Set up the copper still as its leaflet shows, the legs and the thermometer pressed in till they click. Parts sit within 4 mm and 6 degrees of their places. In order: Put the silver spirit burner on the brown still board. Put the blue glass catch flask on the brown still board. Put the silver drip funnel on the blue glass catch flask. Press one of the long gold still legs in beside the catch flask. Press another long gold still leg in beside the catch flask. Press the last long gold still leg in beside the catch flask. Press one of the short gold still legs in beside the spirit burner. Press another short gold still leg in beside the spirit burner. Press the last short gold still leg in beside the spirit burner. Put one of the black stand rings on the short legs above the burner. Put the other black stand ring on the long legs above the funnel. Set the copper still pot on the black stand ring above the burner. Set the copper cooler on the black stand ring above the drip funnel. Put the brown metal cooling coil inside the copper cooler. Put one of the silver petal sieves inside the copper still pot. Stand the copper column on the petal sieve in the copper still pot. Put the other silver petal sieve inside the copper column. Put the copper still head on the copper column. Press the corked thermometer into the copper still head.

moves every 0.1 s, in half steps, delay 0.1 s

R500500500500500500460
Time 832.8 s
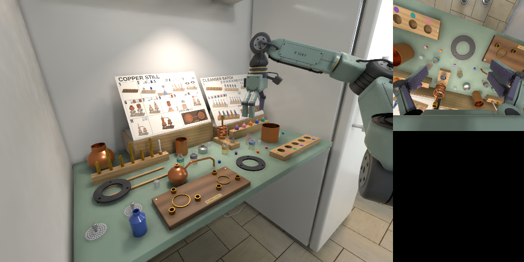C519 R557541421500600500437500423120e636511390

R487508506501500502460
R469520515502500503460
R447534525505500507460
R431544534506500508463
R423550537509500509500
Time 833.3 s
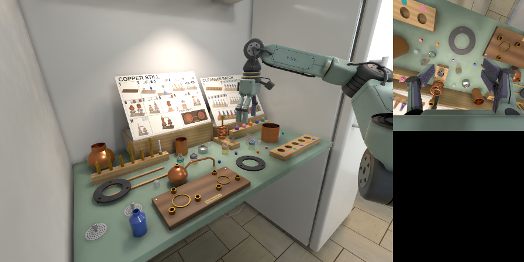C519 R549546425497600502437500423094e633513393

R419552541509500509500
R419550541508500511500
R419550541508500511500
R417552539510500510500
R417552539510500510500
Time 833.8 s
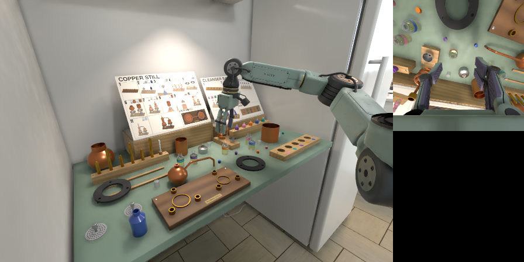C519 R528559435489599508437500423070e620520401

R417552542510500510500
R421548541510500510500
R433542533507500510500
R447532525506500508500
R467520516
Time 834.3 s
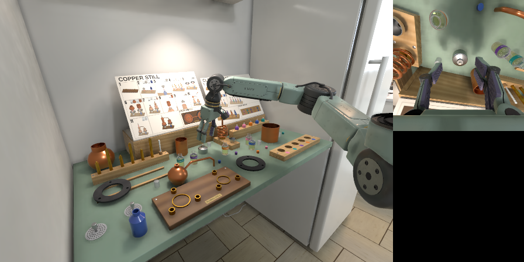C519 R509572445482597514437500423070e605527407

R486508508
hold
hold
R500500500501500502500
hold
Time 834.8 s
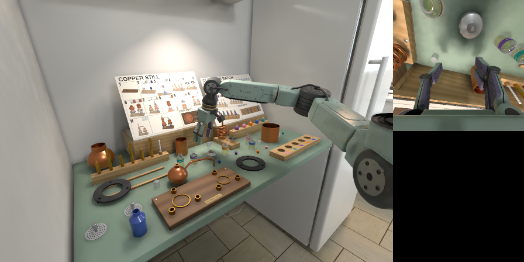C519 R506574447480597516437500423070e602529407

R502500499
R504500492495500493500
R508502484491500487500
R513502476484500482500
R518504470480500475500
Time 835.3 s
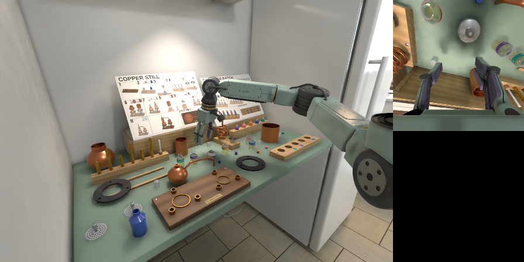C519 R507574444486598512437500423070e601528407

R518504467477500472500
R518506463476500470500
R519504464477500472500
R518504467479500473500
R515502472482500478500
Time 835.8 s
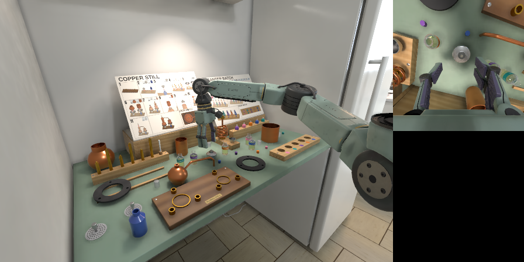C519 R512575436510599492437500423070e590526407

R510502480488500484500
R506500491494500492500
hold
R500500500499500498500
hold
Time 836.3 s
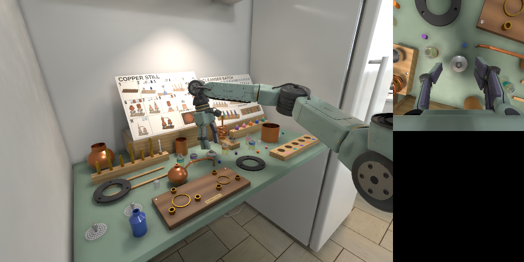C519 R514575432519597484437500423070e585527407

hold
R500526500
R500550500
R500558500
R500546500
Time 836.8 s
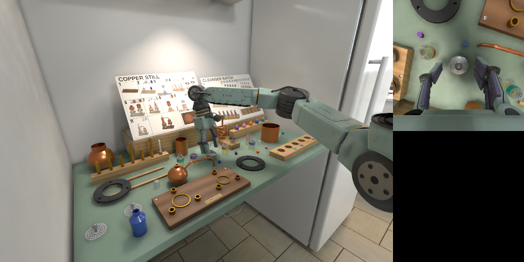C519 R514582432520597484437500423070e585529407

R499526498
hold
hold
R501498502500500500471
hold
R500500500
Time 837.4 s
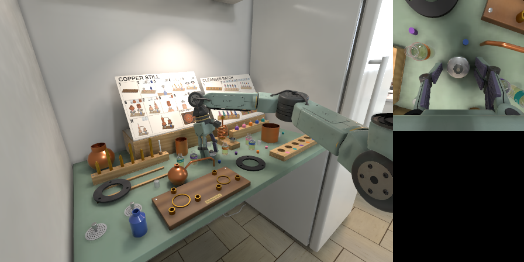C519 R514587432520597484437500423070e585532408

hold
hold
hold
hold
hold
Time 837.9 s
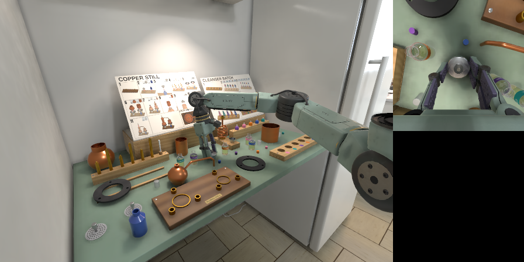C519 R514587432520597484437500423046e585532408

R500496500500500500492
R500476500
R500448500500502500500
R498420494500506500500
R495406486500508500500
R486408466500508500504e491448484
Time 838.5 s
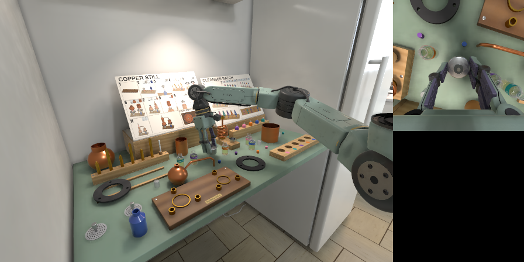C519 R513574431519597483435500424046e584525406

R477424443500510500500
R472452422499510498500
R465476410499508498500
R463496403499508498500
R460508399498510501500
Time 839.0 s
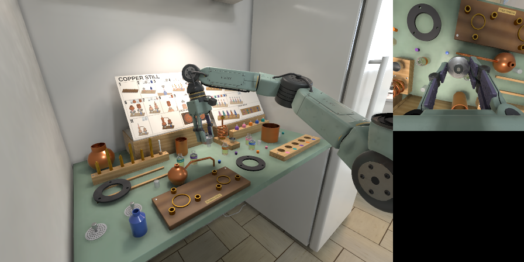C519 R507560416518597482429500429046e582518404

R462518402498510501500
R463526403498508501500e478500496
R463532406498508501500
R464536408498508501500
R466540407498508501500
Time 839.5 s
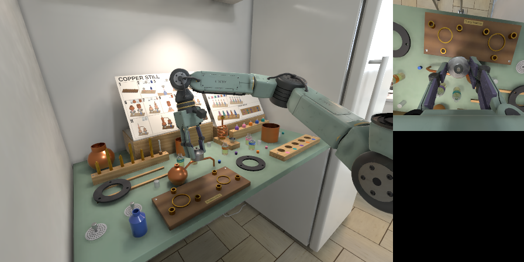C519 R497565390517597481424501435046e577518403

R465544410500506500500
R465544412500506500500
R467546416498506501500
R475536434498506501500e470508492
R482528451498504501500e475506493
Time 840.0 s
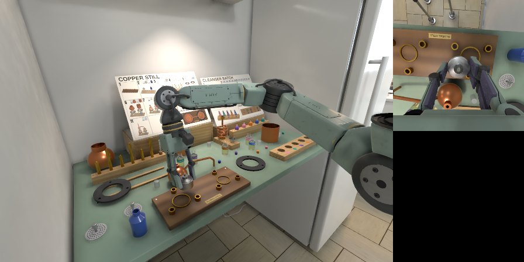C519 R488576366516597480420501440046e566522401

R489514474e487502495
hold
hold
hold
hold
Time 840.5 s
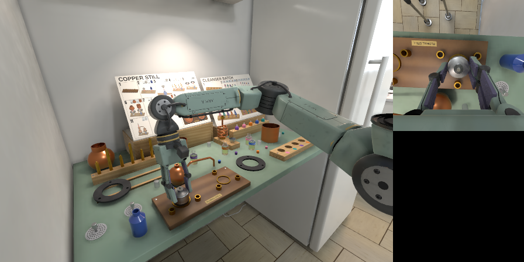C519 R485580360515597479419500441046e562522400

R500502500
R500504500498500501500
R500506500
R500508503
R501510502
R500510500
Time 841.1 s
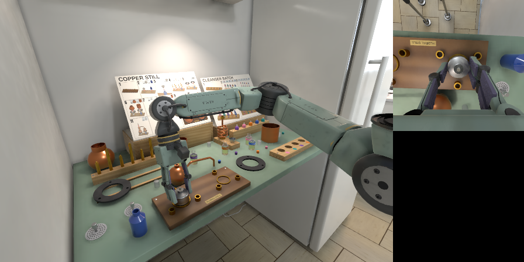C519 R485581360514597479419499441046e563523401

hold
hold
R500502500500500500514
hold
hold
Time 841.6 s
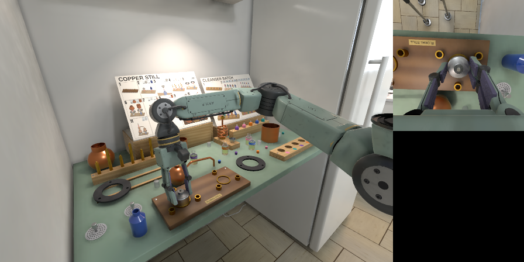C519 R485583360515597479419499441046e562524401

hold
hold
hold
R500496500
R500474500
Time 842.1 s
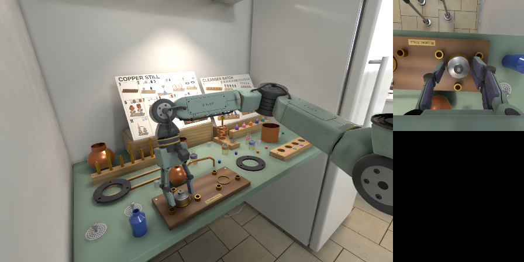C519 R485583360515597479419499441060e563524401

R500450500
R499440498
R495442496499500498503
R479458481
R460474465498500497500
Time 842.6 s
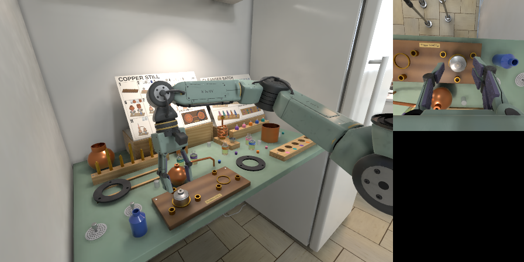C519 R485570359515596478419499441063e562519399

R440492447495500496500
R427502439494500495500
R425506436495500496500e415508450
R428506436496500498500e423506447
R441504449496500498500
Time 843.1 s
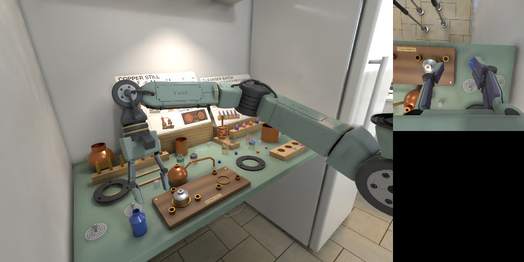C519 R468569345519595474419500441063e544520389

R459504463
R477502482
hold
hold
R500502500
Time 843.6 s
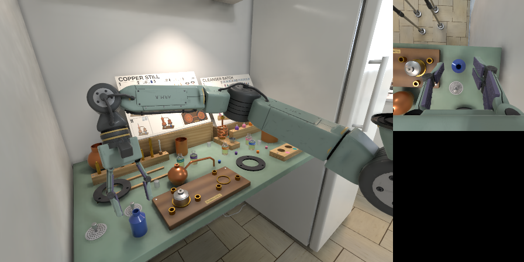C519 R460569338520594473419500441063e534521381

hold
hold
R500520500
R500540500
R500554500
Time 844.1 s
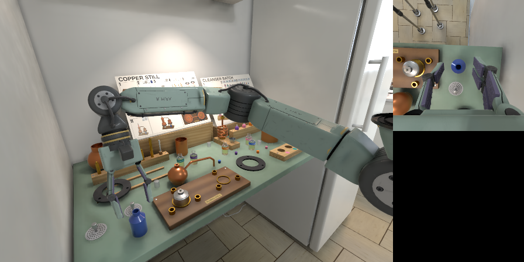C519 R460572338520594473419500441063e534522382

R500554500
R500548500
R500538500499502498500
R500520500
R500508500500500500500
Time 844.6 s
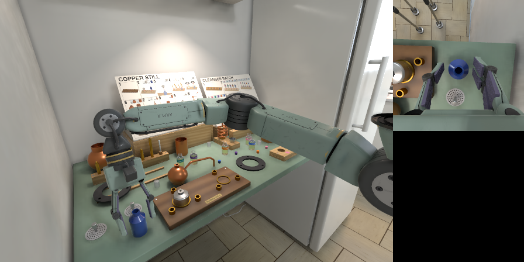C519 R460584338520594472419500442063e533528384

hold
R500500500500500500471
hold
hold
hold
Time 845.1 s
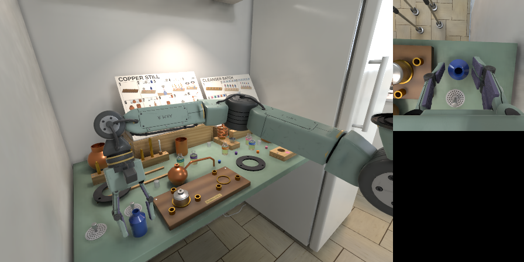C519 R460584338520594472419500442056e533529384

hold
hold
hold
hold
R500496500500500500492
R501474502
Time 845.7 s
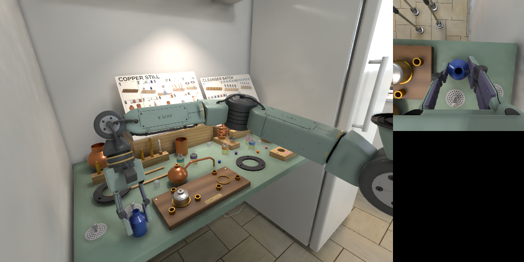C519 R460584338520594472419500442039e533529384

R505450504
R520430515
R537424528e536454516
R557438545500500500500
R573462554
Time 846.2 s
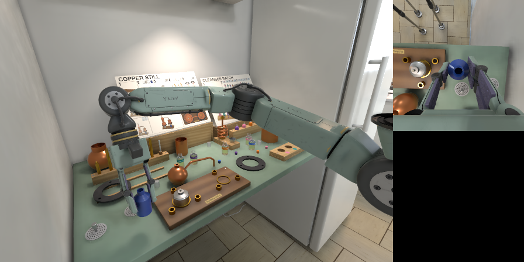C519 R465569342520594473419500442039e538522385

R581484562
R584496563
R585504565
R584506563e588500538
R585512565e592500533
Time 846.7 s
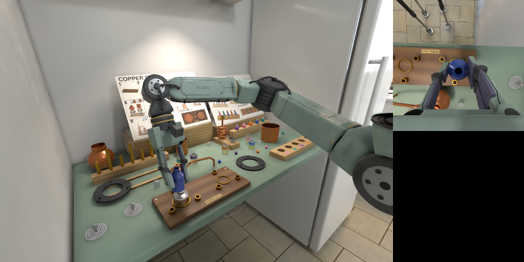C519 R489567360519594473419500442039e565519400

R584514563
R583522561
R580526561
R580532561
R574532555e579516510
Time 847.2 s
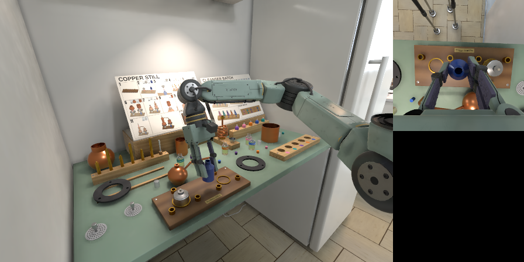C519 R511573376519594472419500442039e589523406

R559530544
R542522531
R522514517
hold
R500500500
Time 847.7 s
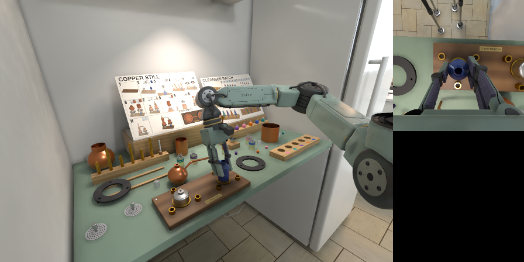C519 R521578383520594472419500442039e599525407

hold
hold
R500504500
R499508498
R499510498
R500508500
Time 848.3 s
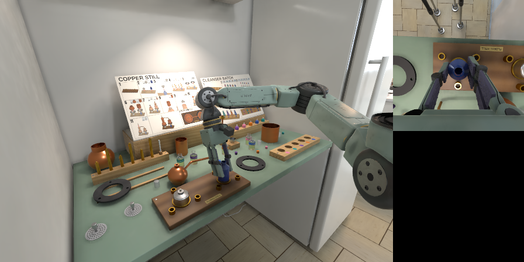C519 R521578383520594472419500442039e599526407

R500508500
R500508500
R500506500
hold
hold
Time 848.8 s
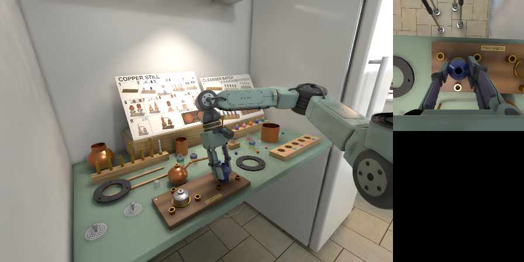C519 R521580383520594472419500442039e599527407

R500502500500500500513
hold
hold
hold
hold
hold
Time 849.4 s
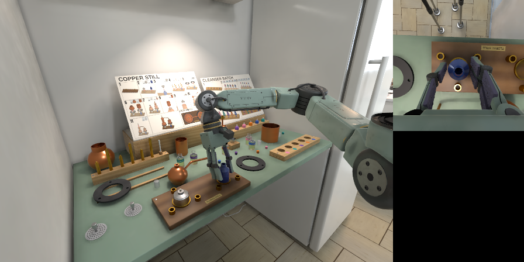C519 R521581383520594472419500442052e599527407

R500486500
R500458500
R500434500
R500426500
R503434510503500500504e504462488
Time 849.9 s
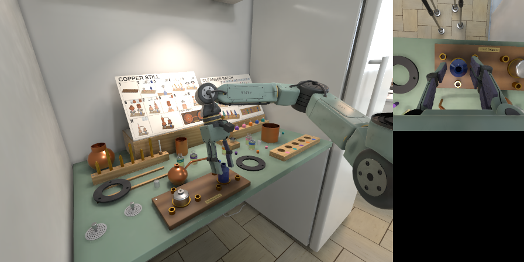C519 R521573383520594473419500442052e599523406

R509454530505500504500
R518472556506500505500
R523488584509500506500
R529498600510500507500
R530502604510500507500e535506497
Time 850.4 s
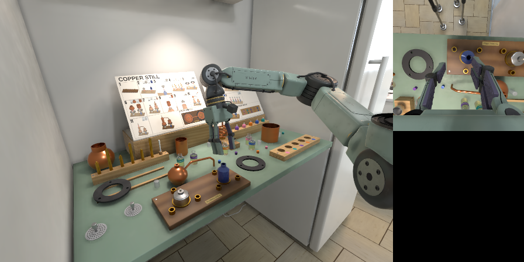C519 R524562394516596477419500442056e603519404

R530502604510500507500e528504497
R532506607512500506500e528506497
R533510604512500506500
R531516606513500508500
R529522602513500508500
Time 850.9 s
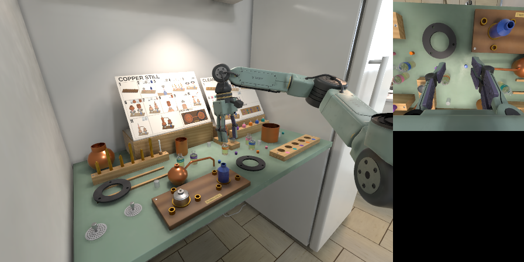C519 R532563422510598486419500442056e611521404

R530528604513500508500
R529534600513498508500
R528540598513500508500
R524538586512500506500
R518534566509500506500
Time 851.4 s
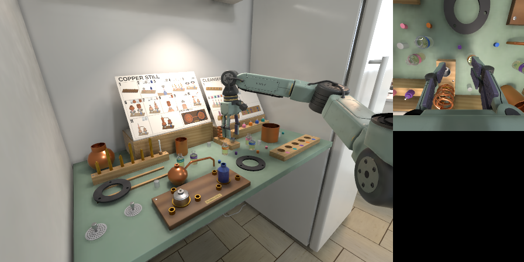C519 R540570448503600495419500442056e614527405

R511522539
R506510518504500502500
hold
hold
hold
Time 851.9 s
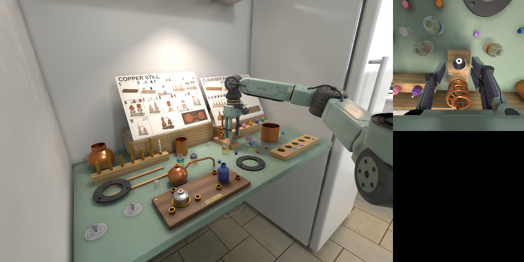C519 R543575458500600500419500442056e615530405

hold
R499514498
R499526498
R500530500
R498522501
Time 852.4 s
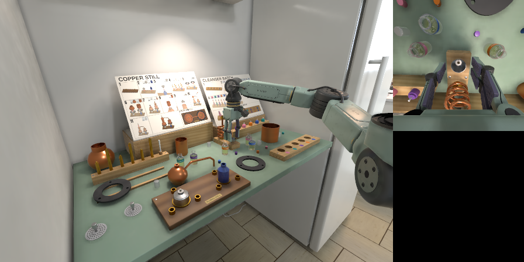C519 R543579458500600500419500442056e616531406

hold
hold
R500500500
R500500500500500500472
hold
hold
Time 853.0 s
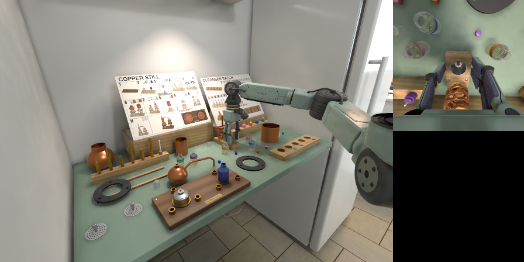C519 R543581458500600500419500442055e616533406

hold
hold
hold
hold
hold
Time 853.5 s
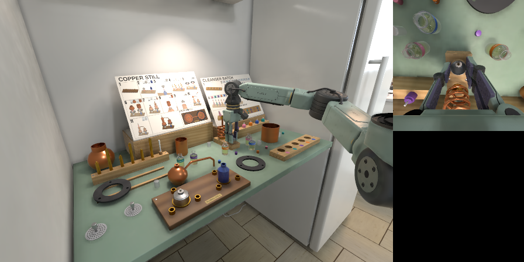C519 R543581458500600500419500442032e616533406

R500488500500500500493
R500464500500500500504
R496444488
R491436467
R484446440
R478460417
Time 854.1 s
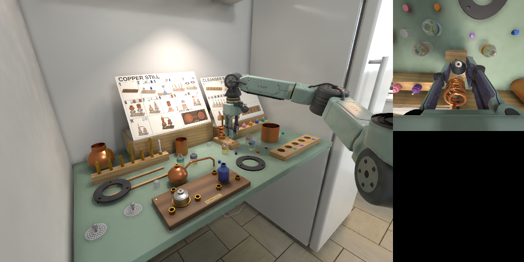C519 R542571455500600500419500442032e615528405

R473476404
R471486398
R470490396
R470492396
R469490394e494478495
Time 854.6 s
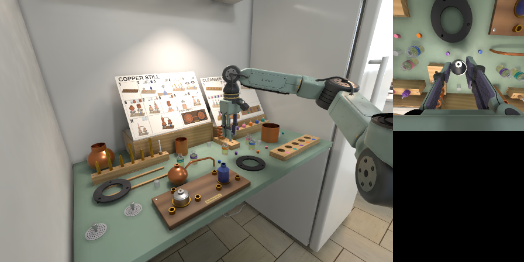C519 R535564430500600501419501442032e619523402

R470490396
R470490396
R469490394
R469490394
R470492399
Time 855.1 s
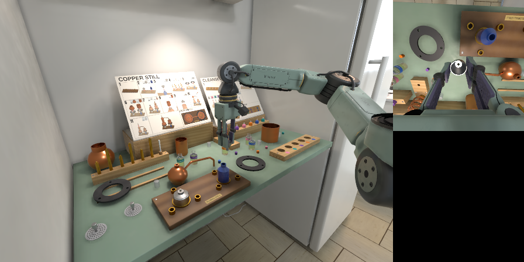C519 R527561403500600501419500442032e616517402

R475498413
R482506437
R489508464
R494506485
R498502497
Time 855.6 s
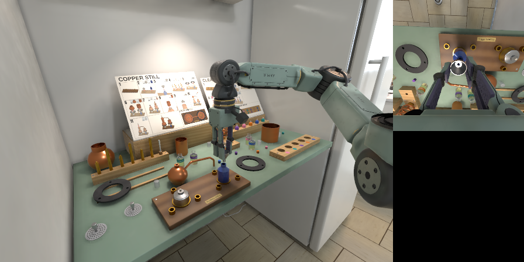C519 R521561383500600500419500442032e609514402

R500500500500500500500
hold
R500502500
R498506501
R498508501
R498510501
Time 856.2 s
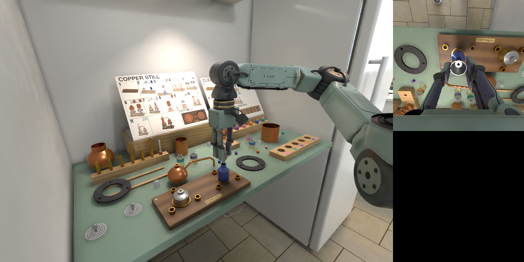C519 R521562383500600500419500442032e608514402

R500510500
R500512500
R500512500
R500510500
R500510500
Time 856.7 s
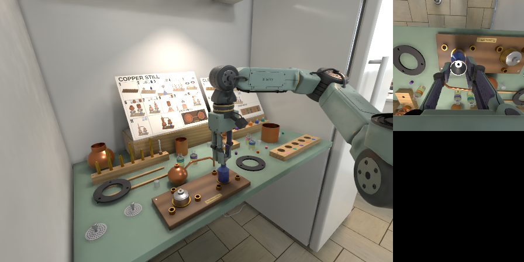C519 R521565383500600500419500442032e608515402

R500510500
R500508500e502496499
hold
hold
hold
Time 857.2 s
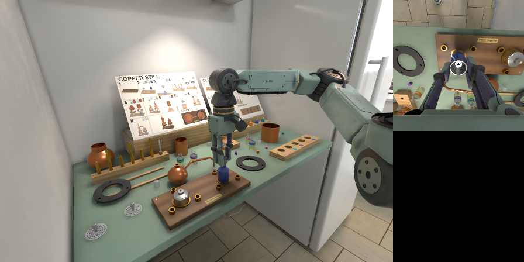C519 R521567383500600500419500442032e609515402

R500502500
R500500500500500500514
hold
hold
hold
R500496500
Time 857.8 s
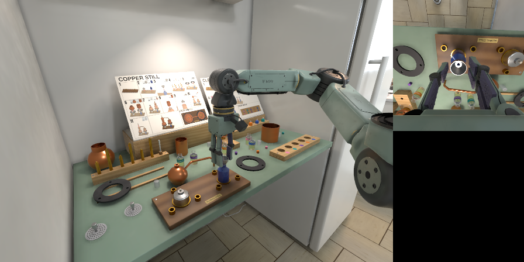C519 R521567383500600500419500442046e609515402

R500478500
R498460501500500500477
R493460515
R486472532
R476490556
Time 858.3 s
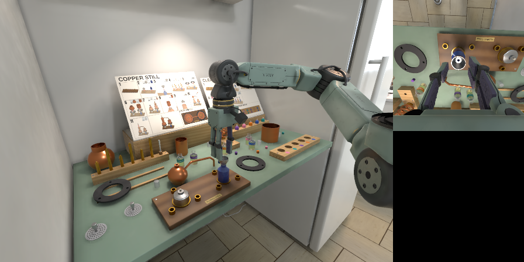C519 R520560384500600500419500442040e608513402

R468502576
R464510584
R463512583
R469510571
R478508552
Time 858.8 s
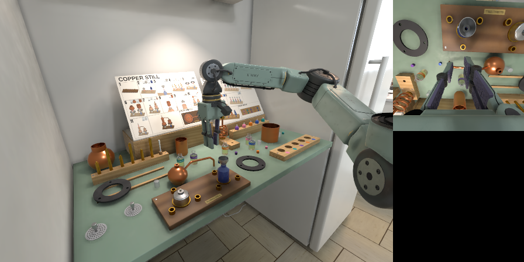C519 R512560403500600499419500442023e601516404

R488504528
hold
hold
R500500500
hold
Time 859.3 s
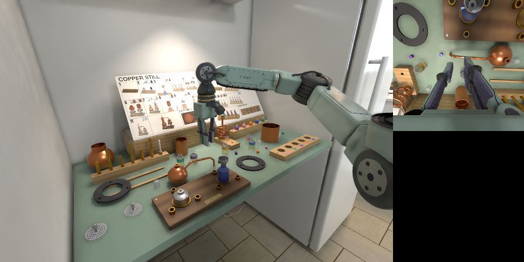C519 R509561410500600500419500442023e598517404

B503504500
B508511500
B515519500
B520526500
B525532500
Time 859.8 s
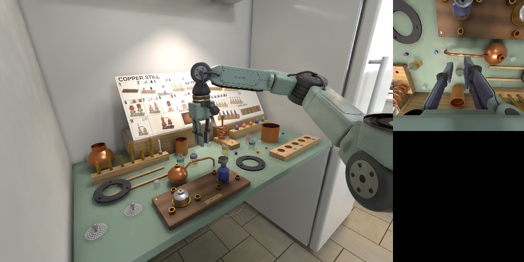C519 R503561408500600500419500442023e593517403

B528537500
B529539500
B530540500
B529538500
B528536500
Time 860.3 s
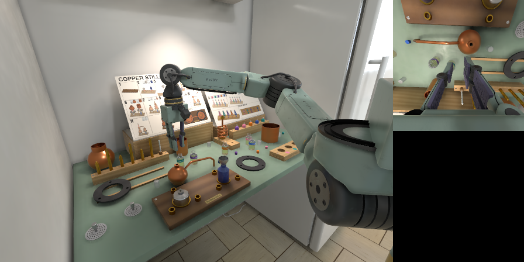C519 R478561402500600500419500441023e570517398

B524532500
B520526500
B515519500
B510512500
hold
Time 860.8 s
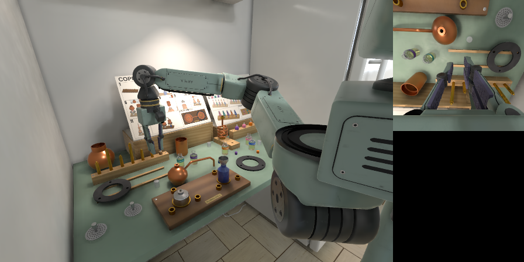C519 R461561398500600500419500442023e550517393

hold
hold
hold
hold
hold
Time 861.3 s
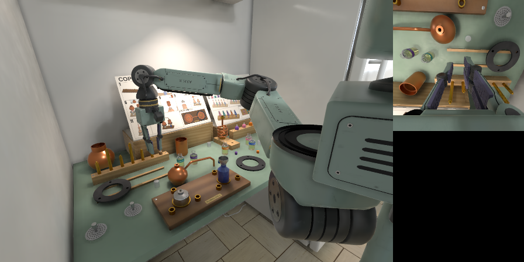C519 R460561398500600500419500442023e549517393

hold
R492496520
R483492542
R472488564
R466486576
R465486579
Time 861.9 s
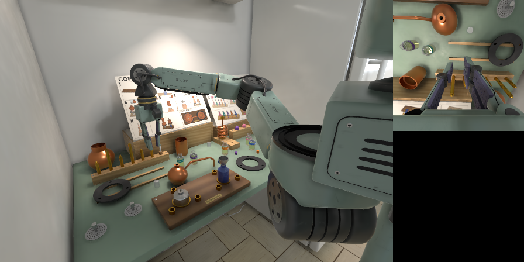C519 R457560406500600500419500441023e544517393

R467488578
R474490563
R481492546
R489494525
hold
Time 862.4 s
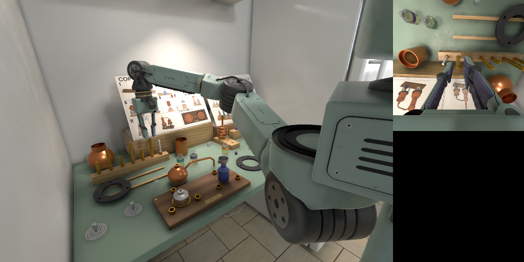C519 R449557423500600499419500441023e531518392

hold
hold
R500518500
R500536500
R500546500
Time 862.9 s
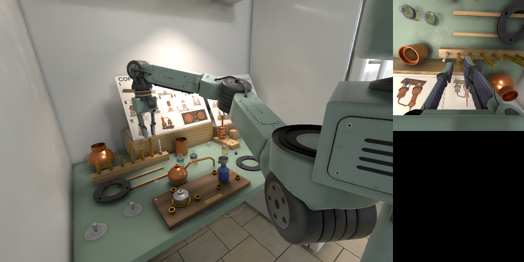C519 R449557425500600500419500442023e530518392

R500544500
R500538500
R501530502
R500518500
R500506500
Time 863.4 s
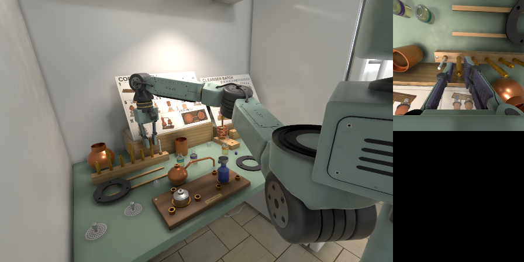C519 R449569425500600500419500442023e532524394

hold
R500500500500500500477
hold
hold
hold
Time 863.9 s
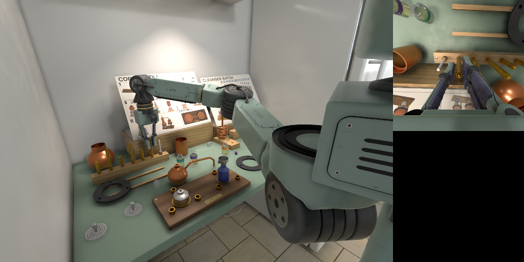C519 R449569425500600500419500442014e533524394

hold
hold
R500494500
R500474500
R500448500
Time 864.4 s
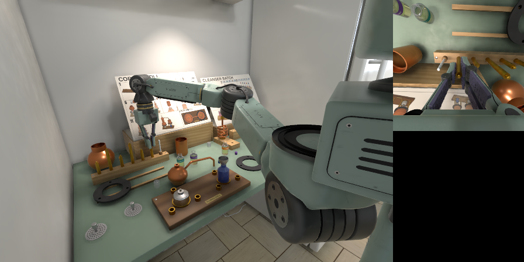C519 R449568425500600500419500442009e532524394

R503428500500504500500
R510418497500508500500
R533420491500512500500
R560430487500516500500
R588456482500518500500
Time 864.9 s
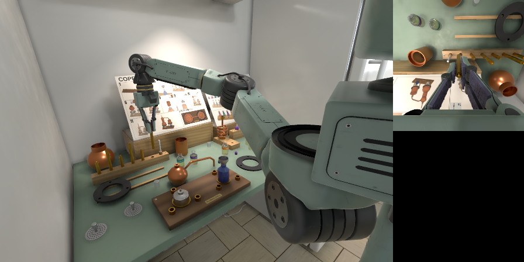C519 R456548423500600501414500449009e536513391

R604486477500518500500
R612506474499516498500
R612512474497514500500
R614514473497514500500e614502478
R615514472497512500500
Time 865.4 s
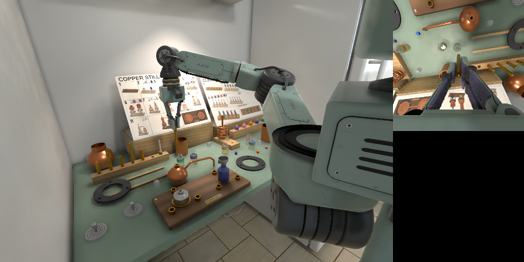C519 R481547417499600501408500460009e560512390

R612516467498512497500
R609518464499514498500
R607518458497514500500
R606520449497516500500
R598522440497518500500e594514438
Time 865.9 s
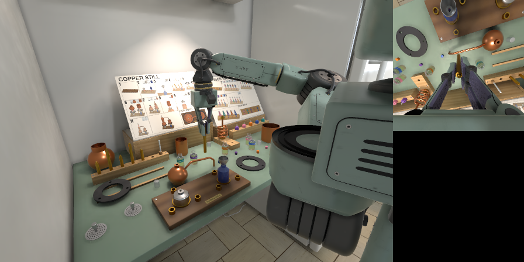C519 R510551408499600501404500471009e589515379

R588524430499518498500e587514433
R578526420499516498500e583520431
R568528417497516500500e572522432
R552530431497514500500e556516441
R535528453497510500500e537500449
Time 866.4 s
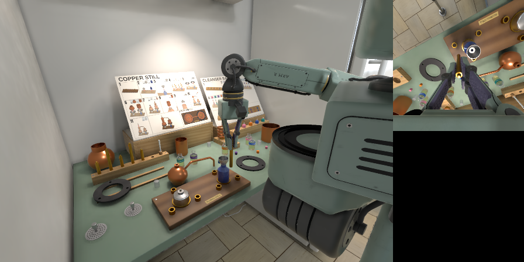C519 R530558388500600501401500487009e612520362

R519520474e521496468
R506508491e506496488
hold
hold
hold
hold
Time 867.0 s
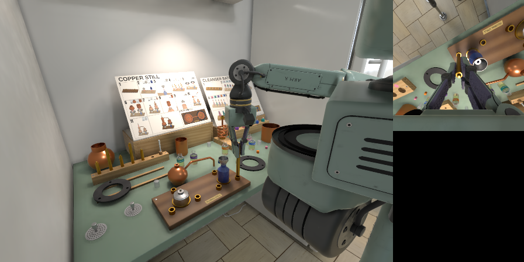C519 R534561384500600500401500490009e617520354

R500500500
R500504500
R500508500
R500510500
R500510500
R500510500
R500510500
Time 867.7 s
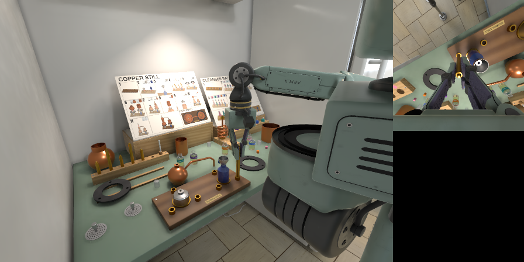C519 R534564384500600500401500490009e617521355

R500512500
R500512500
R500510500
R500514500
R500518500
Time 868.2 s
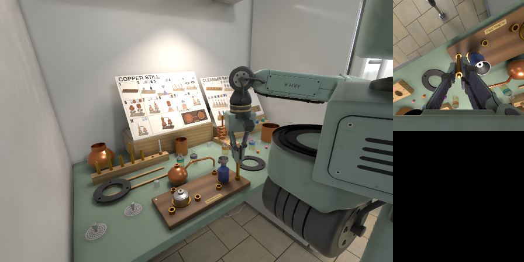C519 R534566384500600500401500490009e618522355

R499518498
R498500501
R500498500
hold
hold
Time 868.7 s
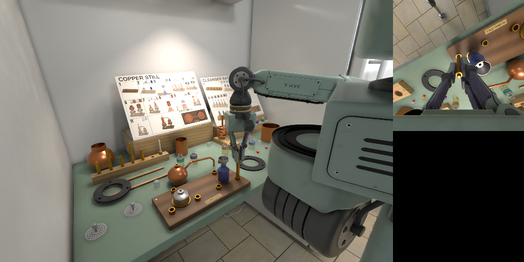C519 R534566384500600500401500490009e618522355

hold
hold
R500498500500500500514
hold
hold
hold
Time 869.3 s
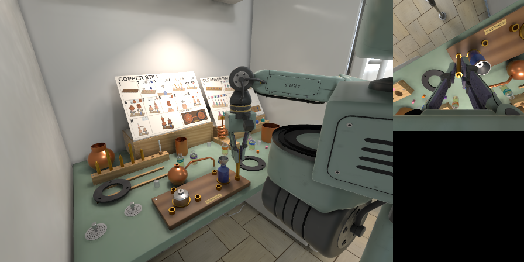C519 R534566384500600500401500490015e618522355

hold
R500484500
R500458500
R500440500
R498434501500498500500
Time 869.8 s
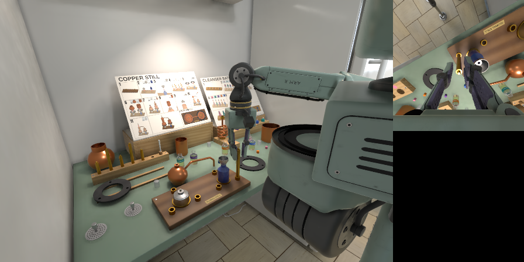C519 R534562384500600500401500490023e617521355

R479448505500494500500
R452468512500490500500e458466535
R425486522500488500500e441464555
R406498527500486500500e424470566
R396504530500486500500e414484576
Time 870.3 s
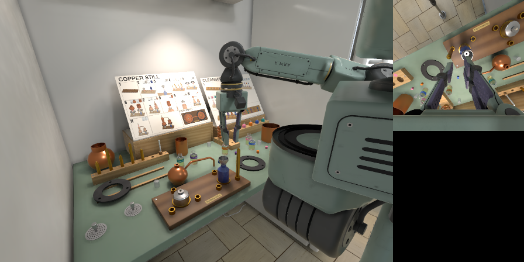C519 R525550386500600500401500484023e608512362

R393506529500486500500e406506582
R392506531501486502500e404514578
R393508529501486502500
R393506529501484502500
R393506529501484502500
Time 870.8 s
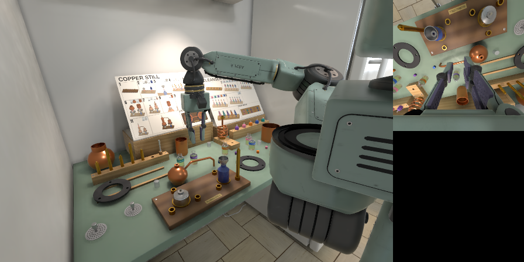C519 R497551394501600500404500471023e583511381

R392506531501486502500
R392506531501486502500
R392506531501484502500
R394506531501484502500
R392506531502486503500
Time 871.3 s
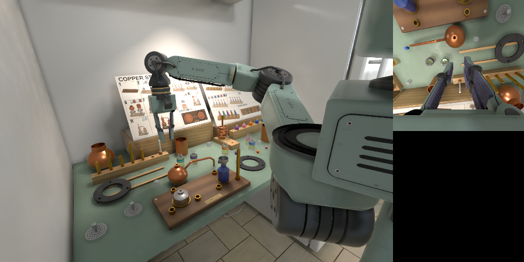C519 R469552402501600499409500458023e555512390

R394506531504486502500
R396506530503484500500
R398508529501486502500
R413512525501488502500e409504479
R435518519503490500500e434500480
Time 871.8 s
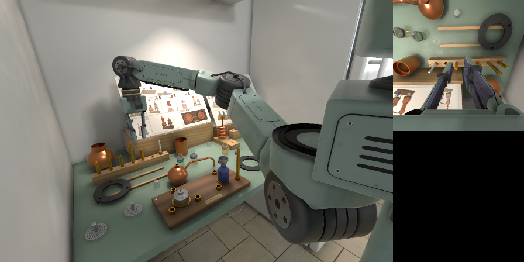C519 R441554410501600499416500446023e525515390

R464514511504492502500
R485508506
hold
hold
hold
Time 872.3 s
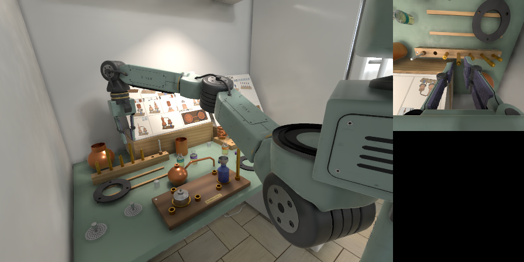C519 R431556413500600500419500441023e516515387

hold
hold
R501502502
hold
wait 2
R500518500
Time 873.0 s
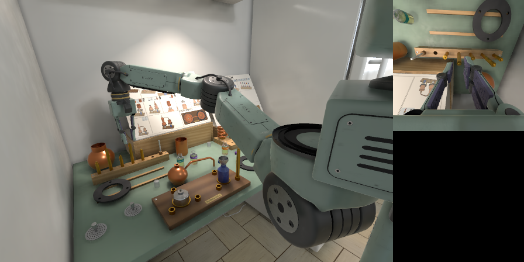C519 R432557413500600500419500441023e516515387

R500536500
R501548502
R500546500
R499538498
R500530500
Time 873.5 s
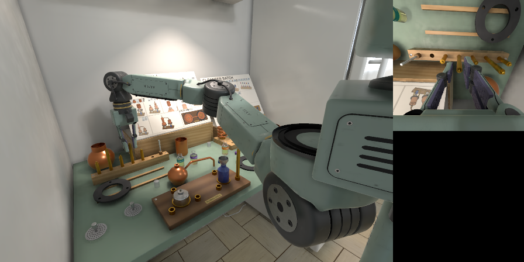C519 R432566413500600500419500441023e518519389

R500516500
hold
R500500500
R500500500500500500477
hold
hold
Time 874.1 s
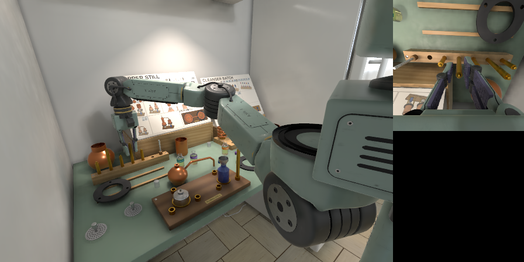C519 R431569413500600501419500441023e518521390

hold
hold
hold
R501496502
R501476502
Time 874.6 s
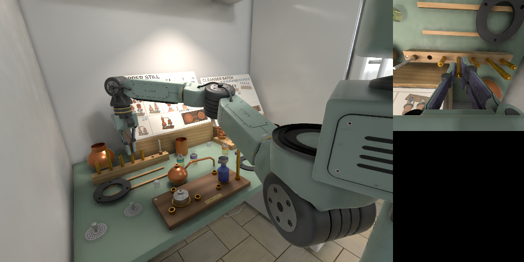C519 R431569413500600500419500441010e518521390

R502452499
R504436495
R512434489
R531442471
R554458449
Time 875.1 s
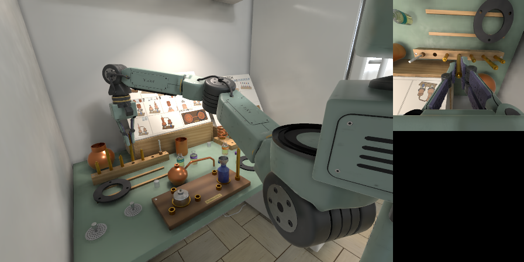C519 R433557412500600501419500441009e518515388

R570474433
R577488428
R583498426
R585502427e589486498
R588506435496502498500e590488495
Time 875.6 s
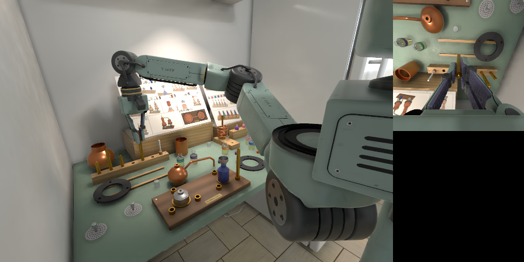C519 R450551396499600502419500441009e539510390

R591508442496506498500
R597510450497510500500
R601514455497514500500
R603516461497516500500
R604518467498516497500
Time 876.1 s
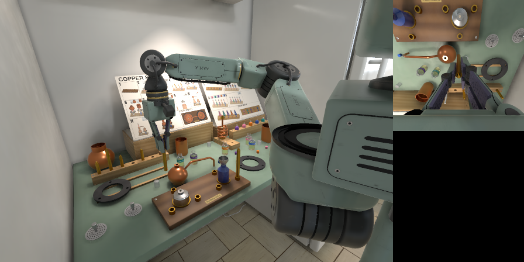C519 R475553381499600501415500447009e564508387

R606520473498514497500e605514465
R609522477499514498500e606520456
R607522481499514498500e607530453
R602522484499514498500e599532449
R581516489497512500500e578528454
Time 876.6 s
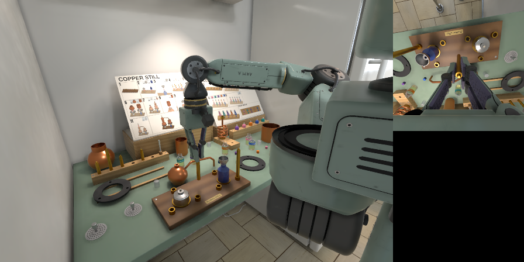C519 R503559374500600501409500458009e592513377

R559512490497508500500
R533508494499504498500
hold
hold
hold
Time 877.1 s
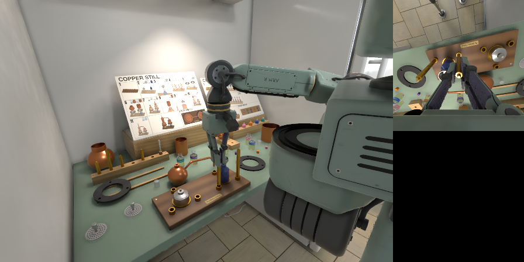C519 R516562372500600500407500464009e604518369

hold
R500502500
R500506500
R500508500
R500510500
R500510500
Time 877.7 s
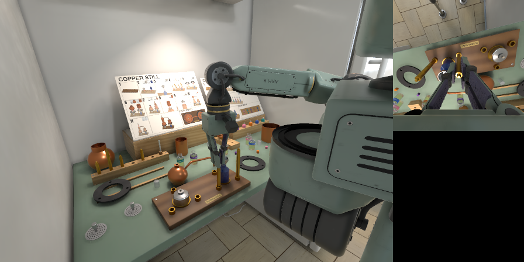C519 R516563372500600500407500464009e604519370

R500510500
R500510500
R500512500
R500512500
R500510500
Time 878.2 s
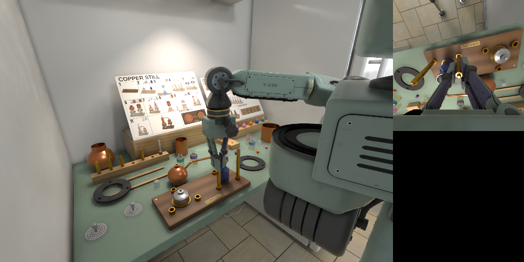C519 R516566372500600500407500464009e605520370

R500514500
R500518500
R500518500
R498500501
R500498500
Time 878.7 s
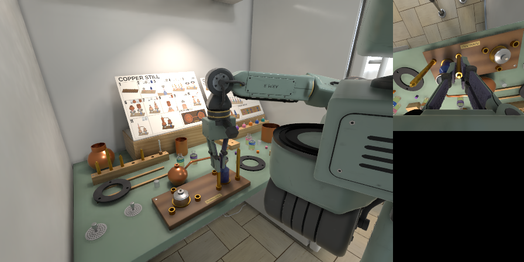C519 R516566372500600500407500464009e605521370

hold
hold
hold
hold
R500498500500500500514
R500496500
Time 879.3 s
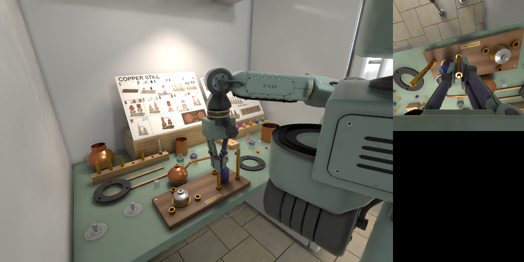C519 R516566372500600500407500464009e605521370

hold
R500498500
hold
R500480500
R500454500
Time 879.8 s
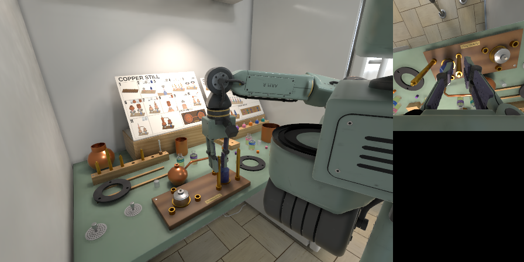C519 R516565372500600500407500464023e605521370

R498438501
R497436502
R477450506500498500500e471466508
R450470513500494500500e450464523
R425488522500494500500e427466539
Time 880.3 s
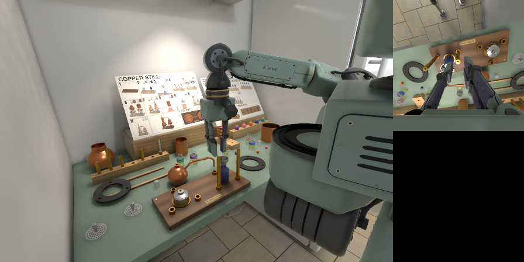C519 R514552372500600500407500464023e601514370

R405500528500494500500e412472548
R396504530500492500500e402476548
R392506531500492500500e398480543
R392504531501492502500
R394504531501492502500e398502536
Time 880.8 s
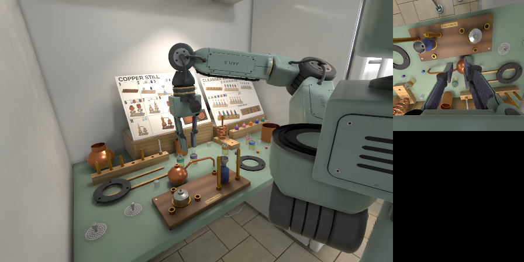C519 R487551380501600499410501457023e572506383

R394504531501492502500e393526542
R393506529502494503500e394528534
R390508532502494503500
R394506531501492502500
R392506531501492502500
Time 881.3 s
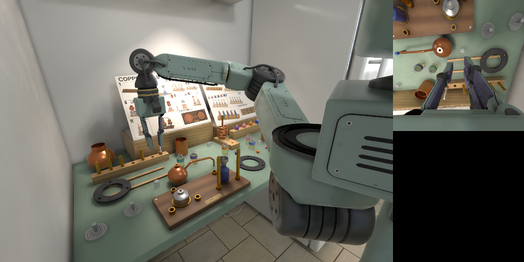C519 R462552387501600499412500452023e550510390

R392506531501492502500
R394506531504492502500
R394506531504492502500
R394506531501494502500
R396508530501494502500e391508460
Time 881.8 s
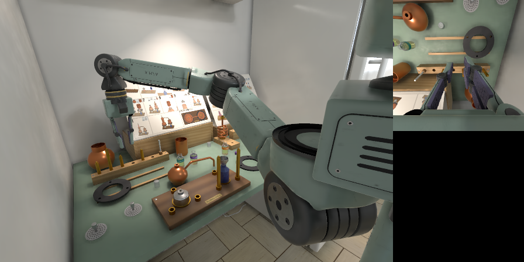C519 R434553396501600500416500446023e521513388

R414512524502494503500e411504461
R440516519504494502500
R465514513
hold
R500502503501500502500
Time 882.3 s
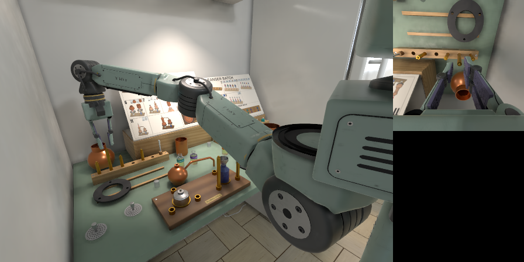C519 R414556401501600500419500442023e499516379

hold
hold
hold
hold
R498502501
hold
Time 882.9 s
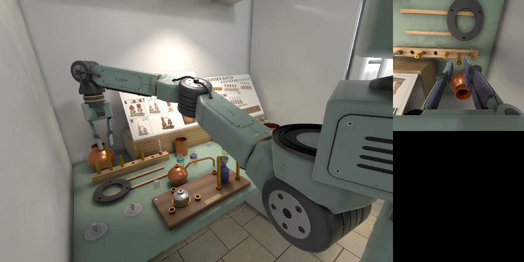C519 R414556401500600500419500442023e499516379

hold
hold
R500518500
R500536500
R500548500
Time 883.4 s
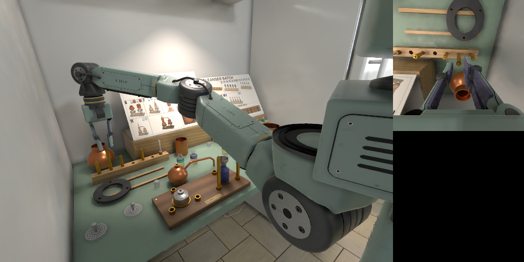C519 R414558401500600500419500442023e499516380

R500546500
R502540499
R502532499
R500516500
R498504501
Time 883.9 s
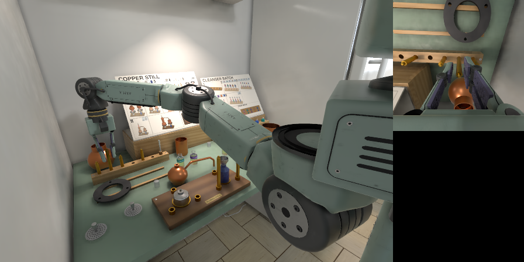C519 R414569401500600500419500442023e501521383

R500500500
R500500500500500500477
hold
hold
hold
hold
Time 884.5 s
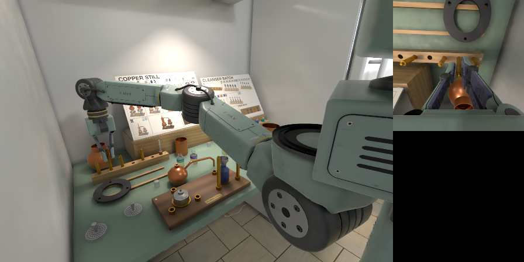C519 R414569401500600500419500442010e501521383

hold
R500496500
R500476500
R502454499
R504436499
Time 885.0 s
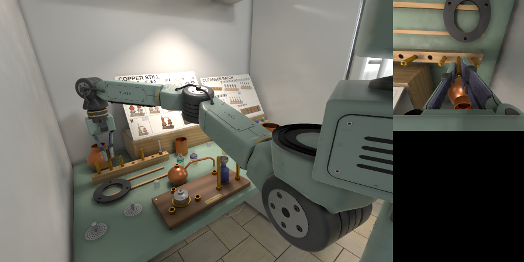C519 R414567401500600500419500442009e501521382

R514434500
R543442499
R573454495
R597470495
R606486491
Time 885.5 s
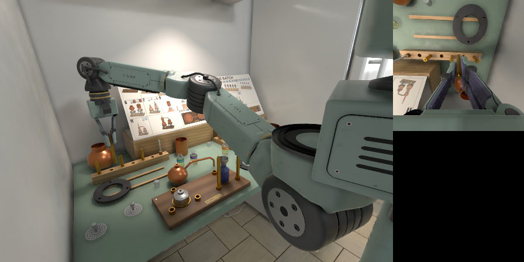C519 R422552401500600501419500442009e509513383

R609496491
R607498492
R607500492
R610500493e609492506
R612500492e609494498
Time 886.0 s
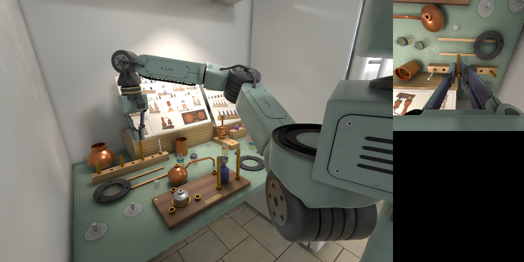C519 R450550398499600501419500442009e538510390

R612498492e607500492
R609498491e604504487
R609500491e602508481
R609500491e601512477
R610500493e600516471
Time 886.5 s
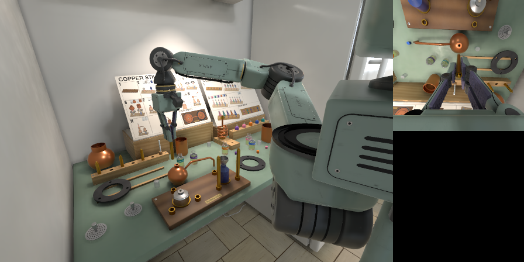C519 R479550396499600501419500442009e567510387

R607502492e596518466
R607506492e597522460
R600522492
R583540492
R554552496
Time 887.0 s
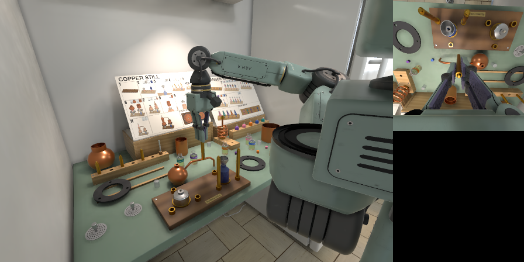C519 R507552394500600501419500442009e592515378

R523548498
R509532499
hold
hold
hold
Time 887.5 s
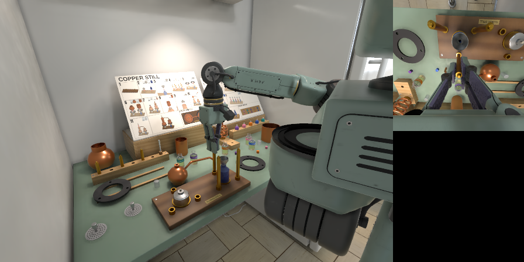C519 R514562393500600500419500442009e600522375

hold
R500502500
R500506500498500501500
R500510500
R501510502
R500510500
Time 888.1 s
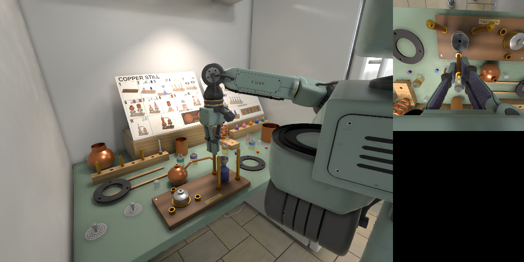C519 R514563393500600499419499442009e600523375

R500510500
R500512500
R500512500
R500510500
R500510500
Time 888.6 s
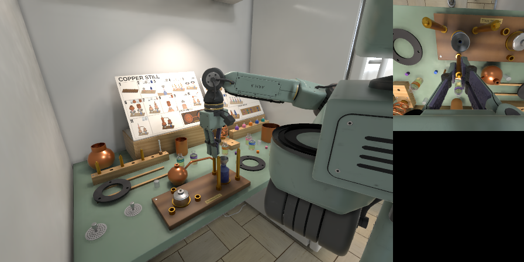C519 R514566393500600499419499442009e601525375

R500516500
R500520500
hold
R498500501
R500498500
R500498500
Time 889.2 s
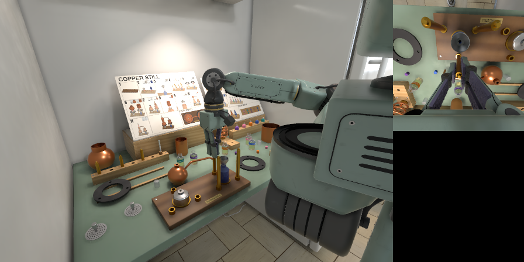C519 R514566393500600499419499442009e601525375

hold
hold
hold
R500498500500500500514
R500496500
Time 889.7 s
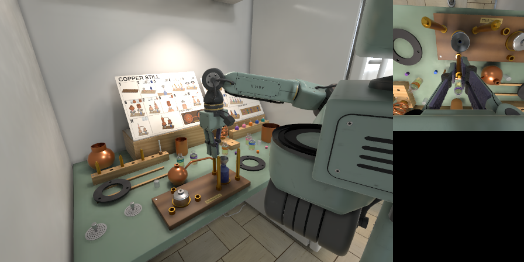C519 R514566393500600499419499442010e601525375

hold
hold
R500498500
R500478500e501466487
R500454500e498442480
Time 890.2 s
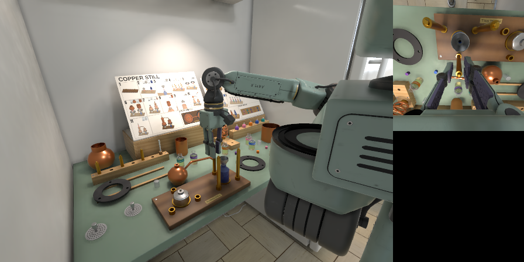C519 R514564393500600499419499442023e600522374

R500438500e494448485
R497436502500498500510e490464493
R479454508500496500500e474474509
R456478514500494500500e459482525
R430502523500492500500e437490540
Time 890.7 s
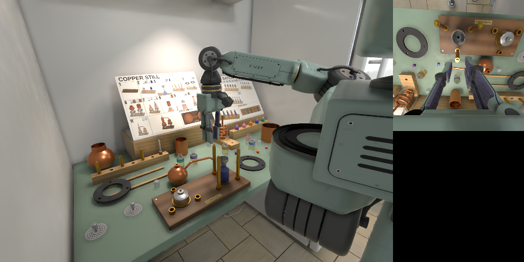C519 R511551394499600500420499440031e598513373

R413516530500490500500e423494547
R401522534500490500500
R400522535500490500500
R400522535501490502500
R400524535503490500500
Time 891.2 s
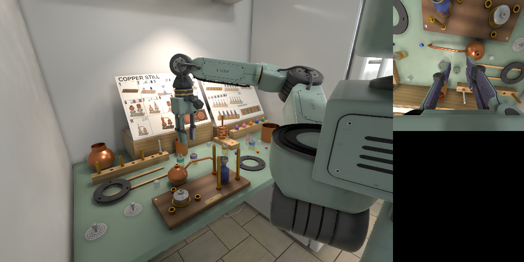C519 R488555403500600498425499433033e577512385

R398524533503490500500
R398524533501492502500
R400522535502490503500
R400524535504490502500
R401524534503490500500
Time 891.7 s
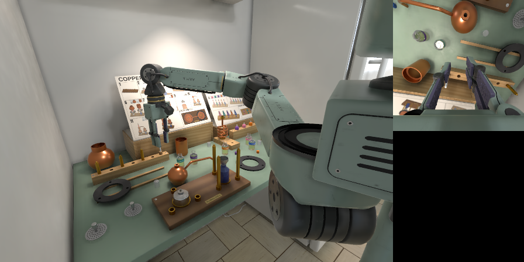C519 R461561412500600499432499427033e551516392

R403524532501490502500
R419520528501492502500
R439514521
R465508513504498502500
hold
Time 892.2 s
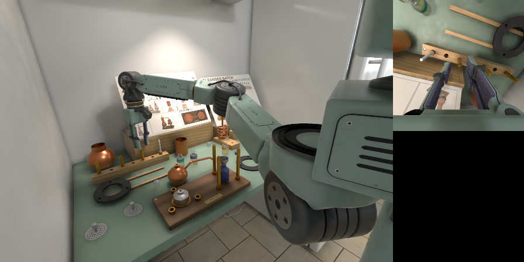C519 R441566418501600499436499423033e526520392

R498502501501498502500
hold
R500500500500500500500
hold
R500512500
R500528500
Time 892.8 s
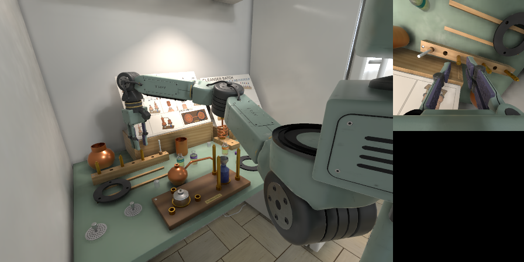C519 R440566419500600500437500422033e525521392

R500542500
R500544500
R500538500
R500532500
R500518500
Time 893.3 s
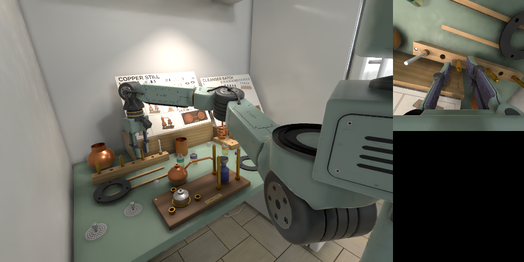C519 R440575419500600500437500422033e526525393

hold
R500500500
R500500500500500500467
hold
hold
hold
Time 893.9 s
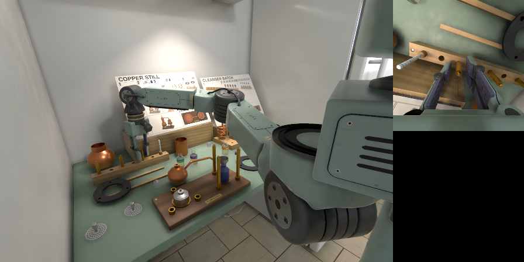C519 R440578419500600500437500422029e526526394

hold
hold
hold
hold
R500498500
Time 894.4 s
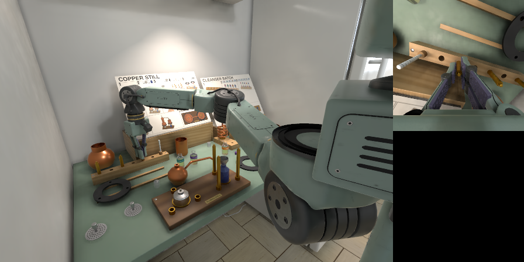C519 R440578419500600500437500422010e526526394

R500480500
R500458500
R503440498500504500500
R507434493500508500500
R526440474500514500500e527458493
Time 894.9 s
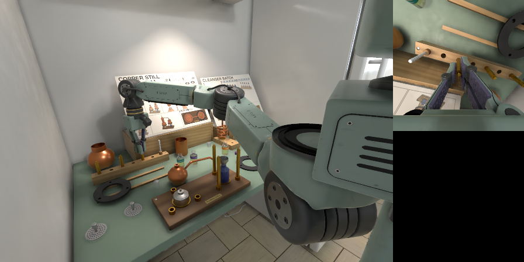C519 R440570419500600500436500423009e526523393

R548454454500516500500
R567470435500518500500
R573484426499516498500
R578496423499516498500
R578500423497516500500
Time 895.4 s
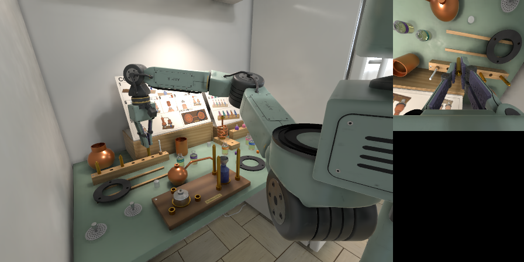C519 R453560406499600501426500433009e541514392

R579502422497516500500
R578502423496514498500
R578506423496514498500
R578508423497516500500e570518492
R579512422499518498500e567524491
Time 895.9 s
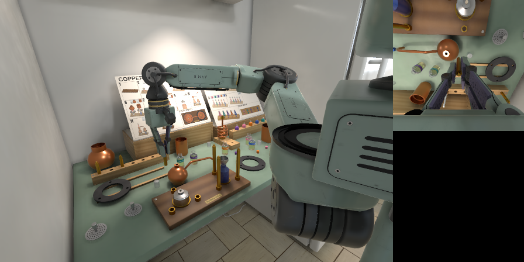C519 R473560386500600501417500443009e563511388

R576518424499520498500e567512484
R574526425497520500500e567502477
R572530429497520500500
R557532442497516500500
R540532459497512500500
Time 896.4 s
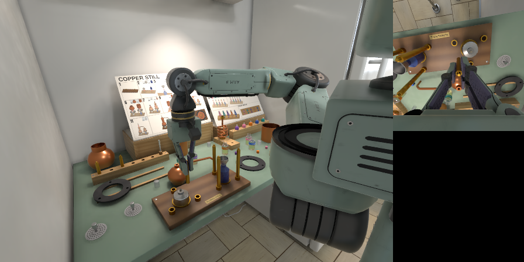C519 R493565366500600501409500459009e581514383

R521522478497508500500
R509510491
hold
hold
hold
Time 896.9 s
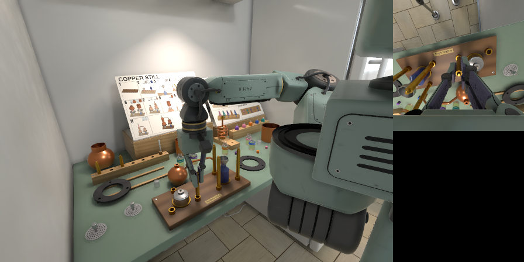C519 R499570360500600500406500465009e586515381

R500504500
R500508500
R500510500
R498510501
R498510501
R500512500
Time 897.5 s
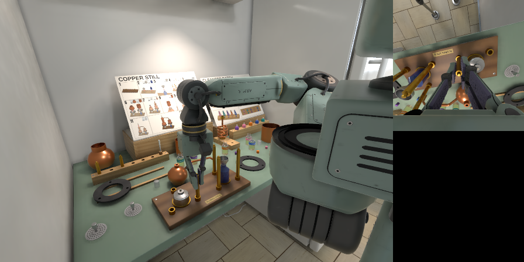C519 R498572360500600500407500465009e586516382

R500512500
R500510500
R500510500
R500512500
R500516500
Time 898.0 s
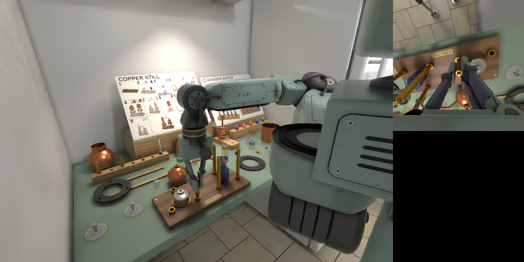C519 R498574360500600500406500465009e586517382

R500520500
R500520500
R498500501
R500498500
hold
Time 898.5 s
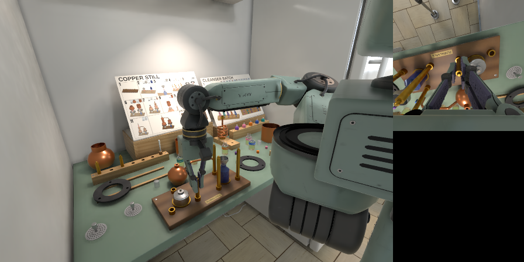C519 R498575360500600500406500465009e586517382

hold
hold
hold
R500496500500500500514
hold
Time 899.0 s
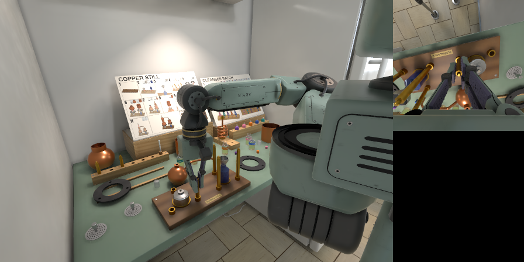C519 R498575360500600500406500465010e586517382

hold
hold
R500492500
R500468500
R500448500
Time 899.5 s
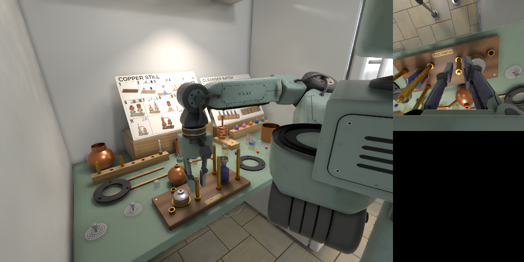C519 R498573360500600500407500465023e586517382

R500444500500502500500
R495452503499506498510
R479464512499514498500
R459478525500522500500
R435492539500528500500e439498528
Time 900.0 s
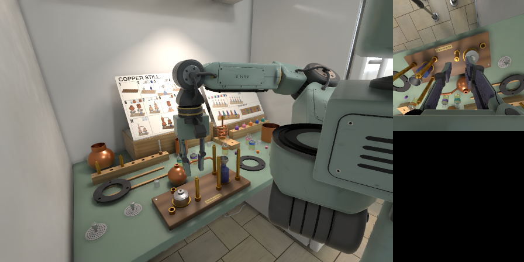C519 R495560362500600500404500471033e584511381

R418500551500530500500e421502534
R406506557500532500500e413502533
R404506558503536500500e408514533
R406508557501536502500e411516527
R404508558501536502500
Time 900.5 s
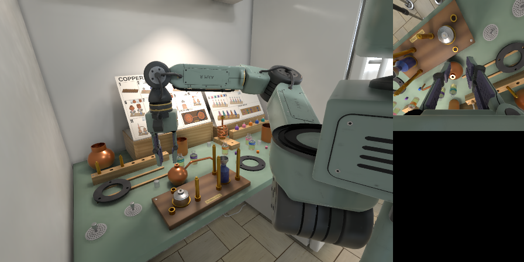C519 R473560376501600499400501501033e564511389

R404506558503536500500
R406506557504534502500
R407508556502534503500
R407506559501536502500
R406506557501536502500
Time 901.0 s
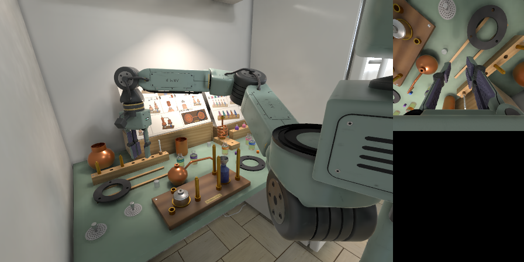C519 R449562391501600499405501532033e540512391

R404508558503534500500
R407508556504532502500
R420508550502530503500
R444514535501524502500
R466516522503518500500
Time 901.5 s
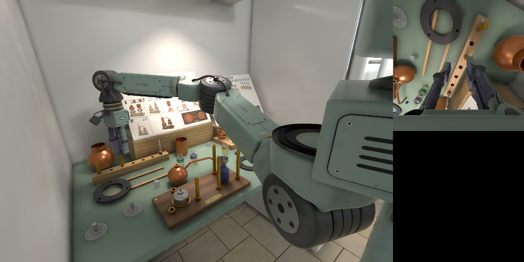C519 R426564405501600499419501558033e515515387

R485512510
hold
R500500500501500502500
R500500500
R500504500
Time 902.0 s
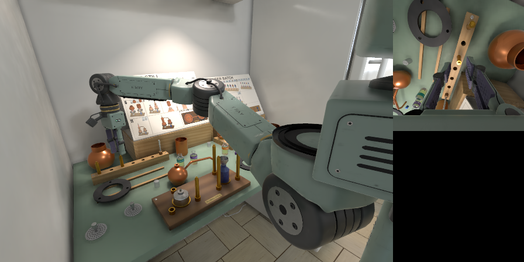C519 R423566407500600500422500563033e510517385

R500520500
R500534500
R500542500
R500542500
R500536500
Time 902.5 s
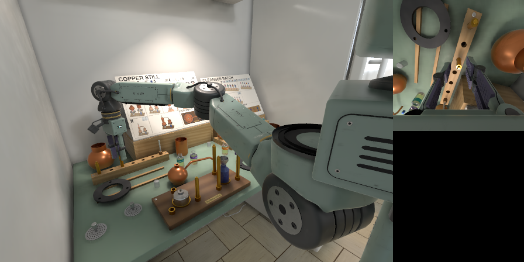C519 R423573407500600500422500563033e510520387

R500526500
R502512499
hold
R500500500
R498500501500502500467
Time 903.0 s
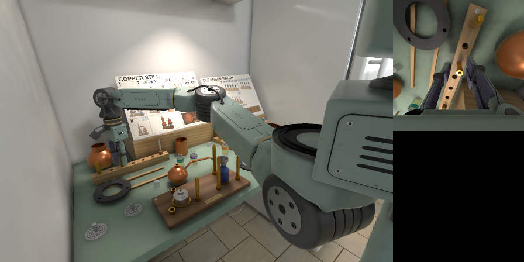C519 R423578407500600500422500563033e511522388

hold
hold
hold
hold
hold
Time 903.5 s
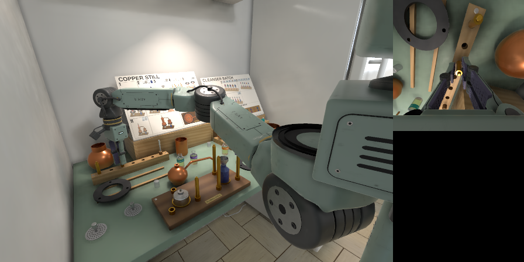C519 R423578407500600500423500564011e511522388

hold
hold
R502492499
R502472499
R502450499
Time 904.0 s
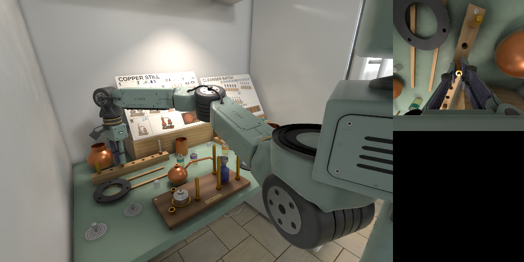C519 R423577407500600500423500564009e511522388

R503436498500502500500
R512440489500504500500
R533452467500508500500
R552468448500510500500
R567486432500508500500
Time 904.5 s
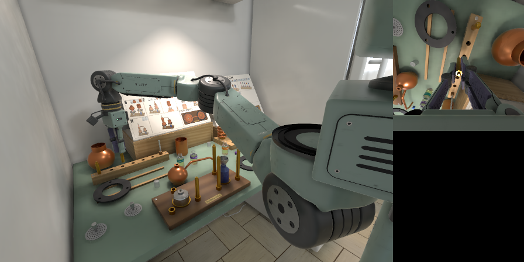C519 R428563402500600501426499567009e514515387

R573504426497508500500e577494519
R575512422496508498500e576508520
R574512425496510498500e569504515
R575514422499510498500e566504510
R576514421499508498500e559522514
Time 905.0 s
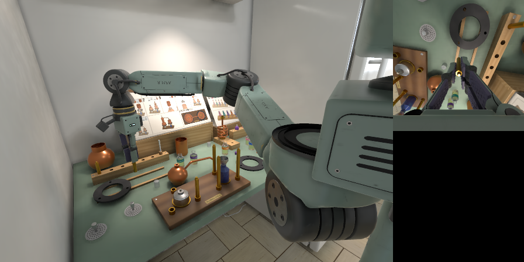C519 R448564381499600501432499573009e538512391

R576514424497508500500e555522512
R574514425497510500500
R573514423499510498500
R573514423498508497500
R574514425496508498500
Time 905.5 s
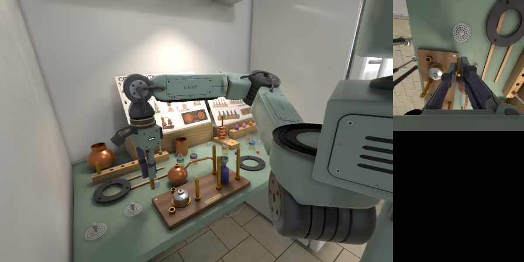C519 R466567362499600501437499578009e550514392

R569512431497508500500
R555510443499506498500
R537508459499504498500
R518504480
hold
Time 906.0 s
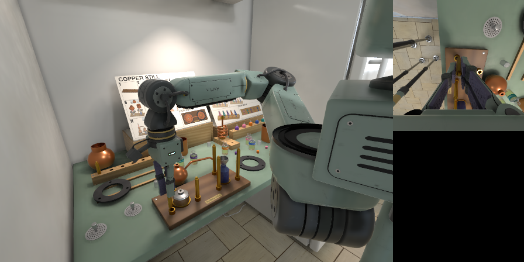C519 R480570348500600501441499581009e560512390

R502500499
hold
hold
R500504500
R500508500
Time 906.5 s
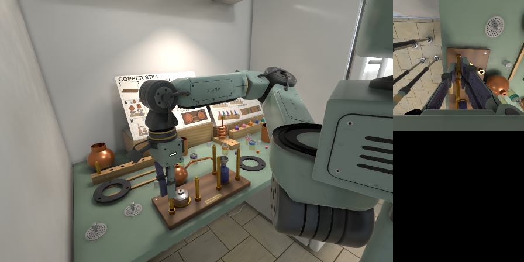C519 R480570348500600500441500581009e560512390

R500510500
R500510500
R500510500
R500510500
R500512500
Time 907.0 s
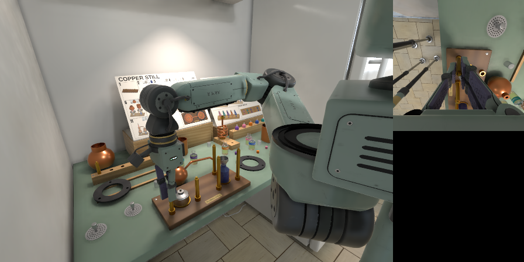C519 R481573348500600500441500581009e560513390

R500512500
R500510500
R500514500
R500518500
R500520500
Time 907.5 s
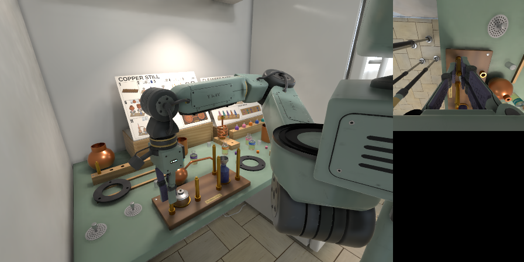C519 R480575348500600500441500581009e560514390

R498500501
R500498500
hold
hold
hold
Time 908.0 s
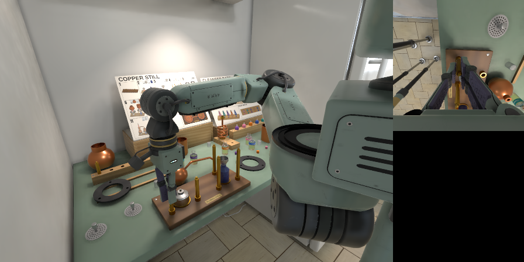C519 R480575348500600500441500581009e560514390

hold
R500498500500500500514
R500496500
hold
hold
hold
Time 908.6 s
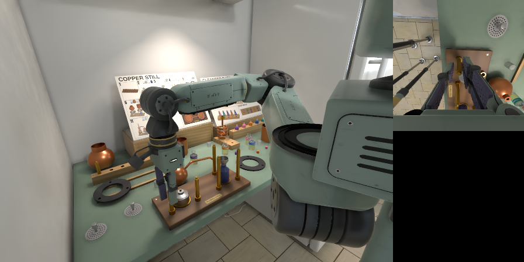C519 R480574348500600500441500581023e560514390

R500484500
R500458500
R500444500
R500444500500502500510
R487454506500508500500e489490498
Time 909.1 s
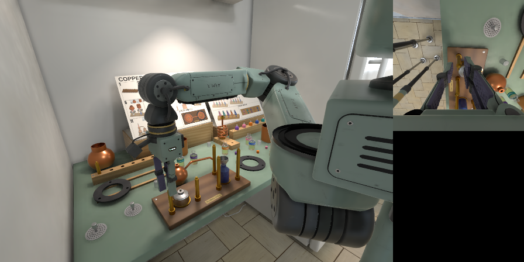C519 R480565348500600500441500581023e561511389

R470470519500514500500e470508509
R446484534500518500500e452512512
R425496546499522498500
R415504553500524500500
R409506558501526502500
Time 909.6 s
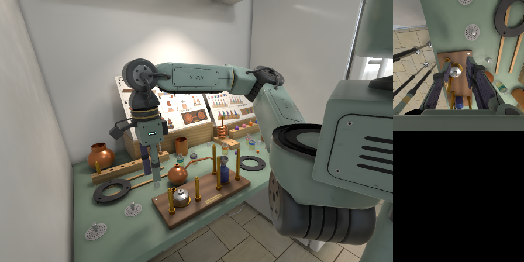C519 R468560356500600499454501589033e552511390

R409508558501526502500
R407506559501526502500
R409506558503526500500
R409506558503526500500
R406506557501526502500
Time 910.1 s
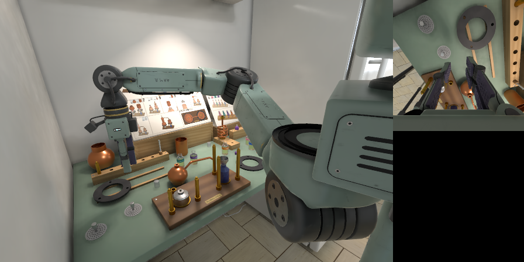C519 R444561371501600499477501597033e533511390

R406508557502526503500
R409508558502526503500
R407506559502526503500
R409506558501526502500
R411508554503526500500
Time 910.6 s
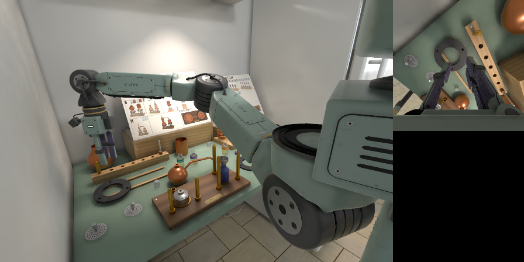C519 R420563386501600499500501600033e511514385

R425512546504522502500
R447516533504518502500
R472514520502512503500
R489508508
hold
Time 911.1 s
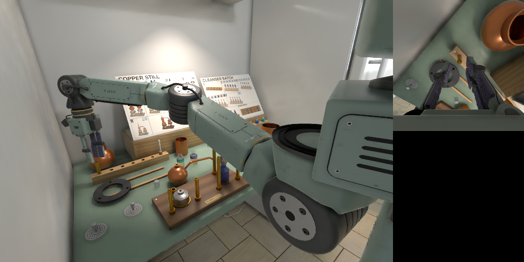C519 R405566395500600499516501599033e492519376

hold
R498514501
R498532501
R500544500
R500544500
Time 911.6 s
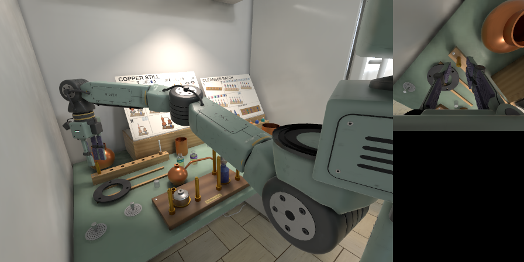C519 R405570395500600500516500599033e493521377

R500536500
R500528500
R498516501
hold
hold
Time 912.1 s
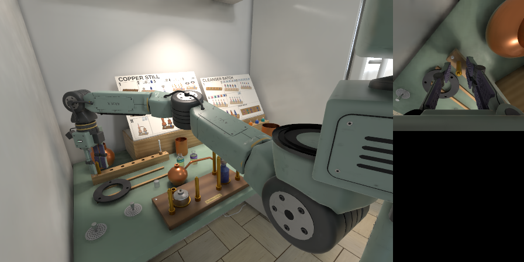C519 R405578395500600500516500599033e494524379

R502498499500500500467
hold
R500500500
hold
hold
hold
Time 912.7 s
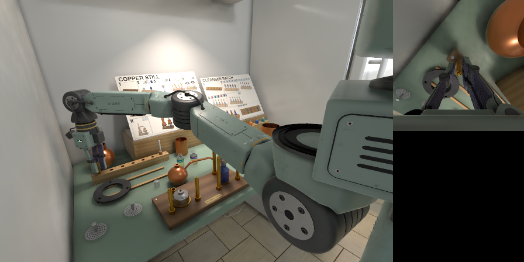C519 R405578395500600500516500599012e494524379

hold
hold
R500496500
R500476500
R500456500
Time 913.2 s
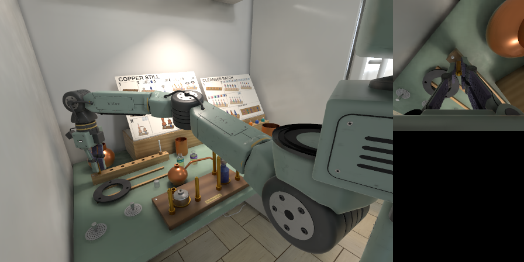C519 R405578395500600500516500599009e494524379

R500448500500502500500
R506458498502504499500
R521468492502512499500
R544478486500518500500
R571490476498524501500
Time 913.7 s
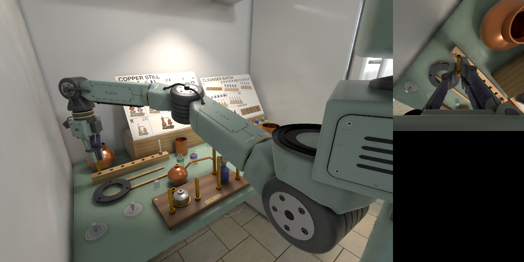C519 R407567394500600501520499598009e495519378

R591500469497526500500
R599506466499528498500
R600506465499530498500e598492534
R600506465497530500500e595506533
R599506466497528500500e593502524
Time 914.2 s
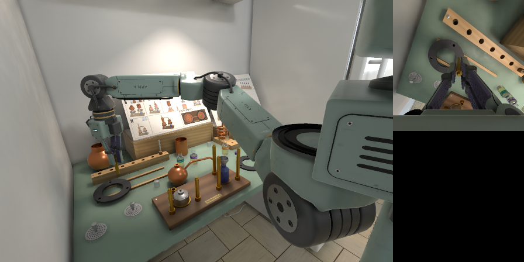C519 R430567386499600502543499590009e520513388

R602508464498530497500e593510520
R600508465498530497500e586520517
R600508465497530500500e590512509
R602506467497530500500e595498499
R600506465499530498500
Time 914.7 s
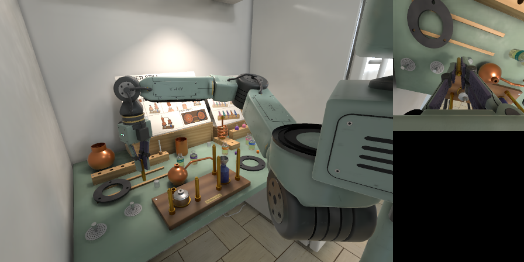C519 R456569377499600501565500576009e545516392

R592506467499526498500
R575506474498522497500
R556504482498516497500
R530502491499508498500
hold
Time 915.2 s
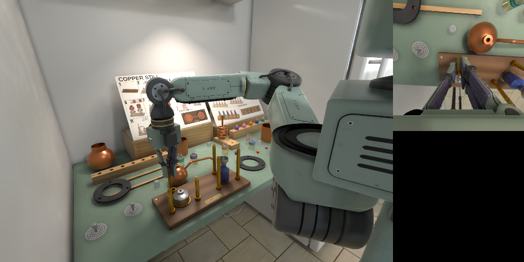C519 R477570370500600501580500560009e566513389

hold
hold
hold
R499504498
R499508498500500503500
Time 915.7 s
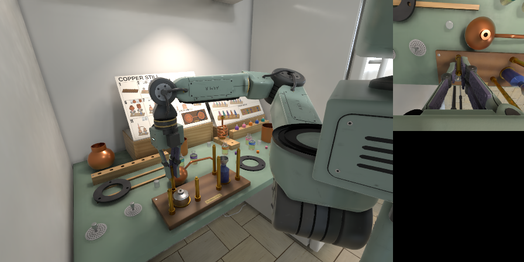C519 R479570369500600501581499559009e567513389

R500510500
R500510500
R500510500
R500510500
R500512500
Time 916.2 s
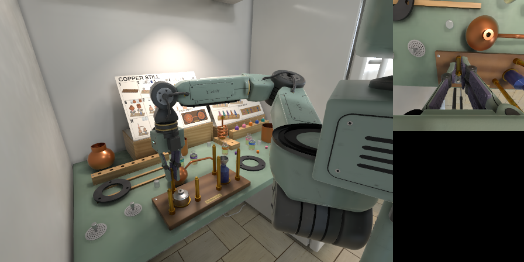C519 R479573369499600500581500559009e567515389

R500512500
R500510500
R500512500
R500516500
R500520500
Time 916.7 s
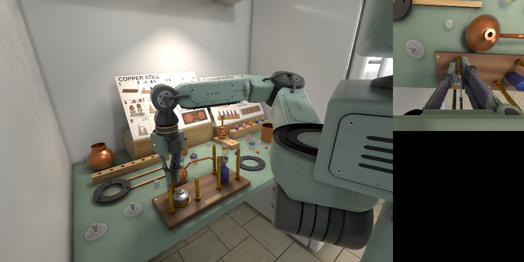C519 R479575369499600501581501559009e567515389

R500520500
R498502501
R500498500
hold
hold
hold
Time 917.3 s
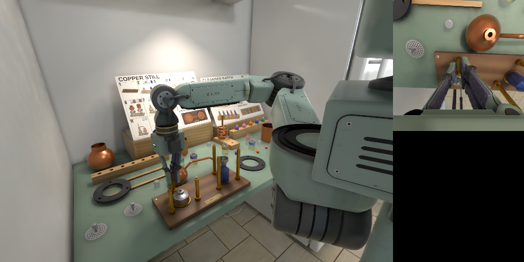C519 R479575369499600500581501559009e567515389

hold
R500498500500500500514
R500496500
hold
hold
hold
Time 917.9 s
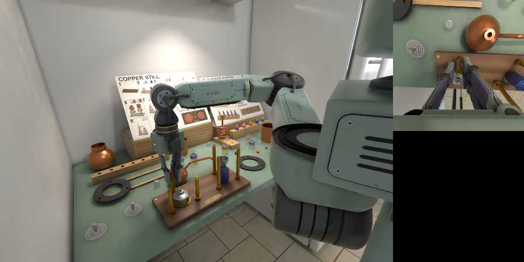C519 R479574369499600500581500559020e567515389

hold
hold
R500480500
R500452500
R496432501500502500500
R491430501500506500526e487480495
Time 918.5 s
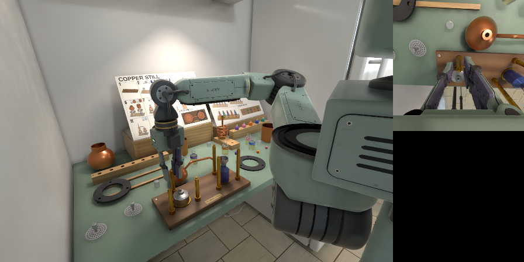C519 R479569369499600500581501559023e567513388

R471452508500510500500e466492504
R447484515499514498500e445494509
R425520522499514498500e424508517
R411544524500514500500e412540528
R408556526500514500500e410546525
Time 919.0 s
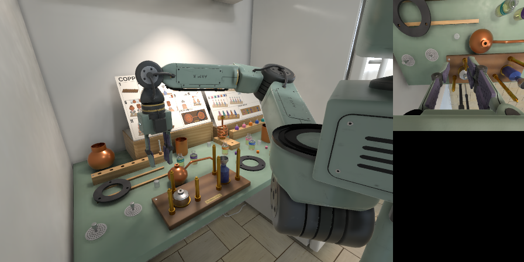C519 R468561372500600500586500551043e557511390

R405562526502514499500e410536515
R408560526503514500500
R410558525501514502500
R422552521501512502500
R438540517502510503500
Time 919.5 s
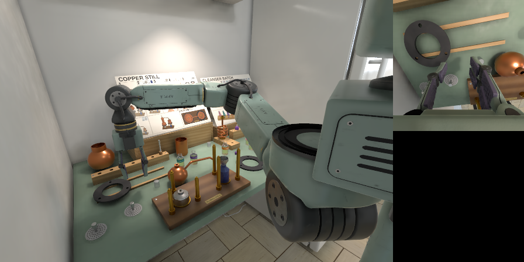C519 R444576379501600499592499540049e533520393

R464524511502506503500
hold
R498502501
hold
hold
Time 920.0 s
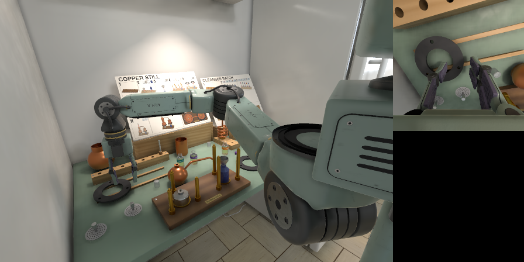C519 R436581382500600500594500535049e525523393

R500510500
R500522500
R500528500
R500524500
R499516498
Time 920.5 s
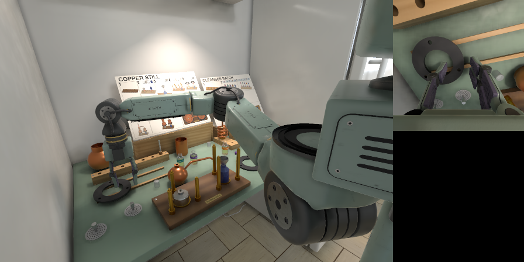C519 R436585382500600500594500535049e525525393

hold
hold
R500500500500500500467
hold
hold
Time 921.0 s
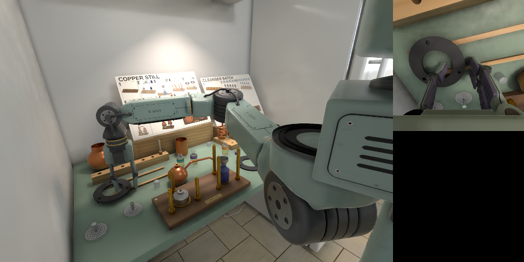C519 R435587381500600500594500535049e525526393

hold
hold
hold
hold
hold
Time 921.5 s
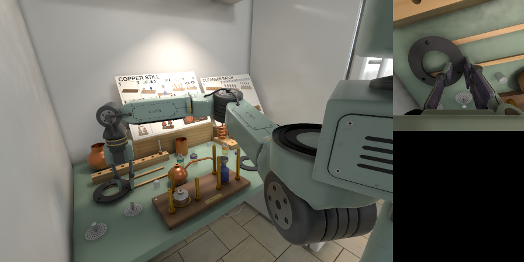C519 R435587381500600500594500535025e525526393

hold
R504484499
R513462498
R533442491
R557436484
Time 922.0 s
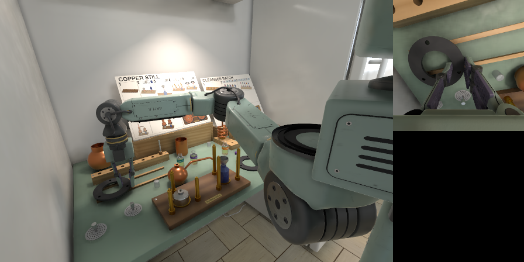C519 R437584381500600500593500536025e526524393

R573434478
R580434475
R583440475e573476495
R586444476
R589454473
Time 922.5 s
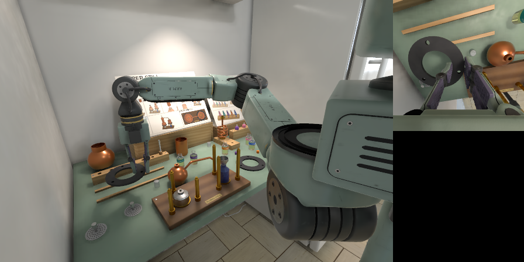C519 R455567376499600501594501535025e544515392

R592462471
R595474472
R600484471
R598496472
R596508473e588526482
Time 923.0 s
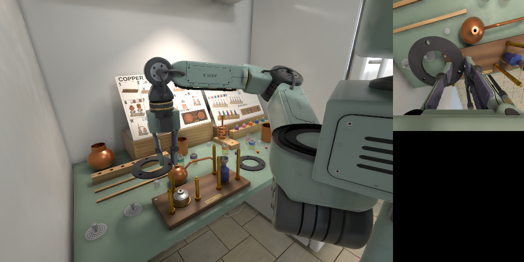C519 R480558368499600501594500535025e567512388

R577520477
R550530484
R526526491
hold
hold
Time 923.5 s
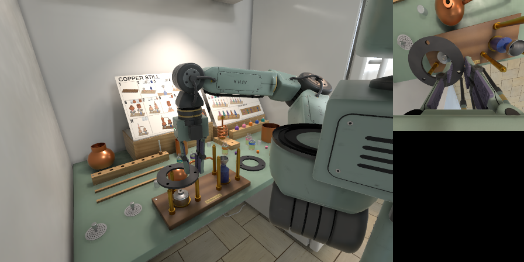C519 R496563363500600500593500535025e583518384

hold
hold
R500502500
R500504500
R500506500
R502506499
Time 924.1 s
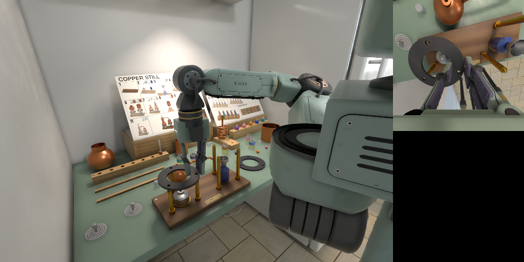C519 R497564363500600500594500535025e583518384

R502508499
R500508500
R500508500
R500508500
hold
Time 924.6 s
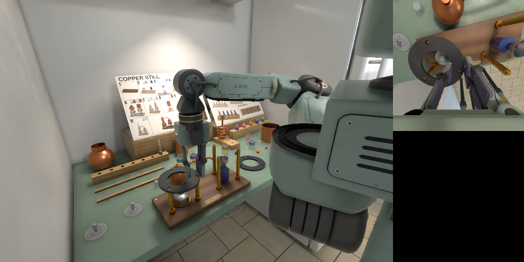C519 R497566363500600500594500535025e583519384

hold
R500502500500500500514
hold
hold
hold
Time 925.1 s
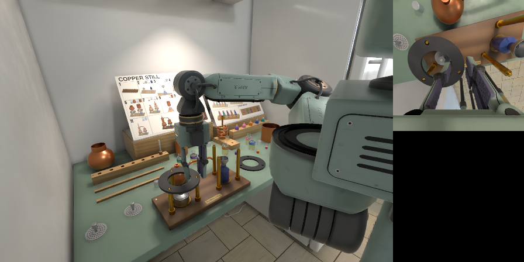C519 R497567363500600500594500535036e583519384

R500498500
R500478500
R500452503500502500517
R508438519500508500500
R520442542500516500500
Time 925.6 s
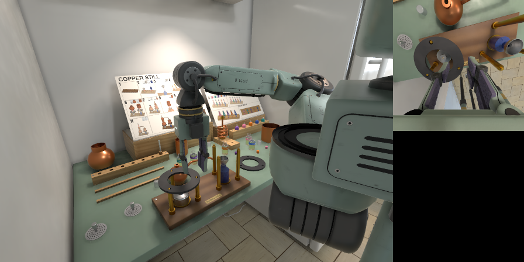C519 R497560364500600500594500534041e583517384

R533456570500518500500
R541474591500518500500
R546492600500518500500e546502472
R550502602500518500500e543492467
R555512598502516499500
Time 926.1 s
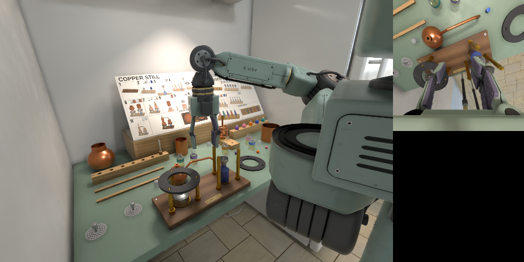C519 R507552384499600500598501519056e592516378

R561524596502514499500
R566540586502510499500e540512474
R568552572e543508467
R572564559e545526470
R575574550
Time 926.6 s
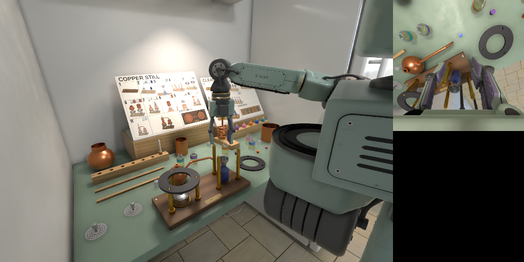C519 R524561407500600500599500510056e603519371

R574580538
R571582528
R559572517
R544556510
R526534506
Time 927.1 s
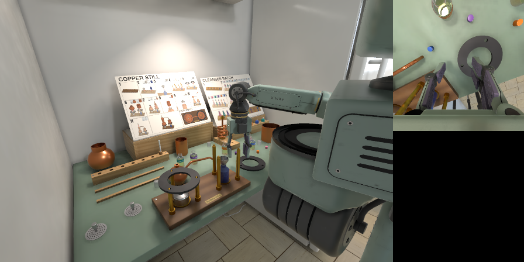C519 R541581415500600500599500510056e614531364

R511512502
hold
R500500500
hold
R500510500
R500522500
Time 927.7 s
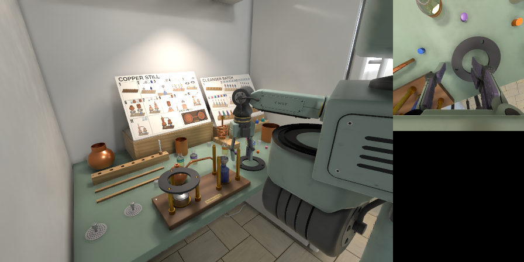C519 R544584415500600500599500510056e616534362

R499528498
R499524498
R500516500
hold
hold
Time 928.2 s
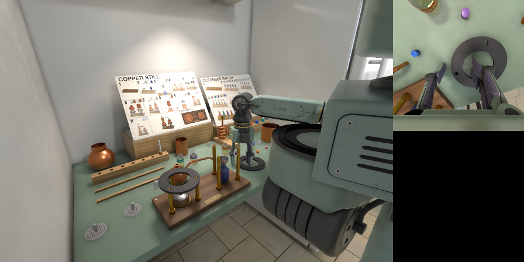C519 R544589415500600500599500510056e616536362

R500498500500500500467
hold
R500500500
hold
hold
hold
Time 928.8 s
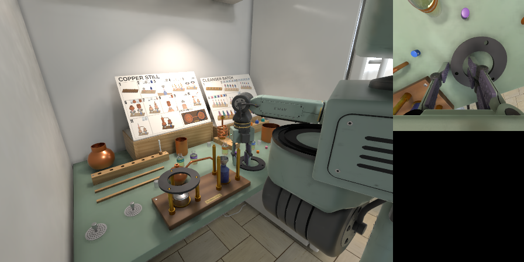C519 R544589415500600500599500510037e616536362

hold
hold
hold
R499480498500498500500
R499454498500494500500
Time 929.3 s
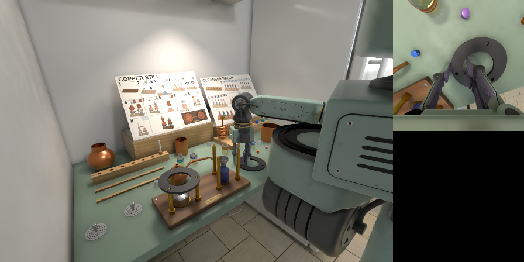C519 R544589415500600500599500510032e616536362

R494426492500488500500
R486406480500482500500
R475400469500480500500e486422490
R467406457499480498500e483420490
R460416447499480498500e482440496
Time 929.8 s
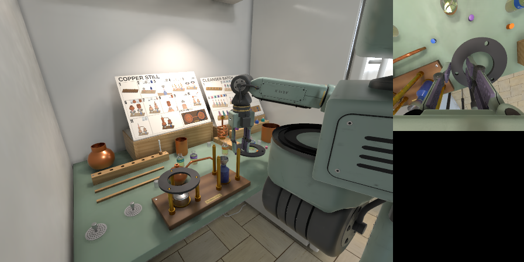C519 R541570411500600501598500522032e614525361

R454422439498482501500
R452426436498482501500
R450426437500482500500
R449426436499480498500e468472520
R451428434497480500500e463488534
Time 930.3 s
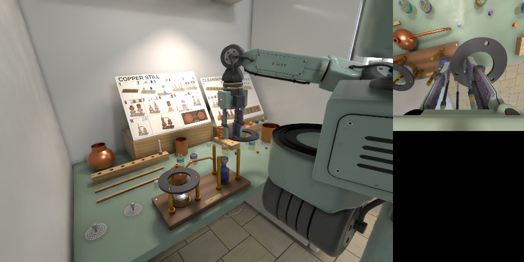C519 R527547394500600501592500540032e607510361

R449436436497480500500e459496542
R450444437498478501500e454494542
R458474444500478500500e465492527
R468512459499478498500e482496516
R479552473497478500500
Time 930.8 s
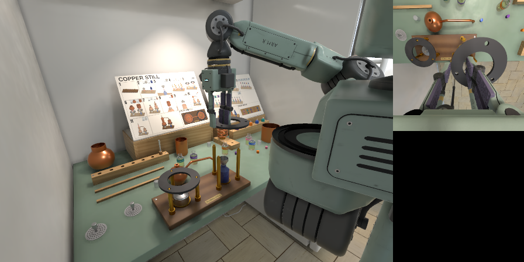C519 R516534379500600501584500555032e599508369

R489580488498480501500
R497584495498484501500
R499568498500488500500
R499540498501492502500
hold
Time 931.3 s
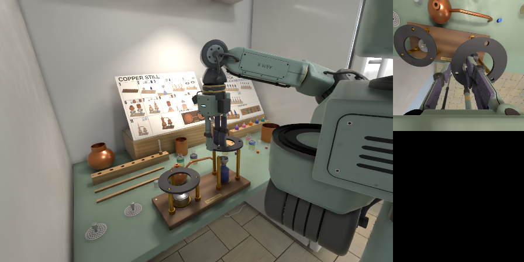C519 R513551375500600499573500568032e599517373

hold
hold
hold
R501502502
R501506502500498497500
R500508500
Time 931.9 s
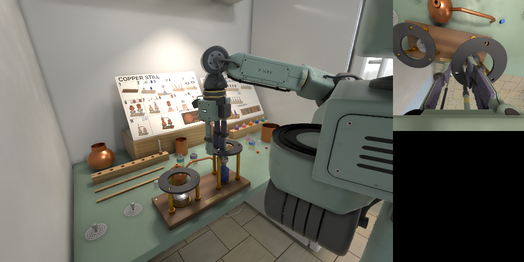C519 R513554375499600500572501569032e600518373

R500506500e504488492
R500506500e508478484
R500506500e507480485
R500508500e506488491
R500508500e507498495
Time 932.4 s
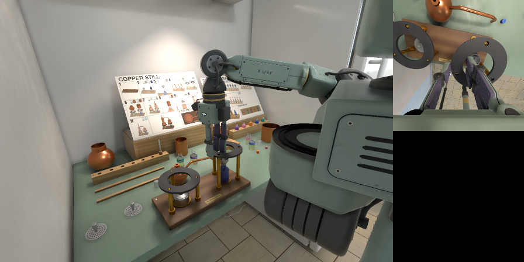C519 R513556375500600500572500570032e601515371

Re504502499
R500502500
hold
hold
R500502500500500500513
hold
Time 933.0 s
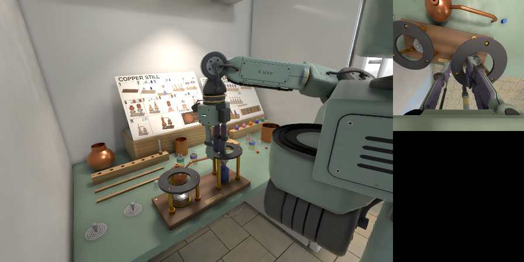C519 R513557375500600500572500570032e601515371

hold
hold
hold
hold
R500494500
R500472500
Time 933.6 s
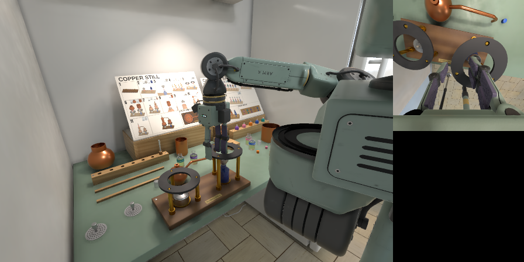C519 R513557375500600500572500570046e601515371

R491454501501500502534
R471458504504498502500
R445476509504498502500
R417494515503498505500e427494549
R398506516505498507500e411506561
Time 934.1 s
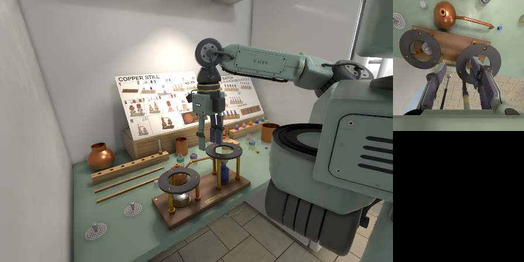C519 R507549376499600502571499570056e595510373

R390512517506498505500e407498552
R388512518507498507500
R386512520507498507500
R387512521507496510500e403514537
R390512524507496510500e402530538
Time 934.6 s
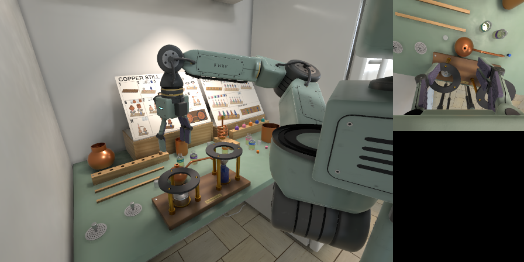C519 R479551381495600506570499572080e570508385

R390514529506498508500e406522527
R391514533507498507500e412508514
R392512538509498509500
R394512544509498509500
R396512550507496510500
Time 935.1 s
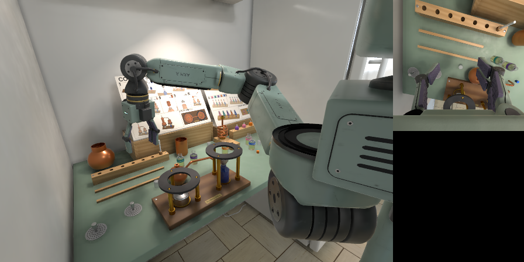C519 R447554390488599512568499574080e540512391

R399512552507496510500
R399512557507498510500
R404512561507498507500
R403512564509498509500
R408514563509498509500
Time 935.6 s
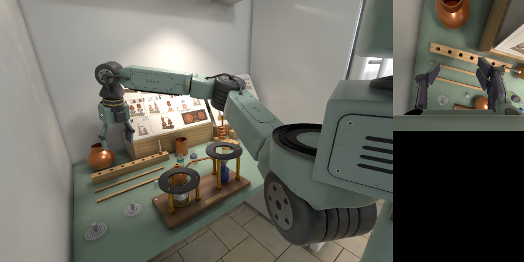C519 R423557403482597516566500575080e522516389

R408512568507498510500
R407512569507496510500
R412512563507498507500
R427510552507498507500
R451506535
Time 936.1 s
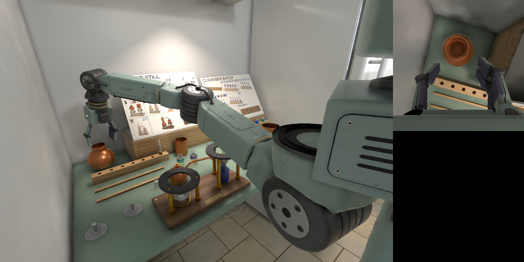C519 R399560420476595519564500577080e497522380

R476502522505500504500
R494500509
hold
hold
R501520502
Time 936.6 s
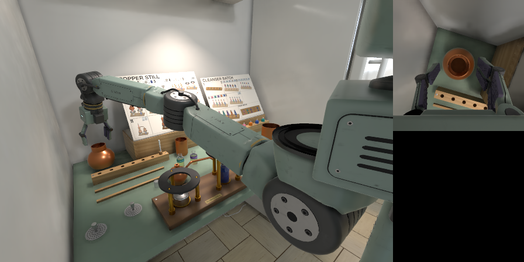C519 R393561425474594522563500577080e489524375

R501538502
R502544503
R500534500
R500518500
hold
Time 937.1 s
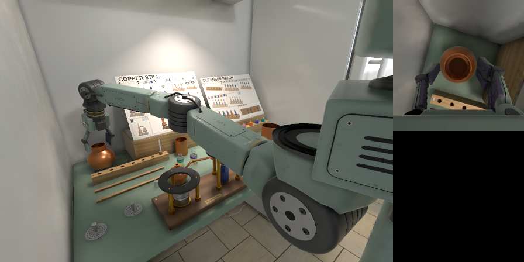C519 R393568425474594522563500577080e491527378

hold
R500500500500500500468
hold
hold
hold
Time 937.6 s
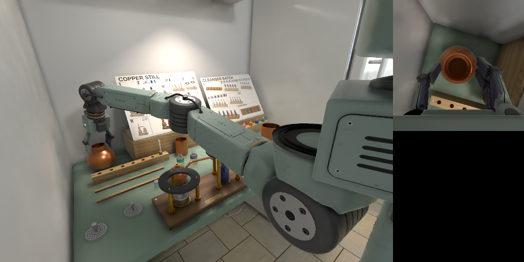C519 R393569425474594522563500577072e492527378

hold
hold
hold
hold
R502496499
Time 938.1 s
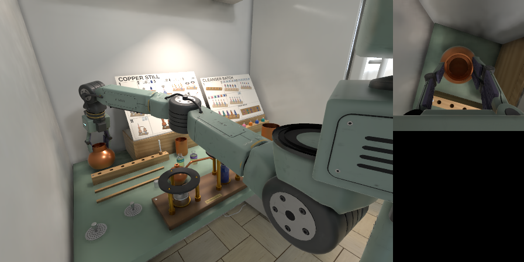C519 R393569425473594522563500577057e492527378

R505476497
R511452492
R534434476
R559434458
R579446449
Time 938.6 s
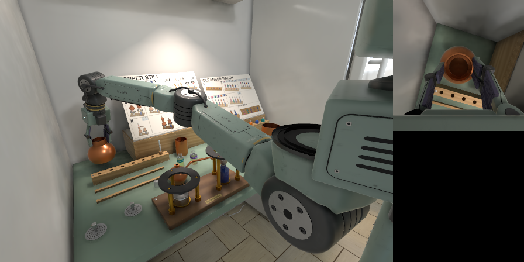C519 R398560421474594522564499577057e496523380

R584460442
R588468437
R586470439
R588472437e582496522
R586470439e574512521
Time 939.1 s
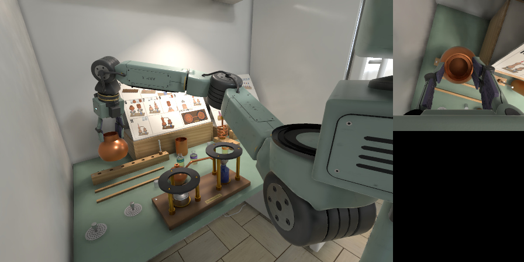C519 R420550406473594523564499577057e522513388

R588472440
R589470439
R588472437
R585474440
R586476439
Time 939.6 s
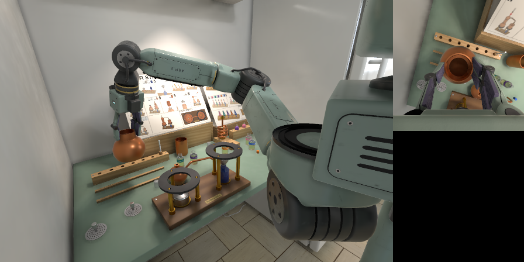C519 R442543390473594523563500577057e542512391

R588478437
R590480436e566500492
R589482439
R588488437
R590494436
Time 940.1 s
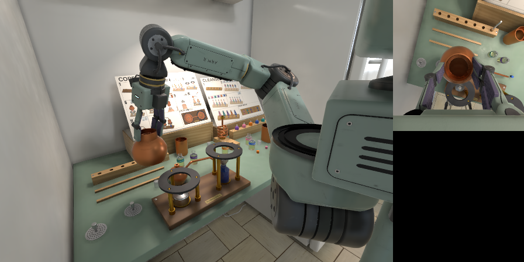C519 R466538374473594523563500577057e561510389

R586500439e571498479
R583508444e570502477
R562520456e551510486
R539530472
R516522488
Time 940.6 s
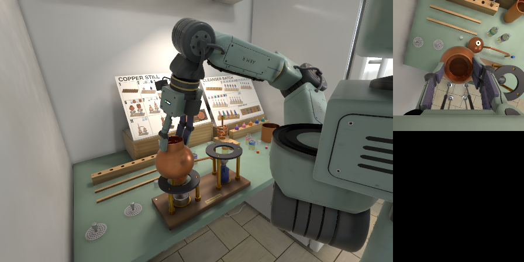C519 R485541359473594523563499577057e578511384

hold
R502498499
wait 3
R499500498
R499502498
R500504500
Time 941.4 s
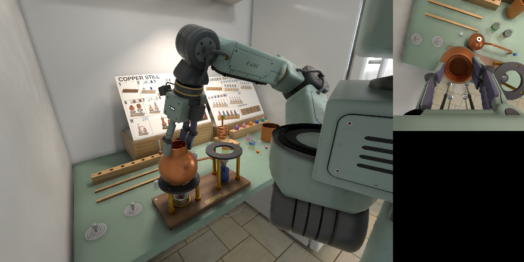C519 R486544359474594522563500577057e580513384

R500506500
R500506500
R500506500
R502506499
R502506499
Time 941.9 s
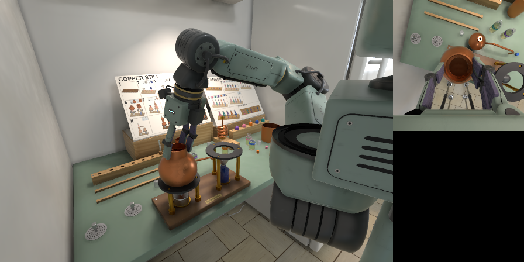C519 R486546359474594522563500577057e580514384

R500504500
hold
hold
R500498500
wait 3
R500500500500500500513
hold
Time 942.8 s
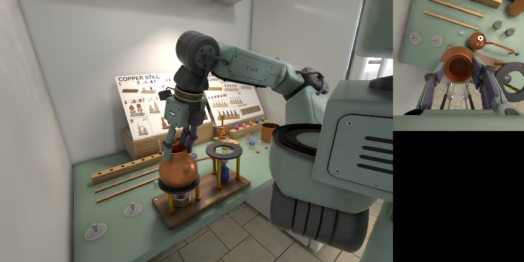C519 R486546358474594522563500577057e580514384

hold
hold
hold
hold
R500488500
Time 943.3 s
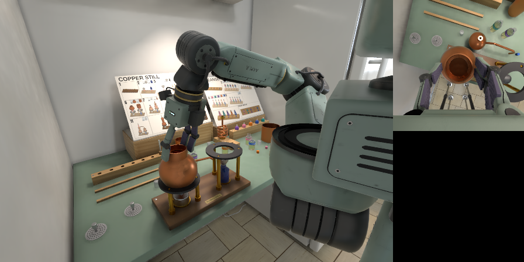C519 R486546358474594522563500577070e580514384

R500466500
R502450503
R510454510
R523468525500500500540
R544490548500500500540e554530486
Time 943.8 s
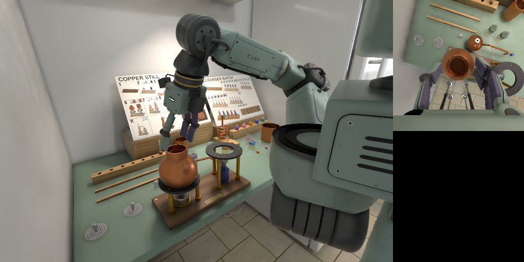C519 R487538359474594522563500577070e580511383

R562508566500500500540e584536467
R572518577500500500537e602532447
R576520579e595538444
R577522580e585532440
R574522580e571536447
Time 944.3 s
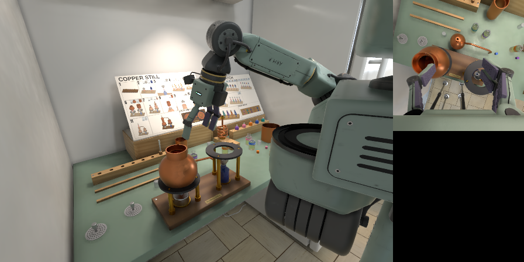C519 R503539376473594521563500578100e601520373

R577522580e557544457
R577522580e551532451
R578522582e544522451
R576520579e533528464
R575522581
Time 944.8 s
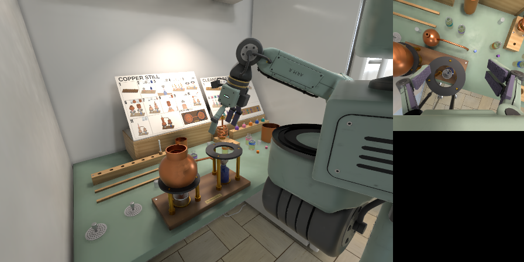C519 R523545397473594521563501578113e616530360

R574522580
R574520580
R575520581
R575522581
R575522581
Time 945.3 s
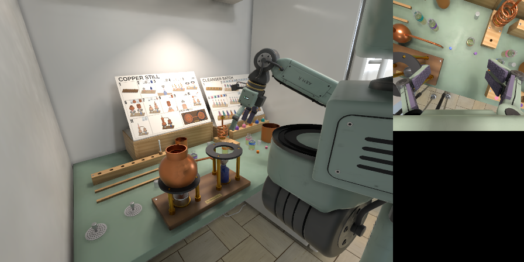C519 R543551418473594521563501578113e621539356

R575522581
R574522583
R574522583
R574520583
R574520583
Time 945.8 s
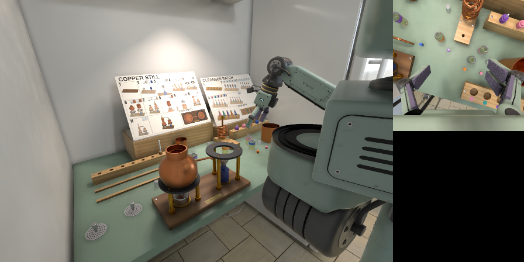C519 R564557439473594521563501578113e620542358

R574522583
R574520583
R571520582
R570518581
R563518575
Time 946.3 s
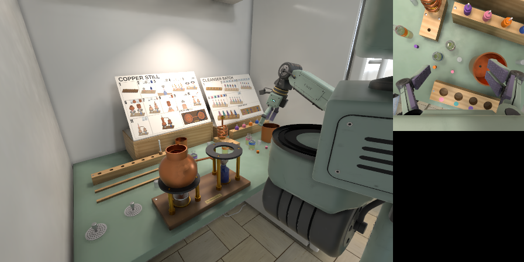C519 R584562461473594521563501578113e613541366

R551514562
R533508543
R515502524
hold
R497498502
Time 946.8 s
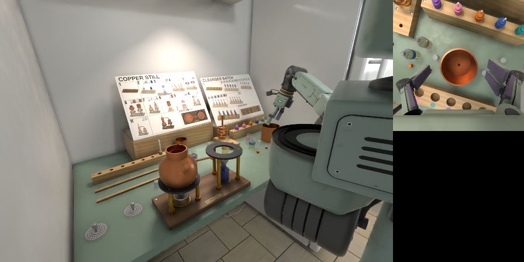C519 R596566474473594521563501578113e603537375

hold
R498510501
R498534501
R498554501
R497556500
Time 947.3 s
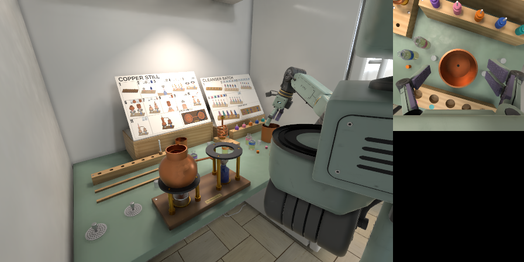C519 R596569474474594522563500577113e604539375

R497542500
R500522500
hold
hold
R499500498500500500469
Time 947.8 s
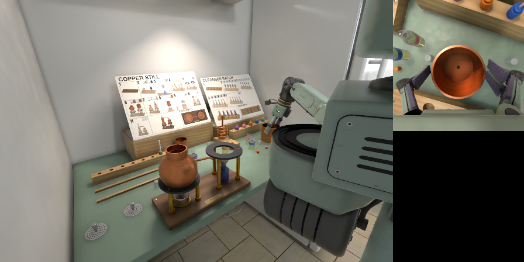C519 R596578474473594522563500577113e606544374

hold
R500500500
hold
hold
hold
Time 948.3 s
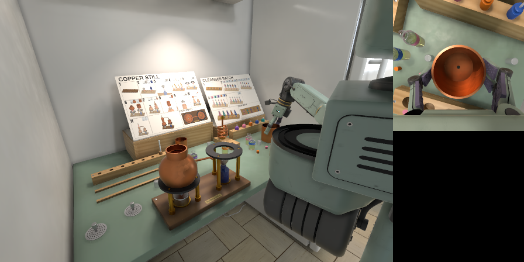C519 R596578474473594522563500577090e606544374

hold
hold
R499490498
R495466493500500500490
R484440482
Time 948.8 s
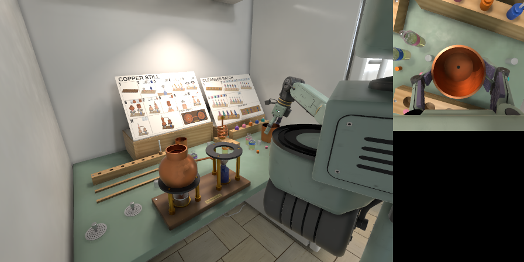C519 R596577474473594522563500577089e606544373

R467426460
R450430437
R441444424
R435452419
R434458417e528504467
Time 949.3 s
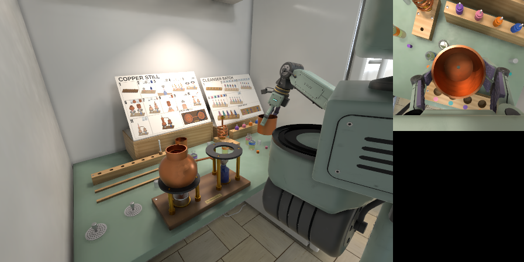C519 R584560460474594523564499577088e613540366

R432458418e524500471
R432458418e523474464
R435460419e521462463
R432460415e517468468
R434460417
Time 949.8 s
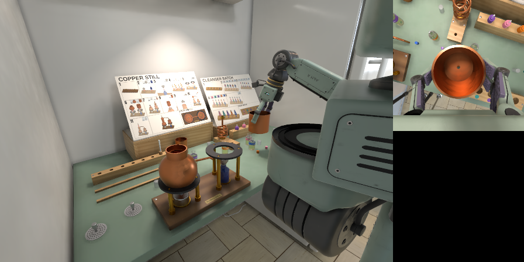C519 R566550438474594523564499577088e620536356

R432460418
R431462417
R430464415
R431468414
R430472415
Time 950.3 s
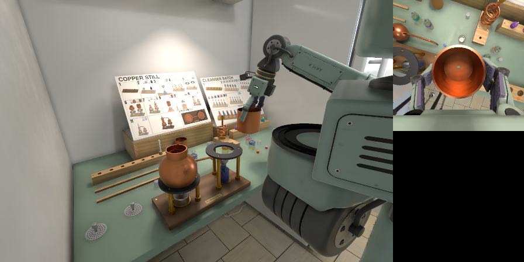C519 R548540416474594522564499577088e622529351

R430478415
R427484412
R427490412
R429500413
R434510422
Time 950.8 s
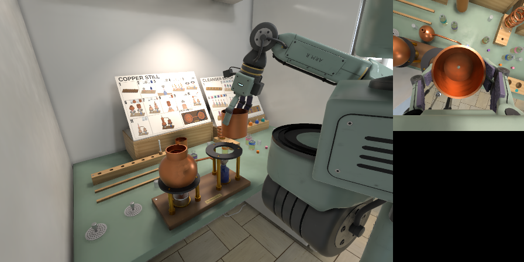C519 R530537394474594523564499577088e620521350

R452524443
R471528466
R488516486
R498504497
hold
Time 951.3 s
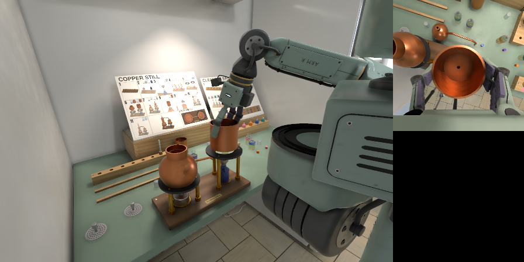C519 R521542383474594522563500577088e619518351

hold
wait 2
R500500500
R498504501499500498500
R498506501
R500506500
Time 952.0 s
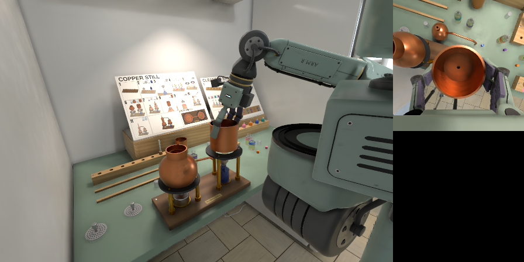C519 R521543383474594521563500577088e619519351

R502506499
R502506499
R500506500
R500506500
R500504500
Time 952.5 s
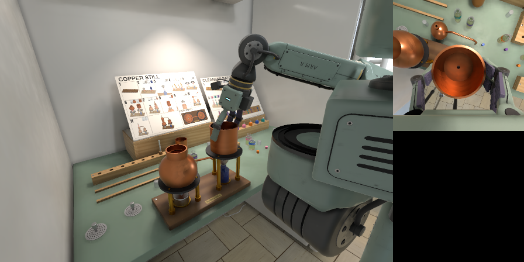C519 R521545383474594521563500577088e619519351

hold
hold
R500500500
R500500500500500500514
hold
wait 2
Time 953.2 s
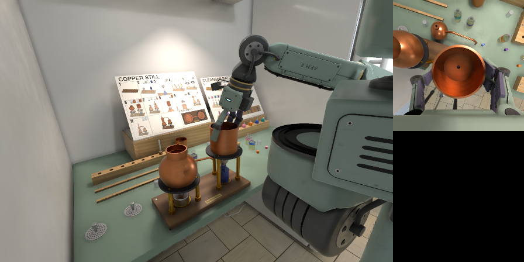C519 R521545383474594522563500577092e619520351

hold
hold
R500494500
R500470500
R498444501
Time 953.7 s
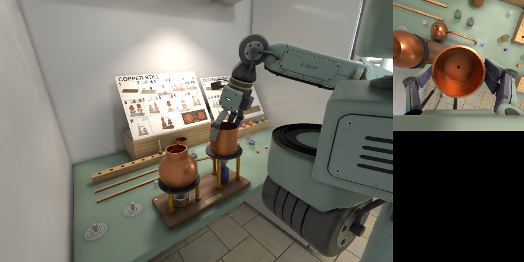C519 R521544383474594522563500577103e619520351

R499434506501502502500
R499440513501504502460
R496458542502506503460
R492478575506510505460
R490500600507514507460e487498519
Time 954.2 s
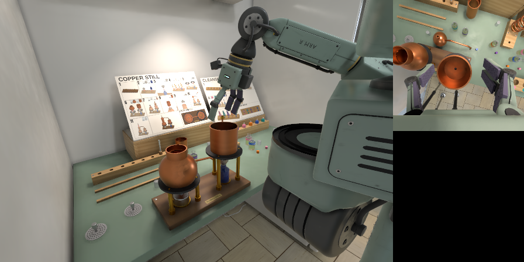C519 R520530389473593524566500575097e615513352

R490514610509514509460e486504522
R491524615509514509460
R491530615509512509467
R490536613510512507500
R488538611509512506500
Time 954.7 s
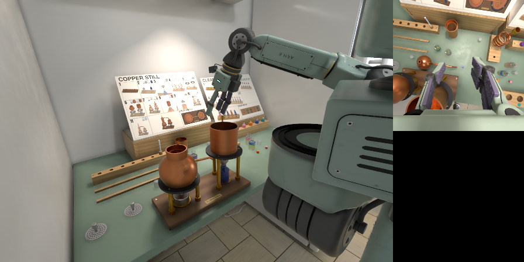C519 R518535418470590532574501567053e611514360

R488538611509512506500
R491538607509512506500
R494532588509510506500
R495524565508508504500
R498512536
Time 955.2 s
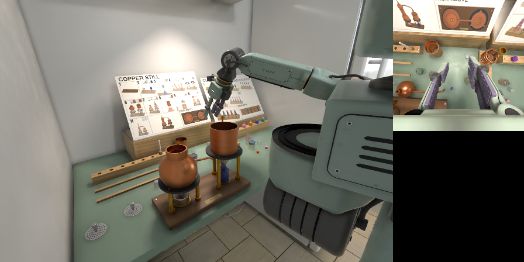C519 R515544444469586541580501560043e605519369

R498504511
hold
hold
B499500500
B492503500
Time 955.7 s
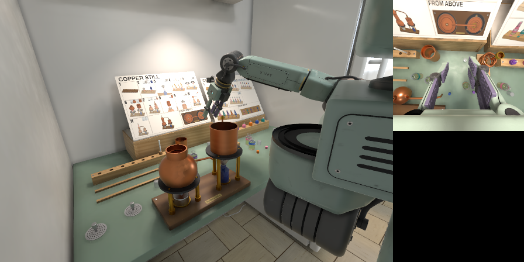C519 R515544447469585543581500559043e604520371

B480507500
B466512500
B454516500
B446519500
R502498499 B443520500
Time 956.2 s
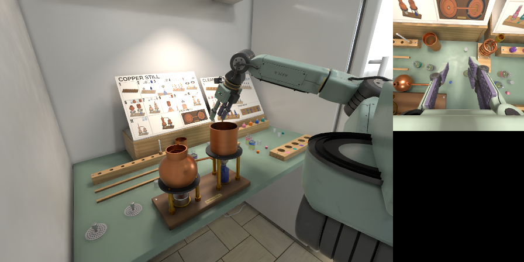C519 R524545433469585542581500559043e611520359

B445520500
B451518499
B461514499
B474509500
B489504501
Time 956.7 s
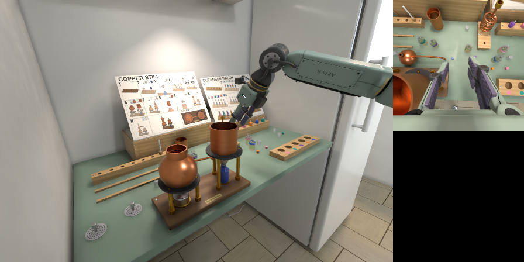C519 R538544410469585543581500559043e626521335

hold
hold
hold
hold
hold
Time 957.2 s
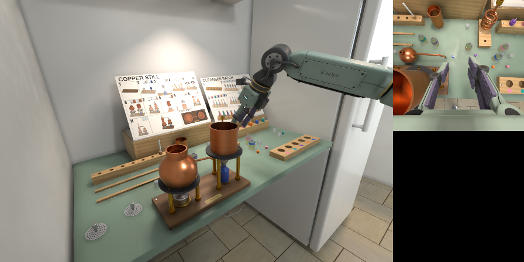C519 R538544409469585543581500559043e627521332

hold
R496498530501504502500
R494498561505508504500
R492502592508510504500
R491504607509512506500
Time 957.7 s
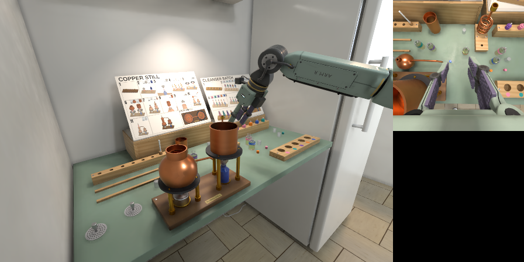C519 R538544417469584545583500556043e624521335

R489504616512514506500
R490506620512516506500
R490506620512516506500
R490506617513516505500
R490506617513514505500
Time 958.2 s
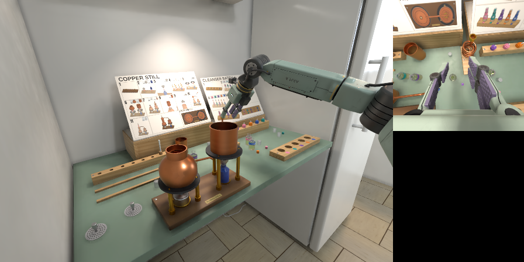C519 R535546448471578555589501545043e610523346

R491504612513514505500
R493504593512512504500
R494502568510510503500
R497500537506506501500
hold
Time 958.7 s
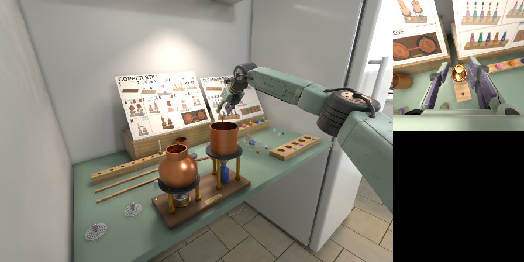C519 R533547471475573564593501536043e590526354

hold
hold
R501500502
hold
R500512500
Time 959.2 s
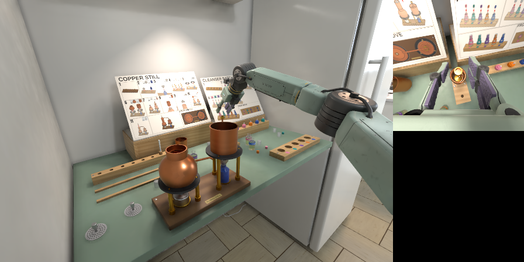C519 R533547472475572565593500536043e588527355

R500532500
R501544502
R498544501
R498532501
R500514500
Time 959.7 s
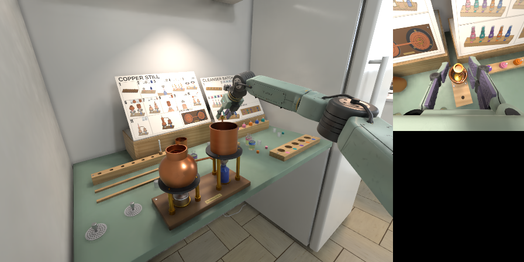C519 R533556472475572565593500536043e591530355

hold
R502500499
R501500502500500500467
hold
hold
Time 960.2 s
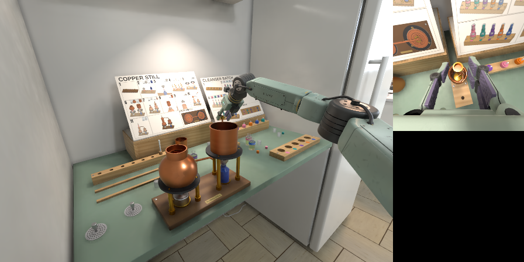C519 R533556472475572565593500536040e591531355

R499500498
hold
hold
hold
hold
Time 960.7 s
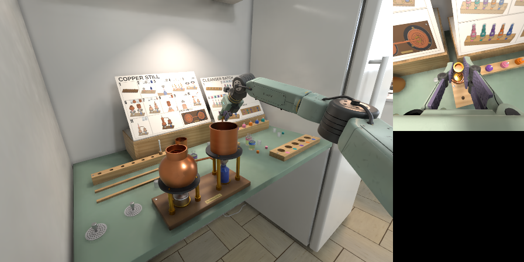C519 R533556472475572565593500536020e591531355

R500488500
R500464500
R499438491
R498420477
R495418455
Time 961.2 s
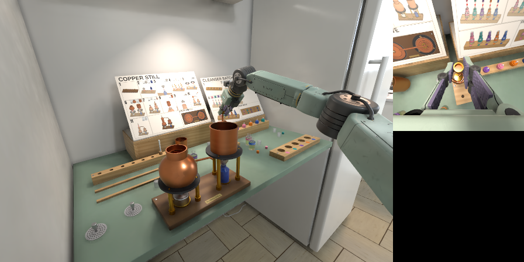C519 R533548471475572565593500536020e590528355

R491420433
R490432417
R490440407
R489446405
R488448403e541468468
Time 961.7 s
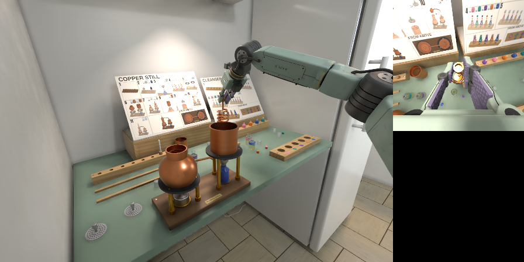C519 R531529451476571566594499535020e601516348

R485446400e535486477
R488446400e529492482
R488446400e521498488
R488446403e515490487
R488446403e509490489
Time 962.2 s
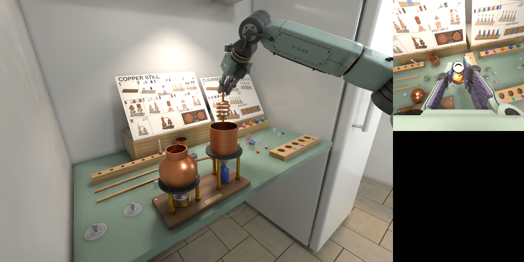C519 R527514425475572565593500536020e610512341

R488446403e503490493
R488446403e500486493
R488446403e491490501
R488450403e487490502
R486458402e483492504
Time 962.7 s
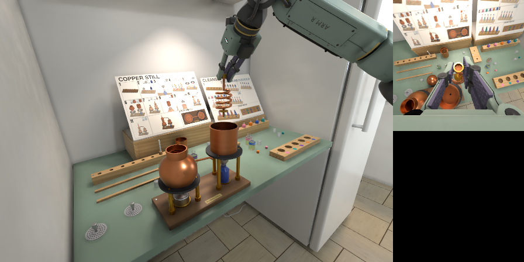C519 R524500399475572565593500536020e611509339

R489482415e493492500
R491514435e508500497
R495544459
R497564482
R499572496
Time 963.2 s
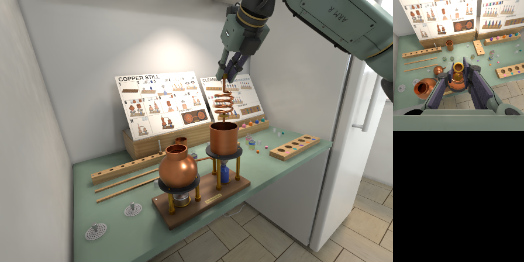C519 R522502382475571566594500535020e611508339

R500576500
R500570500
R500560500
R500542500
R500520500
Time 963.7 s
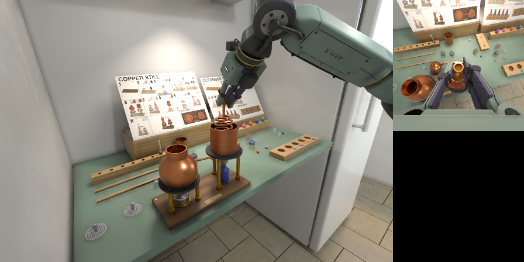C519 R522520382475572565593500536020e616518340

R502504499
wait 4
R500498500
hold
R500498500
hold
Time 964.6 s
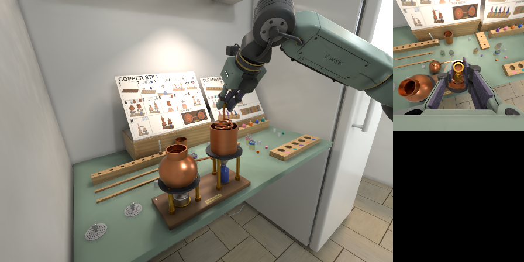C519 R522521382475572565593500536020e617520340

hold
R500502500
R498504501
R498508501
R500510500
R500512500
R500512500
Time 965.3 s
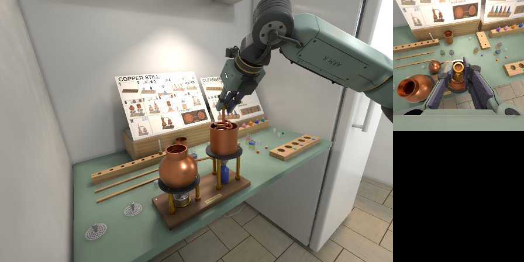C519 R521523382475572565593500536020e617520340

R500510500
R500510500
R500510500
R500512500
R500510500
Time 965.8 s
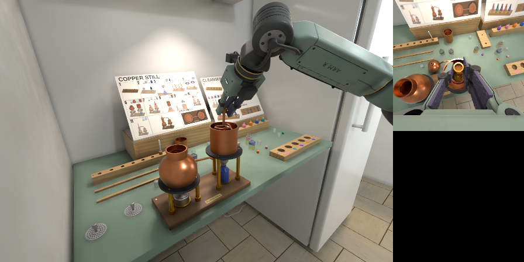C519 R522526382475572565593500536020e618522340

R500510500
R500508500
hold
R500502500
hold
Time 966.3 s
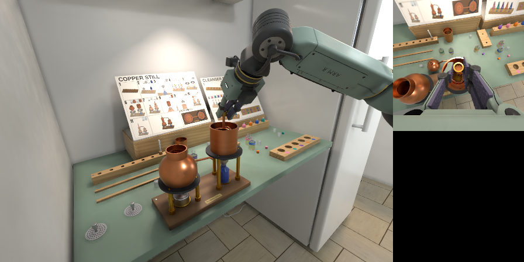C519 R522528382475572565593500536020e618523340

hold
R500500500
R500498500500500500513
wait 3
R500496500
R500474500
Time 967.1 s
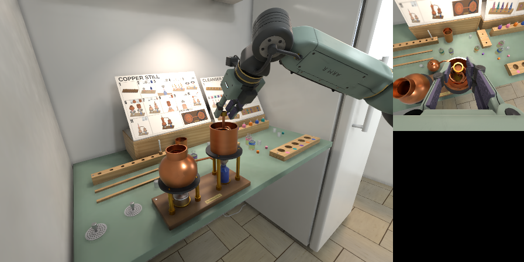C519 R522528382475572565593500536033e618523340

R500450500
R497448500500504500500
R493458497496508498500
R475470489490514497500
R454478476488518496500
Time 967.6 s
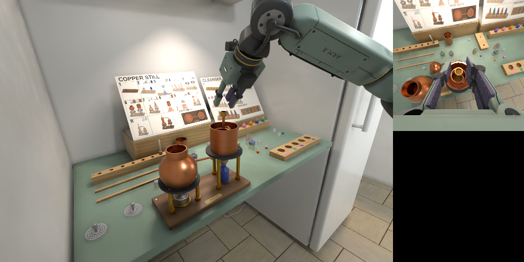C519 R521518382478573565594500533033e614516340

R440488471488520496500e420446515
R440498471488520496500
R451502476488520496500
R458504479486518498500
R450512474484522499500
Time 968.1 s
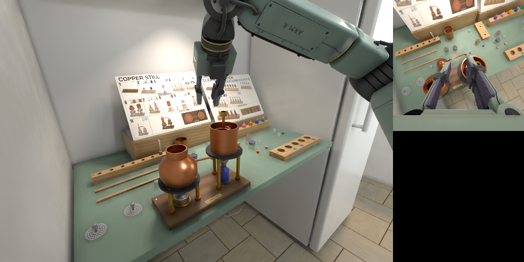C519 R507515375491581558599500516033e595503343

R436522469482528498500
R424532463480530500500
R418542458478532501500
R415552457478530503500
R415556460481528504500e407520510
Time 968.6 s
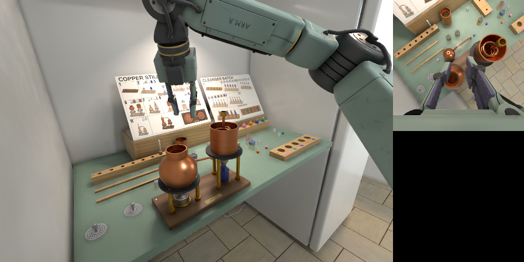C519 R490522367505590544600499491033e572497344

R417562459482526506500e411528509
R417566459482526506500e416532506
R418566460483526507500e422534504
R418566460481528508500
R421566461481530511500
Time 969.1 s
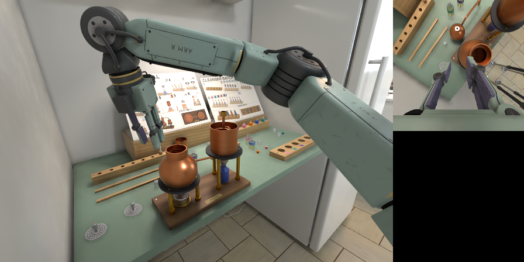C519 R468538356510596526594499466033e548504346

R421568461481532511500
R421568461482532513500
R419568462480530514500
R420570464482530516500
R426576465484530516500
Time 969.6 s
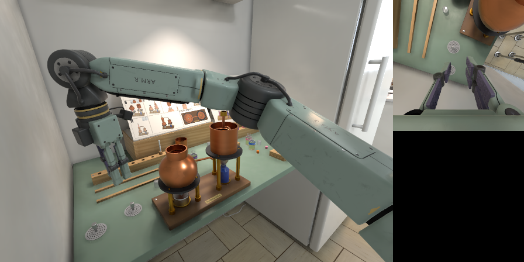C519 R446556345506600506580499440033e531515345

R438580471486530518500
R453578479486530518500
R475564489489524515500
R489548495492518513500
R497524500496510508500
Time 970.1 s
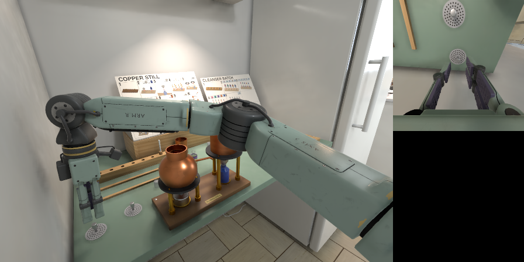C519 R432576338493600493562499421033e526528347

hold
R500500500
hold
R501502502
R500514500
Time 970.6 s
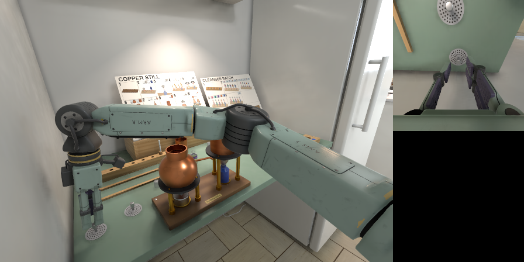C519 R431579338489599492558500419033e528530348

R500524500
R500528500
R500522500
R500512500
hold
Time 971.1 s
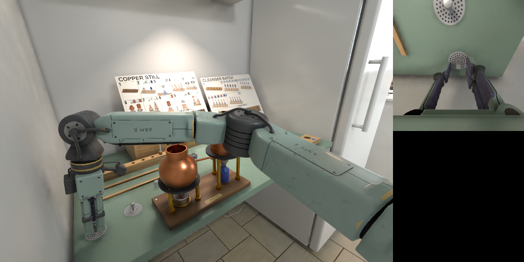C519 R431585338489599492558500419033e528532349

hold
R500500500500500500474
hold
hold
hold
hold
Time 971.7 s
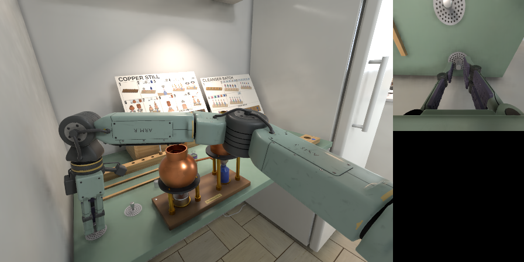C519 R431585338489599492558500419018e528533349

hold
hold
hold
R504488502500498500500
R508464504500496500496e507492503
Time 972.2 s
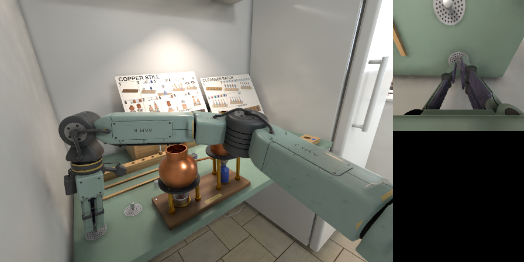C519 R431585338489599492558500419010e528533349

R521440509500494500500
R540426515500494500500
R554420521500492500500
R561418523500492500500
R561420523499492498500
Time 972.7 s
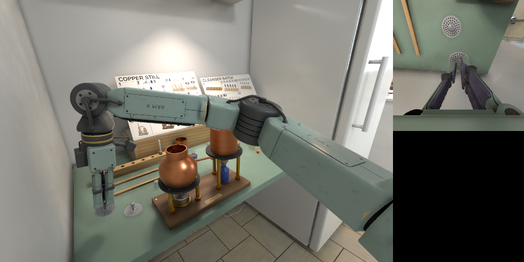C519 R441567342489599492563501422009e535526351

R562420525499492498500
R562420525499492498500
R563418526500492500500
R565420525499492498500
R567422526499492498500
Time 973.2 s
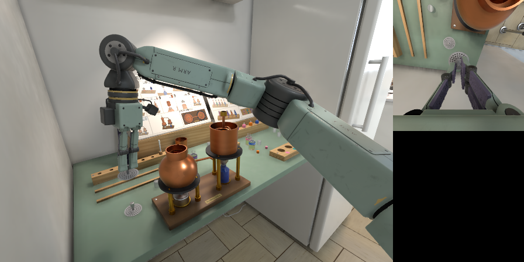C519 R458546349489599491568501427009e548517352

R571430528499492498500
R576438532500490500500e550484501
R582458532500490500500e555496505
R582484532499490498500
R569510527499490498500
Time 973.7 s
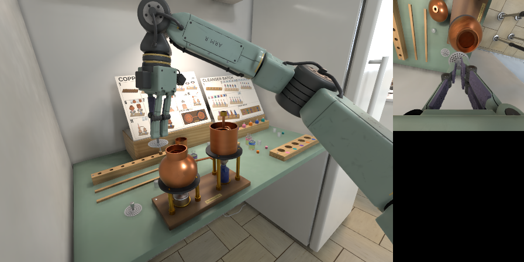C519 R478531356490599490574501433009e562511352

R546528519500492497500
R521530509e528506502
R508518504500498500500e514498500
R503504500
hold
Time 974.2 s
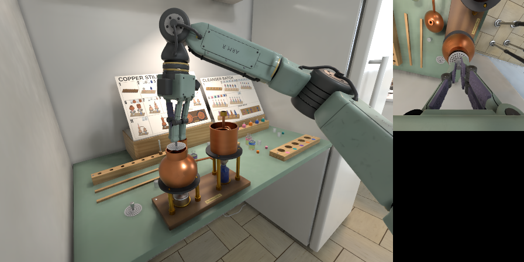C519 R486536360491599489578500437009e572514353

hold
hold
R497504500
R497508500
R498512501
R500510500
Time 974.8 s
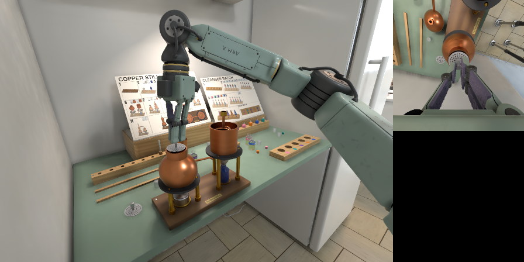C519 R486537359491599489578500437009e572514353

R500510500
R500510500
R501512502
R500512500
R500510500
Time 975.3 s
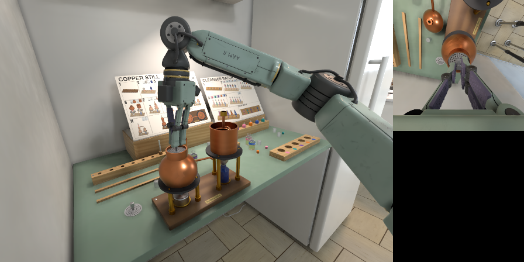C519 R486540360491599489578500437009e573516354

R500508500
hold
hold
R500500500
R500500500500500500511
hold
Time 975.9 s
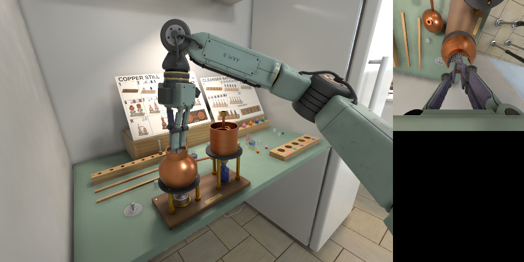C519 R486540360491599489578500437009e573516354

R500498500
hold
R500496500
R500480500
R500462500
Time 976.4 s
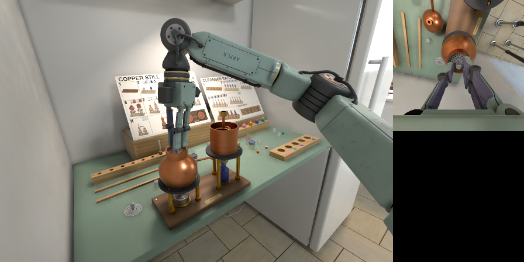C519 R486539360491599489578500437020e573515353

R498462497503492498500
R491472491505482497540
R481478477507476495540
R472478464508472494540
R468482459510474493540
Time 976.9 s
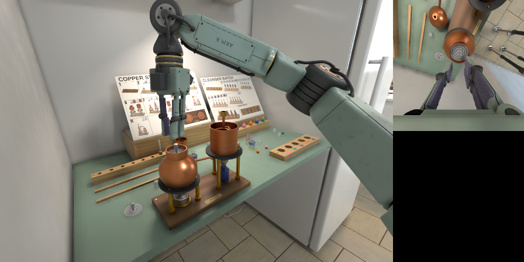C519 R483531356495600492585500448030e568511352

R468488462509476496540
R471492466508480497538
R479494473506482498500
R487496485
hold
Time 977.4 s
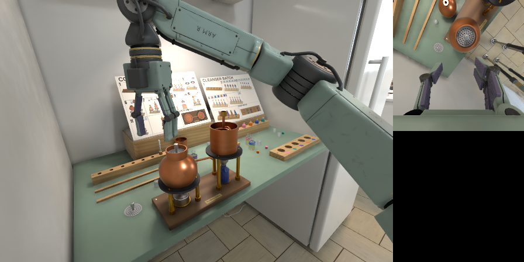C519 R476528348499600499594500466074e558506349

hold
R500502500
hold
hold
B502499499
B506495497
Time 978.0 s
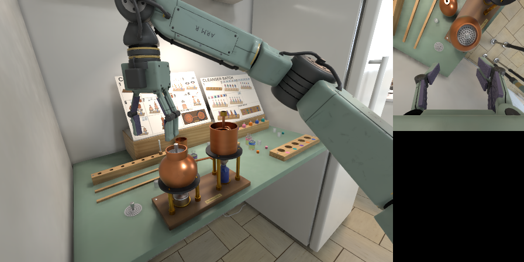C519 R476529347499600499594500466080e558506349

B511489493
B516482489
B522476484
B527472481
B531468479
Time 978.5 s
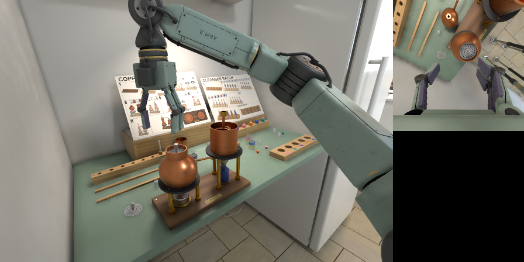C519 R479528361499600499593500463080e561506360

B534464477
B536460474
B539457472
B541456471
R500500500 B541456471
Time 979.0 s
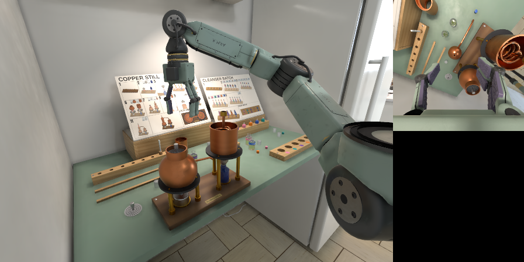C519 R489529399499600499589500455080e571506391

B541456471
B540457472
B538459474
B535463476
B531467478
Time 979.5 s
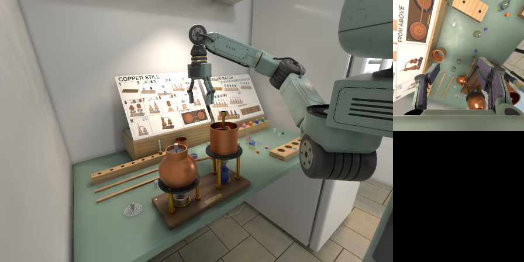C519 R506529443499600499584500446080e586506426

B527470480
B523475484
B519481487
B513487491
B507493495
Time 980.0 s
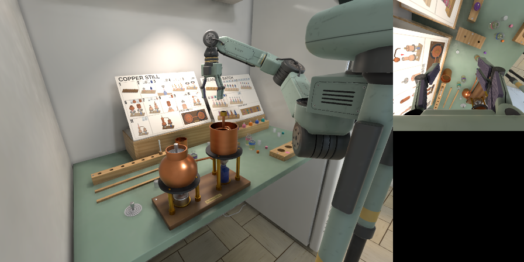C519 R519529469499600498580500440080e598506447

hold
hold
hold
hold
hold
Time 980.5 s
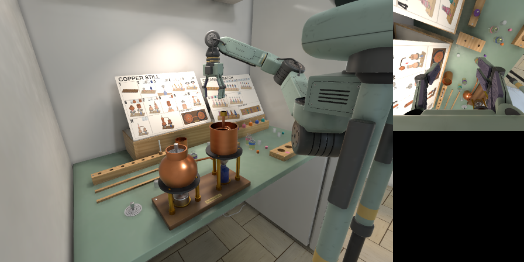C519 R521528472499600499580500439080e600506450

R492506486502492499500
R486518470505482497500
R477532457508474494500
R470540450511470495500
R464544449511466495500
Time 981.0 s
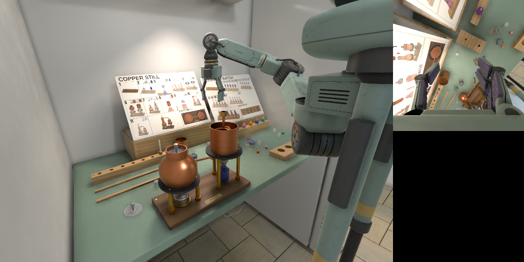C519 R518532467501600502586500449080e599507450

R463544455509466496500
R460544457509466496500
R457544460512466496500
R454544464513466498500
R452544468512466499500
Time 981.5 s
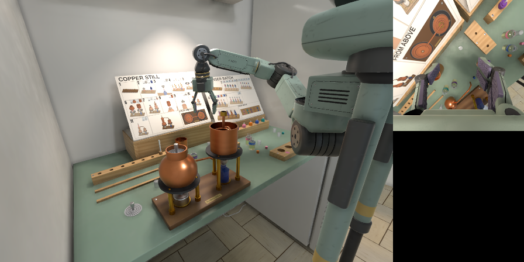C519 R508544455503599513597500477080e592509452

R450544472510466500500e460520509
R447544474511466502500e458522510
R442546477513464501500
R440546481513464501500
R441544486512466504500
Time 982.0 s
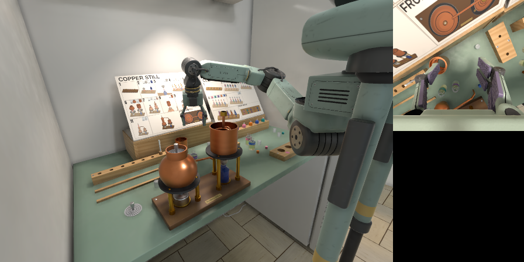C519 R494556448498597525600500509080e582513454

R441540490511468505500
R451532493508474504500
R463522497507482503500
R480512500504490502500
hold
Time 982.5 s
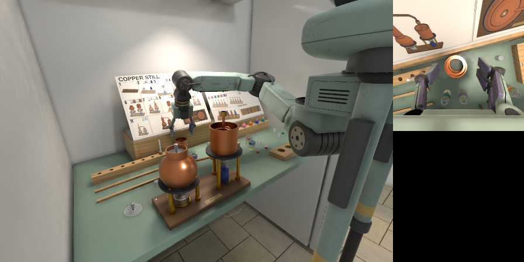C519 R481565445489594532594499534080e572517455

hold
hold
hold
hold
R502500499
R500500497
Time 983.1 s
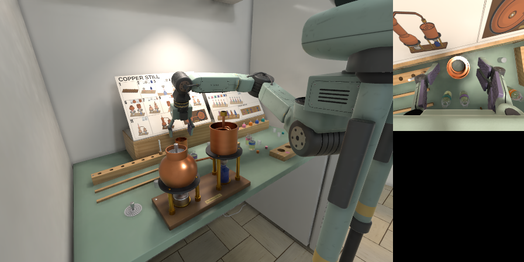C519 R480566445488594532593500536080e572518455

hold
hold
hold
R500518500
R500536500
R500550500
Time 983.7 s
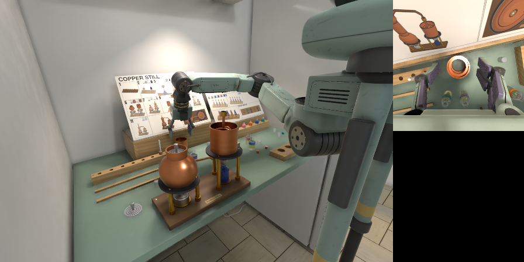C519 R480567445488594532593500536080e572518455

R500548500
R500544500
R500532500
R500518500
hold
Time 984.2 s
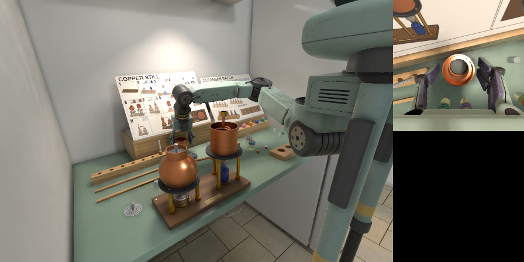C519 R480579445488594532593500536080e572523456

R500500500
R500500500500500500470
hold
hold
hold
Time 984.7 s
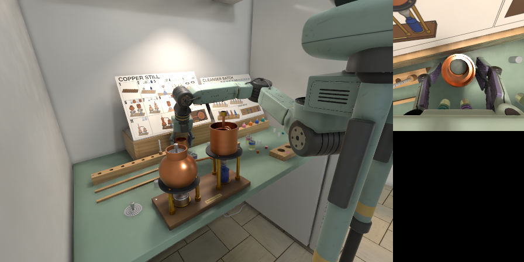C519 R480579445488594532593500536070e572523456

hold
hold
hold
hold
R500498500500500500490
R499482498500496500500
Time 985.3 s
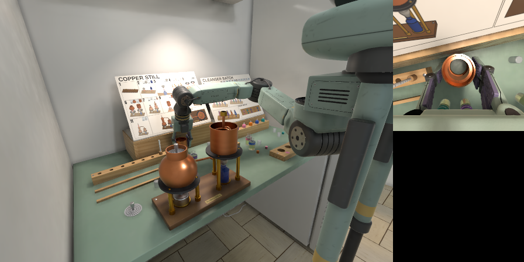C519 R480579445488594532593500536056e572523456

R501460494500490500500
R503438476500480500500
R503424456500472500500
R504424436500472500500e499474491
R506426422500472500500
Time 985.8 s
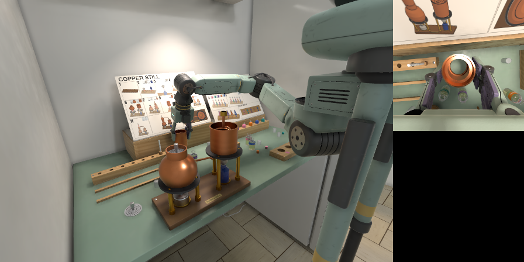C519 R480566438483594530587500550056e574518455

R506434415500472500500
R506436412500470500500
R507436409499470498500
R507438409499470498500
R505438408499474498500
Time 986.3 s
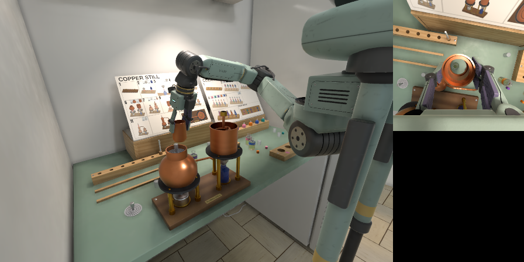C519 R482548416476594524571500571056e570511451

R507440409500476500500
R507440407498476501500e461472473
R507444407498474501500
R506450402499472498500
R508458404499470498500
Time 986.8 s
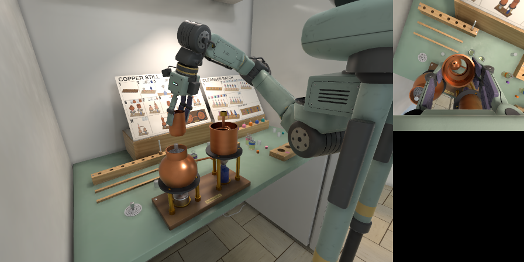C519 R484533391470594518552500585056e561502445

R507468409500468500500
R505480425500470500500e461496479
R504490440498476501500e454512486
R503496449498482501500e450522489
R504502443500484500500e453512482
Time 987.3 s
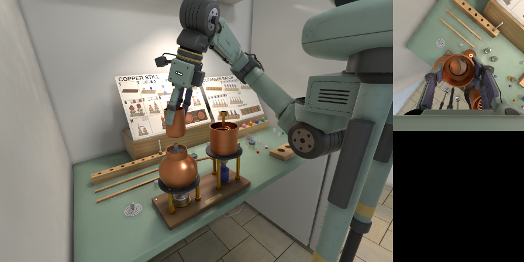C519 R485526369467594509528500596056e547500437

R505506435500482500500
R505514448500484500500
R503520476500488500500
R500516493
hold
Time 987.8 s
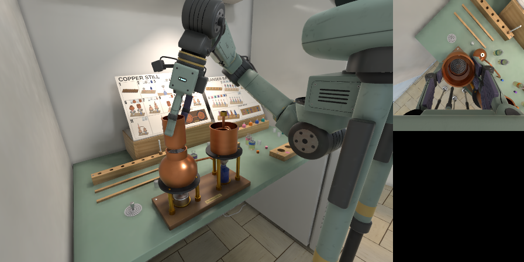C519 R486530359466594506516500599056e541501434

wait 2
R501500502
R501502502
R502504499
R500508500
R500508500
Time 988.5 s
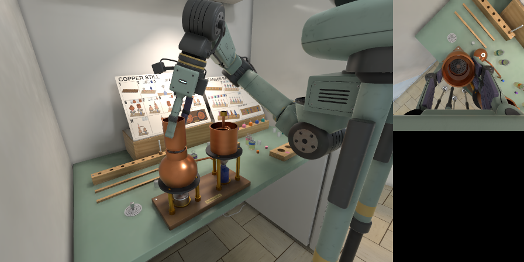C519 R486531359466594506516500599056e541501434

R500508500
R500508500
R500510500
R500508500
R500504500
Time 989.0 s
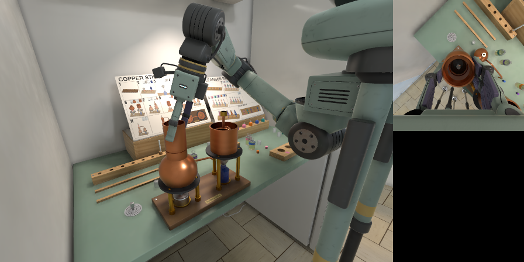C519 R486533359466594506516500599056e541502435

hold
hold
R500500500
R500500500500500500514
hold
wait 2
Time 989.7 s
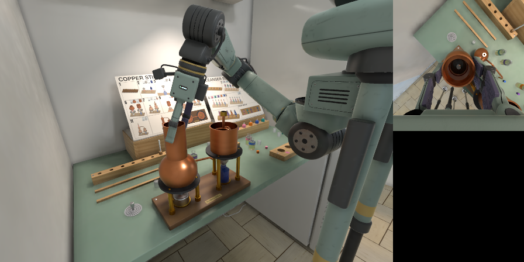C519 R486534359466594506516500599063e541502435

R500494500
R500472500
R500444500
R500416500e499472478
R494406499500500500463
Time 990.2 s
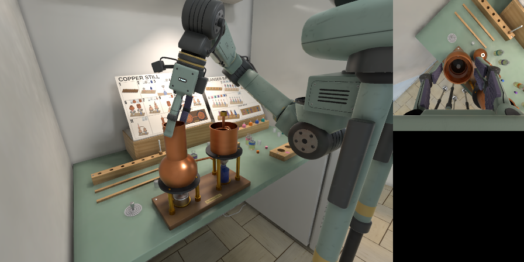C519 R486528359466594505516500599070e542500434

R479426498
R462456498
R440500496
R426538496
R420564495e456534490
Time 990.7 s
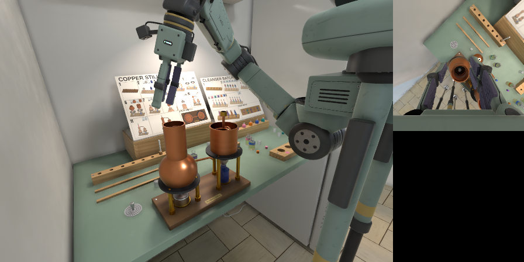C519 R478513359467594505516500599046e539494426

R420572495e438560492
R432566494e447556494
R448554495500502500500e464538494
R463540497499510498500
R472534498498518494500
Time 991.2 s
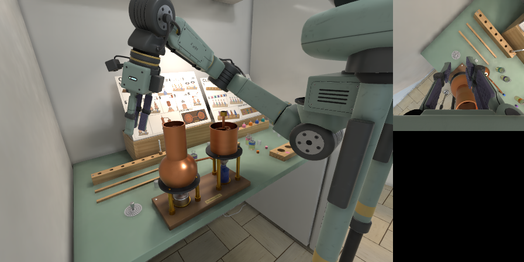C519 R460529358467594506517500599033e527505424

R473540500497526490500
R472548498495532486500
R474552499494534485500
R479552498492536486500
R484554499492536486500
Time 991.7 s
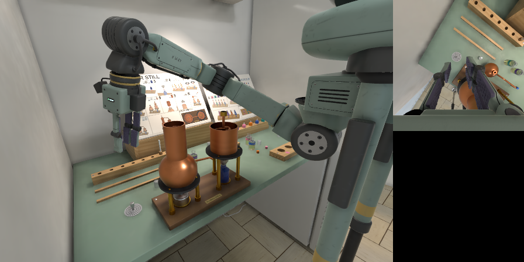C519 R452540357479597509540500592033e520508418

R487556499491536487500
R492560499491534487500e487520495
R494560499489534488500
R499562498489536488500
R500562500487536489500
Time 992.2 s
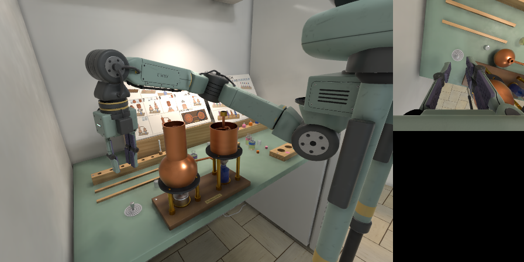C519 R449555357494600505567500574033e515514416

R502562499487534489500
R500562500487534492500
R500560500487534492500
R502556499487532492500
R500546497488526494500
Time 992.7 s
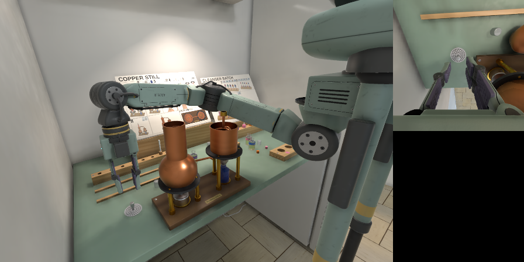C519 R449572357503600494587500549033e514523420

R500534500490520497500
R500518500
hold
hold
hold
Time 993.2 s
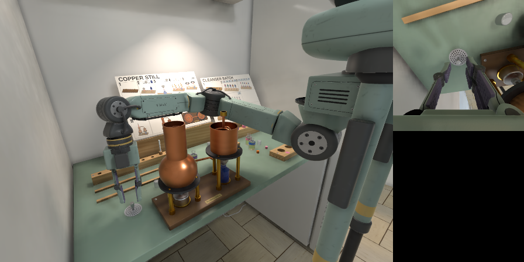C519 R450579356505599487594500535033e515528423

R500520500
R500538500500500500474
R500532500
R500512500
hold
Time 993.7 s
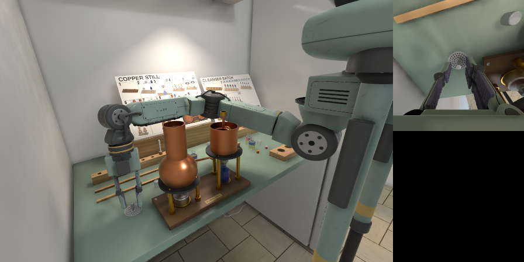C519 R449585356505599487593500536028e515531423

hold
hold
hold
hold
R502496499
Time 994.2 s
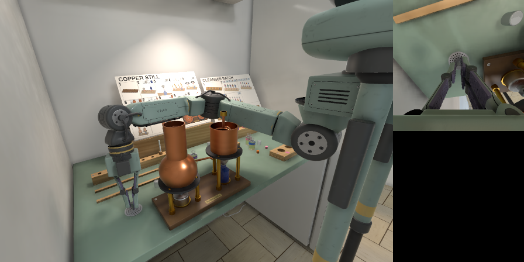C519 R450585356505599487593500536010e515531423

R505474494500502500500
R512448486500504500496
R530430469500504500500
R545422453500504500500
R554422445500506500500e502460486
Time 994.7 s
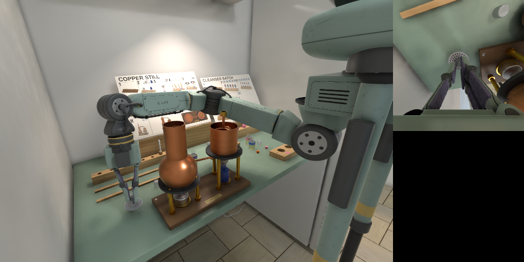C519 R453575353504599487594500533009e516525423

R556422441499506498500
R557420442499506498500
R556418448500506497500
R554412459499508498500
R551408471500508500500
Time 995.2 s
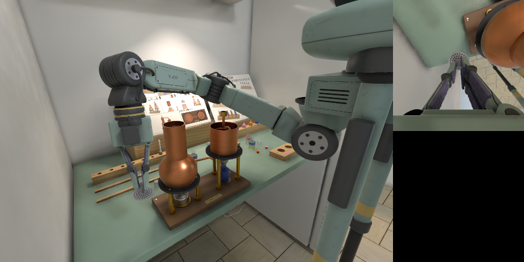C519 R467554338504599487596500528009e517513418

R547402491500508500500
R543398509499508498500e528456497
R535402532499506498500e531464510
R528406549500506497500e536466513
R523410560502508499500e539468517
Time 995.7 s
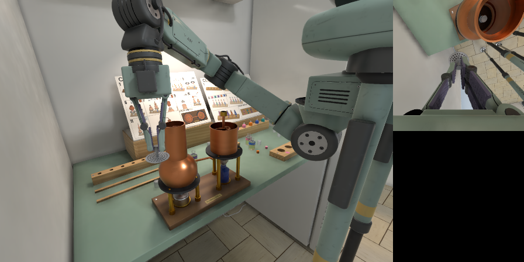C519 R479528337502599486598501521009e524500417

R519416568500508500500e537474518
R515426573500506500500
R513450570502506499500
R509490555502508499500
R508530539502508499500
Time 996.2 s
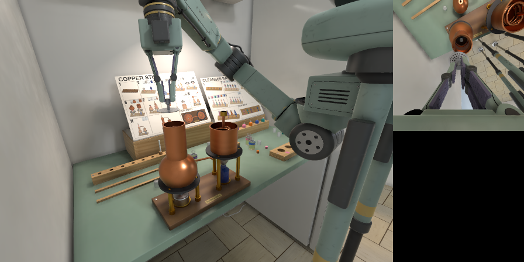C519 R485508354502599486599501515009e534494422

R503552522500506500500
R500552510500504500500
R500534503
hold
hold
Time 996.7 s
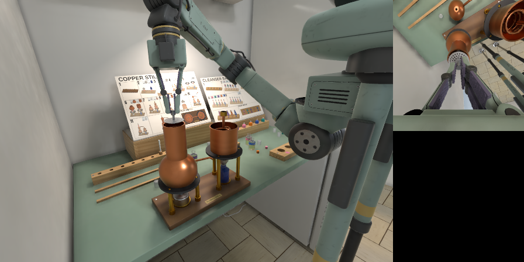C519 R486518360501599486599500510009e538498429

hold
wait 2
R500502500
R499506498
R499510498
R500510500
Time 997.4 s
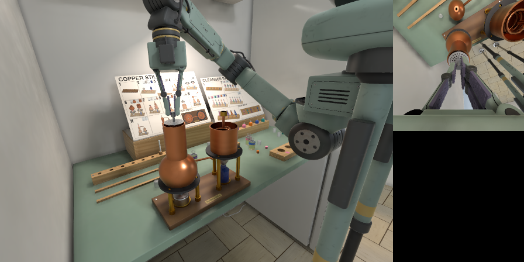C519 R486519359501599486599500510009e538498429

R500510500e496512505
R500512500
R500512500
R500510500
R500510500
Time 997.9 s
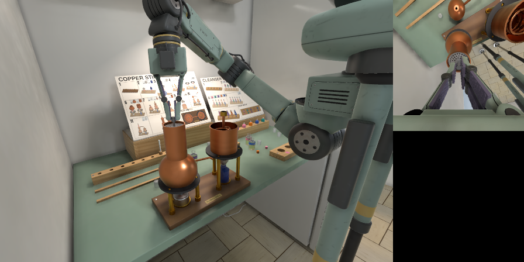C519 R486522359501599486599500510009e537501430

R500510500
hold
hold
R500502500
R500500500500500500511
hold
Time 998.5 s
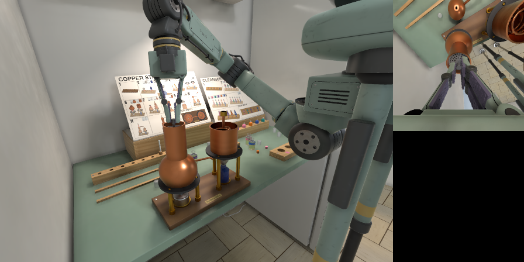C519 R486523359501599486599500510009e537501431

hold
hold
R500494500
R500472500
R501448502497498500509
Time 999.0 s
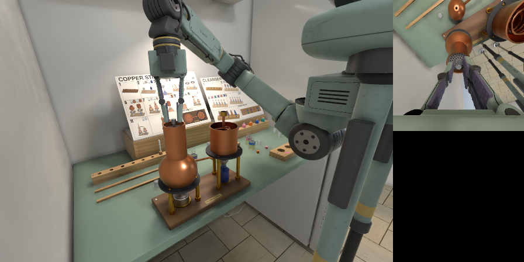C519 R486522360501599486599500510020e537501431

R499434508494496499500
R497438520494492499500
R493472535493490500500
R490512549492490499500e499536530
R487550561493490497500
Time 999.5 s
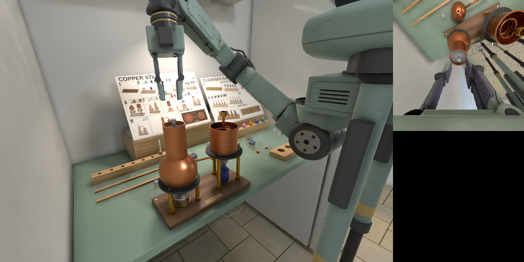C519 R485510365502598481599501516030e538498429

R486574566493490497500
R487584568493492497500
R487586568493492497500e533550550
R488590563494490499500e539542544
R489594554494490499500e541532537
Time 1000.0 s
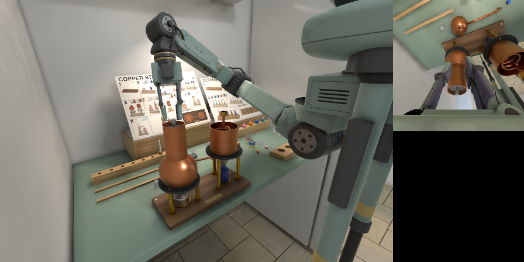C519 R481530382506597475597500524029e542513441

R491600543493492497500e532542534
R493602532493492497500e527538527
R497606520493492497500e523534523
R499600508494492499500
R501584502494492499500
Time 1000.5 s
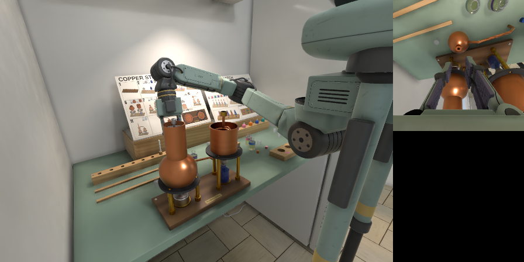C519 R480557391511595470595499532029e550523450

R501562502
R501532502
R500510500500500500500
hold
hold
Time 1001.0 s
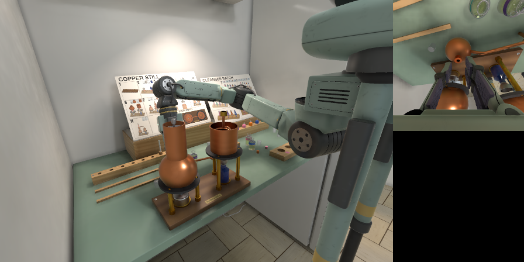C519 R480568391512594468594500535029e551530452

R500514500
R500528500
R500532500
R499522498
R500512500
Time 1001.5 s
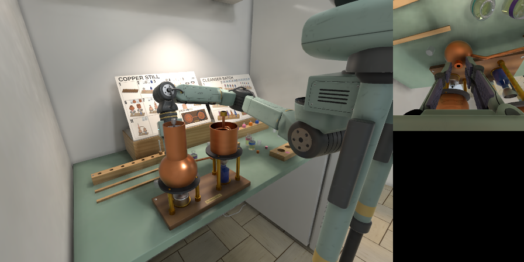C519 R480574391512594468594500535029e551532452

R500504500
hold
R500500500500500500479
hold
hold
hold
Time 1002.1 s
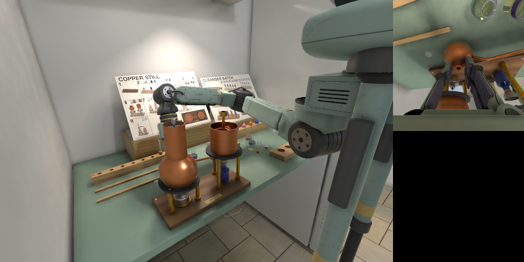C519 R480575391512594468594500535024e551533452

hold
hold
R500496500
R500472500
R500442500
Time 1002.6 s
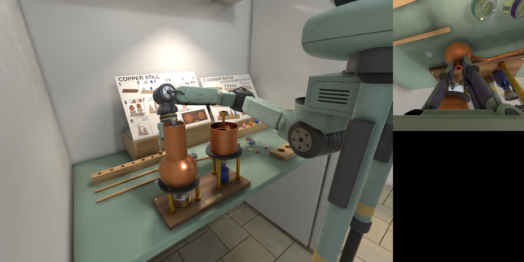C519 R480574391512594468594500535016e551533452

R500412500
R499394498
R500386500e488448479
R500384500
R500388500
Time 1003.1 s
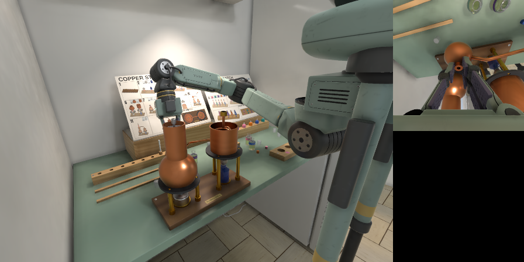C519 R480551391512594468594500535016e550521449

R500386497
R502390489
R504392478
R507402458
R511410440
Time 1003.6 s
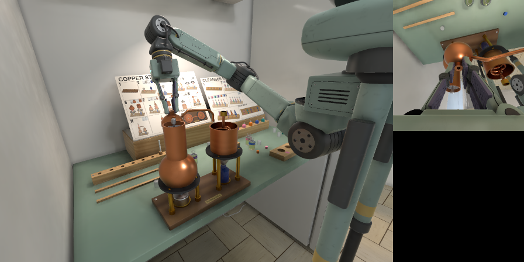C519 R480522389512594468594500535016e546506440

R515424421e478456455
R517440410e474466457
R517458410e465486461
R516474420e468496469
R512500445
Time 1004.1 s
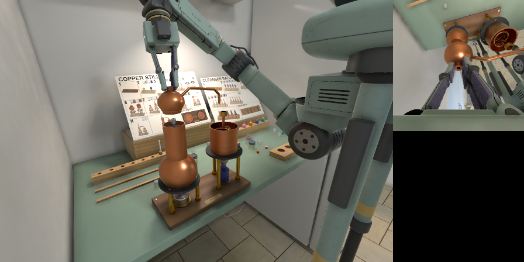C519 R484503368512594468594500535016e540496429

R507520468
R502518489
R500508500
hold
hold
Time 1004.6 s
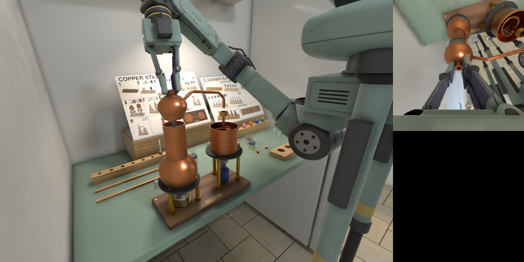C519 R485505360512594468594500535016e538496427

hold
R500504500503500500500
R500508500
R500512500506500501500
R500512500
R500510500
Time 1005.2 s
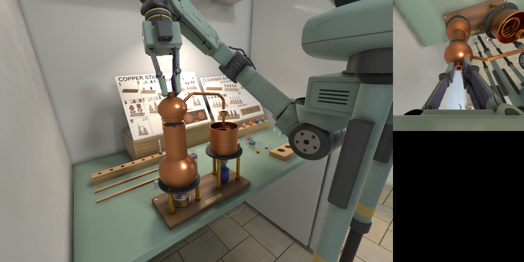C519 R485507360512595470594500535016e538496428

R500510500
R500510500
R500510500
R500510500
R500510500
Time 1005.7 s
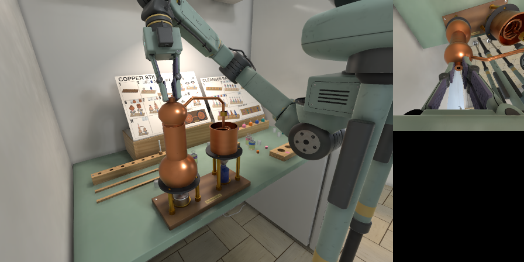C519 R485510360511595471594500535016e538497429

R500506500
hold
hold
R500500500
R500500500500500500513
hold
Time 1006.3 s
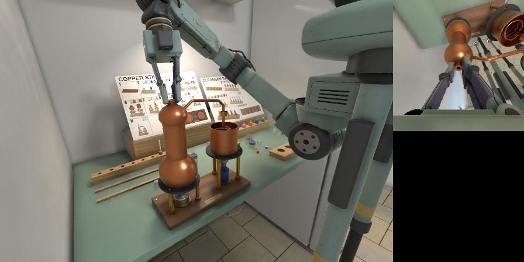C519 R485511360512595470594500535016e538498429

hold
hold
R500496500
R500474500
R500456503
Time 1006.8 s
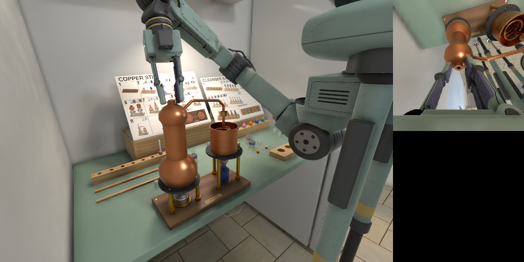C519 R485510360512595470594499535029e538498429

R495464513
R488488531
R476520556
R469544574e500538534
R464558584
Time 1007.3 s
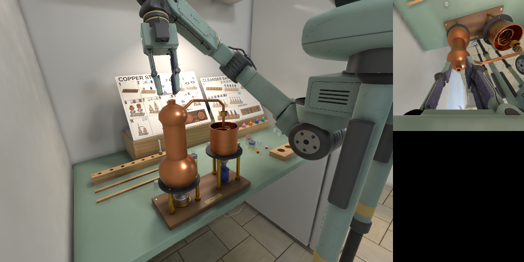C519 R482507369511595470594500535029e538497428

R464562587
R465562589
R465560586
R471550572
R476540556504500502500
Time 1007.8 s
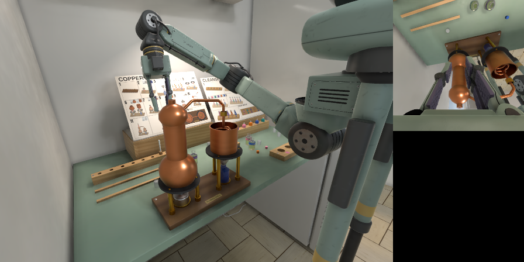C519 R473523392512595470594499535029e539508437

R485528540513500505500
R486524535523500508500
R483526539531500512500
R481530543535500514500
R480532548538500515500e514490502
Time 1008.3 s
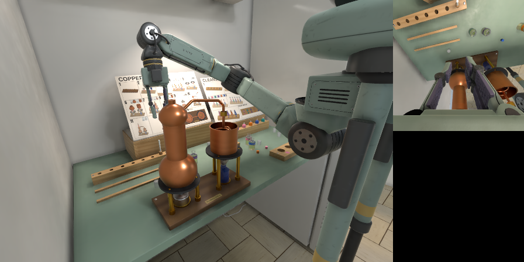C519 R468532403505599487594500535029e541509439

R480530548538500515500e512494504
R480532548538500515500
R480532548538500515500
R480534548538500515500
R480536548538500515500
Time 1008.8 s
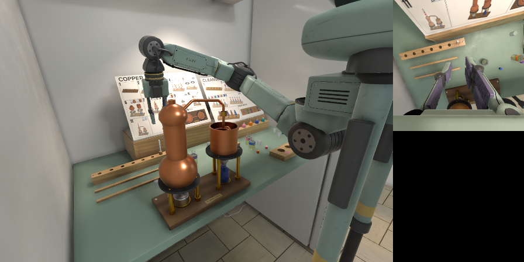C519 R463540416493597521594500535029e545507440

R482538544538500515500
R483538539538500515500
R488538531536500513500
R490542527538498515500e497514507
R492542520536498516500e488530511
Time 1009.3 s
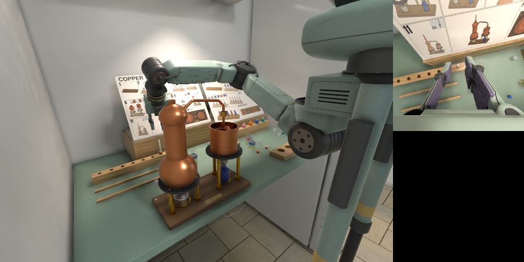C519 R459550427481583553594499535029e548505441

R493540515535500514500e485524506
R496530508527500510500
R500522503520500508500
R501512502511500505500
hold
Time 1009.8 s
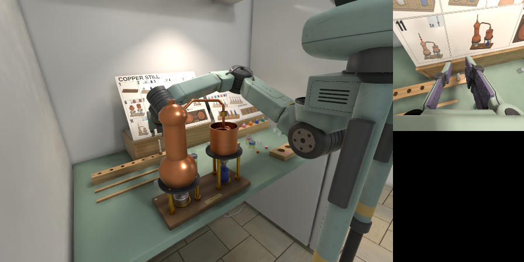C519 R457559429473565571593500536029e545509441

hold
hold
R500520500
R500542500
R500554500
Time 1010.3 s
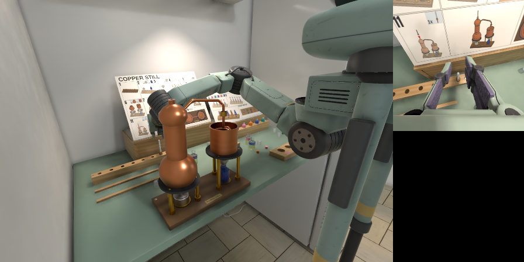C519 R457562430473564572593500536029e544510442

R499552498
R500548500
R500538500
R500520500
R500506500
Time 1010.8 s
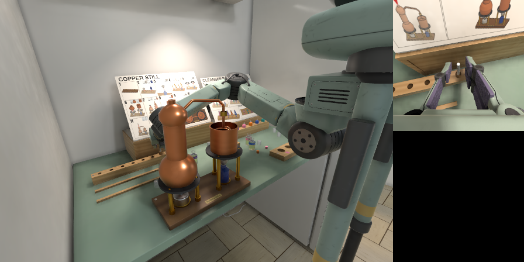C519 R457574429473564572593500536029e542516443

hold
R500500500500500500471
hold
hold
hold
hold
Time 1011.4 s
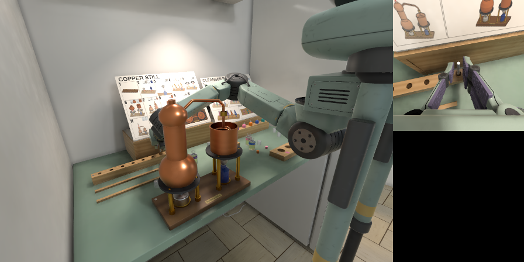C519 R457574429473564572593500536014e542516443

hold
hold
hold
R500486500
R500464500
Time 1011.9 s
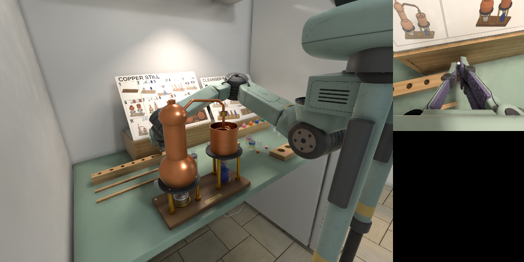C519 R457574429473564572593500536005e542516443

R500440500500496500500
R500428497500490500500
R502418489500480500500e536478509
R508408477500470500500e543492519
R516404464500464500500e549486517
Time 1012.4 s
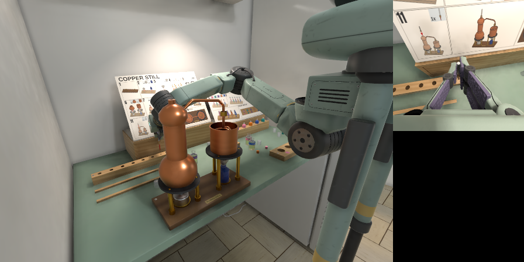C519 R457558428467564569590500543005e547510443

R521408451500464500500
R525416435500464500500e537478503
R529422423500464500500e516506508
R532428421500464500500e504514509
R533432422502464499500e504500502
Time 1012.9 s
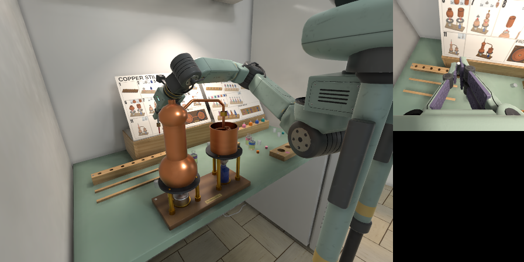C519 R463534414446564554571500570005e557507446

R535430418500464500500
R534430417500464500500
R532432421499466498500
R532430418499464498500
R534430417500464500500e482488486
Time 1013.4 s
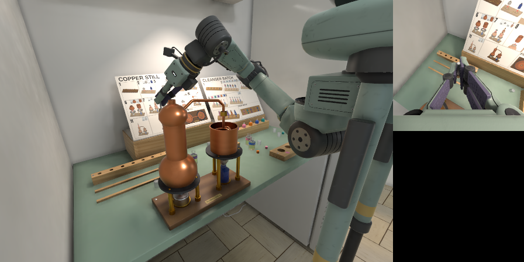C519 R472516393432564535545500589005e558505445

R534428417500464500500
R532432421499466498500
R534430417499466498500
R530440422500466500500
R528452429498466501500e472492481
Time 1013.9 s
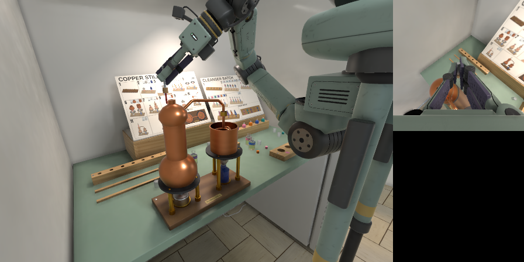C519 R482497371425565512515500599005e554499440

R520476449498472501500e474508491
R512502472500476500500
R505512487500482500500
hold
hold
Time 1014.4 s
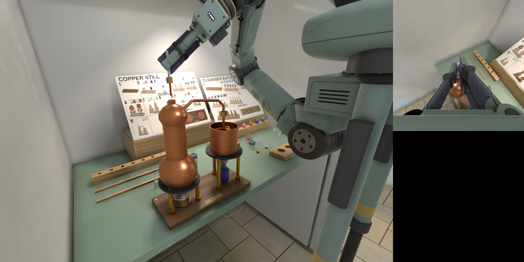C519 R486492359424564493491499600005e549501438

hold
R500504500
R498506501
R498508501
R501510502
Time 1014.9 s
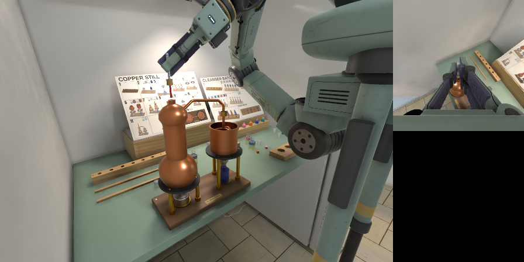C519 R486493359424564493490500599005e549502439

R501512502
R500512500
R500512500
R500512500
R500512500
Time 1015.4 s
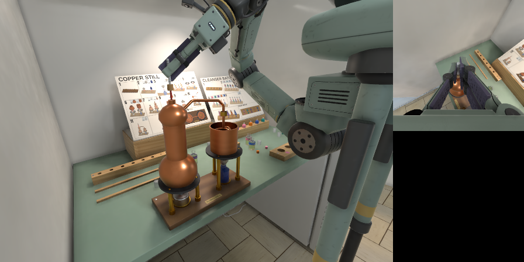C519 R486496359424564493490500600005e549503440

R500512500
R500514500
R499516498
R500514500
R500514500
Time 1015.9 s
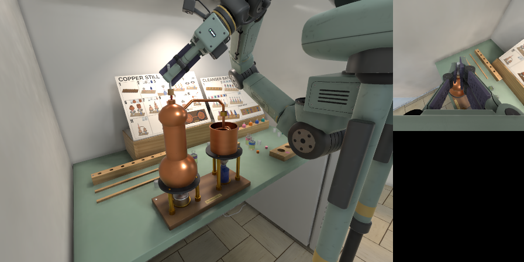C519 R487499359423564493490500600005e549504441

R497518500
R497520500
R498518501
R500516500
R500516500
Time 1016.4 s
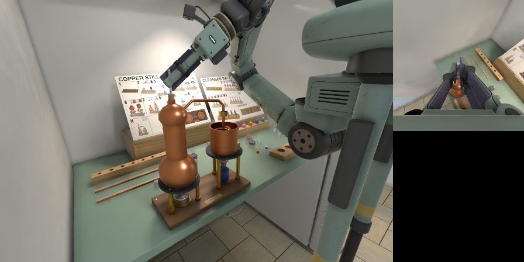C519 R487502359423564492490500599005e549506442

R497522500e492512503
R497524500
R497500500499500498500
R497500500500500497500
hold
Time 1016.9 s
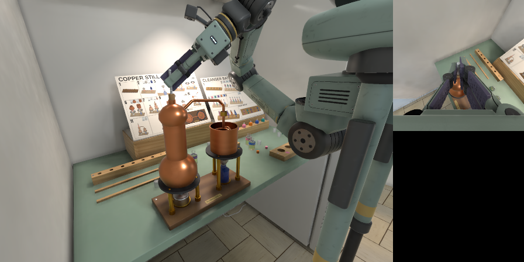C519 R487502359423563492490500600005e549507442

hold
hold
hold
R499500498500500497520
R499498498
hold
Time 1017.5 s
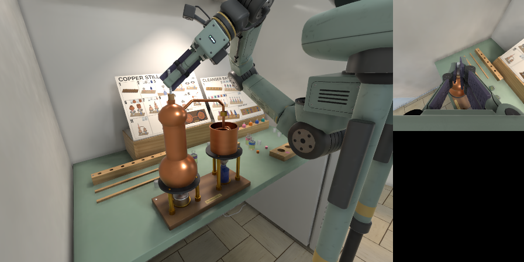C519 R486502359424564493490500600011e549506441

hold
hold
hold
R504500499
R526500501
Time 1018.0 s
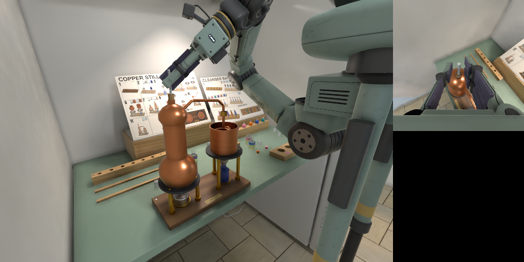C519 R486501359424564493490500600026e549506441

R547500501500500503500
R554500483
R549502458500500500524
R541502427
R533500425
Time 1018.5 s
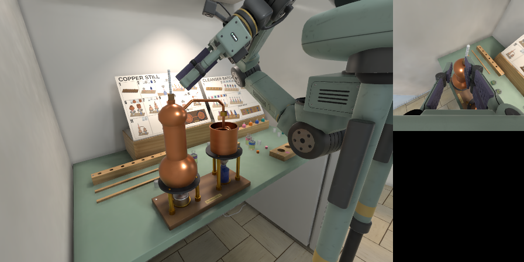C519 R498502353423563493490500600029e551502441

R517500458
R505500489
hold
hold
hold
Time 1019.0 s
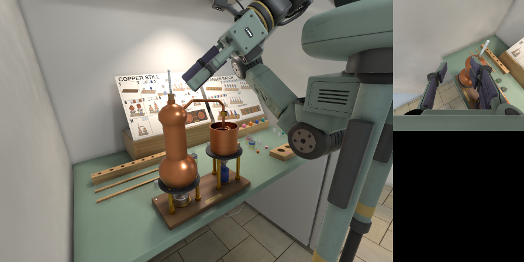C519 R501501345423563493490500600050e550494434

hold
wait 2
R508468494e495486486
R516438488e493472473
R520428483e472476461
R517438486e451490456
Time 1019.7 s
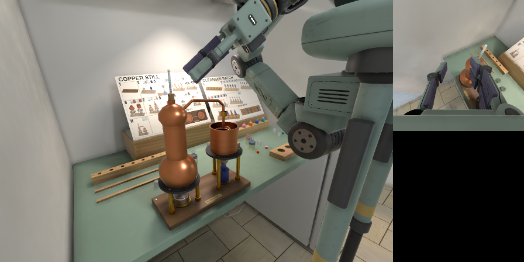C519 R503495344423564492490500599050e550492432

R509464491e461498469
R502486496e484498487
R500498500
hold
hold
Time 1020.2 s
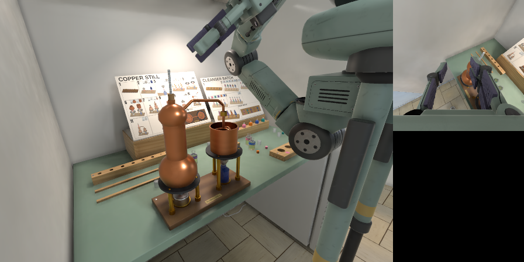C519 R505486342423564492490500599050e543490426

hold
hold
hold
hold
hold
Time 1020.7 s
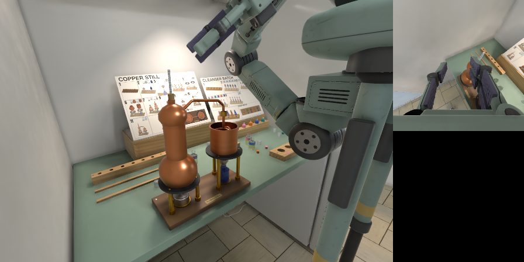C519 R505486342423563493490500600050e543490426

hold
hold
hold
hold
hold
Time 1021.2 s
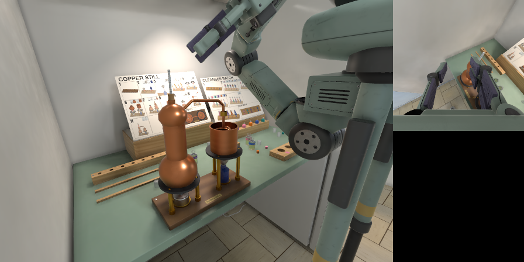C519 R505487342423563493490500600050e543490426

done
